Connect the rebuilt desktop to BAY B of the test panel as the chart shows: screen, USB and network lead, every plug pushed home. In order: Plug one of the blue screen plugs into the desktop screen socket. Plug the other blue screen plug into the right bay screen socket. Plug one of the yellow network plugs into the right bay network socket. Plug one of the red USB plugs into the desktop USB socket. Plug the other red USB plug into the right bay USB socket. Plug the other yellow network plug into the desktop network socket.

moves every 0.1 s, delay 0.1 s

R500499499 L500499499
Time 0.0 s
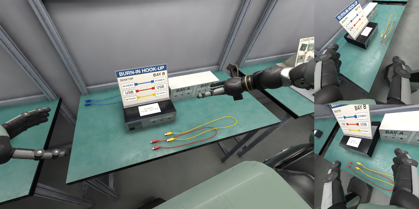C547 R561602367435565539569530565126t500425645i523574647m500574647r477574647e611495291 L423585300553555564565521427126t500576645i523426647m500426647r477426647e365574188 E478547

Li500498499r500498499
Li500490495r500490495
Li500486493r500486493
Li500480489r500480489
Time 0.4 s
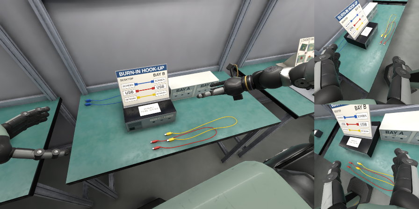C547 R561602367435565539569531565126t500425645i523574647m500574647r477574647e611495291 L423584300553556564565521427126t500576645i523421644m500426647r477421644e364574188 E478547

Li500484491r500484491
Li500487491r500487491
Li500491492r500491492
hold
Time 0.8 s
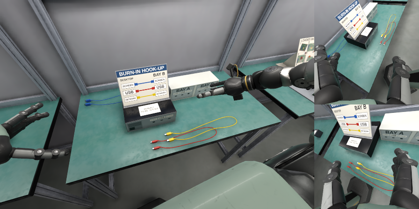C547 R561602367435565539569531565126t500425645i523574647m500574647r477574647e611495291 L423584300553556564565521427126t500576645i523402633m500426647r477402633e365574188 E478547

hold
Ri500503499r500503499
Ri500511495r500511495 Li500499500r500499500
Ri500517491r500517491
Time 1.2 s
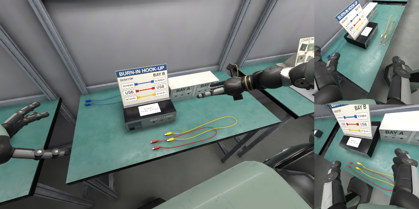C547 R561602367435565539569531565126t500425645i523575646m500574647r477575646e611495291 L423584300553556564565521427126t500576645i523398629m500426647r477398629e365574188 E478547

Ri500519489r500519489
Ri500514491r500514491
Ri500512491r500512491
Ri500509493r500509493
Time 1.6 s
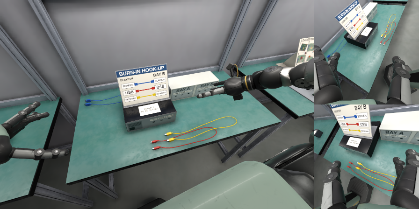C547 R561602367435565539569531565126t500424645i523594636m500574647r477594636e611495291 L423584300553556564565521427126t500576645i523397629m500426647r477397629e365574188 E478547

hold
Ri500504497r500504497
B502503495
B507510484
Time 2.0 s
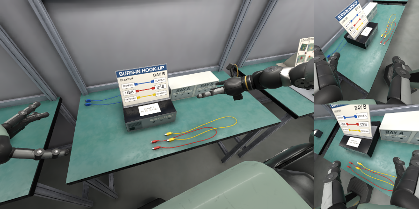C547 R561602367435565539569531565126t500424645i523602630m500574647r477602630e611495291 L423584300553556564565521427126t500576645i523397629m500426647r477397629e365574188 E478547

B514520468
L496501499 B520528454
B526535443
B530539437
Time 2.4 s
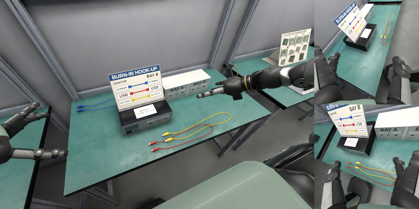C547 R560602368435565539569531565126t500424645i523603629m500574647r477603629e611495293 L422584300553556564565521427126t500576645i523397629m500426647r477397629e366574185 E478547

B531541432
B530540432
B528537438
B525532446
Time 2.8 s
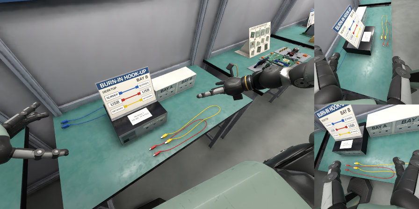C547 R561602368435565539569530565126t500424645i523603629m500574647r477603629e612495291 L423585300554555564565521427126t500576645i523397629m500426647r477397629e365574189 E478547

B518524459
B511515474
B504506489
hold
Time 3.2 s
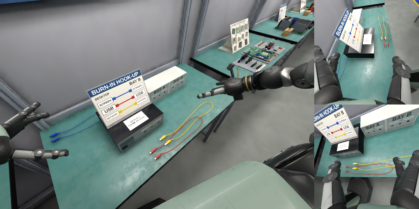C547 R561602367435565539569530565126t500424645i523603629m500574647r477603629e613495290 L424585300554555564565520427126t500576645i523397629m500426647r477397629e367574187 E478547

hold
hold
hold
hold
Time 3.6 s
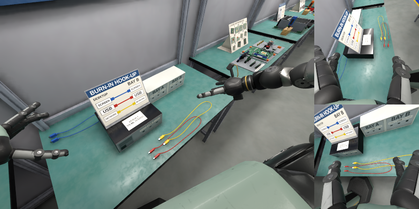C547 R560602367434565539569531566126t500424645i523603629m500574647r477603629e611495291 L423584300553556564565521427126t500576645i523397629m500426647r477397629e364574189 E478547

hold
hold
hold
hold
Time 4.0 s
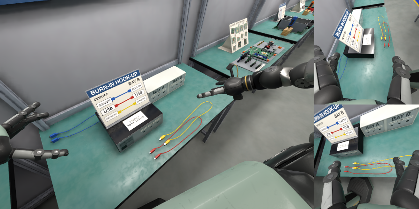C547 R561602367435565539569530565126t500424645i523603629m500574647r477603629e612495290 L423585300553556564565521427126t500576645i523397629m500426647r477397629e365574188 E478547

hold
R499500500
R497502500499501501500
R494504499497502503500
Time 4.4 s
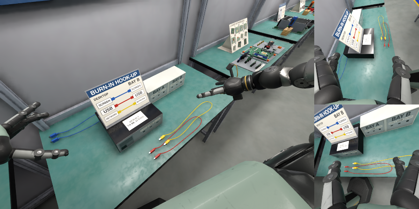C547 R560602368435565539569531565126t500424645i523603629m500574647r477603629e611495291 L423585300553556564565521427126t500576645i523397629m500426647r477397629e365574188 E478547

R490505499495503505500
R487507501494503507500
R484509501493504508500e513519507
R481510501491506509500e514522507
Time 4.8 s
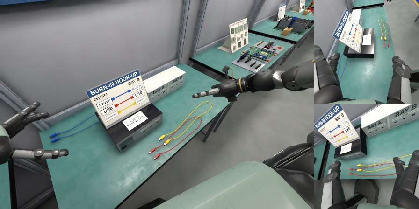C547 R555606368431562536569542559126t500424645i523603629m500574647r477603629e614499293 L423584300553556564565521427126t500576645i523397629m500426647r477397629e365574189 E478547

R478510501490507511500e514525509
R475510502489507512500e515529510
R473509502487508513500e515533509
R472509502485509514500e515536508
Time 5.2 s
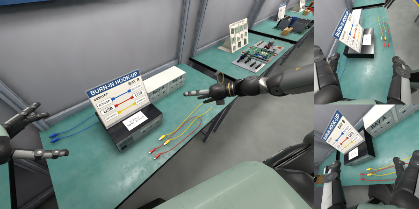C547 R545610369425556534566562543126t500424645i523603629m500574647r477603629e620511297 L423585300553556564565521427126t500576645i523397629m500426647r477397629e365574188 E478547

R471507503485509515500e514540508
R470505504484510516500e514542506
R471504504482510516500
R471502504481511517500
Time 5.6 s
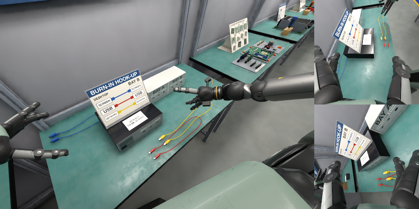C547 R531614371417546533553584516126t500424645i523603629m500574647r477603629e627528300 L423584300553556564565521427126t500576645i523397629m500426647r477397629e365574188 E478547

R473499505481512518500
R476497506480512518500
R480496508480512519500
R483495509479512519500e502552492
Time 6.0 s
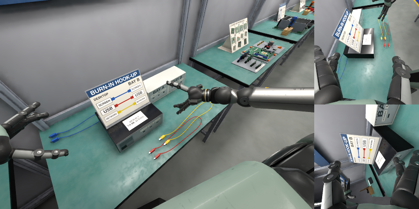C547 R520613374413533536527594480126t500424645i523603629m500574647r477603629e631550300 L423584300553556564565521427126t500576645i523397629m500426647r477397629e365574188 E478547

R486494509478512519500e499554489
R492494510479512519500e496551487
R496494511479512520500e493549486
R499495511479511520500e491547485
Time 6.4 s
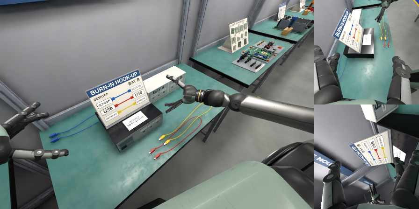C547 R514611379412520544493585447126t500424645i523603629m500574647r477603629e630572296 L423585300553556564565521427126t500576645i523397629m500426647r477397629e365574188 E478547

R503498511479511519500e489545483
R506499510480511518500e487541482
R509500509481510518500e486538481
R511502509482510517500e485535481
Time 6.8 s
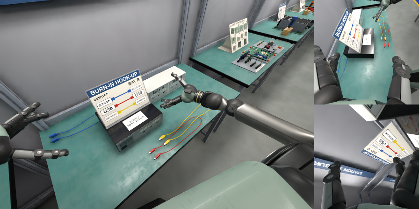C547 R516610384416511553462557428126t500424645i523603629m500574647r477603629e626592288 L423585300553556564565521427126t500576645i523397629m500426647r477397629e365574188 E478547

R512503508483509516500e485532482
R513504506484508515500e485527483
R513505505486508514500e486524484
R513505504488507512500e487520485
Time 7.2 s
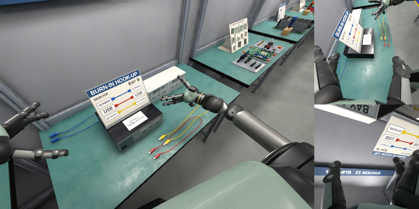C547 R521612388422507562441525423126t500424645i523603629m500574647r477603629e620606280 L423585300553556564565521427126t500576645i523397629m500426647r477397629e365574188 E478547

R512506502489506511500e488517487
R510505502491505509500e489513489
R508505501493504507500e491511492
R506503500495503505500e494508494
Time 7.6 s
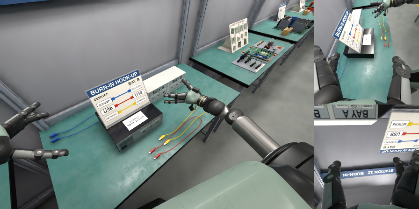C547 R526615390427505568432503426126t500424645i523603629m500574647r477603629e615613274 L423585300553556564565521427126t500576645i523397629m500426647r477397629e365574189 E478547

R504502499497501503500e496505497
Re498502499
hold
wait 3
R501498499
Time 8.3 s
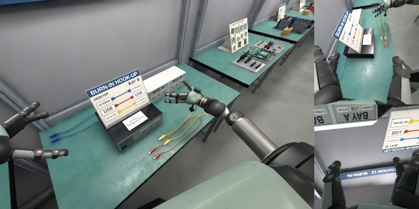C547 R527616390428505569431498428126t500424645i523603629m500574647r477603629e613615272 L423584300553556564565521427126t500576645i523397629m500426647r477397629e365574189 E478547

hold
hold
R501499498500501501500 L500500499
R501499498497501502500t500504500m500496500 L496501501499500501500t500496500m500504500
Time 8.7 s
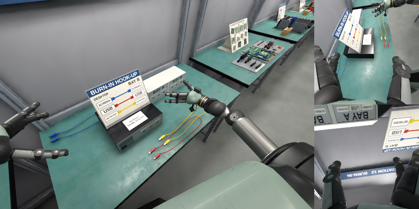C547 R528615390428505569431498428126t500424645i523603629m500574647r477603629e613615272 L423584300553556564565521427126t500576645i523397629m500426647r477397629e365574189 E478547

R502499497494501504500t500507500m500493500 L491503504498500502500t500493500m500508500
R502499497492502506500t500510500m500490500 L488504506497500503500t500490500m500510500
R502500496491502506500t500511500m500490500 L488505506497499503500t500489500m500510500
R503499496491502506500t500509500m500490500 L487505506497499503500t500491500m500510500e496470500
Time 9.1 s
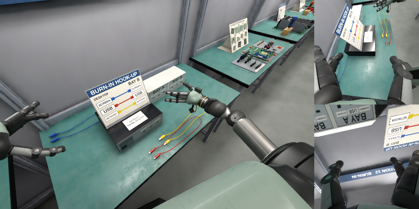C547 R528616389429507570430486430115t500432645i523603629m500565647r477603629e613616270 L419586302552560562565520426115t500568645i523397629m500435647r477397629e363567189 E478547

R503499496491502507500t500508500m500489500 L486505506496499503500t500492500m500511500e496484508
R504499496488502509500t500506499m500489499 L481506508495499503500t500494500m500511500
R504499495485503511500t500506499m500489499 L477510512494499504500t500494500m500511500
R504500494482504512500t500506500m500489500 L474512514493499506500t500494499m500511500
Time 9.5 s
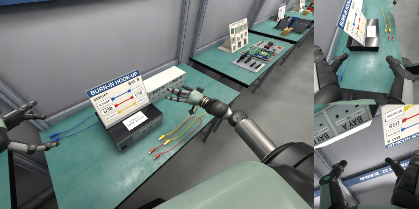C547 R530616388430511571430466437093t500442645i523603629m500552647r477603629e612617269 L411590306548566558565518426093t500559646i523397629m500448647r477397629e361563193 E478547

R505500493480504513500t500507500m500489500 L473513515492499507500t500493499m500511500
R507498493478505516500t500508500m500489500 L470516516491499507500t500492499m500511500
R507499492475505518500t500509500m500488500 L467518518490499508500t500491500m500512500e498495538
R507499491473505519500t500509499m500488500 L465522519489499509500t500491500m500512500e497480533
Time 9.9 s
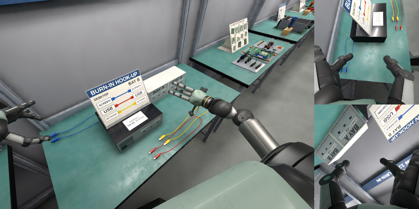C547 R532616385433519571438434459073t500448645i523603629m500539646r477603629e612617266 L398597314541577550564515425073t500551645i523397629m500460647r477397629e360571210 E478547

R508499491472506520500t500509499m500488500 L464526520489498510500t500491500m500512500e498475531
R509500491470506521500t500509500m500489500 L464531520489498510500t500491500m500512500e500476533
R509500491468506522500t500509500m500495500 L463537519488498511500t500491500m500511500e503481539
R509499491466507523500t500510500m500495500 L465542520487498511500t500490500m500506500e508485543
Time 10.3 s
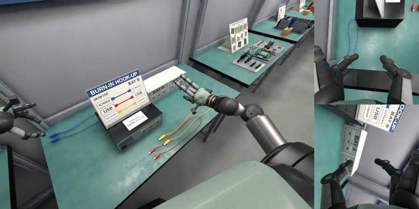C547 R535616381431530567461408500051t500458645i523603629m500526646r477603629e614615267 L381609322529589535564510424050t500542645i523397629m500474647r477397629e359561224 E478547

R510499491466507524500t500511500 L466546520487498511500t500489500m500504500e511483547
R510500490465507525500t500512500 L466547520487499512500t500488500e516481552
R509500490465507524500t500505500 L467547519487499512500t500488500e524486557
R510500490466507524500t500506499i500498502m500489497r500498502 L470546518488498511500t500497499m500505498e531492560
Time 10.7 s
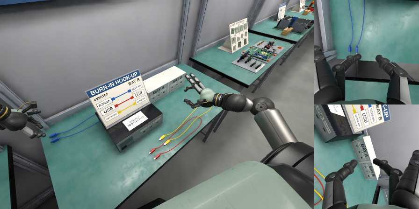C547 R540616377426537557497415552036t500469645i523603629m500523646r477603629e616613269 L365630331514598516564504423034t500530645i523397629m500479647r477397629e364553244 E478547

R510500490466507524500t500501500i500499500m500500501r500499500 L474547516490498510500t500490497i500502502m500518494r500502502e535504558
R509500491467507523500t500504500m500502500 L480543512492499509500t500498500i500500499m500499500r500500499e538517551
R508500490468506522500t500505499m500497499 L487539507494499507500t500496500m500496501
R508500490471506521500t500504500i500504496m500503500r500504496 L494531504496500504500t500498501m500491503
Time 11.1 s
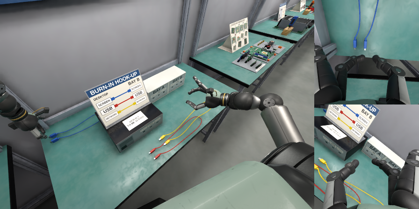C547 R543617373419536546529456585031t500472645i523599632m500521646r477599632e616613270 L353649336500600501566500425019t500523644i523399631m500487645r477399631e378554268 E478547

R507500492476505517500i500504496r500504496 L499523500498500502500i500496496r500496496
R504499494482503513500i500504496r500504496 L501513499i500496496r500496496
R502499495488502509500i500504496r500504496 L501506498i500496496r500496496
R501500497493502505500i500504496r500504496
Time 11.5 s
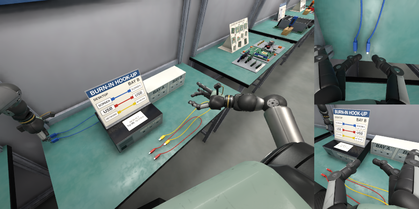C547 R546617370414531540541495591029t500476645i523598633m500523646r477598633e614614270 L351657337498600498566500425024t500522645i523401632m500481647r477401632e387562277 E478547

Ri500504496r500504496
R500499498 L501500498
Li500496496r500496496
hold
Ri500504496r500504496
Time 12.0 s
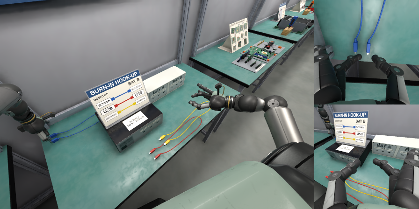C547 R546617370414531540542500591029t500476645i523598633m500523646r477599633e614615269 L351658338498600498566500425023t500522645i523402633m500481647r477402633e387562277 E478547

Rr500506494 Li500496496r500496496
hold
R500499499
Ri500504496r500504496 Li500496496r500496496
hold
L501499496
hold
Ri500504496 Li500496496r500496496
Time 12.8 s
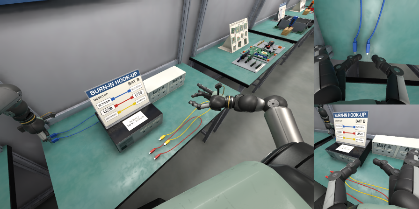C547 R546617370414531540542500591029t500476645i523597634m500523646r477598633e614615269 L352658337498600498566500425023t500522645i523402633m500481647r477402633e387562277 E478547

Rr500504496
Li500494494r500494494
Li500495496m500501500r500495496
Ri500504497 L501502497t500499500m500502499
Rr500504496 L501506497t500495499i500498498m500508498r500498498
L502511497t500498500i500498498m500501500r500498498
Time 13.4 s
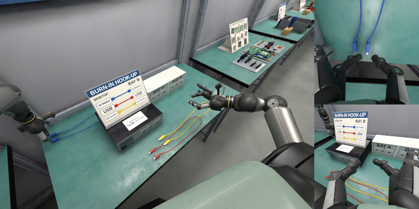C547 R546617370414531540542500591029t500476645i523597634m500523646r477598633e614615269 L352658337498600498566500425023t500521645i523399631m500481647r477399631e386562276 E478547

Ri500504496 L503515498t500497499i500499499m500505499r500499499
L502516498t500501501m500497501
Ri500504497r500504496 L501513498500501501500
L500510497
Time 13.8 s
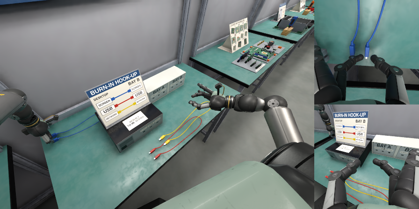C547 R546617370414531540542500591029t500476645i523599632m500523646r477598633e614615269 L352664337498600498566500425016t500519644i523398629m500485646r477398629e389567278 E478547

L500506498500500500500
Ri500501499 L501503498
Rr500504496
hold
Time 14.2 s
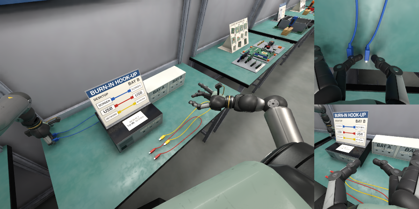C547 R546617370414531540542500591029t500476645i523603629m500523646r477598633e614615269 L352668337497600497565500424020t500520645i523397629m500483646r477397629e392570280 E478547

Lt500497499m500502500
Lt500494499m500504500
Lm500504500
Rr500504496 Lt500495500m500504500
Lt500496500m500504500
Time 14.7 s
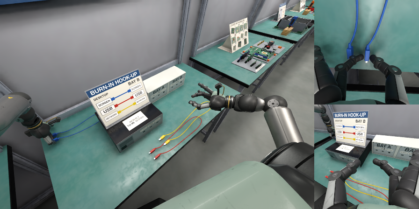C547 R546617370414531540542500591029t500476645i523602629m500523646r477597634e614615269 L352668337497600497565500424012t500516645i523397629m500486646r477397629e392570280 E478547

Lt500496500m500504500
Lt500501500m500502500
Rr500504497 Lt500493497i500502501m500512495r500502501
Lt500482491i500505504m500528484r500505504
Lt500472484i500506505m500539473r500506505
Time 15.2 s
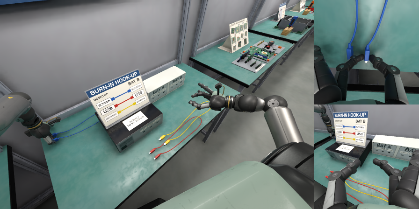C547 R546617370414531540542500591029t500476645i523602629m500523646r477597634e614615269 L352668337497600497565500424008t500514645i523398630m500488647r477398630e392570280 E478547

Rr500504496 Li500506505m500538473r500506505
Lt500473484i500506505m500538473r500506505
Rr500504497 Lt500474485i500507505r500507505
Li500507504m500539473r500507504
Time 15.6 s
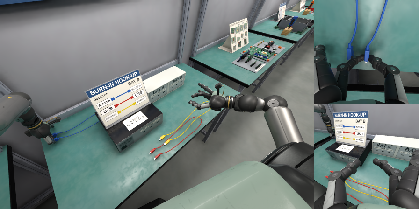C547 R546617370414531540542500591029t500476645i523602629m500523646r477599632e614615269 L352668337497600497565500424004t500512644i523405635m500490646r477405635e392570280 E478547

Li500507504r500507504
R498499498t500498500m500502500r500501499 L501498498i500507504r500507504
R494499495500499500500 L501495498i500507504r500507504
R487498491500497500500 L501490497i500507504r500507504
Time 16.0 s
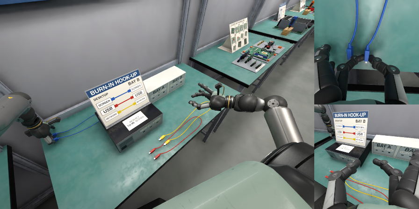C547 R546617370414531540542500591030t500476645i523602629m500523646r477603629e614615269 L352668337497600497565500424004t500512644i523413640m500490646r477413640e392570280 E478547

R478497486500496500500 L501484497i500507503r500507503
R470497480500495500500 L502480496501502499500
R460496474500492500500 L506477495501506498500
R453496470500491500500 L510478493502510496500
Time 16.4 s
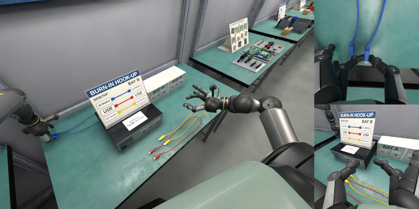C547 R537616364411531535537500593033t500474645i523602629m500525646r477602629e612617269 L353661337497600498564500423004t500512644i523421644m500490646r477421644e386564276 E478547

R450496468500491500500 L515481492503514495500
R448495467500490500500 L520484490504519494500e478484477
R447495466500490500500 L525489489506523492500e479488474
R447496466500490500500 L528493487508525490500e479493471
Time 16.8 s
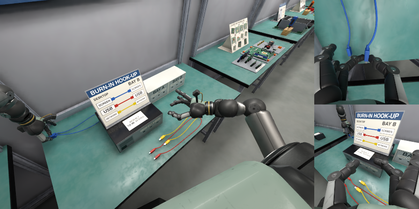C547 R515615350408531522523500597033t500474645i523602629m500525646r477602629e608620271 L359653335504600502547500411004t500512644i523422644m500490646r477422644e376557266 E478547

R448497467500490500500 L529494487509525489500
R448498469500490500500 L530494486511525489500
R450502474500491500500 L531494486513525488500
R455507478500493500500e470512513 L531495485514523488500
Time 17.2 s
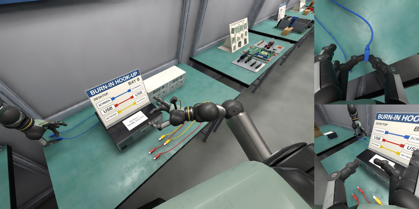C547 R492614335405531508508501600033t500474645i523602629m500525646r477602629e600624278 L373650329521597512510510401004t500512644i523422644m500490646r477422644e367554251 E478547

R463509484500495501500 L533495486516521487500
R472509489500496501500 L534495485518519487500
R482508494500498500500 L536495484520517487500
R490506497 L537495484522514487500
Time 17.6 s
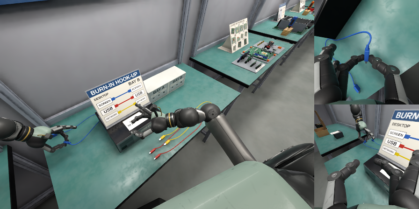C547 R475618328405531499499501600033t500474645i523602629m500525646r477602629e589629281 L388648324544587524482534408004t500512644i523422644m500490646r477422644e362557236 E478547

R496503499 L538496483524512486500
L539496482525508487500
L541495482526504487500
R502500499 L543495481527501488500
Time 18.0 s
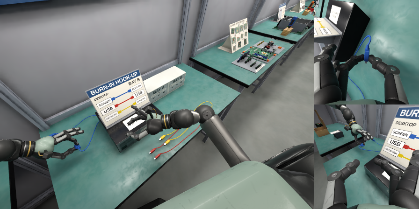C547 R472620328405531499499501600033t500474645i523602629m500525646r477602629e586630282 L403646318562569538475563426004t500512644i523422644m500490646r477422644e359563218 E478547

L544496481527497490500
L546496480526492491500
L548495479525487492500e505519485
L547494483523483493500
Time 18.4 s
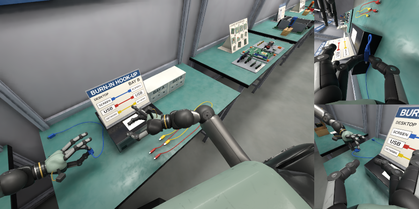C547 R472620328405531499499501600033t500474645i523602629m500525646r477602629e586630282 L425643310570534563490592462004t500512643i523422644m500490646r477422644e361570204 E478547

L545492489520480495500
L543490496517477497500
L539487507514474499500
L535485516510472500500
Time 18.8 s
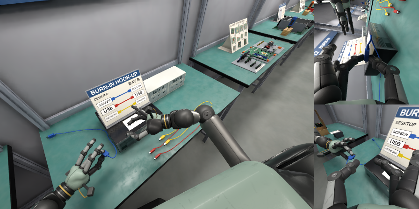C547 R472620328405531499499501600033t500474645i523602629m500525646r477602629e586630282 L442638307553509585502599488004t500512643i523422644m500490646r477422644e365585205 E478547

L530483524505472501500
L526482528502473501500
L521485526500477501500
L516488521499482501500e555545514
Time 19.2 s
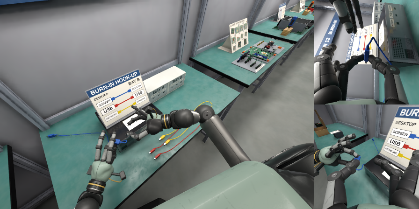C547 R472620328405531499499501600033t500474645i523602629m500525646r477602629e586630282 L455629317511497599503600503004t500512643i523422644m500490646r477422644e383613217 E478547

L511492514499487501500e543531505
L507495507499492500500e529519502
Le514508501
hold
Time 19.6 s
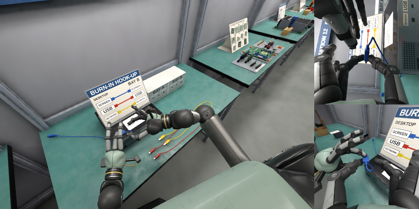C547 R471620328405531499499501600033t500474645i523602629m500525646r477602629e586630282 L459626324490499600502600502004t500512643i523422644m500490646r477422644e401627221 E478547

hold
L500499499500500500500
hold
hold
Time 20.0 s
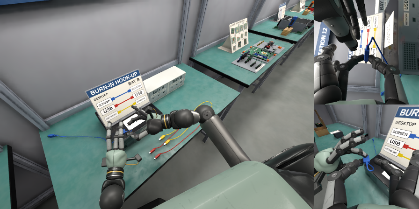C547 R471620328405531499499501600033t500474645i523602629m500525646r477602629e586630282 L459626324490499599502600501004t500512643i523422644m500490646r477422644e402628221 E478547

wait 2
L500500500
hold
L500499500
hold
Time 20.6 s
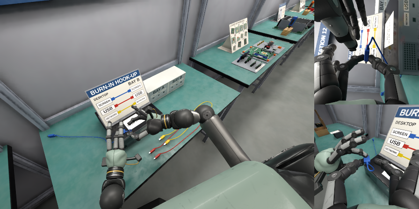C547 R471620328405531499499501600033t500474645i523602629m500525646r477602629e586630282 L459626325490499599502600501004t500512643i523422644m500490646r477422644e402628221 E478547

hold
R496503500499499499500
R492507500498498499500t500502500m500497500
R488511500497498499500t500505499i500497503m500491498r500497503
R486512500497498498500t500501500i500500499m500498500r500500499
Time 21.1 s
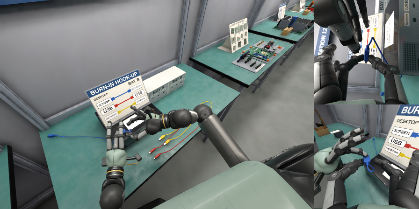C547 R470621328405532498498502600033t500474645i523602629m500525646r477602629e584631284 L459626325490499599502600501004t500512643i523422644m500490646r477422644e402628221 E478547

R489509499t500499500m500502500
R494505499499499500500i500501499m500504501r500501499
R498502499i500504496r500504496
Ri500504496r500504496
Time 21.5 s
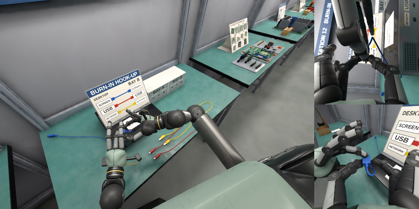C547 R465626328406533494496505600029t500475644i523599632m500522646r477599632e581631285 L459626325490499599502600501004t500511643i523422644m500490646r477422644e402628221 E478547

hold
Rt500501500i500502498m500499500r500502498
Rt500504500i500503497m500496500r500503497
Rt500508500
Rt500509500m500496500
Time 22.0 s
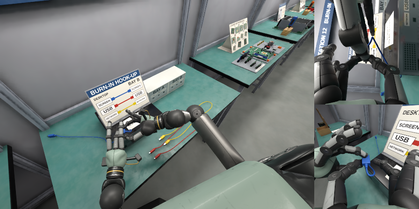C547 R465627328406533494495506600029t500475644i523599632m500522646r477599632e580631285 L459626325490499599502600501004t500511643i523422644m500490646r477422644e402628221 E478547

Rt500504500m500496500
Rt500499500m500496500
Rm500496500
Rt500505499i500503497m500493498r500503497
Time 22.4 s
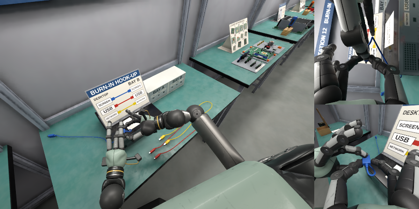C547 R465627328406533494495506600020t500480645i523599632m500517646r477599632e581631285 L459626325490499599502600501004t500512643i523422644m500490646r477422644e402628221 E478547

Rt500518493i500501499m500477489r500501499
Rt500528487i500498502m500464478r500498502
Rt500529485i500495504m500462475r500495504
Rt500528486i500494504m500462476r500494504
Rt500526487i500494504m500463477r500494504
Ri500495504m500463478r500495504
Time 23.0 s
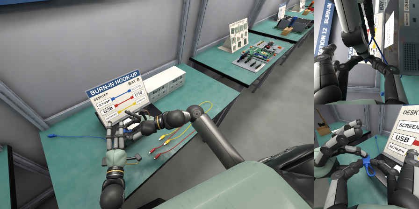C547 R465627328406533493495506600014t500483644i523594637m500515645r477594637e580631286 L459626325490499599502600501004t500512643i523422644m500490646r477422644e402628221 E478547

Ri500493504m500464478r500493504
Rt500525488m500464479 Lt500480490i500500501m500532481r500500501
Ri500496502r500496502 Lt500493497i500500501m500512495r500500501
Ri500495502m500465479r500496502 Lt500501500i500501500m500500501r500501500
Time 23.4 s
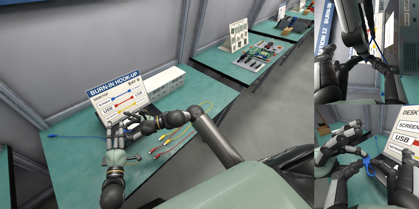C547 R465627328406533494495506600014t500483644i523586641m500515645r477586641e580631286 L459626325490499599502600501004t500512644i523422644m500490646r477422644e402628221 E478547

Rt500524488i500495502r500495502 Li500501500m500499500r500501500
Lt500501500
Ri500496502r500496502 Lm500500499
Lt500503500i500496498m500497499r500496498
Lt500507500i500489495m500494499r500489495
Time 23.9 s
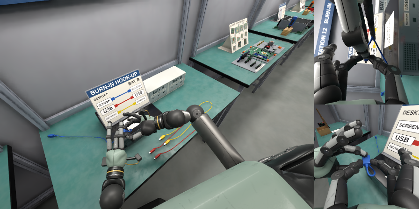C547 R465627328406533494495506600014t500483644i523580644m500515645r477580644e580631286 L459626325490499599502600501009t500514644i523423645m500487646r477423645e402628221 E478547

Lt500508501i500486492m500493500r500486492
Lt500505501i500486492m500496501r500486492
L500499498i500487491r500487491
L500499495i500489492r500489492
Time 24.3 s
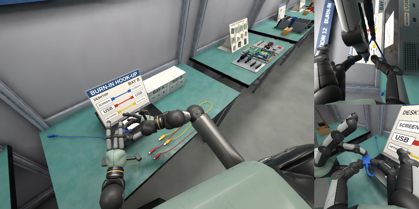C547 R465627328406533494495506600014t500483644i523578645m500515645r477579645e581631286 L459626325490499599502600501021t500520645i523410638m500481646r477410638e402628221 E478547

L501500490i500492494r500492494e503503487
L499499484500499500500i500495496r500495496e505504477
L496498480500498500500t500502500m500498500e505503472
R502499498 L488495482500496500500t500503500m500497500e505502469
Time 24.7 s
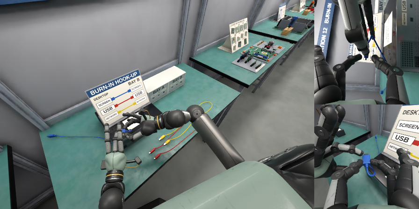C547 R465627328406533494495506600014t500483644i523578645m500515645r477579645e581631285 L459626321489499599502600501022t500521645i523398630m500481647r477398630e403629215 E478547

R505499499 L479493485500494500500i500499499r500499499e506502467
R513496500 L468490493500491500500e508501468
R522494500 L458487501501488501500e509501476
R533491501 L451485508501486501500e510502486
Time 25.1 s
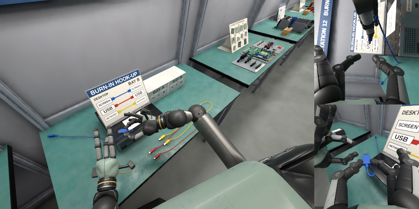C547 R468626328406533494495506600014t500483644i523578645m500515645r477579645e583631285 L450623316480500598502600501027t500523645i523399630m500478647r477399630e406629202 E478547

R542490502e537484495 L447486510500485500500e508504497
R549488502e548476494 L446488506500485500500e509504496
R551487502500500500500 L447491499500485500500e514505491
R545488501 L450495489500485500500e514503487
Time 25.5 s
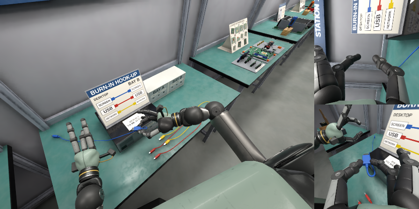C547 R486622330406533494496506600014t500483644i523578645m500515645r477579645e599623282 L426617319459499591501600502028t500524645i523399630m500478647r477399630e409630197 E478547

R536490500 L454498482500485500500e513501485
R524493500 L461501479500487500500e513500483
R514496500 L470504480500490500500e507499485
R506498500 L479503485501493500500e505499489
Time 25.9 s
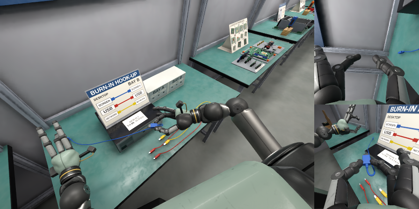C547 R502617331406533494496506600014t500483644i523578645m500515645r477579645e610617278 L405616312441499581501600501028t500524645i523399630m500478647r477399630e414631191 E478547

L487501490501496500500e506500492
L494501494500498500500
hold
hold
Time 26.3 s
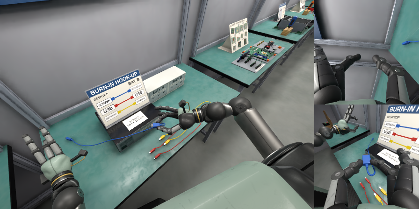C547 R503617331406533494496506600014t500483644i523578645m500515645r477579645e611616277 L399617308436499577501600502028t500524645i523399630m500478647r477399630e416630186 E478547

hold
hold
hold
R500500499
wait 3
R500501499 L500501498
R500508499e501507500 L500508498e501508500
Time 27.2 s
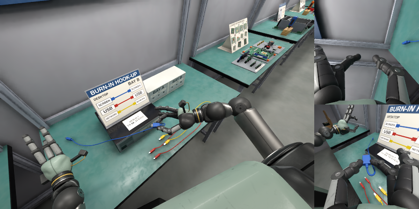C547 R503617331406533494496506600014t500483644i523578645m500515645r477579645e610616277 L399617308435499576501600502028t500524645i523399630m500478647r477399630e416630186 E478547

R500516498e501516500 L500516499e501518501
R500522498e500522500 L500522499e501522501
R500525499e499522499 L500525499e500521500
R500523499e499521499 L500524499e500520500
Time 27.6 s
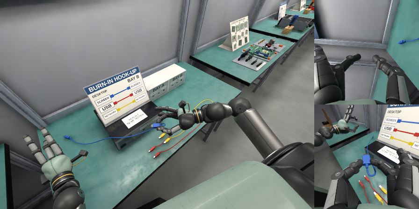C547 R504618331406533494496506600014t500483644i523578645m500515645r477579645e611616277 L399618308435499576501600502028t500524645i523399630m500478647r477399630e416630186 E478547

R499520499e500520500 L499520499e500520500
R499517498e500519501 L499517498e500520501
R500512498e500519503 L500512498e500521502
R500504499 L500504499
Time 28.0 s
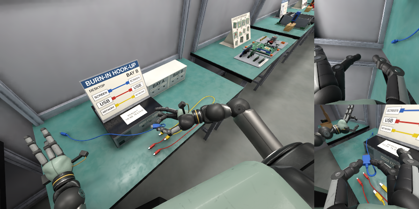C547 R503619331406533494496506600014t500483644i523578645m500515645r477579645e611616277 L399619308435499576501600502028t500524645i523399630m500478647r477399630e416630186 E478547

hold
R500499499
hold
hold
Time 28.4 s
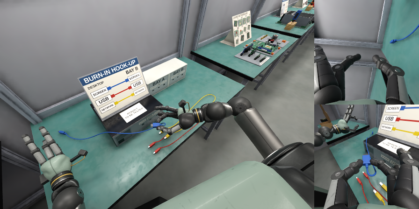C547 R503617331406533494495506600014t500483644i523578645m500515645r477579645e611616277 L399617308435499576501600502028t500524645i523399630m500478647r477399630e416630186 E478547

E503500
E520501
L500500499 E550502
E584504
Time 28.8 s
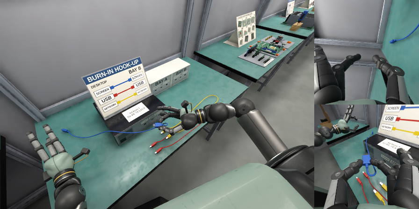C547 R506617331406533496498506600014t500483644i523578645m500515645r477579645e612616275 L400617310437499578501600502028t500524645i523399630m500478647r477399630e415630188 E479547

E609505
E619505
E611505
E586504
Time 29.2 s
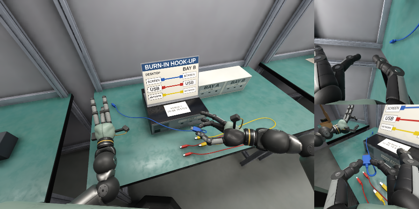C548 R551617318415533540544506589014t500483644i523578645m500515645r477579645e619616219 L448617348481499598501600501028t500524645i523399630m500478647r477399630e404630234 E507548

E552502
hold
hold
hold
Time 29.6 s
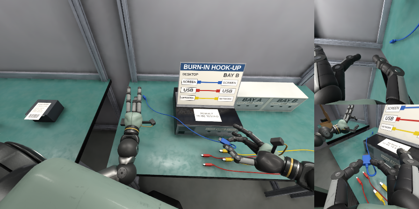C549 R569617304426533559564506577014t500483644i523578645m500515645r477579645e612615192 L476616357504499600502600501028t500524645i523399630m500478647r477399630e407630256 E520549

hold
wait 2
L500499503498500502500t500498500m500502500r500499499
L502499509496501504500t500496499i500499499m500506498
L504499517492503506500t500498500m500502500
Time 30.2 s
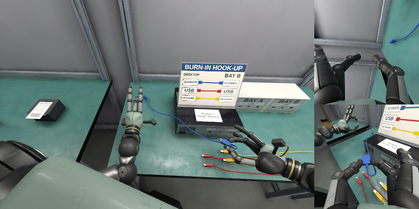C548 R570617304427533559564506576014t500483644i523578645m500515645r477579645e612615192 L477617358504500600500600500028t500524645i523399630m500478647r477399630e408630257 E520549

L506498525488504509500i500498498r500498498
L508498533484504512500
L510498540481505515500
L511497542479507517500e532500554
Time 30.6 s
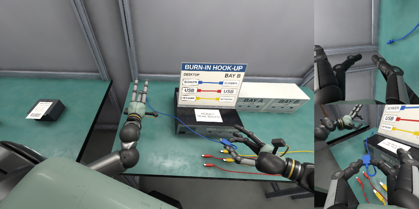C548 R570617304427533559564506576014t500483644i523578645m500515645r477579645e612615192 L480617369508518598486598483023t500522645i523399631m500481647r477399631e413632268 E520549

L510496542478507517500e536493564
L509497537479507516500e531480572
L508497532480507515500e511463575
L505495531480507515500e504461562
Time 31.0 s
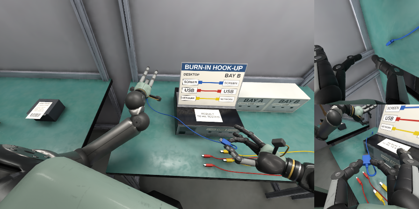C549 R570616303427533559564506576014t500483644i523578645m500515645r477579645e612615191 L485616387508550586460581457024t500522645i523399631m500480647r477399631e426628294 E520549

L501495532479507516500e516471544
Rt500525487m500465480r500499500 L499499527477508517500e528479532
L498501521476509516500e531480527
L494507514477508515500
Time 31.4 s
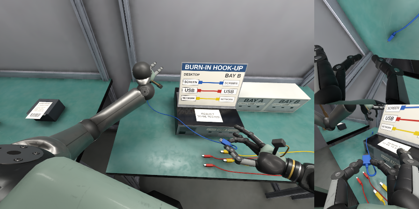C549 R570616303427533559564506576014t500483644i523578645m500515645r477579645e612615191 L486616401501575566437551442024t500522645i523399631m500480647r477399631e432614316 E520549

L491515506478508514500
L489524499481508512500
L488531494484506510500
L490533492488504507500
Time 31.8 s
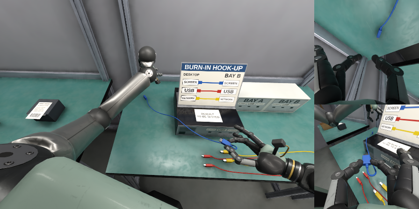C549 R569617303427533559564506576014t500483644i523578645m500515646r477578645e612615191 L483623404488592538422515439024t500522645i523399631m500480647r477399631e440608323 E520549

L493530492492503504500
L495524495495502503500
L497517497
L499509498
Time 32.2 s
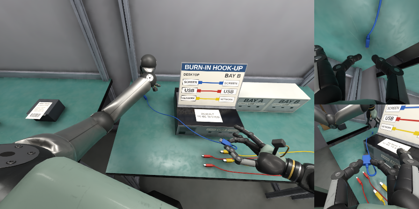C549 R569617303427533559564506576014t500483644i523578645m500515646r477578645e612615191 L479637401482595525418500442024t500522645i523399631m500480647r477399631e443611321 E520549

L499503499
hold
hold
hold
L500503499t500499500i500498498m500502500r500498498
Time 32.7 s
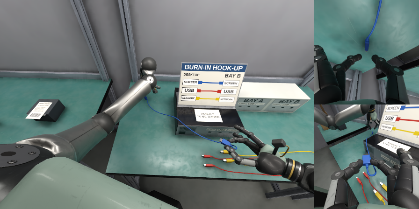C549 R569617303427533559564506576014t500483644i523578645m500515646r477578645e612615191 L479639401482595525418500442024t500522645i523399631m500480647r477399631e443612320 E520549

L500508499m500501500r500497497
L500513500
L500516500i500497497
L500515499500501500500
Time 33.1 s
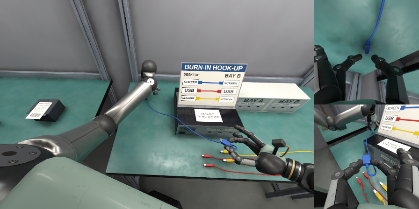C549 R569617303427533559564506576014t500483644i523578645m500515646r477578645e612615191 L480644402482595525419500442022t500521645i523399631m500481647r477399631e444613319 E520549

L499512499
L499508499
L499505499
L499502499
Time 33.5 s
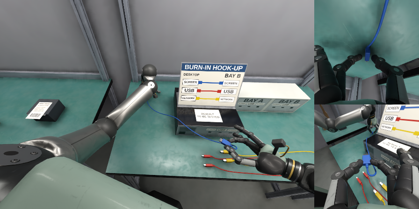C549 R569617303427533559564506576014t500483644i523578645m500515646r477578645e612615191 L480649402482595525418500443022t500521645i523399631m500481647r477399631e446616316 E520549

hold
Lt500498500i500498498m500502500r500498498
Lt500495500m500505500
Lm500505500
Lt500495500m500505500
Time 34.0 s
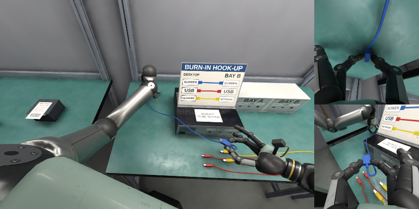C549 R569617303427533559564506576014t500483644i523578645m500515646r477578645e612615191 L480649401482595525418500443017t500518645i523400631m500484647r477400632e446616316 E520549

Lt500495500m500505500
Lt500495500m500505500
Lt500495500m500505500
Lt500495498i500498498m500509496
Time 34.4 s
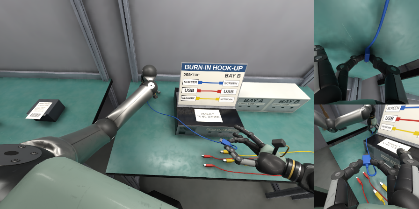C549 R569617303427533559564506576014t500483644i523578645m500515646r477578645e612615191 L480649401482595525418500443008t500514645i523400632m500488647r477400632e446616316 E520549

Lt500484492i500501500m500525486r500501500
Lt500475485i500503503m500538473r500503503
Lt500473483i500505504m500540471r500506505
Lt500473484i500505504m500540471r500505504
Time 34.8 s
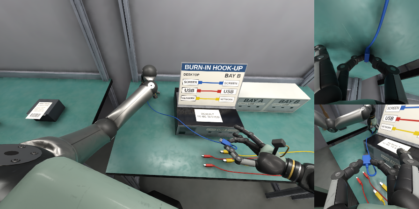C549 R569617303427533559564506576014t500483644i523578645m500515646r477578645e612615191 L480649401482595525418500443004t500512644i523404635m500490646r477404635e446616316 E520549

Li500506504r500506504
Lm500541471r500505503
Li500504502r500503502
Li500505503r500505503
L499496499i500506504r500506503
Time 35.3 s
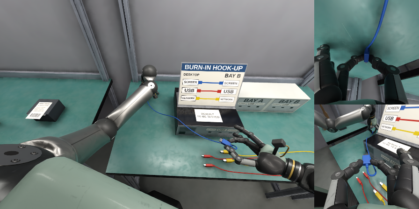C549 R569617303427533559564506576014t500483644i523578645m500515646r477578645e612615191 L480649401482595525418500443004t500511644i523410639m500490646r477410639e446616316 E520549

L499492499i500507504r500504503
L499487499501501499500i500504502r500504502
L500483497502503500500e493495505
L500480493504506501500i500502501r500500499
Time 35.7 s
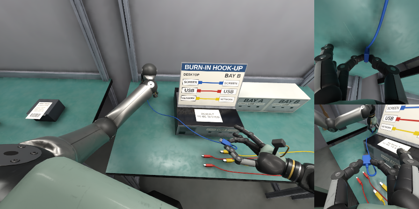C549 R569617303427533559564506576014t500483644i523578645m500515646r477578645e612615191 L480647401482595526418500443004t500511644i523416643m500490646r477414642e445615317 E520549

L501480489506510501500i500503501r500501500
L502484484508515501500r500503501
L502489480511519502500r500505502
L503493478513522503500t500474485i500502501r500505502
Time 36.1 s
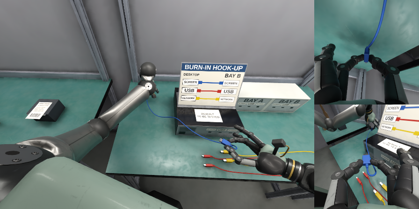C549 R569617303427533559564506576014t500483644i523578645m500515646r477578645e612615191 L481638397486592537410503457004t500511644i523420644m500490646r477418643e437616315 E520549

L503495477515524504500
L503497476516524504500
L504498476516524504500
L504498477517523504500
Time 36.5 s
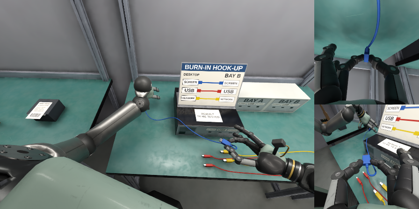C549 R569616303427533559564506576014t500483644i523578645m500515646r477578645e612615191 L483636387498581559400504492004t500511644i523422645m500490646r477422645e426624301 E520549

L505498479517522503500
L503498481515519502500e543532410
L501499484513514501500e550518417
L500500486513513501500e550506429
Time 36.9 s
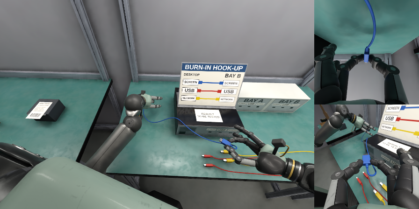C549 R570616303427533559564506576014t500483644i523578645m500515646r477578645e612615191 L486634379517564575403496525004t500511644i523422645m500490646r477422645e434637269 E520549

L500500486512514501500e530500447
L500500484512515500500e495497467
L501500484512515499500e474497480
L501499482513517499500
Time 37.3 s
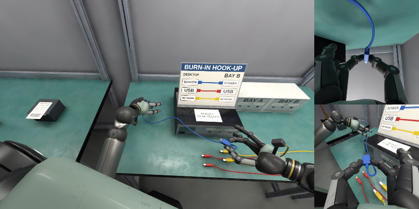C548 R569617304427533559564506576014t500483644i523578645m500515646r477578645e611615192 L486633373531550581410488542004t500511644i523422645m500490646r477422645e445638246 E520549

L503497477515521498500
L505496472514525496500
L505495469510526495500
L506494467505526496500
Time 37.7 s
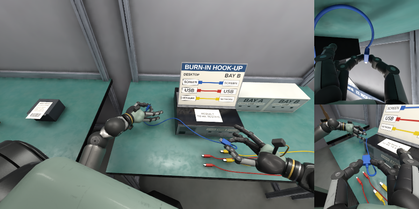C548 R570616304427533559564506576014t500483644i523578645m500515646r477578645e612615192 L489632363557532576426479564004t500511644i523422645m500490646r477422645e427635239 E520549

L507493465500526497500
L507492465494524499500
L508491466488521502500
L507492470486517504500
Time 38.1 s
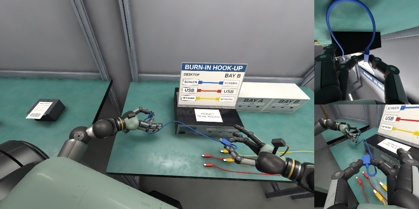C548 R570616304427533559564506576014t500483644i523578645m500515646r477578645e612615192 L492630349580528553450480585004t500511644i523422645m500490646r477422645e407628244 E520549

L506494476487514505500
L504495483490510505500
L502496489493506504500e492493525
L501498494496503502500
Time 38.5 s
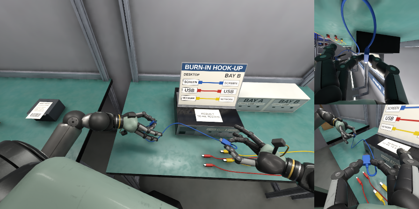C549 R570616304427533559564506576014t500483644i523578645m500515646r477578645e612615191 L496627335587542525474497597004t500511644i523422645m500490646r477422645e396622259 E520549

L501499498498502501500
L500499499
hold
hold
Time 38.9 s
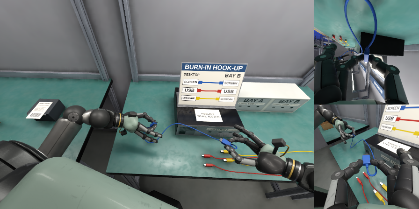C549 R570616304427533559564506576014t500483644i523578645m500515646r477578645e612615191 L496627333587545520478500597004t500511644i523422645m500490646r477422645e395622263 E520549

hold
R500498499 L500498500
R500495499e500495500 L500494500e501495500
R499489499e500488500 L499488499e501489499
R499483499e500482500 L499483499e500483499
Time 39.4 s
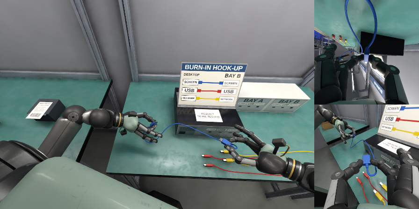C549 R570616304427533559564506576014t500483644i523578645m500515646r477578645e612615191 L496627333587545520478500597004t500511644i523422645m500490646r477422645e395622263 E520549

R499477499e501480501 L500478499e500480501
R500473499e502479502 L500474499e499478503
R500474499e502478502 L499474499e498478503
R500477499e501479501 L499477499e499479501
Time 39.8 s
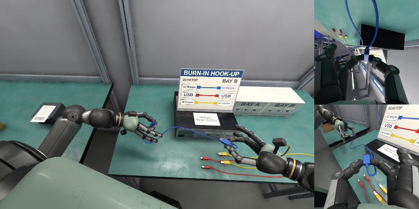C549 R570615304427533559564506576014t500483644i523578645m500515646r477578645e613615192 L496626333587545520478500597004t500511644i523422645m500490646r477422645e395621264 E520549

R499479499e500480500 L499479499e500480500
R499481499e500480500 L500481499e501481499
R499480499e500480500 L500480499e501480499
R500480499e500480500 L499480499e500480499
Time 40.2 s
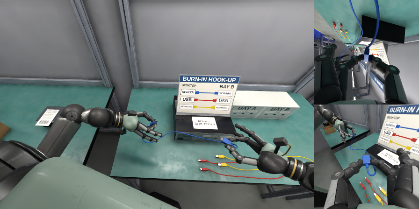C549 R570615304427533559564506576014t500483644i523578645m500515646r477578645e613615192 L496625333587545520478500597004t500511644i523422645m500490646r477422645e395621264 E520549

R500480499e500480500 L499480499e500480500
R500479499e500480501 L500479499e500480501
R499478499e500480501 L500479499e500480501
R499479499e500480500 L499479499e500480500
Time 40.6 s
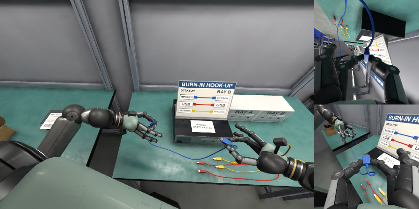C549 R570615304427533559564506576014t500483644i523578645m500515646r477578645e613615192 L496626333587545520478500597004t500511644i523422645m500490646r477422645e395621264 E520549

R500480499e500480500 L499480499e500480500
R500481499e500480500 L500480499e500480499
R499484499e499481499 L500484499e501481497
R499490499e498486499 L499490499e502487496
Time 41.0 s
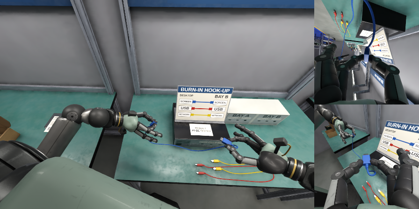C549 R570615304427533559564506576014t500483644i523578645m500515646r477578645e613614192 L496626333587545520478500597004t500511644i523422645m500490646r477422645e395620263 E520549

Le501495498
hold
hold
Lt500475486m500541470
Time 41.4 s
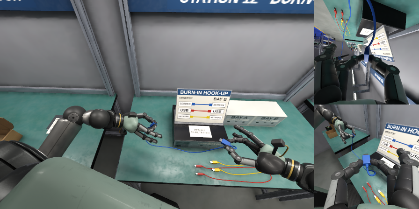C549 R570617304427533559564506576014t500483644i523578645m500515646r477578645e612615191 L496627333587545520478500597004t500511644i523422645m500490646r477422645e395622262 E520549

hold
hold
hold
hold
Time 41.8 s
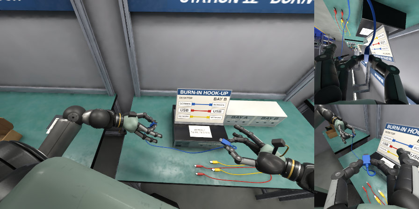C549 R570617304427533559564506576014t500483644i523578645m500515646r477578645e612615191 L496627333587545520478500597004t500511644i523422645m500490646r477422645e395622262 E520549

hold
hold
hold
hold
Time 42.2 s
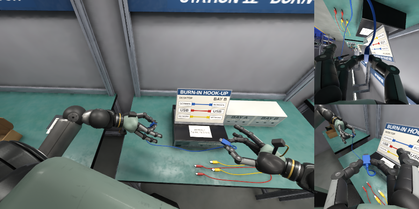C549 R570617304427533559564506576014t500483644i523578645m500515646r477578645e612615191 L496627333587545520478500597004t500511644i523422645m500490646r477422645e395622262 E520549

hold
hold
R501504499500502500500
R504511499500505500500
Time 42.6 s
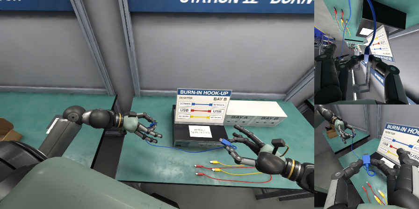C549 R570617304427533559564506576014t500483644i523578645m500515646r477578645e612615191 L496627333587545520478500597004t500511644i523422645m500490646r477422645e395622263 E520549

R507520500501510499500
R510529500501514499500
R512539501501518499500
R515548502501522499500
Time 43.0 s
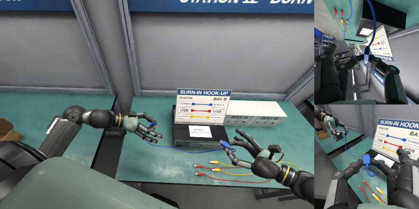C549 R572624304434533567572505569014t500483644i523578645m500515646r477578645e603619184 L496627333587545520478500597004t500511644i523422645m500490646r477422645e395622262 E520549

R518553502501524499500
R519556502501525499500
R518556503501526498500
R517556504501525498500
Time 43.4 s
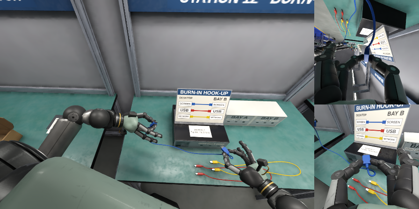C548 R581649306463532587593503538014t500483644i523578645m500515646r477578645e579625175 L496627333587545520478500597004t500511644i523422645m500490646r477422645e395622263 E520549

R515553507501523499500
R513548511501520499500
R509539514500516499500
R507530514500511499500
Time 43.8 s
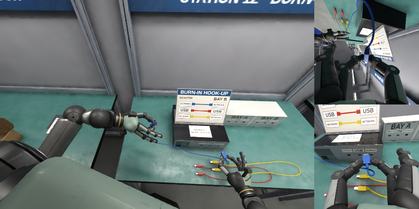C548 R589673310495531595600501505014t500483644i523578645m500515646r477578645e556630178 L496627334587545520478500597004t500511644i523422645m500490646r477422645e396622263 E520549

R504520511500507499500
R502510508
R500504504500501500500
hold
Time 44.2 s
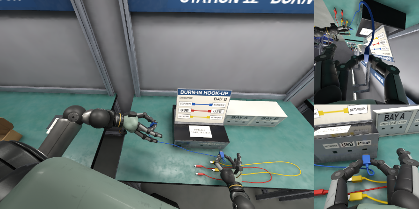C549 R591682315507531595600500493014t500483644i523578645m500515646r477578645e550633185 L496627333587545520478500597004t500511644i523422645m500490646r477422645e396622263 E520549

hold
hold
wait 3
R502499499
hold
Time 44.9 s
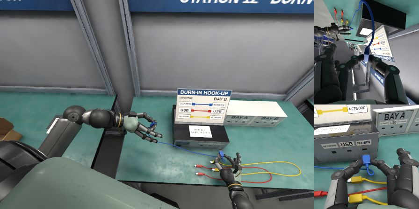C549 R591683315507531595600500493014t500483644i523578645m500515646r477578645e550633186 L496627333587545520478500597004t500511644i523422645m500490646r477422645e396622263 E520549

hold
hold
R499499503500501499500
R498498508
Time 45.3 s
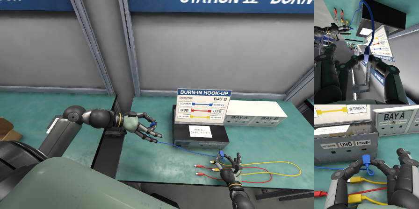C549 R591683315507531595600500493014t500483644i523578645m500515646r477578645e550633186 L496627333587545520478500597004t500511644i523422645m500490646r477422645e395622263 E520549

R497498510500501498500
R499498509
R500499505500501499500
hold
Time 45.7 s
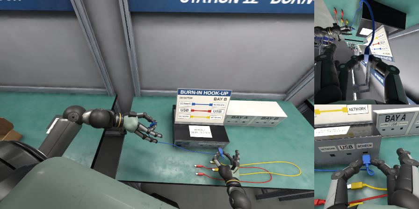C549 R591682319509531595600497491014t500483644i523578645m500515646r477578645e549634189 L496627333587545520478500597004t500511644i523422645m500490646r477422645e396622263 E520549

hold
hold
Lm500542469
hold
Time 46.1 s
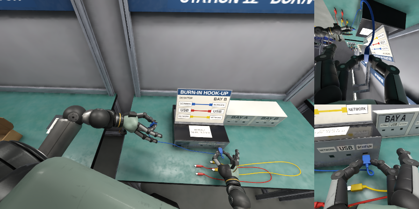C549 R591682320510531595600497491014t500483644i523578645m500515646r477578645e549634189 L496627333587545520478500597004t500511644i523422645m500490646r477422645e395622263 E520549

hold
R500499499
R499499500
R499500502
R500500503
R500499503
R500499503
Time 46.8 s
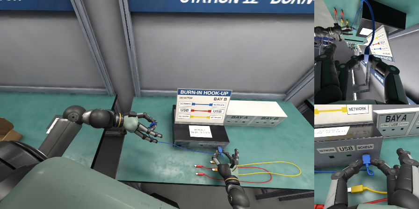C549 R590683321510531595600497491014t500484644i523578645m500515646r477578645e549634190 L496627333587545520478500597004t500511644i523422645m500490646r477422645e396622263 E520549

R501499503
Rt500524488m500464479
R500499502500500500500
hold
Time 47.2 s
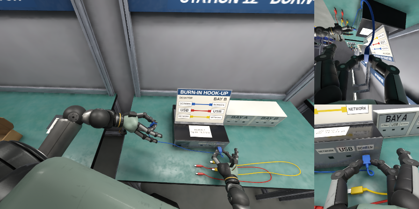C548 R590683322510531595600497491014t500484644i523578645m500515646r477578645e549635191 L496627334587545520478500597004t500511644i523422645m500490646r477422645e396622263 E520549

hold
R501498504
R501498506
R501498509
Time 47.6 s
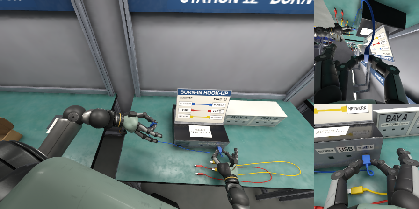C548 R590683322510532594600497491014t500484644i523578645m500515646r477578645e549635191 L496627334587545520478500597004t500511644i523422645m500490646r477422645e396622263 E520549

R501499511
hold
R501499505
R500499500
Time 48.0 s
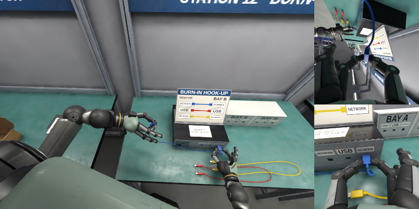C548 R590683324509531594600497491014t500484643i523578645m500515645r477578645e549635193 L496627334587545520478500597004t500511644i523422645m500490646r477422645e396622264 E520549

R500499498
R500499497
hold
Rm500463478
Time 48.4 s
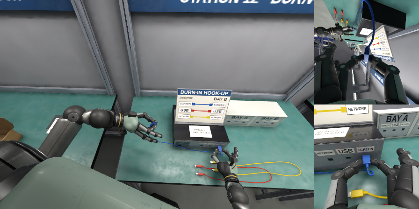C549 R590682323510531594600497491014t500484643i523578645m500515646r477578645e549635192 L496627333587545520478500597004t500511644i523422645m500490646r477422645e395622263 E520549

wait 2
Rt500523489m500465480
Rt500512495m500482492
Rt500499500m500499500
Rm500501500
Rt500499500
hold
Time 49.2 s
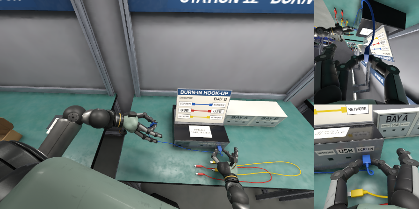C549 R590682323510531595600497491018t500482644i523578645m500517646r477578645e549635192 L496627333587545520478500597004t500511644i523422645m500490646r477422645e395622263 E520549

Rt500499500m500500499
Rt500496500m500503500
Rm500503499
hold
Rt500498500i500511494m500502500r500511494
R501499497t500498501i500514492m500502501r500517491
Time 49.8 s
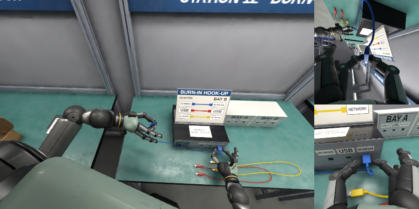C549 R590682323510531595600497491025t500478644i523578645m500521645r477578645e549635192 L496627333587545520478500597004t500511644i523422645m500490646r477422645e395622263 E520549

R500498495i500516490r500515492
R500496489t500498501i500513491r500513491
R500494481i500510493r500508493
R499492473i500507495r500508494
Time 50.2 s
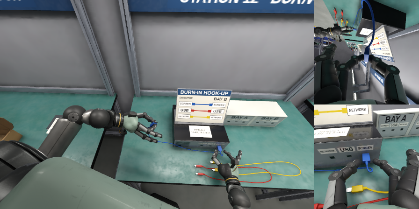C549 R590681319510531594600497491029t500476645i523595635m500523646r477596635e548634189 L496627333587545520478500597004t500511644i523422645m500490646r477422645e395622263 E520549

R499489466t500501500i500505496
R501484462i500503497m500499500
R503480463
R504478468i500502499r500501499
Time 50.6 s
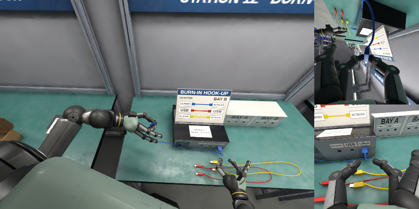C548 R591676305510532594600497491028t500477645i523601630m500522646r477602630e546629178 L496627333587545520478500597004t500511644i523422645m500490646r477422645e396622263 E520549

R504479475t500499500
R505482483
R504486490
R503491496
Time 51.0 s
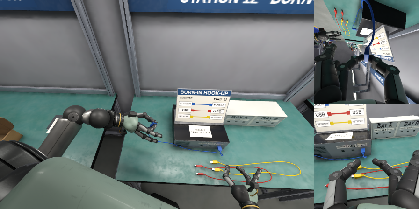C548 R592667295509531594600497491028t500476645i523603629m500522646r477603629e545622168 L496627334587545520478500597004t500511644i523422645m500490646r477422645e396622263 E520549

hold
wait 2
Rt500501500
hold
B499496503
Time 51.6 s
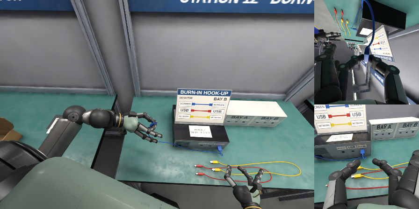C548 R593666295509531595600497491028t500476645i523603629m500522646r477603629e545622167 L496627334587545520478500597004t500511644i523422645m500490646r477422645e396622263 E520549

B496489508
B493481513
R503500496 B491473518
B489466523
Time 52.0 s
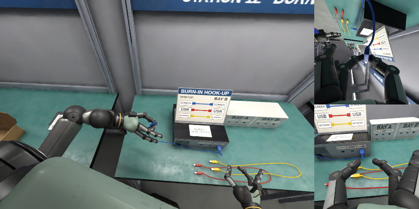C549 R593666294510531594600497491027t500477645i523603629m500522646r477603629e545622166 L497627333587545520478500597004t500511644i523422645m500490646r477422645e396622264 E520549

B487460527
B485454531
L500500500 B483449535
B482445538
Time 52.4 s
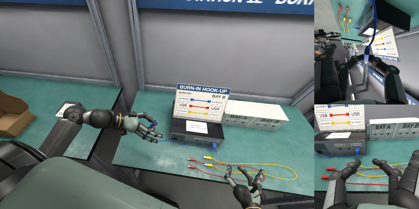C549 R593666294509531594600497491027t500477645i523603629m500522646r477603629e546622166 L497627333587545520478500597004t500511644i523422645m500490646r477422645e396622263 E520549

B481441540
B480437543
B480436544
B479434545
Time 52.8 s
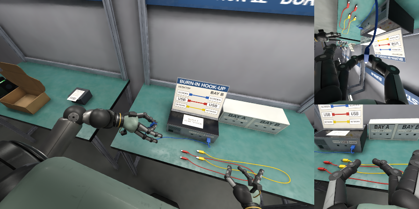C548 R593666295509531595600497491027t500477645i523603629m500522646r477603629e542622169 L496627334587545520478500597004t500511644i523422645m500490646r477422645e394622267 E520549

B479433545
Lt500476487m500542468 B480434545
B480435544
B480438543
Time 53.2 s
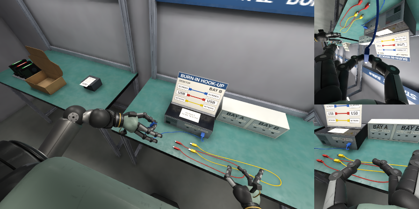C548 R593666295509531595600497491027t500477645i523603629m500522646r477603629e541622169 L496627334587545520478500597004t500511644i523422645m500490646r477422645e394622268 E520549

B481441541
B482444538
B484450534
B486456530
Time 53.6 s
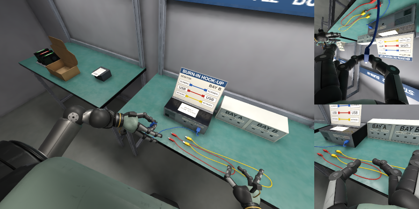C548 R593666295509531595600497491027t500477645i523603629m500522646r477603629e542622169 L496627334587545520478500597004t500511644i523422645m500490646r477422645e394622267 E520549

B487461527
B489467523
B491474518
B493482512
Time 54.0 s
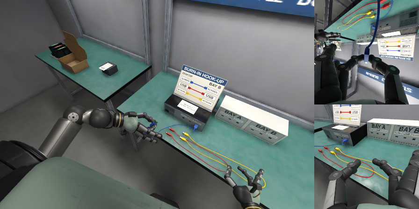C548 R592666295509531595600497491027t500477645i523603629m500522646r477603629e543622168 L496627334587545520478500597004t500511644i523422645m500490646r477422645e394622265 E520549

B496488508
hold
hold
hold
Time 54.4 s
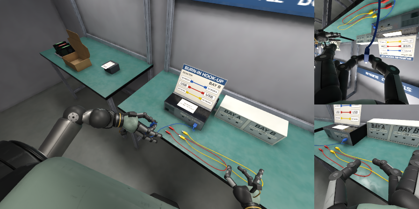C548 R592666295509531595600497491027t500477645i523603629m500522646r477603629e544622167 L496627334587545520478500597004t500511644i523422645m500490646r477422645e395622263 E520549

hold
hold
hold
hold
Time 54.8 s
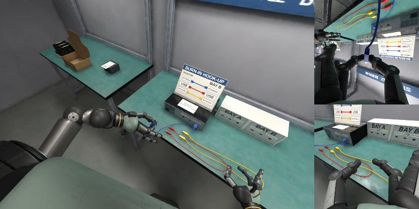C548 R593666295509531595600497491027t500477645i523603629m500522646r477603629e545622167 L496627334587545520478500597004t500511644i523422645m500490646r477422645e396622263 E520549

hold
hold
hold
hold
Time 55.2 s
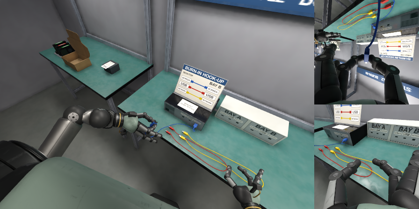C548 R593666295509531595600497491027t500477645i523603629m500522646r477603629e545622167 L496627334587545520478500597004t500511644i523422645m500490646r477422645e396622263 E520549

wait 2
Le490492502
Le480483505
Le477480506
Le478479507
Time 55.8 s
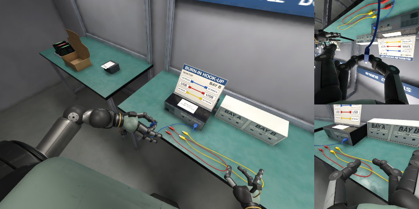C548 R593666295509531595600497491027t500477645i523603629m500522646r477603629e545622167 L496627334587545520478500597004t500511644i523422645m500490646r477422645e391618264 E520549

Rt500499500m500501500 Le480479507
R497497502500499500500t500497500m500503500 L503501500499499499500
R493495505500498500500 L507503500496498498500e501500502
R487491511500497501500t500497500 L514507500492496495500e509509500
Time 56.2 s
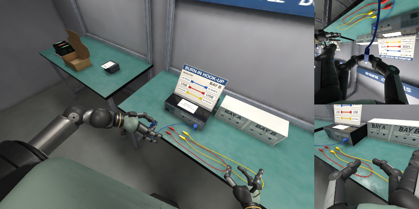C548 R592665295509531595600497492029t500476645i523603629m500522646r477603629e545622167 L497628334587545520477501597004t500511644i523422645m500490646r477422645e384611267 E520549

R480486518500495501500 L520511500488495493500
R473481525500493501500 L528515500484493490500e520519499
R467479531500491501500 L534518500480491488500
R467482535500491501500 L538520499477489487500
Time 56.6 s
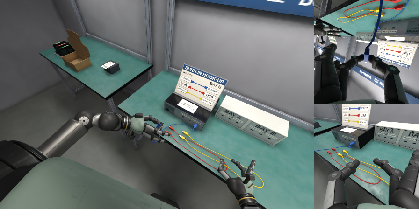C548 R583660303502531595600498499033t500473645i523603629m500525647r477603629e546624170 L505632334590539519471521593004t500511644i523422645m500490646r477422645e390617267 E520549

R470488536501492501500 L540522499476489487500
R477495532501493501500 L540522499476489487500
R483500527500495501500 L541522499476489486500
R490504518500497500500 L540522499476489486500
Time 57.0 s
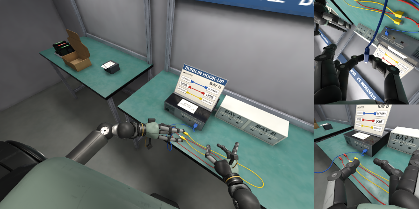C549 R570655318490531595599500511034t500473645i523603629m500525647r477603629e548630180 L523641335594527522466559573004t500511644i523422645m500490646r477422645e407629262 E520549

R495506512 L540522498475489486500
R498504505 L540521498476489487500
L540521498476489487500
R500499499 L538520499477489487500e549507480
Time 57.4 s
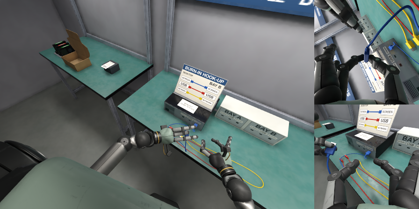C549 R566657325487531594599500514034t500473645i523603629m500525647r477603629e548633186 L541651335594516529473587540004t500511644i523422645m500490646r477422645e427637254 E520549

L537520498478489488500
L532517498481491490500
L526513499484493491500
L517509500489494494500
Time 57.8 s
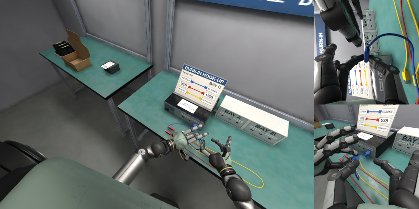C548 R566657325487531594599500514034t500473645i523603629m500525647r477603629e548633186 L556659336592509539488599506004t500511644i523422645m500490646r477422645e446639248 E520549

L510506499493496496500
L505503498
hold
hold
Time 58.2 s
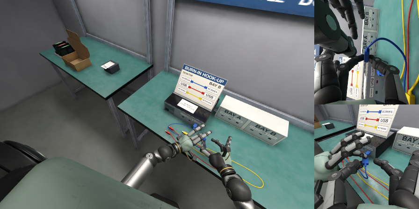C548 R566657325487531594599500514034t500473645i523603629m500525647r477603629e548633186 L562663336590507543495600493004t500511644i523422645m500490646r477422645e453638246 E520549

hold
L499499499499500500500
hold
hold
L499499500
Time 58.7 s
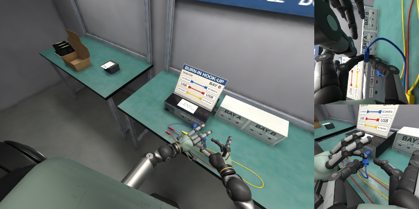C548 R566657325487531594599500514034t500473645i523603629m500525647r477603629e548633186 L562662336590508543495600492004t500512644i523422645m500490646r477422645e453638246 E520549

hold
L499499500
R499499500 L499499500
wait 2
R498503502497500504500t500501500m500499500
R497508506495501507500
R496512509494502508500
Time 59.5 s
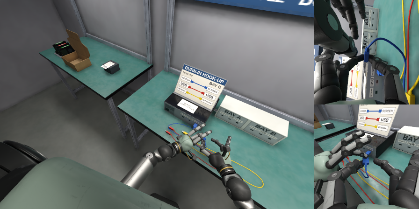C548 R566657325486532594599502514033t500473645i523603629m500525647r477603629e549633187 L562662337590508543495600492004t500512644i523422645m500490646r477422645e453638246 E520549

R495513511494501508500
R496510509495501505500
R498506505 L499499499
R498502501
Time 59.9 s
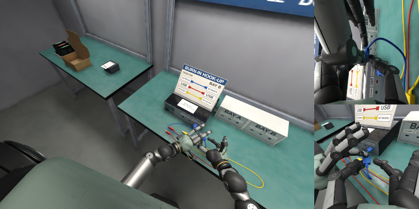C549 R565663330485539591598514511032t500474645i523603629m500524646r477603629e549635193 L562662337590508543495600492004t500512644i523422645m500490646r477422645e453638246 E520549

hold
hold
Rt500502500m500499500
Rt500506500m500495500
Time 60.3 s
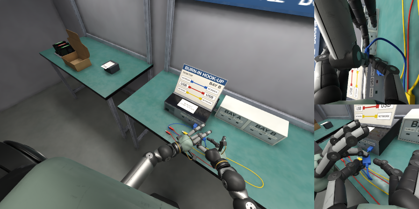C548 R564664330485539591599514510032t500474645i523603629m500524646r477603629e548635193 L562662337590508543495600492004t500512644i523422645m500490646r477422645e453638246 E520549

hold
Rt500505500m500495500
Rt500505500m500495500
Rt500505500m500495500
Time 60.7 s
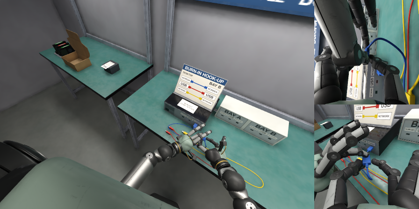C549 R564664330485539591599514510020t500480645i523603629m500518647r477603629e548635193 L562662337590508543495600492004t500512644i523422645m500490646r477422645e453638246 E520549

Rt500503499m500496499
Rt500513495i500497502m500481492r500496504
Rt500522489i500494505m500467482r500494505
Rt500524488i500494505m500465480r500494505
Ri500494505m500466481r500494505
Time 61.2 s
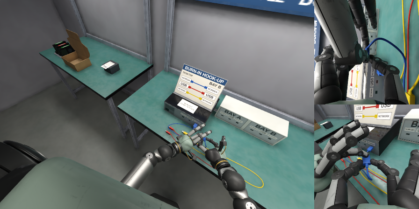C549 R564664330485539591599514510015t500483644i523599632m500515646r477599632e548635193 L562662336590508543495600492004t500511644i523422645m500490646r477422645e453638246 E520549

Rt500522490i500494505m500467482r500494505
Ri500493505r500493505
Ri500493505r500493505 Lt500481491m500534477
Ri500494504 Lt500494497m500513494
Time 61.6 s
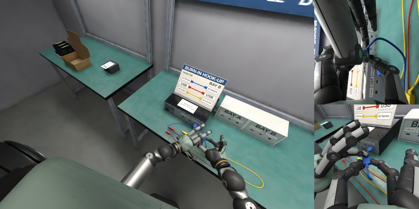C549 R564664330485539591599514510014t500483644i523592638m500516646r477592638e548635193 L562662336590508543495600492004t500511644i523422645m500490646r477422645e453638246 E520549

Rt500521490i500494504r500495503 Lt500501500m500500501
Rm500468482 Lm500499500
hold
Ri500499500r500497502 Lt500501500m500500499
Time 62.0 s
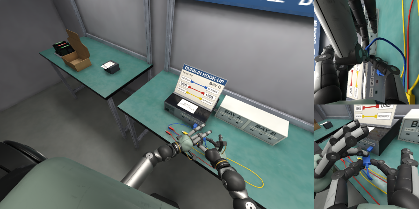C549 R564664330485539591599514510014t500483644i523586642m500516646r477586641e548635193 L562662337590508543495600492008t500513644i523422645m500487647r477422645e453638246 E520549

Lt500503500m500498499
Lt500507500i500492496m500494499r500492496
Ri500497501m500467482 Lt500508500i500486492m500493499r500486493
Ri500496502r500501499 Lt500505500i500484491m500495500r500486492
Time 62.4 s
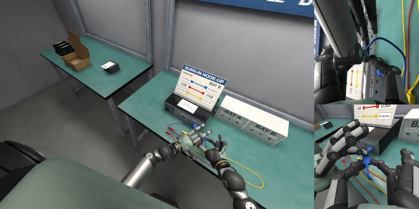C549 R564664330485539591599514510014t500483644i523585642m500516646r477584643e548635193 L562662337590508543495600492015t500517644i523419644m500484646r477419643e453638246 E520549

Ri500495502 L499499499i500485490m500498501r500484490
Ri500495502r500501499 L496499497i500488491r500488491
Rr500498501 L491499495i500492493r500491493
L486497494501501500500r500496496
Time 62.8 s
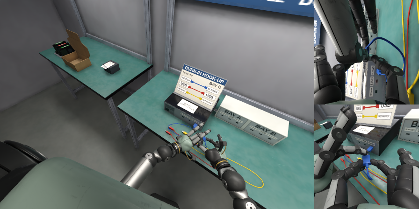C549 R564664330485539591599514510014t500483644i523579644m500516646r477585642e548635193 L561662336590508543495600492022t500521644i523402633m500481647r477401632e453638245 E520549

R501500499 L482496493502502501500t500502501m500498500
R507501500500502500500 L479495494504504503500i500498499
R514501501500504499500 L480493496506508504500
R524503503501508498500 L483492501509512506500t500502500
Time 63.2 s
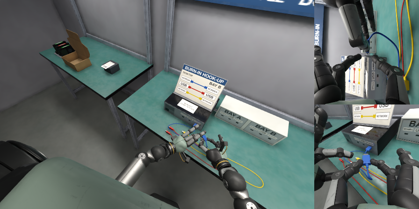C548 R567664331487539591599514508014t500483644i523578645m500516646r477583643e549635194 L553661333592509539491600497025t500522645i523398629m500479647r477402633e446638244 E520549

R533505504501511498500 L487491507512515508500m500499500
R543507504501513498500 L492489511514518509500
R550509505501515497500 L497487512515520510500
R554509505501517496500 L498487513516521512500
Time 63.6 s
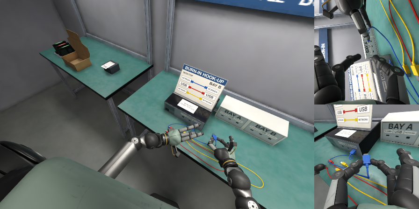C549 R584667333504538592599510492014t500483644i523578645m500516646r477583643e548636196 L549657336597516519480596519027t500523645i523397629m500479647r477402633e435638259 E520549

R555509505501518496500 L498488514516521512500
R555509506501517497500 L498488513516521511500
R555509506500517497500 L498490513516521511500
R556509506500518496500 L499492513516521512500e510476557
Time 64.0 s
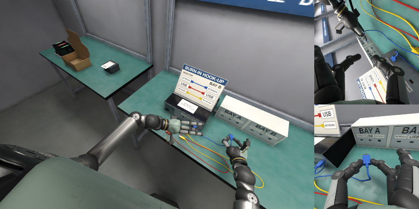C549 R606671335526536590595506470014t500483644i523578645m500516646r477583643e548638205 L548653340595530497475585546027t500523645i523397629m500478647r477402633e431633286 E520549

R553510507501517496500 L499496511515521512500e515474552
R549513509501516497500 L499500510516521512500e516470549
R542515512501514498500 L500504510516521512500e513463549
R534514512500510498500 L500507509516521512500e514458548
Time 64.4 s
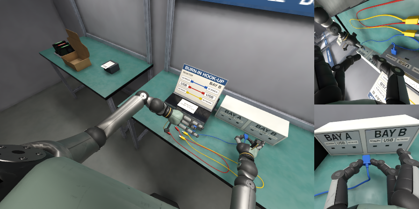C549 R632677340552533579583502445014t500483644i523578645m500516646r477583643e551639219 L547653346582552476481563575027t500523645i523397629m500478647r477402633e435621308 E520549

R525513511500508498500 L499509509516520512500e518457543
R516510508 L500510508516520512500e523459536
R507507506500502500500 L500510507516521512500e528459531
R503503502 L500509507517521512500e531457527
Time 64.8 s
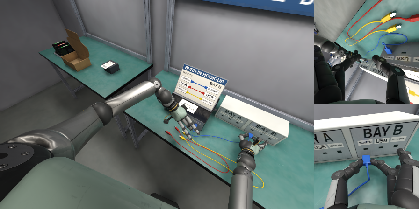C549 R642682344560531574578500437014t500483644i523578645m500516646r477583643e556638230 L547658350562572469498541591027t500523645i523397629m500478647r477402633e442603326 E520549

R500500500 L500509508517520512500e532457522
R500499499 L500510507516520512500e536462515
L500511507516520512500e539468509
L500512506516520512500
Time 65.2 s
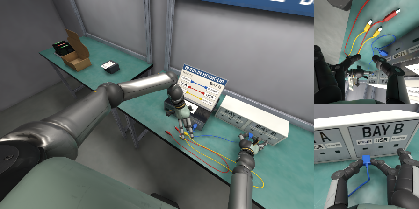C549 R643683345560531574577500437014t500483644i523578645m500516646r477583643e557638232 L546664354538589473523519596027t500523645i523397629m500478647r477402633e455586336 E520549

L500513505516520512500
L500515502515518510500
L500518501513515509500
L499519500509511507500
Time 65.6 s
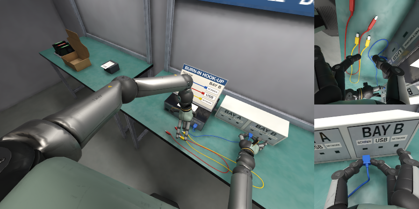C549 R643683345560531574577500437014t500483644i523578645m500516646r477583643e557638232 L545671357516598487548504588027t500523645i523397629m500478647r477402633e469578336 E520549

L499518499507508505500
L499514498504504503500
L499511498502502501500
hold
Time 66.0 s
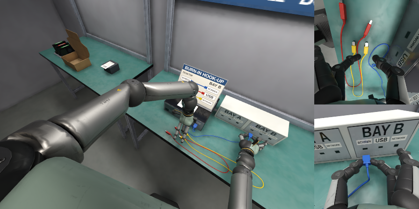C549 R643683345560531574577500437014t500483644i523578645m500516646r477583643e557638232 L545678357508599494556500583027t500523645i523397629m500478647r477402633e476580333 E520549

L499501499
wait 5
L499499498
hold
hold
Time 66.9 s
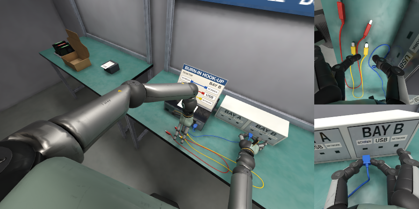C549 R643683345560531574578500437014t500483644i523578645m500516646r477583643e557638232 L546679357509599494557500582027t500523645i523397629m500478647r477402633e477580333 E520549

hold
R501498503500500498500
R504497507500501497500
R505496508500501498500
R504497506500501499500 L499499499
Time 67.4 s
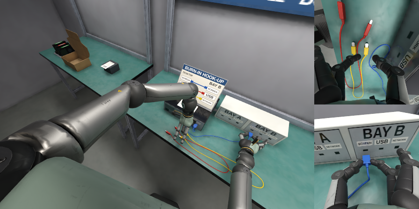C549 R643683346561530574577499437014t500483644i523578645m500516646r477583643e558637234 L546679357509599494557500582027t500523645i523397629m500478647r477402633e477580333 E520549

R502498503
R500498501500500499500
hold
hold
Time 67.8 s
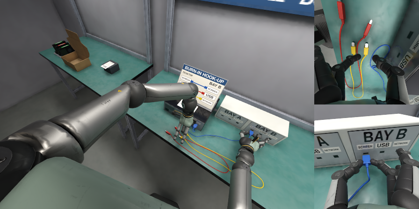C549 R645682349562529573577498436014t500483644i523578645m500516646r477583643e559637236 L545679357509599494557500582027t500523645i523397629m500478647r477402633e477580333 E520549

hold
R500499501
R502499502
R502499503
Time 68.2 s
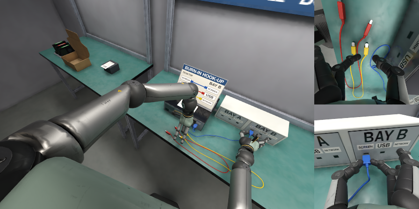C549 R645682349562529573577497436014t500483644i523578645m500516646r477583643e559637236 L545679357509599494557500582027t500523645i523397629m500478647r477402633e477580333 E520549

R502498503
hold
L499499499
hold
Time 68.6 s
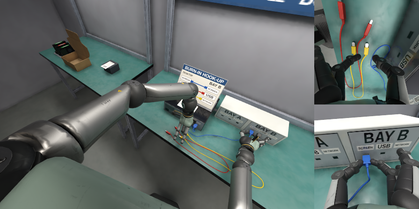C549 R646682350562529573577497436014t500484644i523578645m500516646r477583643e560637237 L546679357509599494557500582027t500523645i523397629m500478647r477402633e477580333 E520549

hold
R503498503
R504498506 L499499499
R505498507
R506498508m500466481r500499500
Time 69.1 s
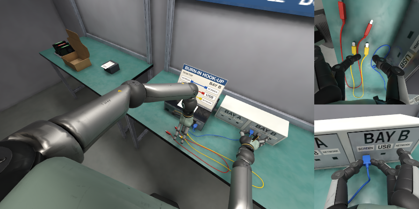C549 R647682351562529573577497436014t500484644i523578645m500516646r477583643e561636239 L546679357509599494557500582027t500523645i523397629m500478647r477402633e477580333 E520549

Rt500521491m500465480
R503498504t500522490m500464479r500499500
R500498499r500497501
R498498497
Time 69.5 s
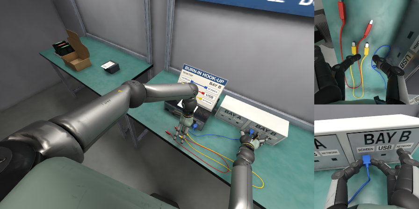C549 R647682352562529573577497436014t500484644i523578645m500516646r477581644e562636240 L546679357509599494557500582027t500523645i523397629m500478647r477402633e477580333 E520549

Rr500497501
Rm500465480
Rt500522490
hold
hold
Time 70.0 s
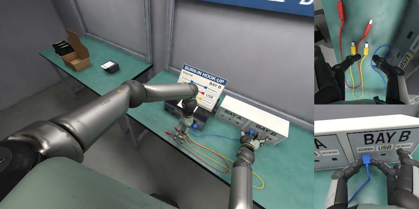C549 R647682351562529573577497436014t500483644i523578645m500515646r477578645e561636238 L545679356509599494557500582027t500523645i523397629m500478647r477402633e476580333 E520549

Rt500511496m500481492
Rt500501500m500499500
Rt500499500m500501500
hold
Rt500499499m500500499
Rm500500499
Rt500496500i500502499m500504500r500502499
Rt500494500i500512494m500505500r500512494
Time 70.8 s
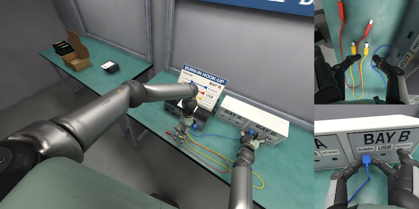C549 R647682351562529573577497436019t500481644i523578645m500518646r477578645e561636238 L545679357509599494557500582027t500523645i523397629m500478647r477402633e477580333 E520549

Ri500517491r500517491
Rt500497500r500514492
R498499498i500513491r500513491 L499500499t500499500m500502500
R496498496r500510492 L499503498t500495499i500502502m500508498r500497497
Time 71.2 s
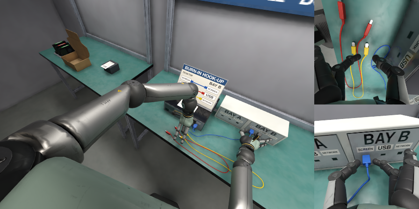C549 R647682351562529573577497436028t500476644i523591639m500522646r477590639e561636238 L545679357509599494557500582027t500523645i523397629m500478647r477402633e477580333 E520549

R493496491 L498507498t500499500i500500499m500502500r500496496
R489493486501500500500i500504496 L498510498t500496499i500501500m500506498
R484491479i500503497r500502498 L498512498500501500500t500500501i500500499m500498501r500496496
R479489472i500503497 L498514497i500496497
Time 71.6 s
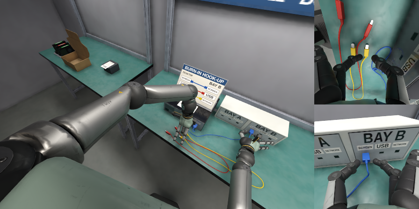C549 R644681347562529573577498436029t500476644i523600632m500523646r477601630e557637234 L545683356509599494557500582021t500521645i523400631m500483646r477402633e477582332 E520549

R476486465500498500500i500503498 L498514498t500501500i500496496
R474481460500495500500e481502453 L499511498
R474478456501491500500i500503497 L499507499m500499500
R475475454501488499500 L499504499r500496496
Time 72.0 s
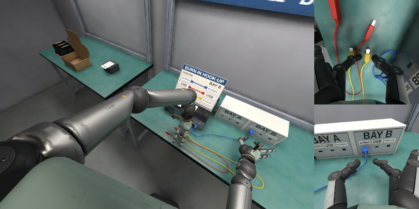C549 R636676335560529574578498438030t500476644i523600631m500523646r477602629e547639217 L545688356508599494557500582022t500521645i523398630m500481647r477403634e480585330 E520549

R478473453501485499500 L499502499
R481474455501481499500
R487481460500479500500
R495491469500480500500 Lm500499500
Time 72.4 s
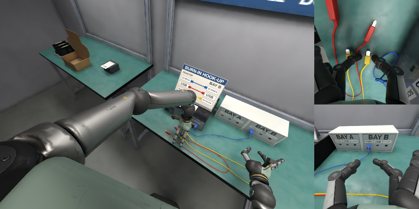C549 R624664313541529586590498458030t500476644i523603629m500523646r477602629e548634190 L545690356508599494557500582023t500521645i523397629m500481647r477403634e481586330 E520549

R503500479501482500500 Lr500496497
R509507488501484500500
R511509495500488500500
R510509499500493500500 Lr500496496
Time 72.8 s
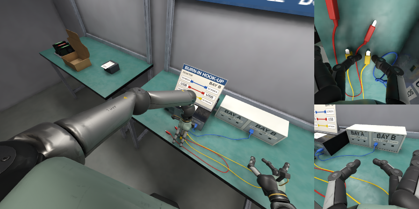C549 R623663304519529594598498480030t500476644i523603629m500523646r477602629e565629177 L545690357508599494557500582023t500521645i523397629m500481647r477402633e481586330 E520549

R506506500500496500500 Lt500497500m500503500
R501502500 Lt500494500m500505500
Lt500496500
Lt500496500m500505500
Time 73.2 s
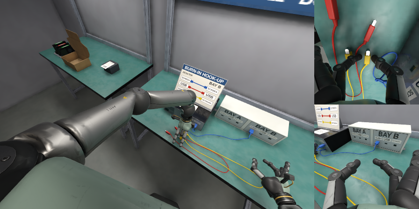C549 R627666303510529595600498490030t500476644i523603629m500523646r477602629e572628178 L545690356508599494557500582020t500520645i523397629m500482647r477401633e480586330 E520549

Lt500496500m500505500
Lt500496500
Lt500501500m500501500
R499499499 Lt500491496i500502502m500516492r500497498
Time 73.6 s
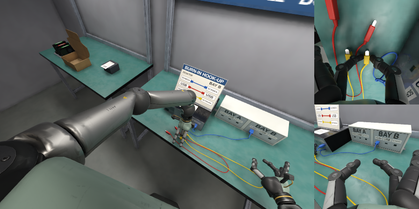C549 R627666304510529595600498490030t500476644i523603629m500523646r477602629e572628178 L545690356508599494557500582012t500516645i523397629m500486647r477402633e480586330 E520549

Lt500481490i500504504m500531482r500501500
Lt500475487i500506505m500536477r500504503
Lt500475487i500506505m500536477r500506505
Lt500474486i500506505m500537475r500506505
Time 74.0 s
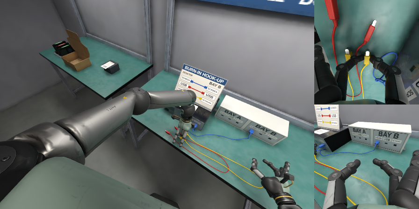C549 R627666303510529595600498490030t500476644i523603629m500523646r477602629e572628178 L545690356508599494557500582008t500514644i523400632m500489645r477403634e480586330 E520549

Li500506505m500538475r500507505
Li500507505
Li500507505
Li500506504r500504502
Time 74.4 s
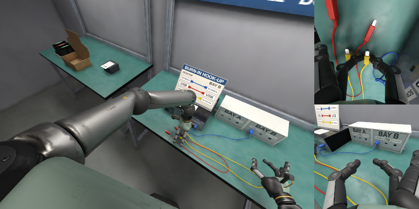C549 R627666303510529595600498490030t500476644i523603629m500523646r477602629e572628178 L545690356508599494557500582007t500514644i523407637m500489645r477410639e480586330 E520549

Li500506503m500537475r500504503
Li500504502r500505503
hold
Li500504502m500538474r500500499
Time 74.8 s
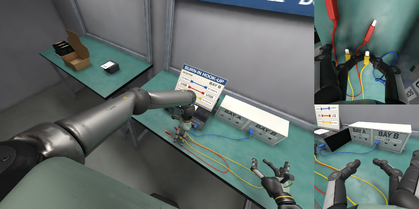C549 R627666303510529595600498490030t500476644i523603629m500523646r477602629e572628178 L545690356508599494557500582007t500514644i523415642m500489645r477414642e480586330 E520549

Li500505502r500500499
Lr500501500
Li500504502r500505502
Li500503501r500506503
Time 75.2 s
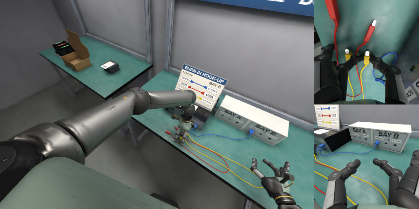C549 R627666303510529595600498490030t500476644i523603629m500523646r477602629e572628178 L545690356508599494557500582007t500514644i523420644m500489645r477416642e480586330 E520549

hold
R496496500500499500500m500498500 L499497499
R493493501500497500500t500504499i500497503m500493498r500497502 L499493499
R489487502500494500500t500501500i500500501m500498500r500500501 L498488499
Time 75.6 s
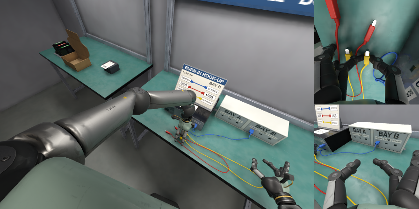C549 R627666304509529595600498491029t500476644i523603629m500523646r477602629e572628177 L545690356508599494557500582007t500514644i523423645m500489645r477422645e480586330 E520549

R483480503500491500500t500505499i500497503m500493498r500498502 L498481499
R476473505499487500500t500499501i500501499m500503502r500502499 L497473499502501497500
R469467507499484500500 L496465497505502494500
R465463508500482500500 L493459495508503491500
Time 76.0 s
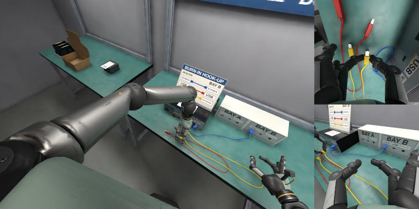C549 R619658305496530595600498504021t500478644i523601631m500518645r477601630e578626176 L545682356510599496558498581007t500514644i523423645m500489645r477422645e474582334 E520549

R465464509500481501500m500503500 L491455493511504488500e445492514
R466468511499481501500t500499500 L492454492514505484500
R468477514499483500500 L495455489517506481500
R472486516500487500500 L501460485519506479500
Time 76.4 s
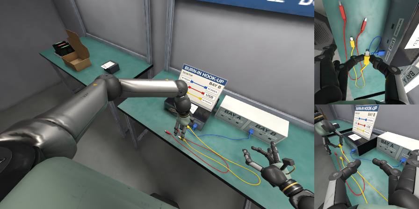C549 R606645309474530592596499528027t500477645i523601631m500522647r477603629e591622177 L543666354524597509560478577007t500514644i523423645m500489645r477422645e451578340 E520549

R478494516500490500500 L509469482520507477500
R485500513500493500500 L518479480519507478500
R491503509 L524489479517506481500e479529485
R494504506500499500500 L529496479516506482500e489541480
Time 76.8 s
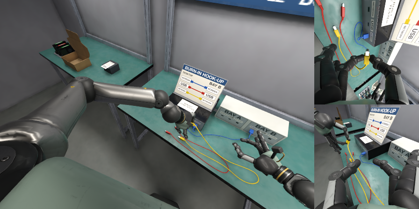C549 R595640316457531585589500546029t500476645i523601631m500523646r477603629e599622185 L548649347558575532552436557007t500514644i523423645m500489645r477422645e431581337 E520549

R497502503 L531500479516506483500e498547476
L532502479516505483500e508549473
L534504479516505482500e518548471
L538505478517505481500e529542472
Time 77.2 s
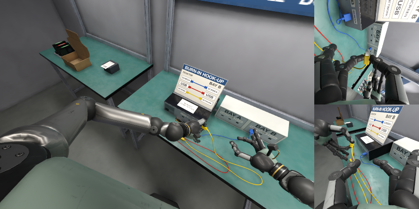C549 R593641318456531584588500547029t500476645i523601631m500523646r477603629e599623187 L562646339577549541537414535007t500514644i523423645m500489645r477422645e430600328 E520549

L540504478518505480500e537535474
R499500500 L535503479517505483500
L528502482514504486500
L519501488509503490500
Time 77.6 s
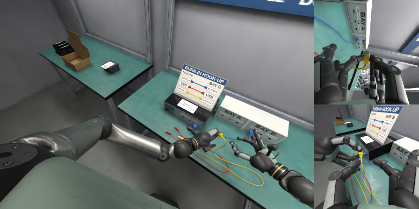C549 R593642318456531584589500547029t500476645i523601631m500523646r477603629e599623188 L577647331588520543516402513007t500514644i523423645m500489645r477422645e443615317 E520549

L511501492506502494500
L504499496
L500499498501500498500
R499499499
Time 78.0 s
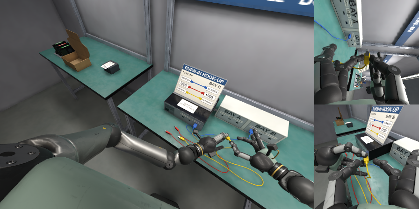C549 R593642318456531584589500547029t500476645i523601631m500523646r477603629e598623188 L585647327591504541504400500007t500514644i523423645m500489645r477422645e450618313 E520549

L499500499500500500500
hold
hold
R498500500
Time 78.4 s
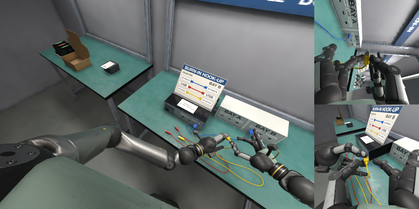C549 R593642318456531584589500547029t500476645i523601631m500523646r477603629e598623188 L585648327591503541503400500007t500514644i523423645m500489645r477422645e450619313 E520549

R496502503500499500500t500501500m500498500
R495505507500499501500t500505499i500500499m500493498r500499501
R493510511500499501500t500501500i500501499m500499500r500500499
R491512512500498501500i500503497
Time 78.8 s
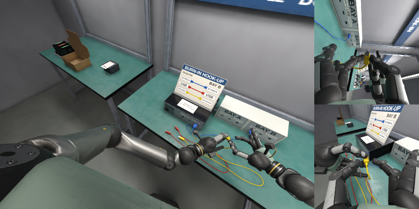C549 R592644320455531584588501547024t500478645i523600632m500520646r477602630e599624190 L585648327591503541503400500007t500514644i523423645m500489645r477422645e450619313 E520549

R494509509i500504496
R496505505r500504497
R497502501r500504496
Ri500502498
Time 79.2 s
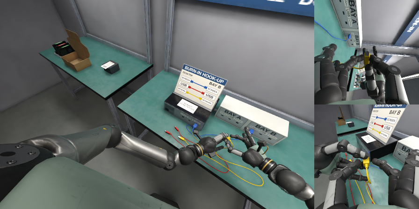C549 R590648324453530583587501549026t500478645i523600632m500521646r477601631e598626194 L585648327591503541503400500007t500514644i523423645m500489645r477422645e450619313 E520549

Rr500501499
Rt500501500i500503497m500499500
Rt500504500m500495500
Rm500492500
Rt500504500m500496500
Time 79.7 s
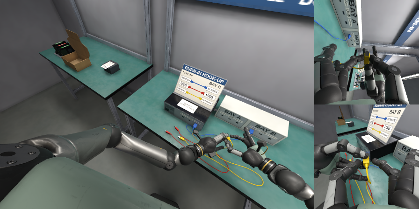C549 R590648324453530583587501549024t500478645i523599633m500520646r477603629e598626194 L585648327591503541503400500007t500514644i523423645m500489645r477422645e450619313 E520549

Rt500504500m500495500
Rt500504500m500496500
Rt500504500
Rt500505498m500493497r500499501
Rt500515493i500501499m500477488r500495504
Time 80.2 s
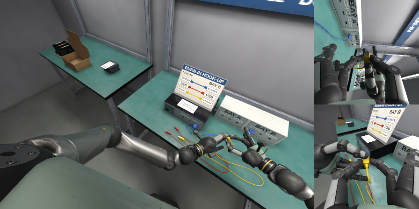C549 R590648324453530583587501549013t500483645i523598633m500514647r477603629e598626194 L585648327591503541503400500007t500514644i523423645m500489645r477422645e450619313 E520549

Rt500524488i500498502m500465478r500494505
Rt500523488i500495504r500494505
Rt500524487i500494504m500465478r500494505
Rt500524487i500495504m500464478r500494505
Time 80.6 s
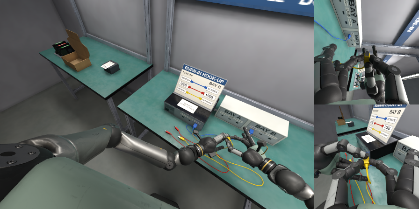C549 R590648324453530583587501549009t500485644i523596635m500512645r477597633e598626194 L585648327591503541503400500007t500514644i523423645m500489645r477422645e450619313 E520549

Ri500495503m500464477r500493505
Rt500524487i500494504m500463477r500493505
Lt500480490m500530482
Ri500495503r500496502 Lt500493497m500511495
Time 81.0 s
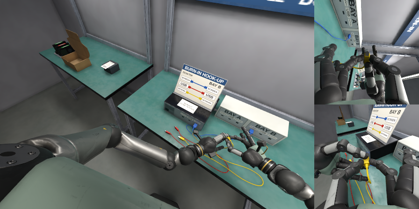C549 R590648324453530583587501549009t500485644i523589640m500512645r477590639e598626194 L585648327591503541503400500007t500514644i523423645m500489645r477422645e451619313 E520549

Lt500501500m500500501
Lm500499500
Ri500498501r500496502 Lt500501500
Rr500495503 Lm500500499
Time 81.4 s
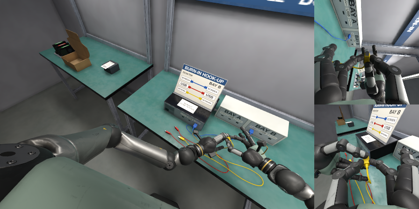C549 R590648324453530583587501549009t500485644i523585642m500512646r477586641e598626194 L585648327591503541503400500010t500515644i523423645m500487646r477422645e450619313 E520549

Lt500503500i500498499m500498500r500498499
Lt500506500i500491495m500493500r500491495
Lt500508500i500486493m500492500r500486492
Lt500505500i500482490m500495500r500486492
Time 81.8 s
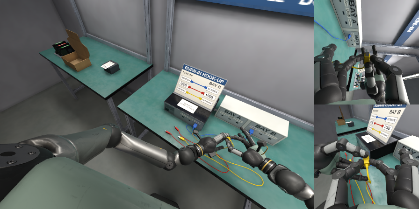C549 R590648324453530583587501549009t500485644i523583643m500512646r477581644e598626194 L585648327591503541503400500016t500518644i523421644m500485646r477420644e450619313 E520549

Lt500502501i500487492r500487491
L495499497i500489492r500489492
L491498495r500491493
L484498493i500493494
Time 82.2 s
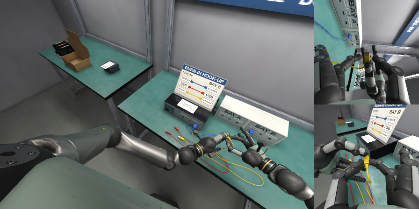C549 R590648324453530583587501549009t500485644i523583643m500512646r477581644e598626194 L585648327591503541503400500026t500523644i523403634m500480646r477406636e450619313 E520549

R500499500500501500500 L477498490t500501500i500496496m500498501r500496497
R505501499500504500500 L469497485i500498498
R511505498500507500500 L462496481
R520508498500511500500 L457495478
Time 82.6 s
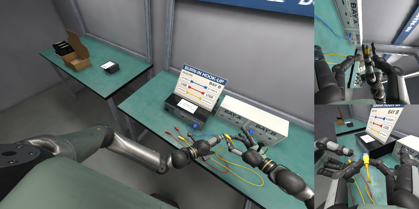C549 R591648324455530584589501546009t500485644i523583643m500512646r477581644e597626193 L575647322591503541503400500027t500523645i523398630m500479647r477397629e441619312 E520549

R529512499500515499500 L454494476
R539516498500520499500 L453493476e464495496
R546519498500523500500 L454493476
R548520498500525500500 L462494480
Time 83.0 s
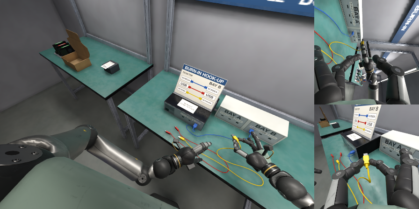C549 R602653324471530591595501530009t500485644i523583643m500512646r477581644e590628190 L558645313591503541504400501028t500524645i523398629m500478647r477397629e425618310 E520549

R551521499500526500500 L469496483
R550522499499526500500e475510511 L479496488
R551521499499527499500e476511517 L486498493
R551521500500527499500e476512525 L494499497
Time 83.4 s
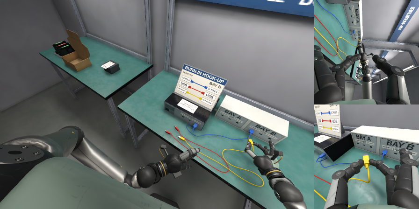C549 R628663324510531595599501489009t500485644i523583643m500512646r477581644e580633192 L542643305591503542503400501028t500524645i523398629m500478647r477397629e415616307 E520549

R550522501500526500500e480512532
R545522505500523500500e486509537
R539523508499521499500e492507541 L499499499
R531520510499516499500
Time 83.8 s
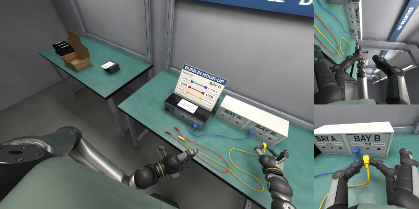C549 R651673325544531584588501453009t500485644i523583643m500512646r477581644e572637205 L540642304591503542503400501028t500524645i523398629m500478647r477397629e414615307 E520549

R523517510500512500500
R515512508500507500500
R507507507500503500500
R503503503
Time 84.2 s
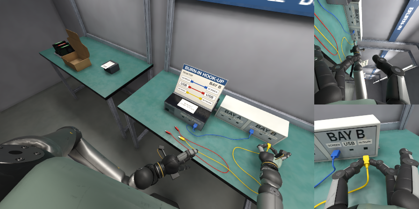C549 R661681328559531575579500438009t500485644i523583643m500512646r477581644e572638218 L540642304591503541503400501028t500524645i523398629m500478647r477397629e413615306 E520549

R500500501
hold
hold
hold
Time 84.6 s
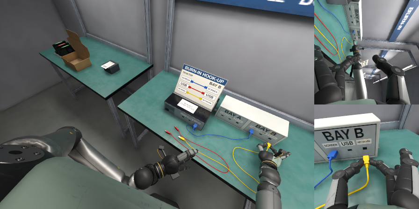C549 R663683330560531574578500437009t500485644i523583643m500512646r477581644e573638220 L540642304591503541503400501028t500524645i523398629m500478647r477397629e413615306 E520549

hold
hold
R500499499 L500500499
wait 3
R503498504500501499500
R505497508500502499500
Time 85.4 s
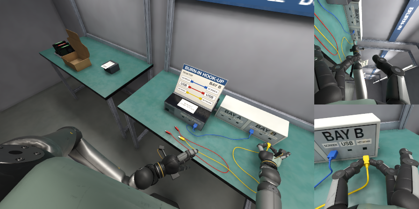C549 R663683330560531574578500437009t500485644i523583643m500512646r477581644e573638220 L540643304591503541503400500028t500524645i523398629m500478647r477397629e414615306 E520549

R505497509
R505497507500501499500
hold
R500498500
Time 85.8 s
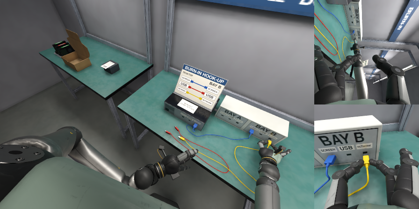C549 R665682334562530573576499435009t500485644i523583643m500512646r477581644e574637224 L540643304591503541503400501028t500524645i523398629m500478647r477397629e414615306 E520549

hold
hold
hold
R499499500
R499499501
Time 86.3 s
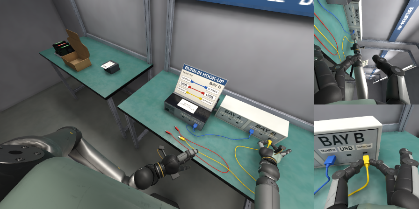C549 R665682334562530573576499435009t500485644i523583643m500512646r477581644e574637225 L540643304591503541503400501028t500524645i523398629m500478647r477397629e414615306 E520549

R500499502
R502498503
R503498503
R502499502
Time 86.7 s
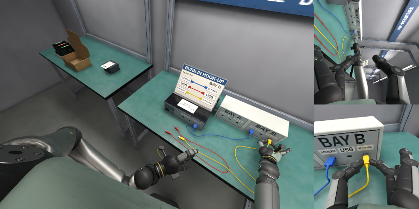C549 R666682335562530573576499435009t500485644i523583643m500512646r477581644e575637226 L540643304591503541503400501028t500524645i523398629m500478647r477397629e414615306 E520549

R501499501
Ri500499501m500462476
hold
hold
R502499503i500502499
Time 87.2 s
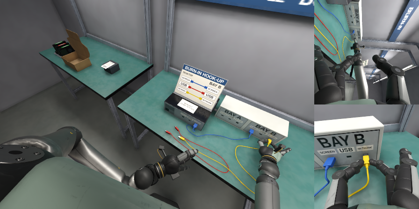C549 R666682335562530573576499435009t500486643i523583644m500512646r477581644e575637227 L540643304591503541503400500028t500524645i523398629m500478647r477397629e414615306 E520549

R504499505
R505498507i500503498m500462475
R506499507i500503498
R506498508
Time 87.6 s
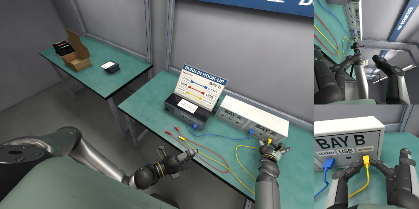C548 R667682337562530573576499435009t500486643i523585643m500512645r477581644e576637229 L540643304591503541503400500028t500524645i523398629m500478647r477397629e414615307 E520549

R506498508t500524487i500500499m500460474
R504499504t500525487i500499500m500460473
R502498501i500498501m500460474
R500499499i500495502
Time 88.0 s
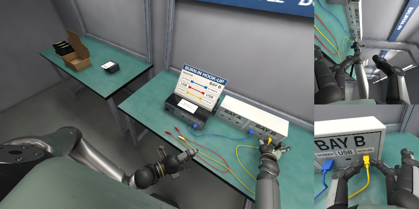C548 R668682338562530572576499435009t500486643i523585642m500512645r477581644e577636230 L541643305591503541503400500028t500524645i523398629m500478647r477397629e414615307 E520549

R498499498
R498498498
Rt500526486i500496502m500461474
hold
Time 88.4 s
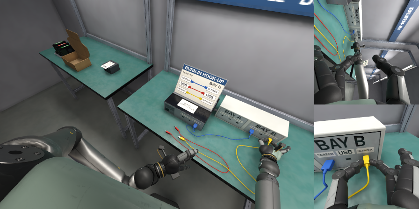C549 R668682337562530572576499435009t500486643i523580644m500512646r477581644e576636228 L540643304591503541503400501028t500524645i523398629m500478647r477397629e413615306 E520549

hold
hold
Rt500520491m500469483
Rt500507498m500489496
Rt500499500i500501500m500500501
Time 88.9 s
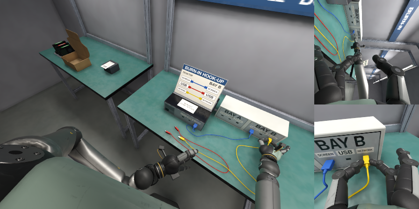C549 R668682337562530573576499435009t500486643i523577645m500512646r477581644e576636228 L540643304591503541503400501028t500524645i523398629m500478647r477397629e413615306 E520549

Rm500501500
R499499499t500500499
Rt500500499m500500499
Rt500498499m500502499
Rt500496500m500503499
hold
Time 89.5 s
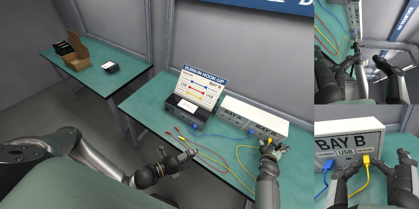C549 R668682337562530573576499435015t500483644i523579645m500516646r477581644e576637228 L540643304591503541503400501028t500524645i523398629m500478647r477397629e414615306 E520549

Ri500505497m500503500r500505497
Ri500512493r500512493 L500500500t500498500m500502500
R498498497t500498501i500514492m500502501r500516489 L503501503499500502500t500497499m500505498
R496497494i500515491r500515489 L507501507499499505500t500492498i500504503m500512496r500503502
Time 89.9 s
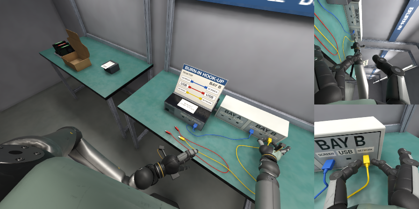C549 R668682337562530573576499435021t500480644i523582643m500519646r477585642e576637228 L540643304591503541503400501028t500524645i523398629m500478647r477397629e414615306 E520549

R491496489i500513491 L514503513497498508500t500499500i500499500m500502500r500501500
R487494484i500509492m500501500r500507494 L521505519496497511500t500495499i500502502m500507499r500501501
R483491477501499500500i500506495 L529508526494496515500t500502501i500498498m500495502r500498498e527494520
R482488472t500498500i500503497m500502500r500506495 L534509532493495519500i500499499e534490526
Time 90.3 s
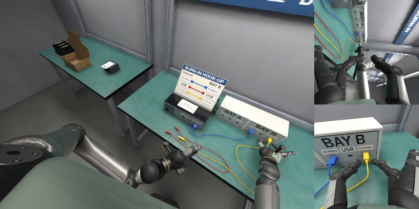C549 R664680332562530573576499435024t500479644i523599632m500520647r477596635e572638223 L547645310589515544514401505017t500519644i523399630m500485645r477399630e418615310 E520549

R485485469500496500500t500497500i500504496m500503500r500506495 L537509535492494521500e537486526
R490482469500493500500i500503497r500504496 L538509536492494521500e541482527
R499480473501490499500i500504496r500503497 L532508532493495519500r500498498e536485521
R507480477501487499500i500504496 L525507529494495518500r500498498e529501503
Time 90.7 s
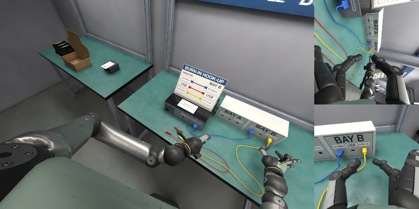C549 R658674320557530576580499440028t500476645i523599632m500522647r477601631e568638207 L563650326576544547541411518022t500521645i523398629m500481646r477402633e435609321 E520549

R513478479501484500500 L519507528494495518500e528521483
R520475480500480500500 L509510528492495519500r500498498e531529472
R525472481500477499500 L497513529491495521500e537527470
R525474484500478500500 L483513528492495522500r500497498e537521470
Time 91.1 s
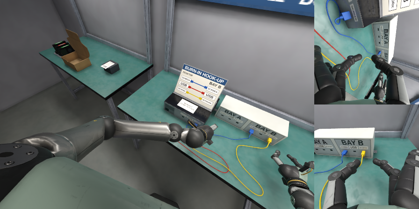C549 R661666312541530586590499457030t500476645i523600632m500523647r477602629e583632193 L571653338560564548559424528022t500521645i523398629m500481646r477403634e448615317 E520549

R521478488500482500500 L471513527492494522500
R514483492500487500500 L460513526491494522500r500496497
R508489494500492500500 L452513525491494522500r500495496
R503494496500496500500 L451514524492495522500
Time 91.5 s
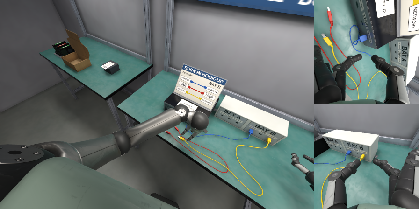C549 R671656306513530595599499486030t500476645i523599632m500523647r477603629e603621190 L559661353528587541577454545022t500521645i523398629m500481646r477401632e462623304 E520549

L456516522493495522500
L463519519493495520500
L470521516494496516500
L478521512496497513500
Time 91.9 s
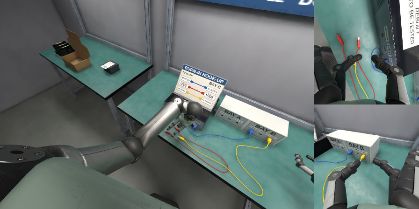C549 R672655305510530595599499490030t500476645i523599632m500523647r477603629e606619190 L539669362497595530582485555022t500521645i523398629m500481646r477398629e474622301 E520549

L485519507498498509500
L492515503499499504500
L496511501500499502500
L498505500
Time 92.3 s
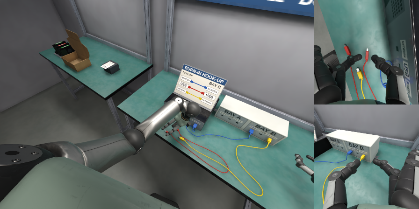C549 R672655305510530595599499490030t500476645i523599632m500523647r477603629e606619190 L532678366482595525581500558022t500521645i523398629m500481646r477397629e474618306 E520549

hold
hold
hold
L499499499
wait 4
R498498500
L498498499
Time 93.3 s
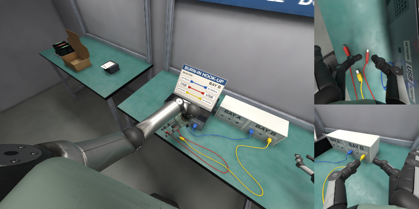C549 R672655305510530595599499490030t500476645i523599632m500523647r477603629e606619190 L532680366481595525581500558022t500521645i523398629m500481646r477397629e474617307 E520549

hold
R498498499
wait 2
L500502499t500499500
L500506499
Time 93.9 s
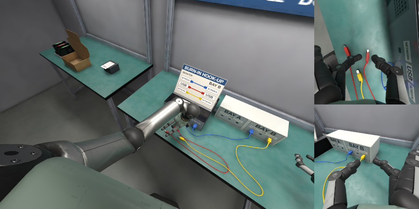C549 R672654305510530595599499490030t500476645i523599632m500523647r477603629e606619190 L532680366481595525581500558022t500521645i523398629m500481646r477397629e474618307 E520549

L500512500500500499500
L501517500
L500517500500501499500
L499515499
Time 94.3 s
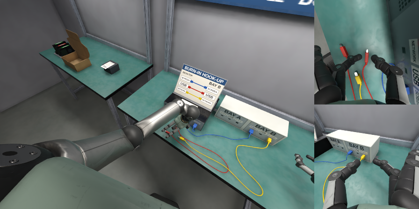C549 R672654305510530595599499490030t500476645i523599632m500523647r477603629e606619190 L533685366482595525581500558021t500520645i523398629m500481646r477397629e473616310 E520549

L498511499
L499506500
L498503499
L498503499t500502501
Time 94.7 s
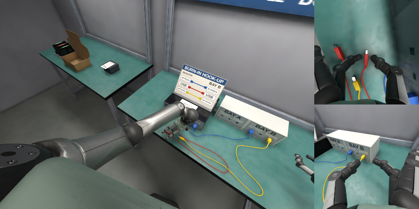C549 R672654305510530595599499490030t500476645i523599632m500523647r477603629e606619190 L534690366483595525582499558021t500519644i523398629m500481646r477397629e472615311 E520549

hold
Lt500500501m500502500
Lt500497501m500505500
hold
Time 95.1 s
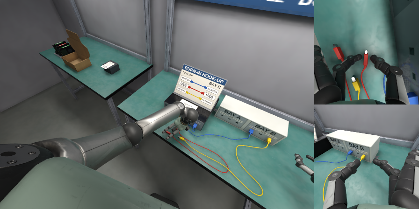C548 R672654305510530595599499490030t500476645i523599632m500523647r477603629e606619190 L534690367483595526582499558019t500518644i523398629m500481646r477397629e472615312 E520549

L497503498t500497501m500505500
Lt500496500m500505500
Lt500496500m500505500
Lt500495500m500505500
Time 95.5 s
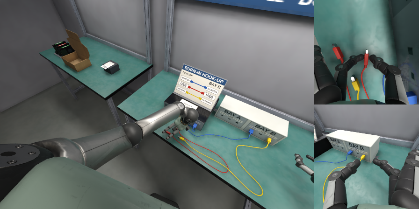C549 R672654305510530595599499490030t500476645i523599632m500523647r477603629e606619190 L534690367484595526582498558011t500516645i523398629m500487647r477397629e472615311 E520549

Lt500495500m500505500
Lt500499499m500502499
Lt500488495i500503503m500518491r500502502
Lt500478488i500505504m500533479r500505505
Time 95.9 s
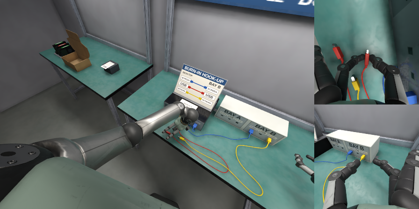C549 R672654305510530595599499490030t500476645i523599632m500523647r477603629e606619190 L534690367484595526582498558007t500514645i523398629m500489647r477397629e472615311 E520549

Lt500471483i500506505m500539471r500506505
Li500506505m500538473r500507505
Lt500473485i500506505r500506505
Li500507505m500538473r500507505
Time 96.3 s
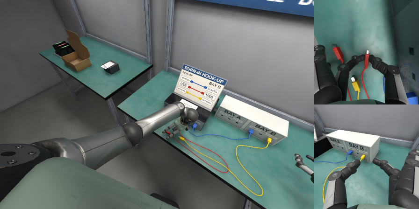C549 R672654305510530595599499490030t500476645i523599632m500523647r477603629e606619190 L534690367483595526582499558003t500512643i523404634m500491645r477405635e472615311 E520549

Li500507505r500507504
Li500507504r500506504
R497499500 L497501498i500507504r500507504
R493499501500500501500 L497498498i500506504r500507504
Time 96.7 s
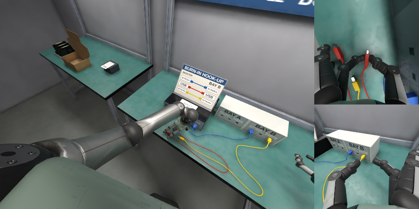C549 R672654305510530595599499490030t500476645i523599632m500523647r477603629e606619190 L534690367483595526582499558003t500512643i523412640m500491645r477412640e472615311 E520549

R487498502500499502500 L497494498i500506503e502502497
R477498503500499503500 L499485498t500477488m500535477r500505502e502504495
R468498504500498505500 L500478497500501498500t500482492m500528484r500505503
R458498506500498507500e485507493 L500475493502503495500t500488495i500505502m500520490r500506503
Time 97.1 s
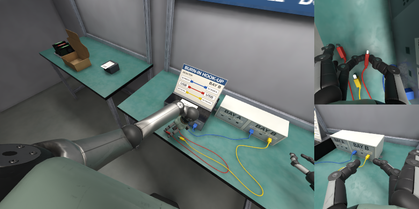C549 R664654306507531595600503491030t500476645i523599632m500523647r477603629e603620188 L534686366484595525582499557003t500512643i523419644m500491646r477419644e472616309 E520549

R450498508500497508500 L500473490504504492500t500487495
R445498509500497509500 L500473486505506487500t500484492m500525486r500501500
R443498510499497509500 L500476483507508482500t500480490m500529483
R442498511499497509500 L500479479509511479500t500478489m500532480r500499499
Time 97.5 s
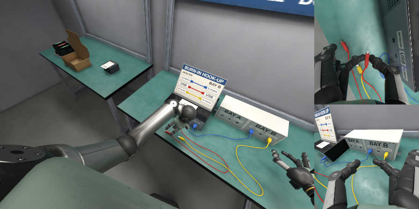C549 R643654310500532595599516495030t500476645i523599632m500523647r477603629e595624185 L535674361501595532585482550004t500513644i523423645m500491646r477423646e467624302 E520549

R442498510500496509500 L501480476510512476500t500475487i500499500m500535476e422503506
R442498510500496509500 L502483474509513475500t500473485m500538472e413490512
R443498510499497509500 L503485474508513476500e421482510
R444499510499497510500 L503488478507511480500t500474485m500539472
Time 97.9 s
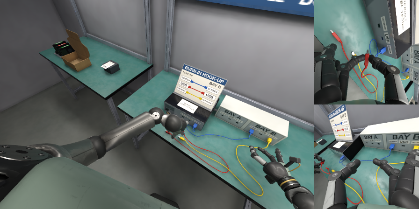C549 R618654315491532594596530499030t500476645i523599632m500523647r477603629e584628184 L537666351539582542580447530003t500512644i523422645m500491646r477423645e437626302 E520549

R445499510500497510500 L502490483506509484500
R445498510500496509500 L501493489504506488500
R443498510500496509500 L500495493503504492500
R444499510500497509500 Lt500477487m500536476
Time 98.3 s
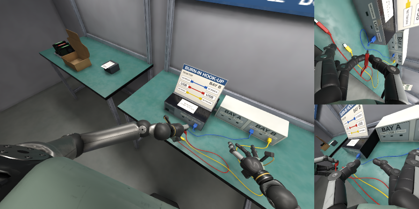C549 R593653319482531593590543503030t500476645i523599632m500523647r477603629e573631185 L539662344559569542569430517003t500512644i523422645m500491646r477423645e417620302 E520549

R444499510500497510500 Lt500482491i500502500m500528483r500503501
R445499511499497510500 L499500499500500499500t500488495i500502501m500520490r500504502
R445501512499496509500 Lt500489495m500519490r500502501
R450504515500497508500 Lr500499500
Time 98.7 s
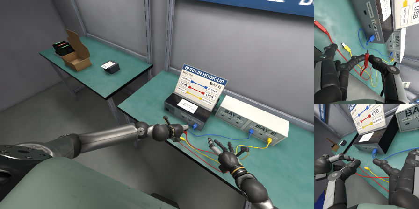C549 R571653323474529592584555506030t500476645i523600632m500523647r477603629e561634187 L539662344561567542568428516004t500512644i523424646m500491646r477424646e415620301 E520549

R458506516500498507500 Li500500499
R466507516500498505500
R475507515500498503500
R484506512
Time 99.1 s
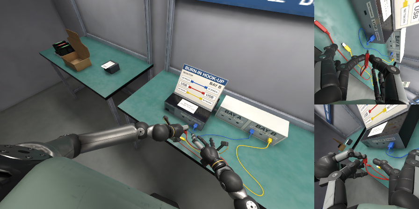C549 R551656331468526591577563509030t500476645i523599632m500523647r477603629e552635193 L539662344562567542568428516004t500513644i523424646m500491646r477424646e415620301 E520549

R491505507
R497502503
hold
hold
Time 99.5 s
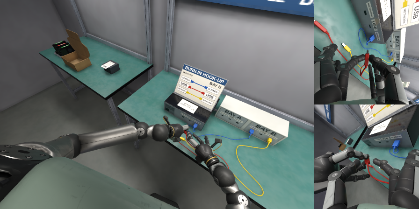C549 R547658334467526591576564510030t500476645i523599632m500523647r477603629e550636196 L539662344562567542568428516004t500513644i523424645m500491646r477424646e415620301 E520549

hold
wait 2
R500499499500500501500
R501500499
L501499499
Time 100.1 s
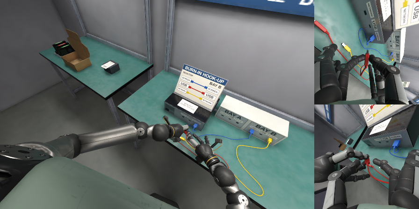C549 R547658334466526591576564510030t500476645i523599632m500523647r477603629e550636196 L539662344562567542568428516004t500513644i523424645m500491646r477424646e415620301 E520549

R501500498
hold
hold
hold
R497503502i500503497m500499500
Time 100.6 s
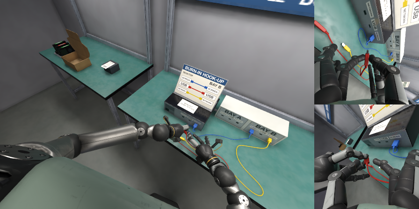C549 R547659334466526591576564510030t500476645i523599632m500523647r477603629e550636196 L539662344562567542568428516004t500513644i523424645m500491646r477424646e415620301 E520549

R494507506500499501500t500504499i500502498m500493498r500498502
R490510509500498502500t500501500i500503497m500499500r500501500 L500500499
R489511510t500503500i500503497m500496499r500499501
R492508508500499501500t500499501i500504496m500502501r500500499
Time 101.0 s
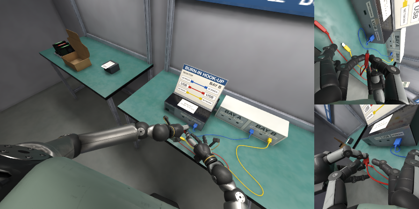C549 R545662337465526590575566511024t500477644i523599633m500520646r477602629e550637199 L539662344562567542568428516004t500513644i523424645m500491646r477424646e415620301 E520549

R494504504m500502501
R497501501i500504496r500503497
hold
Rr500504496
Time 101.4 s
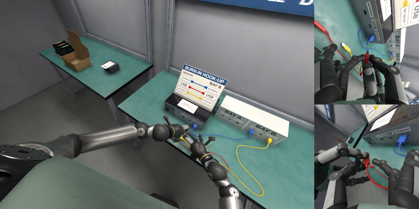C549 R542664339464525590574566511027t500477645i523598633m500521647r477599632e549637202 L539662344562567542568428516004t500513644i523424645m500491646r477424646e415620301 E520549

Rt500504500m500496500r500503497
Rt500505500m500495500
Rt500505500m500495500
Rt500505500m500495500
Rt500505500m500495500
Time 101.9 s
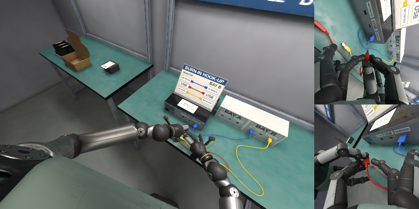C549 R542664339464526590574566511020t500480645i523598633m500518647r477599632e549637202 L539662344562567542568428516004t500513644i523424645m500491646r477424646e415620301 E520549

Rt500501499m500498499
Rt500509497i500503497m500487495r500502498
Rt500518492i500501500m500473486r500499501
Rt500525487i500497502m500464478r500496503
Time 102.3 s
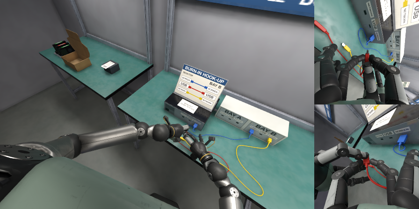C549 R542664339464526590574566511014t500483645i523598633m500514646r477599632e549637202 L539662344562567542568428516004t500513644i523424645m500491646r477424646e415620301 E520549

Ri500495504m500466479r500494504
Rt500524488i500494505m500466480r500494505
Rt500522489i500493505m500467481r500493504
Ri500495503r500493504
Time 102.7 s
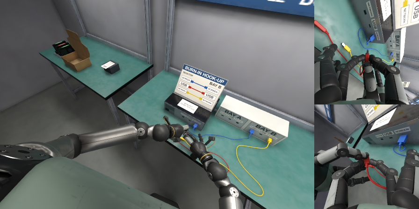C549 R542664339464526590574566511010t500485644i523594636m500513646r477593637e549637202 L539662343562567542568428516004t500513644i523424645m500491646r477424646e415620301 E520549

Ri500497502r500493504
Ri500496502r500493504
Ri500495503r500493504 Lt500494498m500510496
Lt500499500m500501500
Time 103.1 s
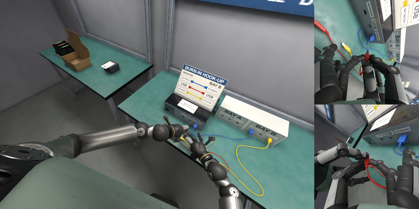C549 R542664339464526590574566511010t500485644i523589640m500513646r477585642e549637202 L539662344562567542568428516004t500513644i523424645m500491646r477424646e415620301 E520549

Ri500496502r500496502 Lt500501500m500499500
hold
Lt500501499m500500499
Ri500497501r500498501 Lt500501500i500498499m500499500r500498499
Lt500505500i500495498m500494500r500495498
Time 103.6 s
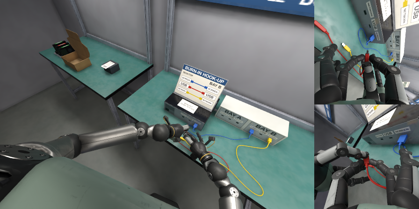C549 R542664339464526590574566511010t500485644i523582643m500513646r477579645e549637202 L539662344562567542568428516008t500514645i523424645m500489646r477424646e415620301 E520549

Lt500507500i500488494m500492500r500486493
Ri500497501r500499500 Li500482490m500494500r500483490
Lt500503500r500483489
L499498498i500489492r500487490
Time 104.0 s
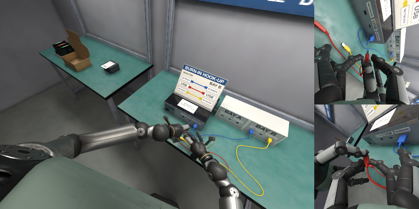C549 R542664339464526590574566511010t500485644i523579645m500513646r477577645e549637202 L539662344562567542568428516021t500521644i523410638m500482646r477410639e415620301 E520549

L496495496i500491493r500491493
L491491495r500495495
R500498499 L487487494500498500500r500497497
R499493499498500500500 L480486498500495500500t500503500i500497498m500496500
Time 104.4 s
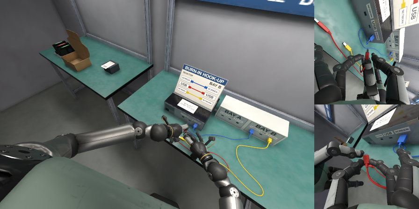C549 R542664339464526590574566511010t500485644i523578645m500513646r477577645e549637202 L536659342561567542567428516022t500521644i523399631m500482646r477399631e413619301 E520549

R497486499495500501500 L474487505500492500500
R495475500491501501500 L468490515501487500500
R493464501487501499500 L465495526501483500500
R492459502484502497500 L464499534500480500500
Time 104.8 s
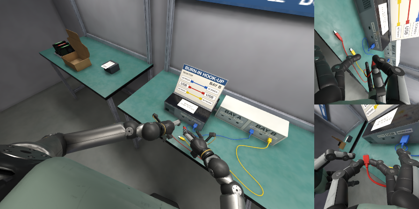C549 R541657339464535587574568503010t500485644i523578645m500513646r477577645e548637203 L524654347554566551564428526028t500523645i523397629m500478646r477398629e405615299 E520549

R492459503481503494500 L464502539500477501500e495499496
R495469506481505489500e506503538 L468504537500479501500
R496484510484506484500e532503535 L475504530501483500500
R495497510487506483500e568501533 L482502522501487500500
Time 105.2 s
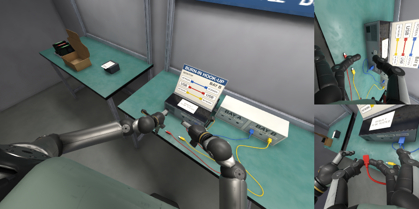C549 R538642342476560576581555482010t500485644i523577645m500513646r477577645e549639215 L509656364536567565553428545028t500524645i523397629m500478646r477398629e402614298 E520549

R497510507492506485500e590491535 L490500511500492501500
R501519505496506486500e587479541 L496499505500496501500
R502522505497506487500e570470550 L497499503501497500500
R499521506498507488500e550465555 L497499502
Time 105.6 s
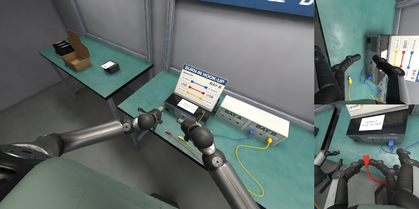C549 R538648346499572570589532469010t500485644i523578645m500513646r477577645e583634231 L504656369528567569548428550028t500524645i523397629m500478646r477398629e402614298 E520549

R498520506500507488500e534462557 L497500501500499500500
R499521505502506488500e518464554
R500521505502506488500
R500522505503507489500
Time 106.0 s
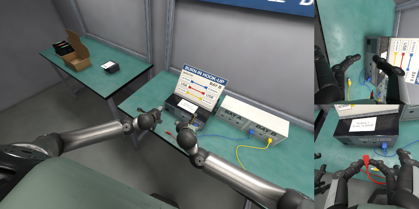C549 R539657349519569570590516459010t500485644i523578645m500513646r477577645e600618256 L503657370527567569547428551028t500524645i523397629m500478646r477398629e402614298 E520549

R500525506505508487500e476475549 L501498498
R501527507507509486500e461482544
R503528509509510486500e450493532
R506530512512510486500e443509514
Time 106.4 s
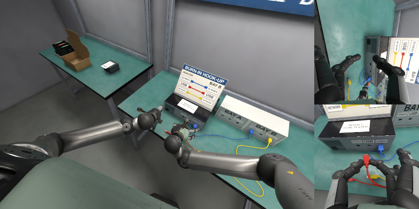C549 R541668353541555572586503448010t500485644i523577645m500513646r477577645e590605278 L503656370527567569547428551028t500524645i523397629m500478646r477398629e402614298 E520549

R507530514512509487500e444522498
R507526513511507491500e453527485
R507520509508505494500e465525481
R507515505504503497500e477518484
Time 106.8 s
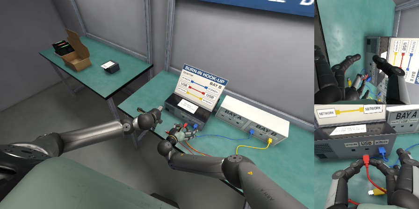C549 R544678360557535574579500439010t500485644i523577645m500513646r477577645e567612279 L503656369527567569547428551028t500524645i523397629m500478646r477398629e403614298 E520549

R505510503501501499500e489511489
R503505500
hold
R500500498
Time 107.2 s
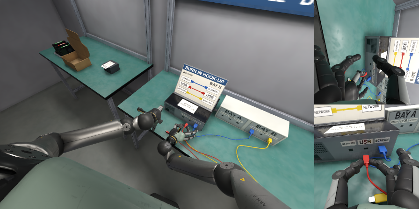C549 R546683362560530574578500437010t500485644i523577645m500513646r477577645e560617274 L503656370527567569547428551028t500524645i523397629m500478646r477398629e403614298 E520549

hold
hold
R504498502500501500500
R508497506500502499500
R508497508e494503497
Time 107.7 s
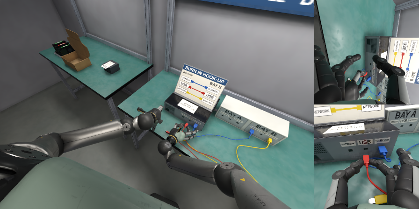C549 R547683363561531573577500436010t500485644i523577645m500513646r477577645e560617274 L503656370527567569547428551028t500524645i523397629m500478646r477398629e403614298 E520549

R506498506
R504498502
hold
R501499499
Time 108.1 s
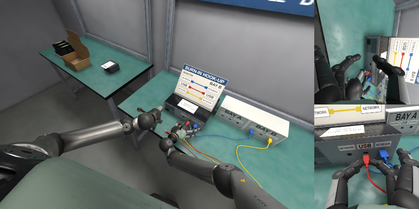C549 R549682366562530573576499436010t500485644i523577645m500513646r477577645e559618274 L503656370527567569547428551028t500524645i523397629m500478646r477398629e403614298 E520549

hold
hold
R500499498500501500500
hold
hold
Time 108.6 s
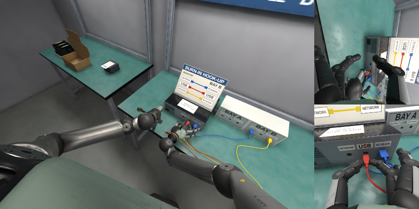C549 R549682366562530572576499435010t500485644i523577645m500513646r477577645e559618274 L503656370527567569547428551028t500524645i523397629m500478646r477398629e402614298 E520549

hold
hold
R502498499
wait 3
R500498499
R501498499e496502497
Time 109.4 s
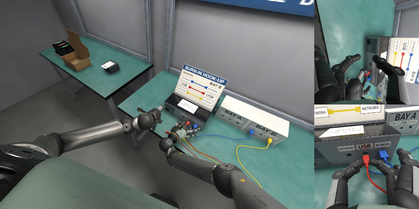C549 R550682366562530572576499435010t500485644i523578645m500513646r477577645e559618274 L503656370527567569547428551028t500524645i523397629m500478646r477398629e403614298 E520549

R502498500e495503496
R502498499e496503497
R502498501501500500500e497502498
R503499502e497502498
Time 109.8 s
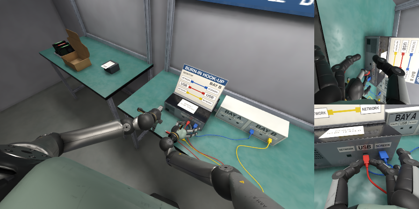C549 R550682366562530572576499435010t500485644i523577645m500513646r477577645e558619273 L503657370527567569547428551028t500524645i523397629m500478646r477398629e403614298 E520549

R504499502e497502498
R504498502e497502498
hold
hold
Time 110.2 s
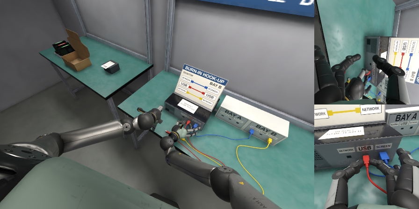C549 R551681367562530572576499435010t500485644i523577645m500513646r477577645e557620272 L503656370527567569547428551028t500524645i523397629m500478646r477398629e403614298 E520549

R505499503
R507499505
R508498507m500466480
R509498508
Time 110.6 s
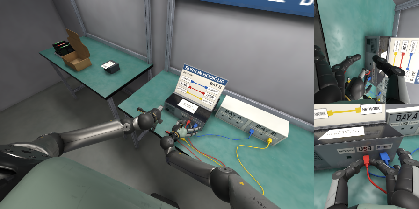C549 R551682368562530572576499435010t500485644i523577645m500513646r477577645e557620272 L504656370527567569547428551028t500524645i523397629m500478646r477398629e403614298 E520549

Rt500522489
R506499503t500523489m500465479
R503499500e496502497
R501499498e494503496
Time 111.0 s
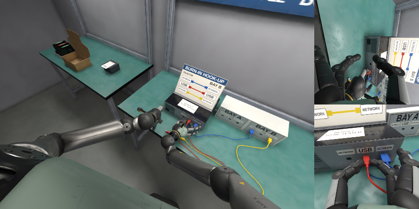C549 R552681369562530572576499435010t500486643i523577645m500513646r477578645e557620272 L504656370527567569547428551028t500524645i523397629m500478646r477398629e403614299 E520549

R501498497e497501498
hold
hold
hold
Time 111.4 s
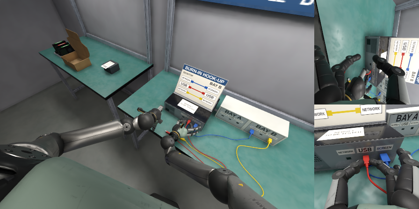C549 R551682368562530572576499435010t500485644i523577645m500513646r477578645e555620270 L503656370527567569547428551028t500524645i523397629m500478646r477398629e403614298 E520549

Rt500520490i500503499m500469482r500502499
Rt500510496i500511494m500483492r500511494
Rt500497500i500520488m500501499r500518490
Rt500493501m500508501r500518489
Rt500492501i500513491m500509501r500513491
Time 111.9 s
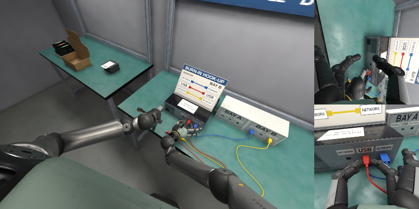C549 R552682368562530572576499435013t500483644i523591638m500514646r477590639e555620270 L503656370527567569547428551028t500524645i523397629m500478646r477398629e403614298 E520549

Rt500493501i500508494m500508501r500509492
Rt500496500i500506495m500503500r500506495
Rt500499500
R499499498m500499500
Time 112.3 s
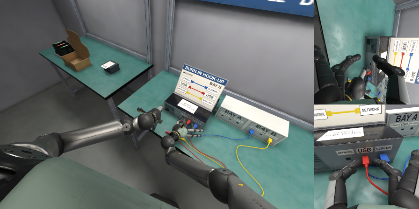C549 R552681368562530572576499435028t500476645i523601630m500522647r477602630e555620270 L503656370527567569547428551028t500524645i523397629m500478646r477398629e403614298 E520549

R497498495t500501500
R494496491
R490494485
R486491479500500499500 L502500498499500501500t500497500m500503500
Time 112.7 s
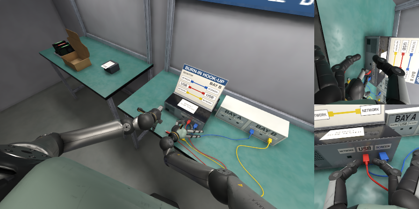C549 R550681366562530572576499435026t500477645i523603629m500521647r477602629e555621270 L503656370527567569547428551028t500524645i523397629m500478646r477398629e403614298 E520549

R481489473500499499500e496498502 L503501497498499502500t500495499i500501501m500509498r500501501
R479488476499498501500t500498500m500502500e504487517 L505502495496498503500t500500501i500501500m500501500r500499500
R487489481497498501500e515473531 L507503494494498503500t500498500m500503499
R497491484496498500500e517469532 L507504494493498504500t500500501i500499499m500498501
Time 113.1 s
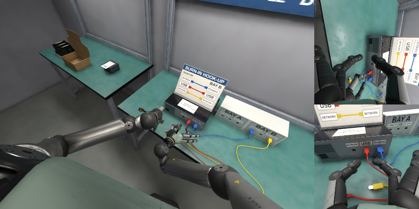C549 R541676356560532574578499437027t500477645i523603629m500522647r477602629e556618273 L505657369524571566548432555022t500522645i523399630m500482646r477397629e406617297 E520549

R500491486496497500500e514472526 L507504494492498504500i500496496
R502489487493495502500e523474522 L509506492490497506500i500496496e550531478
R506485488489492503500e539476515 L512508489486496509500e568531476
R511483489488490503500e551482504 L515509487484495510500i500496496
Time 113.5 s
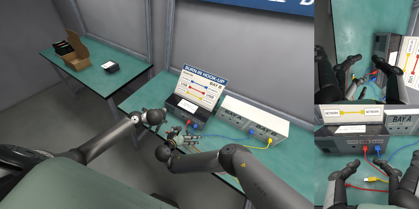C549 R541672351554539574582494443030t500475645i523603629m500523647r477602629e563605285 L508660366516581556551444566023t500521645i523400632m500481646r477397629e421628289 E520549

R516483491488488503500e560495488 L516511486483495510500i500496496
R520483492487487503500 L514510488483496510500i500496496
R522482492489487503500 L513510490484496509500
R525481490492487502500 L511513491487496508500
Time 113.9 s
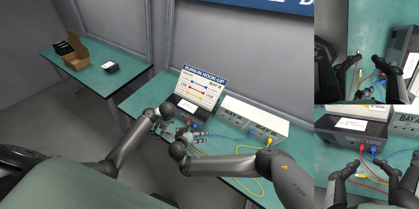C549 R547666347538557573591489461030t500475645i523603629m500523647r477602629e588602281 L513666361501594534552471580023t500521645i523400632m500481646r477397629e450635281 E520549

R527482486494488501500 L508514493488496507500
R529483483496488501500 L506515494489497507500
R534484474500488501500 L505517495490497506500
R539486463504488500500 L504518496492498505500
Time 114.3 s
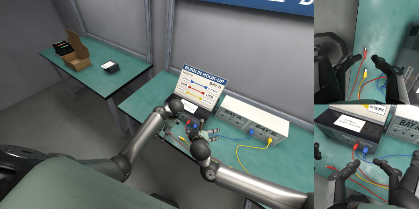C549 R559659341524564573597488479030t500475645i523603629m500523647r477602629e610611253 L517673358489598516550492586023t500521645i523401632m500481646r477397629e463633284 E520549

R531493456509490501500 L502515497495499503500
R521503451513493502500 L500512498
R510512450517497502500 L498506500
R502517451518499502500
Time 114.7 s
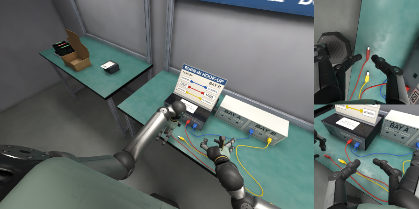C549 R571657322512553584599492491030t500475645i523603629m500523647r477602629e625606224 L517679358484598509549500587023t500521645i523401632m500481646r477397629e466631288 E520549

R495519458516501502500
R492519466514501502500
R493515476510501502500
R495509485506501501500
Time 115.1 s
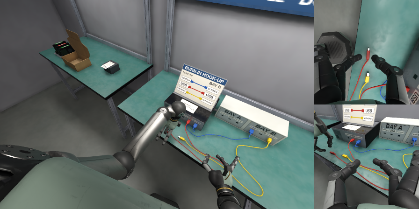C549 R570664306510533594600497491030t500475645i523603629m500523647r477602629e623610210 L517679358485598509549499587023t500521645i523401632m500481646r477397629e466631288 E520549

R496505492
R498502497501501500500
hold
hold
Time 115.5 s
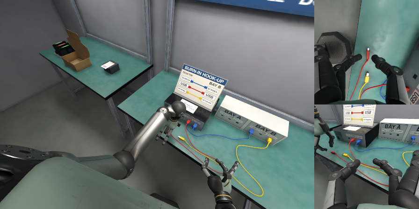C549 R569666303511530595599499489030t500475645i523603629m500523647r477602629e620612208 L517679358485598509549499587023t500521645i523401632m500481646r477397629e466631288 E520549

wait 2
R497499500
R496500500
L498499500
hold
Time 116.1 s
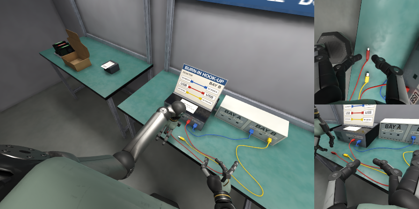C549 R568666303511530595599499489030t500475645i523603629m500523647r477602629e619613208 L517679358485598509549499587023t500521645i523401632m500481646r477397629e466631288 E520549

hold
L500504500t500499500i500497497
L501510501499500500500i500496496
L501515501
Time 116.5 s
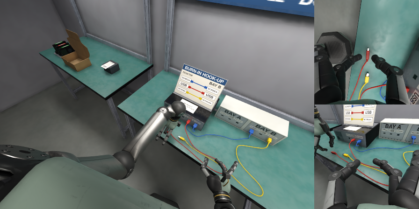C549 R568666303511530595599499489030t500475645i523603629m500523647r477602629e619613208 L517680358485598509549499587023t500521645i523401632m500481646r477397629e466631289 E520549

L501518501i500496496
L500518500500501500500
L499514500
L499509500
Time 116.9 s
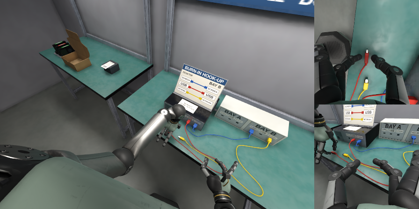C549 R568666303511530595599499489030t500475645i523603629m500523647r477602629e619613208 L518688359484598508549501587022t500520645i523401633m500481646r477397629e465630291 E520549

L499505499i500496496
L498505498
Lt500498500m500503500
Lt500496500m500505500
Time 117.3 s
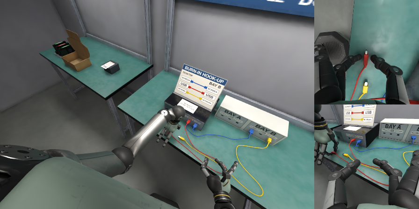C548 R568666304511530595599499489030t500475645i523603629m500523647r477602629e619613208 L518690360485598509549499587020t500519644i523402633m500481646r477397629e464630293 E520549

Lt500497501
Lt500497501m500505500
Lt500496501m500505500
Lt500496500m500505500
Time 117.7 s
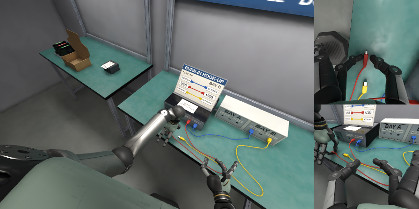C549 R568666304511530595599499489030t500475645i523603629m500523647r477602629e619613208 L519690360485598509549499587014t500517645i523402633m500485647r477397629e464630292 E520549

Lt500495500m500505500
Lt500495500m500505500
Lt500499500m500501500
Lt500489495i500497498m500517491r500502502
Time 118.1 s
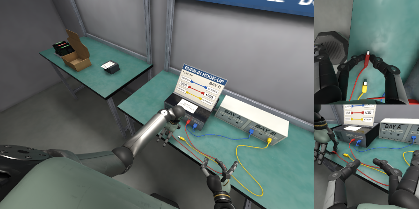C549 R568666304511530595599499489030t500475645i523603629m500523647r477602629e619613208 L519689360485598510549499587008t500515645i523402633m500490647r477397629e464630292 E520549

Lt500478489i500501500m500531480r500505505
Lt500471483i500504503m500540471r500506505
Li500506505m500538472r500507506
Lt500473485i500506505r500506505
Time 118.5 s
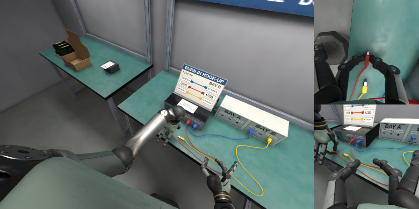C549 R568666304511530595599499489030t500475645i523603629m500523647r477602629e619613208 L519690360485598509549499587004t500513644i523403634m500492645r477401632e464630292 E520549

Li500507505r500506505
Lr500506505
hold
R499498501500500502500 L497502497i500504502r500503502
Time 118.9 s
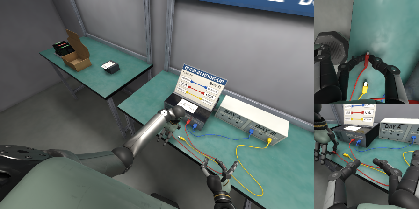C549 R568666304511530595599499489030t500475645i523603629m500523647r477602629e619613208 L518690360485598509549499587003t500512643i523411640m500492645r477409638e464630292 E520549

R499495503500500504500 L497499497i500505503
R499491505501501509500 L498492498
R499488508502502514500 L500484500500501499500t500476487i500505503m500536475r500499499
R500485512502503519500 L505479500501503498500t500482491i500504502m500529483r500500499
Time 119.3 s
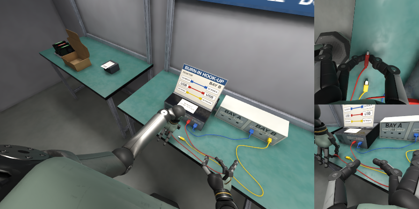C549 R568664305509530595599506488030t500475645i523603629m500523647r477602629e621612208 L518689359485598508549500587003t500512643i523415642m500492645r477413641e464630291 E520549

R500481516503503525500 L511479500502506496500t500487495i500504502m500521489r500501500
R499483520503503527500 L517481501503510493500t500489496m500519491r500498499
R498488524503503525500 L524484501504515489500
R496495524502503521500e501500515 L529487498505519486500r500494497
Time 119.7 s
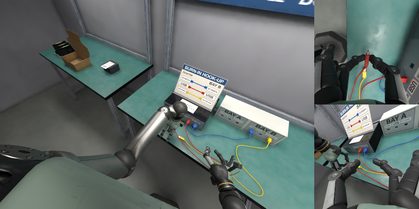C549 R568657314503529596588545484030t500475645i523603629m500523647r477602629e624608209 L525679360495599514560492580004t500514644i523419644m500492646r477417644e467630289 E520549

R494500521502502516500 L532488495506521484500
R494503517502501511500 L533486492507523482500
R495504512501501506500 L532482487507524482500t500484493m500523487e501502494
R497503507 L530481481507524482500t500482491m500527484e496501500
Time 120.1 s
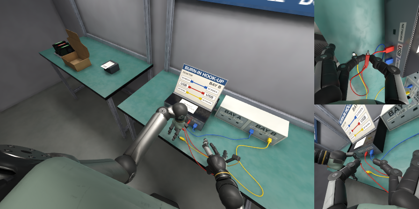C549 R567657322499526597575564483030t500475645i523603629m500523647r477602629e623609214 L540673357524595520578468554004t500514644i523420644m500492646r477413642e468632284 E520549

L528481478507524482500t500479489m500530481e490502501
L525484475507524482500t500477487m500534477e482503503
L524487472506524482500t500475486m500537474e475503507
L521491473505521484500t500474485m500539472e473501511
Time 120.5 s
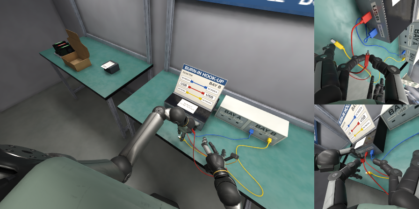C549 R566658324500526597575564483030t500475645i523603629m500523647r477602629e622610216 L554665347555582516580443519003t500513644i523420645m500492646r477413642e463633284 E520549

L516494477504517487500e476500510
L511496483503513490500e483499508
L507497488502509493500e488498507
L504498493501505496500t500476487m500536475e493498505
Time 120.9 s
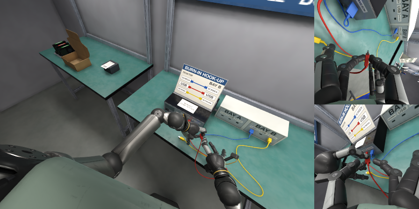C549 R566658324500526596575564483030t500475645i523603629m500523647r477602629e623610216 L561662337571571506571430497003t500512644i523420645m500492646r477413642e454633288 E520549

Lt500482491i500502500m500529482r500499499
Lt500488495i500502501m500521489r500501500
Lt500489496i500502501m500519491r500499499
Li500503501m500519490
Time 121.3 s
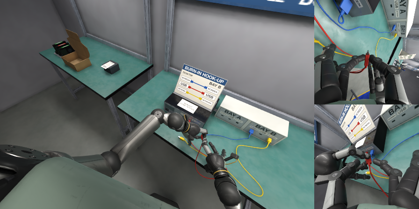C549 R566658324500526596575564483030t500475645i523603629m500523647r477602629e622610216 L562662336572569504569428494004t500513644i523421645m500491646r477417643e452633289 E520549

Lt500488495i500501500r500494497
hold
hold
R498504503t500501500m500497500
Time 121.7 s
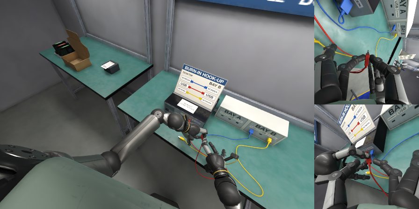C549 R566658324500526596575564483030t500475645i523603629m500523647r477602629e622610216 L562662336572569504569428495004t500514644i523423645m500492646r477413642e452633289 E520549

R497508507500499500500t500505499i500497503m500492498r500497502 Lr500501501
R495512511t500501500i500500501m500498500r500500499
R494514513499500501500m500501500r500501499
R495510510i500501499m500504501 Lr500499499
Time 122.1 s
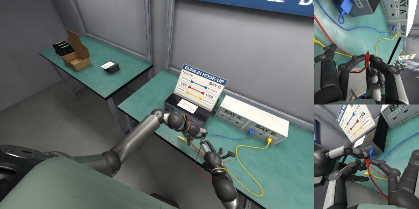C549 R565663328499526596574565483023t500477645i523602630m500519646r477601630e621612218 L562663336572569504569428495004t500514644i523422645m500492646r477413641e452633289 E520549

R496505505r500501500
R498502502
R499500500i500502498 Lr500501501
Lr500503502
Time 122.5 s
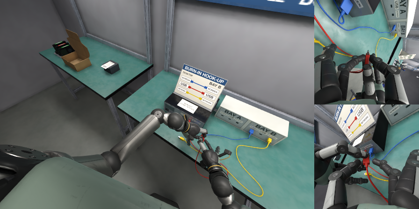C549 R564665330499527596574565483027t500477645i523601631m500522647r477603629e619614220 L562662336572569504569428495004t500514644i523422645m500492646r477412641e452633289 E520549

Rt500501500i500502498m500498500
Rt500505500m500495500 Lr500499499
Rt500508500 Lr500499499
Rt500504500m500495500 L499499499
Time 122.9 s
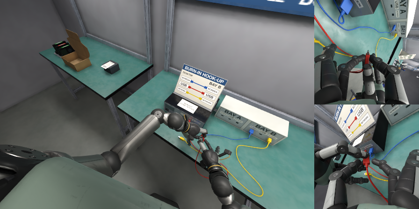C549 R564665330499527596574565483023t500479645i523600631m500519647r477602629e619614220 L562662336572569504569428495004t500514644i523422645m500492646r477414642e452633289 E520549

Rt500505500m500495500 Lr500502501
Rt500504500m500495500 Lr500503502
Rt500507498i500501499m500489496r500499501
Rt500517493i500499501m500474487r500497503
Rt500525486i500496504m500463476r500494505
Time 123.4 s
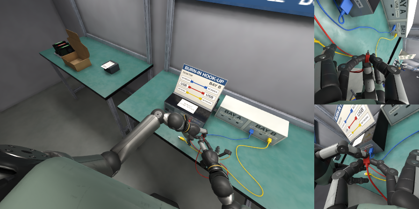C549 R564665330499527596574565483013t500484645i523600631m500515647r477602630e619614220 L562662336572569504569428495004t500514644i523422645m500492646r477416643e452633289 E520549

Rt500523488i500493505m500467480r500492506 Lr500499499
Ri500493505m500468482r500493505
Rt500521490i500493505r500494505
Rt500522490i500493504r500493504 Lr500502501
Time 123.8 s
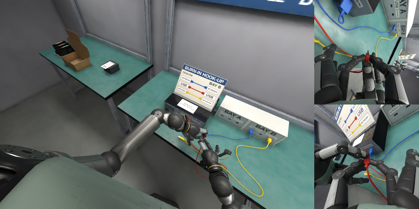C549 R564665330499527596574565483010t500485644i523594636m500513646r477595635e619614220 L562662336572569504569428495004t500514644i523422645m500492646r477416643e452633289 E520549

Ri500493504r500493504 Lt500491496m500515493r500502501
Ri500494504r500493504 Lt500497499m500505498r500501500
Rt500521490i500493504m500468482r500493504 Lt500501500m500499500r500499500
Rm500469483r500493504
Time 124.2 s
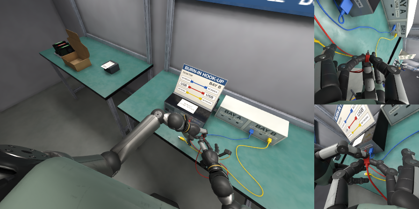C549 R564665330499527596574565483010t500485644i523586641m500513646r477587640e619614220 L562662336572569504569428495005t500514644i523422645m500491646r477417643e452633289 E520549

Rt500520491i500498501m500470484r500494503 Lt500501500
Ri500499500r500496502 Lt500501500m500500499
Rt500519491i500499500m500471484r500497501 Lt500503500m500497500
Rm500471485 Lt500506500i500492496m500492500r500495496
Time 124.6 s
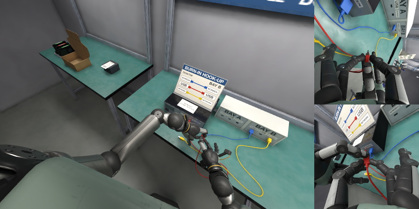C549 R564665330499527596574565483010t500485644i523581644m500513646r477580644e619614220 L562662336572569504569428495009t500516645i523422645m500489646r477415643e452633289 E520549

Ri500497501m500472485 Lt500506500i500484491r500490493
Lt500504500i500483490r500490493
L498499499t500501500i500485490r500489492
L496496499t500499500i500489492r500490492
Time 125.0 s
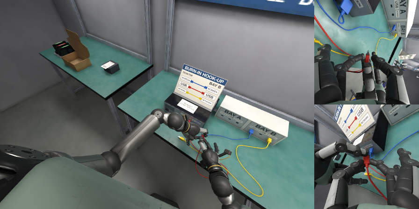C549 R564665330499527596574565483010t500485644i523579645m500513646r477578645e619614220 L562662336572569504569428495021t500521645i523410639m500482646r477408638e452633289 E520549

L492493499i500492494
L486490500r500495496
R500499499500500499500 L479487500t500502500i500498498m500497500r500497498
R505500499500501498500 L469485502t500503500m500496500e471495513
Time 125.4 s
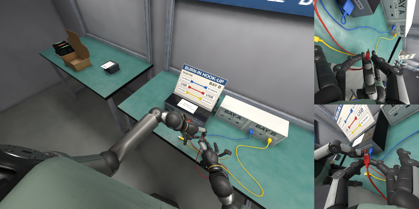C549 R564665330499527596574565483010t500485644i523578645m500513646r477578645e618614220 L559660336572569504569428495021t500520645i523398630m500482646r477399630e450633289 E520549

R512501500499502497500 L461487505e455489521
R522502500498503495500 L452491509i500498498e446485520
R532503500497505493500e510490500 L447496511i500497497e445484512
R541504500496507491500e510489500 L446501511t500501500r500498498
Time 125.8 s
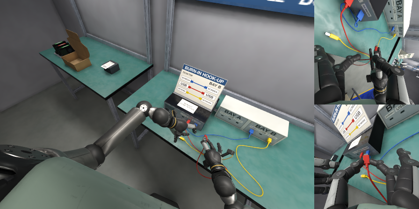C549 R568666330502528596576562480010t500485644i523578645m500513646r477578645e620613220 L545655338572569504569428495027t500523645i523400631m500478646r477399630e432629295 E520549

R548505500496508489500e510489498 L448504511
R553506500495508488500e509489498 L455504510
R554506500495508488500e509490499 L465503508501500499500i500496497
R555507500495509488500e507492500 L475502505
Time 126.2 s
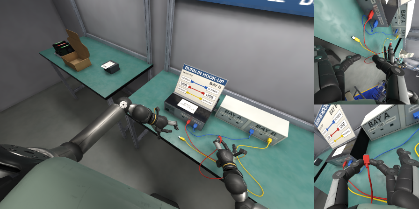C549 R592668331518533593582546467010t500485644i523578645m500513646r477578645e625608219 L521656343572569504569428495028t500523645i523400631m500478646r477399631e414624294 E520549

R555507500494509488500e505493501 L484501503500500500500i500498498
R554506500494509488500e504494503 L493500501
R555507500495509488500e503496505
R555507501495509488500
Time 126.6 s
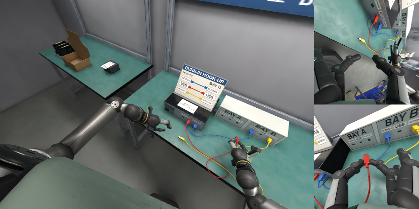C549 R617672331536535586584528453010t500485644i523578645m500513646r477578645e628604219 L513657345572569504569428494028t500524645i523397629m500478646r477399631e409622292 E520549

R553508502495508488500
R548510505495507489500
R542513508496507491500e489513511
R532513510497506493500e484519509
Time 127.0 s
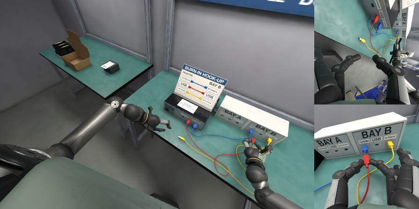C549 R638675332551533580582511443010t500485644i523578645m500513646r477578645e627605222 L513657345572569504569428494028t500524645i523397629m500478646r477399631e408622292 E520549

R523513508498504495500e482520507
R514510507499502497500e485515506
R507507505499501499500e490510506
R502504502 L499500499
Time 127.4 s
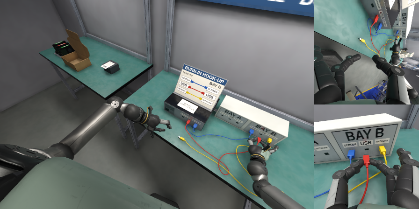C549 R652681337559531574578501437010t500485644i523578645m500513646r477578645e620612225 L513657345572569504569428494028t500524645i523397629m500478646r477399631e408622292 E520549

hold
hold
R499498500
hold
hold
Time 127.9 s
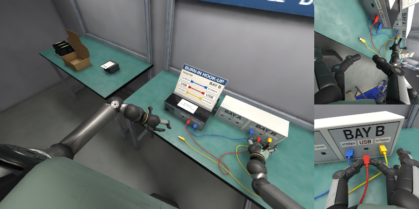C549 R653683338560531574577501437010t500485644i523578645m500513646r477578645e619613226 L513657345572569504569428494028t500524645i523397629m500478646r477399631e408622292 E520549

hold
hold
hold
R500499499
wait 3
R503498502500500498500
R506497505501501497500e494505505
R506497507e492507505
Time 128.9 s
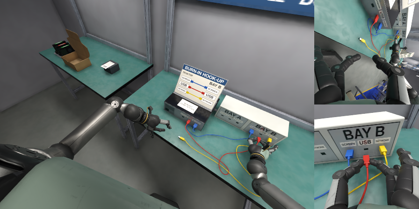C549 R654682338560531574577500437010t500485644i523578645m500513646r477578645e619613226 L513657345572569504569428494028t500524645i523397629m500478646r477399631e408622292 E520549

R505498505500500499500e494505504
R503498502500500499500
R500499500 L499499499
hold
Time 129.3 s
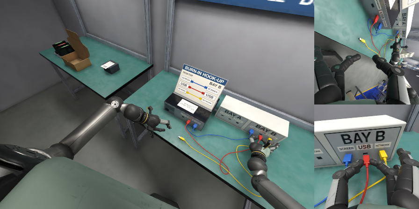C549 R656682341561529573577498436010t500485644i523578645m500513646r477578645e617615227 L513657345572569504569428494028t500524645i523397629m500478646r477399631e408622291 E520549

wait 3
R499499500
R500499502
R502498503
R503498503
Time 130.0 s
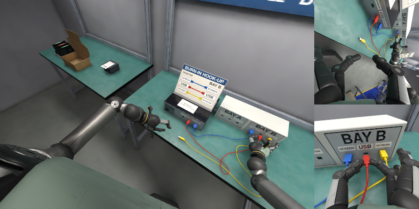C549 R656682342561529574577498436010t500485644i523578645m500513646r477578645e616616228 L513657345572569504569428494028t500524645i523397629m500478646r477399631e408622292 E520549

R502499502
R502499502
hold
hold
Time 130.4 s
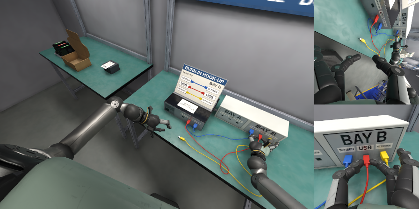C549 R657682343561529574577499436010t500485644i523578645m500514646r477578645e616616229 L513657345572569504569428494028t500524645i523397629m500478646r477399631e409622292 E520549

R503498503
R505498505
R506498507e494505505
R507498508e493506505
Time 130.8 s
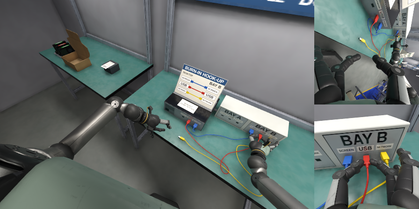C549 R658682344561529573577498436010t500486644i523578645m500514646r477578645e616616230 L513657345572569504569428494028t500524645i523397629m500478646r477399631e409622292 E520549

R506498506t500520490m500469483
R503499502t500522489m500466481
R501498499
R499498497
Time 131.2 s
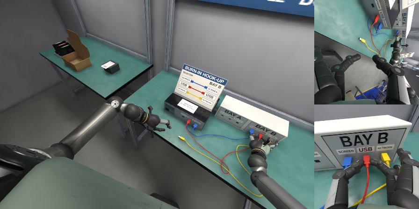C549 R658682344561529573577498436010t500486644i523578645m500514646r477578645e615617230 L513657345572569504569428494028t500524645i523397629m500478646r477399631e409622292 E520549

R499498497
hold
hold
hold
Rt500517492m500474487
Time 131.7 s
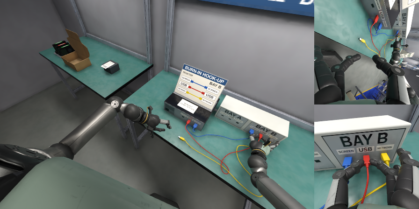C549 R658682343561529573577499436010t500486644i523578645m500514646r477578645e615617228 L513657345572569504569428494028t500524645i523397629m500478646r477399631e408622291 E520549

Rt500506498m500490497
Rt500499500m500500501
R499499498m500501500
Rt500500499
Rt500500499m500501499
Rt500498499m500503499
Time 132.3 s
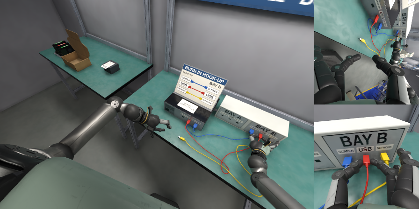C549 R658682343561529573577499436015t500483644i523578645m500516647r477578645e615617228 L513657345572569504569428494028t500524645i523397629m500478646r477399631e408622292 E520549

Rt500495500i500508496m500505500r500508496
Rt500494500i500516491r500516491
Rt500496501i500517490r500517490
Ri500516490r500516490 Lt500501500m500499500
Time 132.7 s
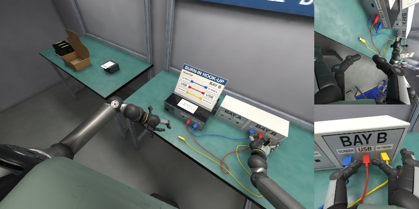C549 R658682343561529573577499436023t500479644i523588640m500520646r477588640e615617228 L513657345572569504569428494028t500524645i523397629m500478646r477399631e408622292 E520549

R498498497i500510492r500510492 L499500499497497499500
R495497494i500507494r500507494 L498500499493494498500
R492495489 L498501499488489497500
R487493484i500503498r500503498 L497501499483484496500
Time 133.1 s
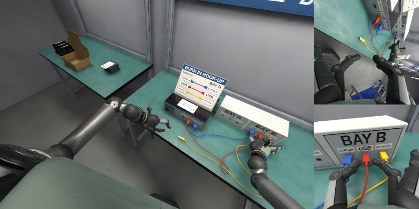C549 R656681342561529573577498436025t500477645i523600631m500521646r477600631e615617227 L512657345574568504568426504030t500524645i523397629m500477646r477399631e408622291 E520549

R482491476 L496502500477478494500
R477489471499499499500t500499500m500501500e509492477 L495502500472474493500
R473487469496496497500e513487476 L495503500468472492500
R470486470492492494500e515483475 L495503500467472492500
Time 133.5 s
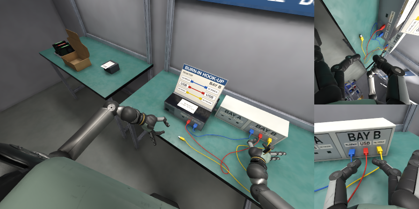C549 R649678332561529574577498437025t500477645i523603629m500521646r477603629e618615218 L511658345578563505554430546030t500524645i523397629m500477646r477399631e409625285 E520549

R466486472487486490500e518478476 L495503500466472492500
R463486476483481487500e521472479 L495503501466472492500
R461486480480476483500e522468484 L495503501466473491500
R460486483478471480500 L495502500465474491500
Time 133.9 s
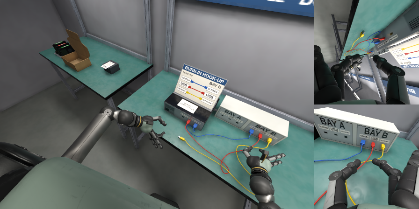C549 R635672321550536578586476456027t500477645i523603629m500521647r477602629e627605208 L509660346583556508516463591030t500524645i523397629m500477646r477399631e412629278 E520549

R459485485477468478500 L495502500464474491500e500503488
R459486486479466477500 L495503500464475490500e499502488
R458486486481464476500 L495503500464475490500
R460487487483464476500 L495503500464475490500
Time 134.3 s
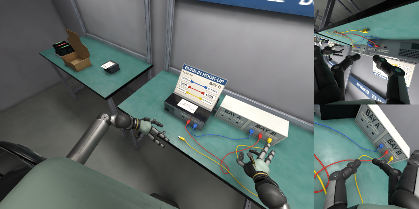C549 R614666313524552582577438517027t500476645i523602629m500521647r477602629e635589202 L507661347587548513473524593030t500524645i523397629m500477646r477399631e413631271 E520549

R461488491485463476500 L496502500463476489500
R461490496487462476500 L496502500463476488500
R462494504489461476500 L495503500463477488500
R464497510490460476500 L495503500462478488500e518507486
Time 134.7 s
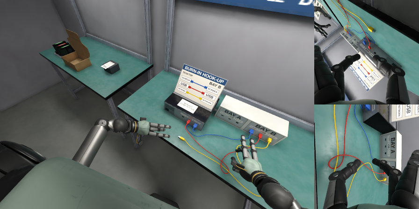C549 R599662310504563577535427558027t500476645i523602629m500521647r477602629e639579202 L506662348589542519455568557030t500524645i523397629m500477646r477399631e419634264 E520549

R465500517492460476500 L495503501462478487500
R466502522493460477500 L496503500462478487500
R467502524494460478500e497515546 L496502500463479487500e503501488
R466502525495459478500e494514554 L495502500463479486500e503500488
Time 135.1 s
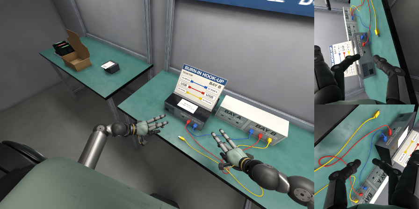C549 R581663317484576563461436566027t500476645i523602629m500521647r477602629e639583212 L504663348589537526466593486030t500524645i523397629m500477646r477399631e426637258 E520549

R466503525496459479500e491512557 L494502500463479485500
R466503524497459480500e486509560 L495502500463479484500
R467503523498459481500e482505562 L496502499463480484500
R467504523498459481500 L496502499463480484500
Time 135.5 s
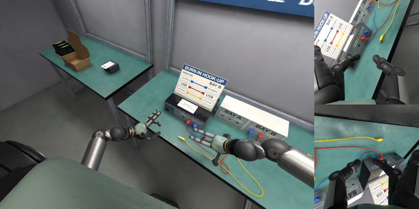C549 R566665328474585546412459526027t500476645i523602629m500521647r477602629e635588236 L502664349588533534500572431030t500524645i523397629m500477646r477399631e431638252 E520549

R466503524498458482500 L496502500464480484500
R466503524498458483500 L496502500467481484500
R467504523498458483500 L497502500472485486500
R468506521498458484500 L497501499478488489500
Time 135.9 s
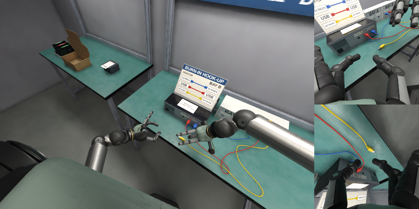C549 R552667338475593527407485466027t500476645i523602629m500521647r477602629e623587264 L500665349585531541535523409030t500524645i523397629m500477646r477399631e439638246 E520549

R473511518498463486500 L498500499485491492500
R479516514499468489500 L499500499491495495500
R485518509499475492500 L499499499496498498500
R491518505499483494500 L500499499
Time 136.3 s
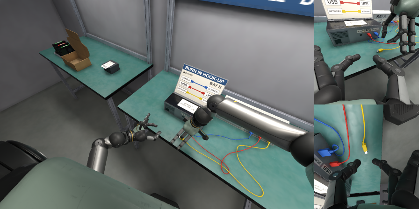C549 R541673345482598512437498422027t500476645i523602629m500521647r477602629e604583284 L500666349584531544546500411030t500524645i523397629m500477646r477399631e443638243 E520549

R496515502500490496500
R499511500
R500506499500499500500
hold
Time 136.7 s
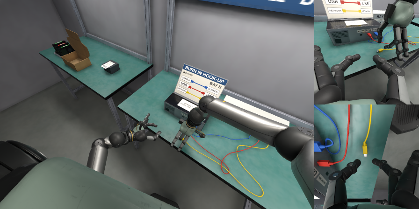C549 R539679346486599509448500415027t500476645i523602629m500521647r477602629e596583289 L500666349584531544547500412030t500524645i523397629m500477646r477399631e443638244 E520549

hold
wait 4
R501500498 L501499498
hold
hold
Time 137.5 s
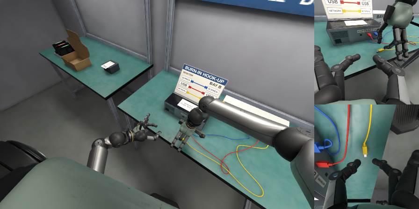C549 R540680346486599509448500415027t500476645i523602629m500521647r477602629e596584289 L500666349584531544546500411030t500524645i523397629m500477646r477399631e443638244 E520549

hold
R501503499t500502500m500498500
R502509499500501500500t500505499i500499501m500492498r500499501
R502514499t500501500i500500499m500498500r500500499
R502517499501501500500m500501500
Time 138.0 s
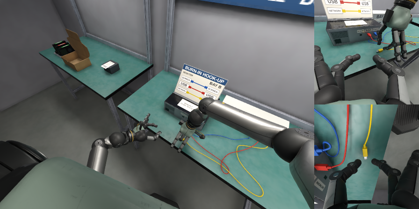C549 R540683346486599509447500415021t500479645i523602630m500518646r477602630e596585288 L500666349584531544546500411030t500524645i523397629m500477646r477399631e443638243 E520549

R502516499501501500500
R501513498i500504496r500504496
R500508498i500504496r500504496
R500505499i500504496r500504496
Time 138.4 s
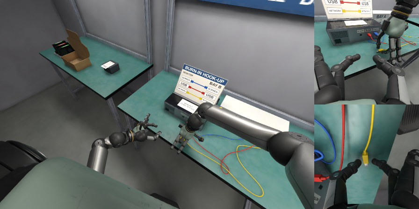C549 R540689346486599509446500416024t500478645i523599632m500520646r477599633e594588287 L500666349584531544547500411030t500524645i523397629m500477646r477399631e443638243 E520549

Ri500504496r500504496
R500500499i500504496r500504496
Rt500501500i500504497m500499500r500504497
Rt500505500m500495500
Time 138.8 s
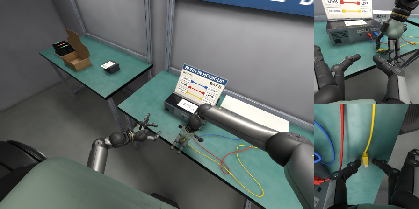C549 R541691346486599510446501416024t500478645i523599632m500520646r477599632e593589287 L500666349584531544547500411030t500524645i523397629m500477646r477399631e443638243 E520549

Rt500508500m500492500
Rt500505500m500496500
Rt500505500m500496500
Rt500501500m500499500
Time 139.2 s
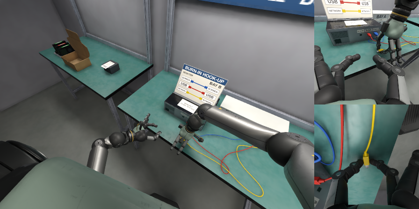C549 R541691346486598510446501416013t500484645i523602629m500515646r477602629e593589287 L500666349584531544546500411030t500524645i523397629m500477646r477399631e443638243 E520549

Rt500511496i500498502m500483493r500498502
Rt500521490i500495504m500468483r500495504
Rt500528484i500494505m500460473r500494505
Rt500526485i500494505m500463475r500494505
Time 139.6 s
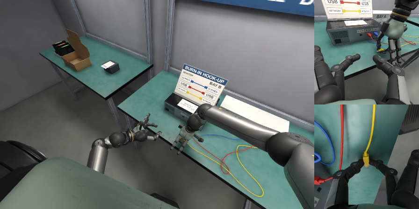C549 R541691346486598510446501416008t500486644i523600632m500512646r477599632e593589287 L500666349584531544546500411030t500524645i523397629m500477646r477399631e443638243 E520549

Rt500526486i500494505m500463477r500494505
Rt500524487i500494505m500464477r500494505
Ri500493505r500493505
hold
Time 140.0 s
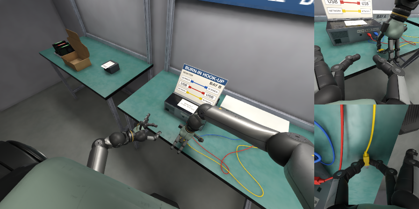C549 R541691346486598510446501416007t500487644i523593637m500512646r477593637e593589287 L500666349584531544546500411030t500524645i523397629m500477646r477399631e443638243 E520549

R500496499m500464478
R500492499i500497502r500497502e502493502
R501486499i500497502
R501480499500501501500
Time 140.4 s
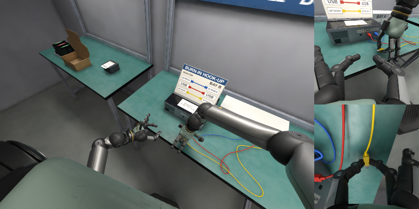C549 R540688346486598510446501416007t500487644i523588640m500512646r477588640e594588288 L500666349584531544546500411030t500524645i523397629m500477646r477399631e443638243 E520549

R501477498500504503500
R501476498501507506500
R502480498501511509500
R502483497501515512500
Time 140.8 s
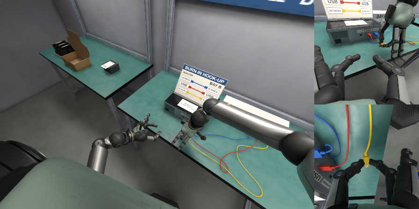C549 R541679346480597512440498420007t500487644i523586642m500512646r477587641e600585286 L500666349584531544546500411030t500524645i523397629m500477646r477399631e443638243 E520549

R502487497502518515500
R502491497503521518500
R503493496503523519500
R503493496502522519500
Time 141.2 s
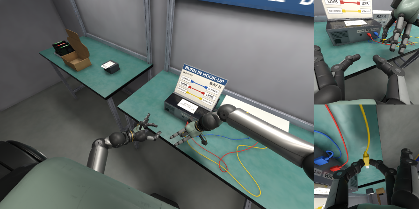C549 R541674345463590523421483441007t500487644i523586642m500512646r477587641e611589275 L500666349584531544546500411030t500524645i523397629m500477646r477399631e443638243 E520549

R502493496502522519500
R501494497503523518500
R501494496503523519500
R501494496503522519500
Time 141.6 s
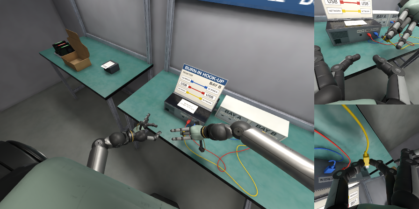C549 R542671345451577541413461470007t500487644i523586642m500512646r477587641e620597259 L500666349584531544546500411030t500524645i523397629m500477646r477399631e443638244 E520549

R501494496503523519500e505515465
R500494496503523519500
R500493497503523518500
R500494497503523518500
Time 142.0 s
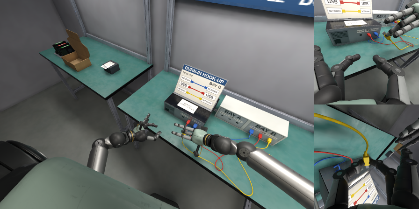C549 R542669344449560562422437497007t500487644i523586642m500512646r477587641e623604243 L500666349584531544546500411030t500524645i523397629m500477646r477399631e443638244 E520549

R500494497503522518500
R500494496503522518500
R499494496503523518500 L501498499499500500500
R499494497503523519500 L504496498498500499500r500498498e498501501
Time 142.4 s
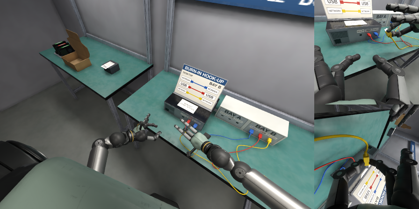C549 R543666343459545579445419518007t500487644i523586642m500512646r477587641e619613230 L500666349584531544546500411030t500524645i523397629m500477646r477399631e443638244 E520549

R498494497503523518500 L510491496496501498500m500501500e498501501
R498494498503521516500 L516487494493501497500e495500503
R498495498503518513500t500523488i500501499m500465478 L525482491490502496500e495500505
R499495498502515511500 L533480488488503495500
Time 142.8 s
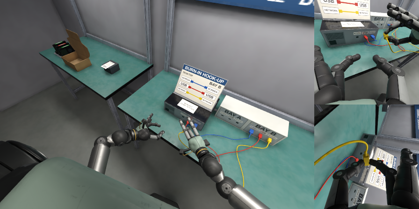C549 R543663343475535590472408528007t500487644i523586642m500512646r477587641e609622221 L505663348585532541546493411030t500524645i523397629m500477646r477399631e442638245 E520549

R499497498501510508500 L537483490488503494500e505502512
R500498499501506505500i500498501 L539487491488503494500r500497497e502502514
Ri500496502 L534495493490503496500
R499499499 L528500496493502497500
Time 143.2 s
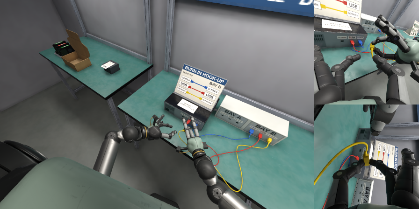C549 R543662343486531594490405529007t500487644i523586642m500512646r477587641e602627218 L523655343590531530539471413029t500524645i523397629m500478646r477399631e443639249 E520549

L520503497496501498500
Ri500497501 L512504498
L505503498
Ri500497501
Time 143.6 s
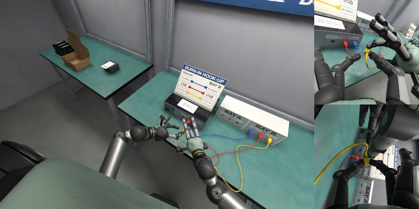C549 R543662343486530594490405529007t500487644i523582644m500512646r477587641e602627218 L531657342591530527537465414029t500524645i523397629m500478646r477399631e447639251 E520549

Ri500497501
hold
L499499500
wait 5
R499499499 L499500499
hold
hold
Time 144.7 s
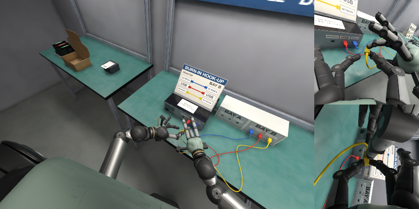C549 R543662343486530594490405529007t500487644i523578645m500512646r477587641e602627218 L531657343591531527537466414029t500524645i523397629m500478646r477399631e447639251 E520549

R499499500 L499499500
hold
L499499499
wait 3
L504499501499501499500t500499500m500501500r500498498
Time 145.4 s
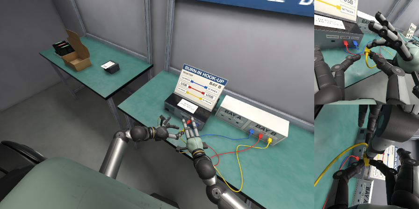C549 R543662343486530594490405529007t500487644i523578645m500512646r477587641e602628218 L530657343591531527537466414029t500524645i523397629m500478646r477399631e447639251 E520549

L509500503499503499500t500496499i500502502m500506499r500499499
L513502504500503498500t500499500i500500501m500501500r500498498
L514504503500502498500r500496497
L511503501499502499500
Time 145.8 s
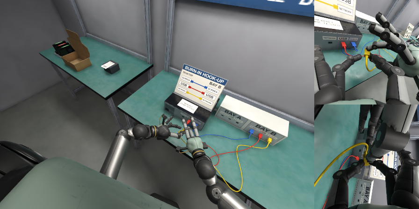C549 R543662343486531594490405529007t500487644i523578645m500512646r477587641e602628218 L534658344593529524534464413024t500523645i523398630m500481646r477400632e448639255 E520549

R499499498 L506502499i500499499r500497497
Lr500499499
L500500499
Lt500499500i500499499m500501500
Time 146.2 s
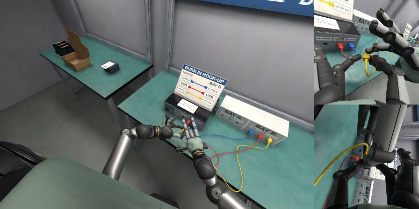C549 R543662343486530594490405529007t500487644i523578645m500512646r477587641e601628218 L537659344593529522532463413026t500523645i523398630m500479646r477397629e450639257 E520549

Lt500495500m500504500
Lt500492500m500508500
Lt500495500m500504500
Lt500495500m500504500
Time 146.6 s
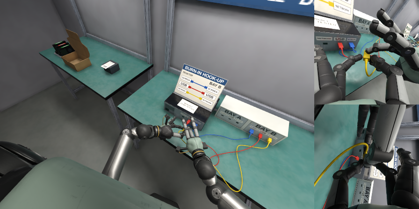C549 R543662343486531594490405529007t500487644i523578645m500512646r477587641e601628218 L537659344593529522532463413017t500519645i523399631m500484646r477397629e450639257 E520549

hold
Lt500490496i500500499m500516493r500503503
Lt500480490i500503502m500531483r500506505
Lt500473485i500506504m500539474r500506505
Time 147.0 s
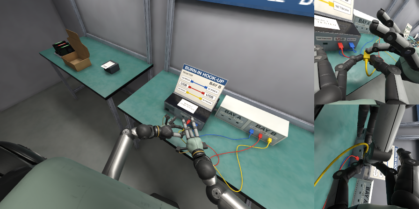C549 R543662343486530594490405529007t500487644i523578645m500512646r477587641e601628218 L537659344593529522532463413011t500515645i523400632m500486646r477398630e450639257 E520549

Lt500475486i500506504m500537476r500506505
Lt500474486i500504503m500538476r500506505
Li500502501m500539475r500506505
Lt500474486r500507505
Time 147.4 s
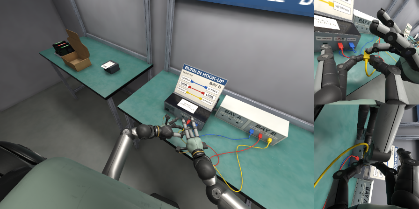C549 R543662343486530594490405529007t500487644i523578645m500512646r477587641e601628218 L537659344593529522532463413009t500514644i523411640m500487645r477405636e450639257 E520549

Rt500518492m500472485 Li500499499
Rt500506498m500490496
Rt500499500m500500501 Lr500503502
Rm500501500
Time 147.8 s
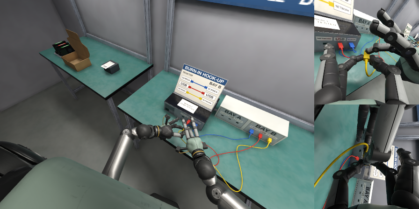C549 R543662343486530594490405529008t500486644i523578645m500513646r477587641e601628218 L537659344593529522532463413009t500514644i523415642m500487645r477411640e450639257 E520549

Rt500499500
Rm500500499
Rt500497499m500502499
Rt500494500i500508496m500505500r500505497
Rt500492500i500513493m500507500r500508494
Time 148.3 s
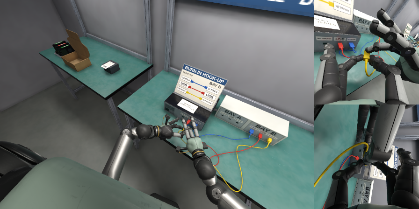C549 R543662343486530594490405529013t500484644i523578645m500515646r477587641e601628218 L537659344593529522532463413009t500514644i523415643m500487645r477413641e450639257 E520549

Rt500495501i500514492m500505501
Ri500513491r500508494
R500498495i500511492r500509493
R501496490i500508494r500508494 Lt500475487i500496498m500538476
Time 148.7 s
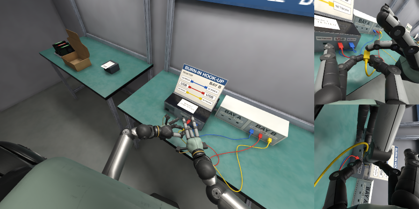C549 R543662343486530594490405529025t500478644i523592637m500521647r477594636e601628218 L537659344593529522532463413009t500514644i523415643m500487645r477413641e450639257 E520549

R505495484m500499500
R510493480t500498500i500504497m500501500e514491487 L499500500501499500500
R517492478t500494500m500505500r500502498e519486485 L498503503502496501500
R524493479t500491500m500509500e522482483 L497507506504493503500
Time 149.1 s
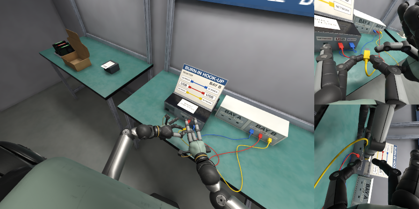C549 R545660336486531594490405529025t500478645i523600631m500521647r477601631e606625213 L537659345593528523533464413009t500514644i523412641m500487645r477413641e450639257 E520549

R527493483t500489500i500501499m500511500e522481485 L495511511506488505500
R526495489r500503497e520482489 L494515517508484506500
R521497494e515486494 L492520522509480507500i500501501e514496472
R514498498e510491497 L492524525510477509500e506496477
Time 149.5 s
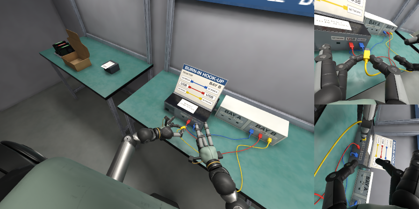C549 R557657330486531594490405529045t500468645i523602629m500531647r477600631e615617207 L535664351586531541549473417009t500514644i523411640m500487645r477413641e454639249 E520549

R507498500e504496500 L494527526511477509500e503498487
R501499500e501499500 L497527526510480508500i500500499e505499500
Re500500501 L500524522508484507500e508500508
L502519518506488505500e509501512
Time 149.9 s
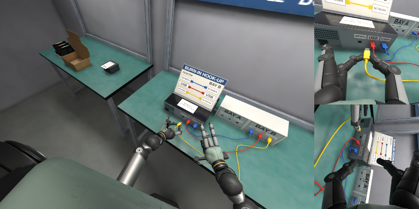C548 R561657330486530594490405529049t500466645i523602629m500533647r477601631e618614206 L533676363564532570575492434009t500514644i523413642m500487645r477413641e456638244 E520549

L503513512503493503500e508500511
L504508507501496502500e508500509
L502503503e505500505
Le502500502
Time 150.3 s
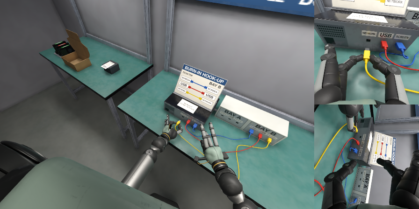C549 R561657329486530594490405529049t500466645i523602629m500533647r477601631e617614206 L534682369554531578583499444009t500514644i523416643m500487645r477413641e459638248 E520549

hold
hold
hold
L502498503501500499500
L504496506
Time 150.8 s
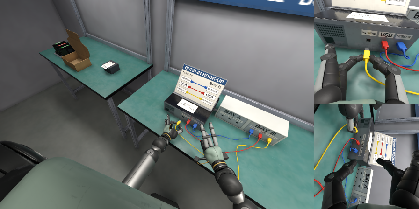C549 R561657329486530594490405529049t500466645i523602629m500533647r477601631e618614206 L534682370553532579583500444009t500514644i523416643m500487645r477413641e459638249 E520549

L507494509502501499500e500501513
L508494510e496502517
L505495509e498501514
L502498505e501500508
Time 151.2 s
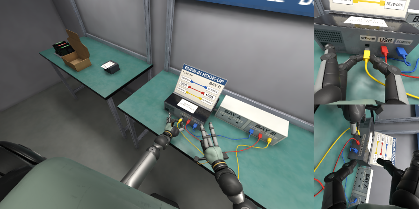C549 R561657329486530594490405529049t500466645i523602629m500533647r477601631e617614206 L538680374554529579582500443009t500514644i523416643m500487645r477413641e459638254 E520549

L501499502501500500500
hold
hold
hold
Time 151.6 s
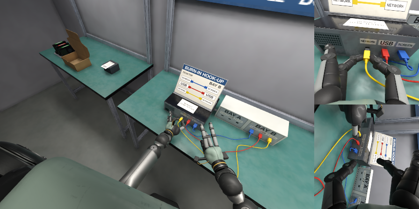C549 R561657329486530594490405529049t500466645i523602629m500533647r477601631e617614206 L539680375554529579582500443009t500514644i523416643m500487645r477413641e459638256 E520549

hold
L500499501
L501499502
L502499503
L502499503
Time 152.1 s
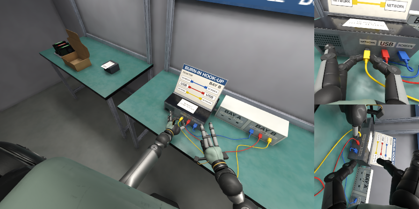C549 R561657329486530594490405529049t500466645i523602629m500533647r477601631e618614206 L539680376554529579582500443009t500514644i523416643m500487645r477413641e460638256 E520549

hold
hold
hold
L501499503
L503498505
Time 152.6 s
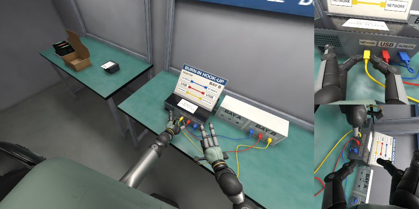C549 R561657329486530594490405529049t500466645i523602629m500533647r477601631e618614206 L540680376554529579583500443009t500514644i523416643m500487645r477413641e461638257 E520549

L505498507500500499500
L505498508
L506498508
R500500500 L506498508t500475486m500539475
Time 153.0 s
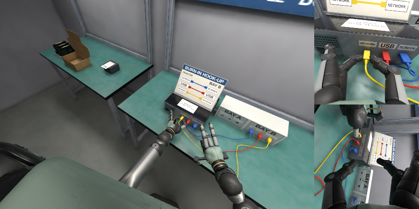C548 R561657330486530594490405529049t500466645i523602629m500533647r477601631e618615207 L541680378554529579583500444009t500514643i523416643m500487645r477413641e462638259 E520549

L503498505
L501498503
L499498501
L498498499
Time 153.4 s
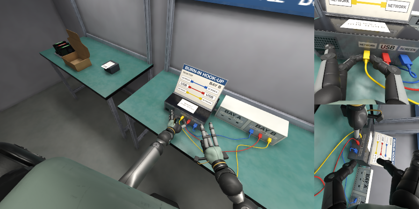C548 R561657330486530594490405529049t500466645i523602629m500533647r477601631e618614207 L542680379554529579583500444009t500514643i523416643m500487645r477413641e463638260 E520549

L498499498
hold
hold
hold
Lt500480490i500496498m500531482
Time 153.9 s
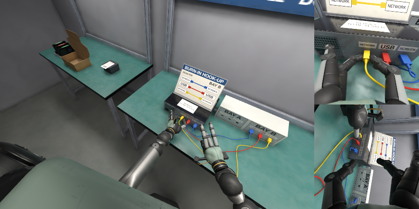C549 R561657329486530594490405529049t500466645i523602629m500533647r477601631e618614206 L541680378554528579583500444009t500514643i523416643m500487645r477413641e462638259 E520549

Lt500493497i500499499m500512495
Lt500501500i500501500m500500501
Li500501501m500499500
Lt500501500i500503502
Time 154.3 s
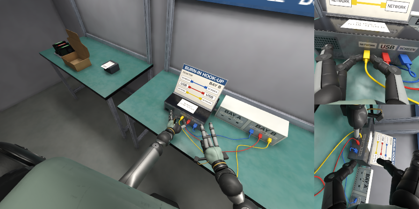C549 R561657329486530594490405529049t500466645i523602629m500533647r477601631e618614206 L541680378554528579583500444012t500515644i523416643m500485646r477413641e462638259 E520549

Lm500500499
L499499500t500503500i500497499m500498500r500497498
Lt500504500i500495497m500497500
Lt500504500m500497500
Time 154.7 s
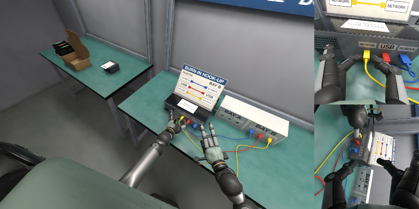C549 R561657329486530594490405529049t500466645i523602629m500533647r477601631e618614206 L541680378554528579582500443016t500517644i523416643m500483646r477412641e462638259 E520549

Li500493495r500495496
L498499499i500494496m500498500r500492494
L497498498t500502501i500489492r500491493
L495498495i500491493r500491493
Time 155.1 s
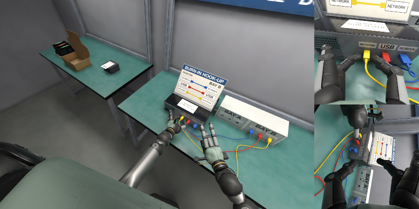C549 R561657329486530594490405529049t500466645i523602629m500533647r477601631e618614206 L541680378554528579582500443022t500520644i523411640m500481646r477406636e461638259 E520549

L492496490i500494496r500494495
L488494485i500495495r500496496
L483492479t500501500i500493494
L479490475t500502500m500498500r500498498
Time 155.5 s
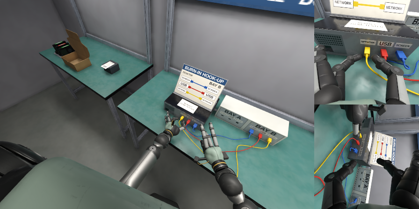C549 R561657329486530594490405529049t500466645i523602629m500533647r477601631e617614206 L537678373554529579583500444024t500522645i523403634m500480646r477399631e459638254 E520549

L476486476t500506500m500494500
L473483481t500509500m500491500
L472479491t500511500m500489500
L471474501t500512500m500488500e477499493
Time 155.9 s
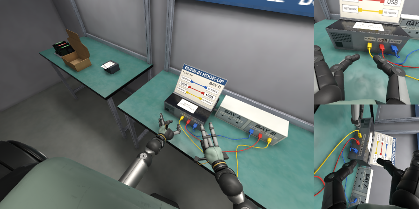C548 R561657329486530594490405529049t500466645i523602629m500533647r477601631e618614206 L526672364554529579583500444036t500527645i523398629m500474646r477397629e451638242 E520549

L472470511t500511500m500490500e478500504
L472468518
L477471519
L481477516
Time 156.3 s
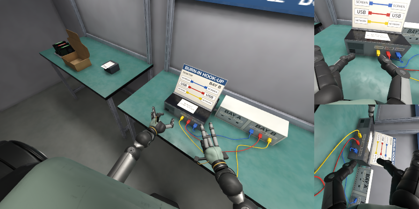C549 R561657329486530594490405529049t500466645i523602629m500533647r477601631e618614206 L514659369554529579582500443057t500538645i523398629m500463646r477397629e442638242 E520549

L487483512
L492488507
L496494503
hold
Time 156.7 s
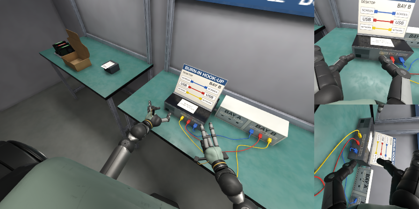C549 R561657329486530594490405529049t500466645i523602629m500533647r477601631e618614206 L510653373554529579582500443059t500539645i523398629m500463646r477397629e438638246 E520549

hold
hold
hold
hold
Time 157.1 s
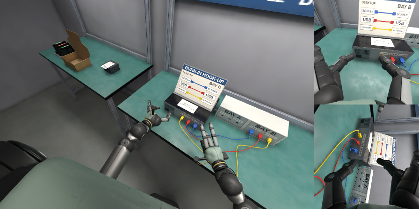C549 R561657329486530594490405529049t500466645i523602629m500533647r477601631e618614206 L510652373554528579582500443059t500539645i523398629m500463646r477397629e438638246 E520549

hold
hold
hold
hold
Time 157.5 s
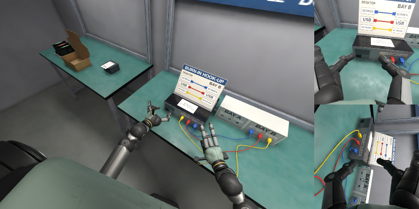C549 R561657329486530594490405529049t500466645i523602629m500533647r477601631e618614206 L510653373554528579582500443059t500539645i523398629m500463646r477397629e438638246 E520549

done
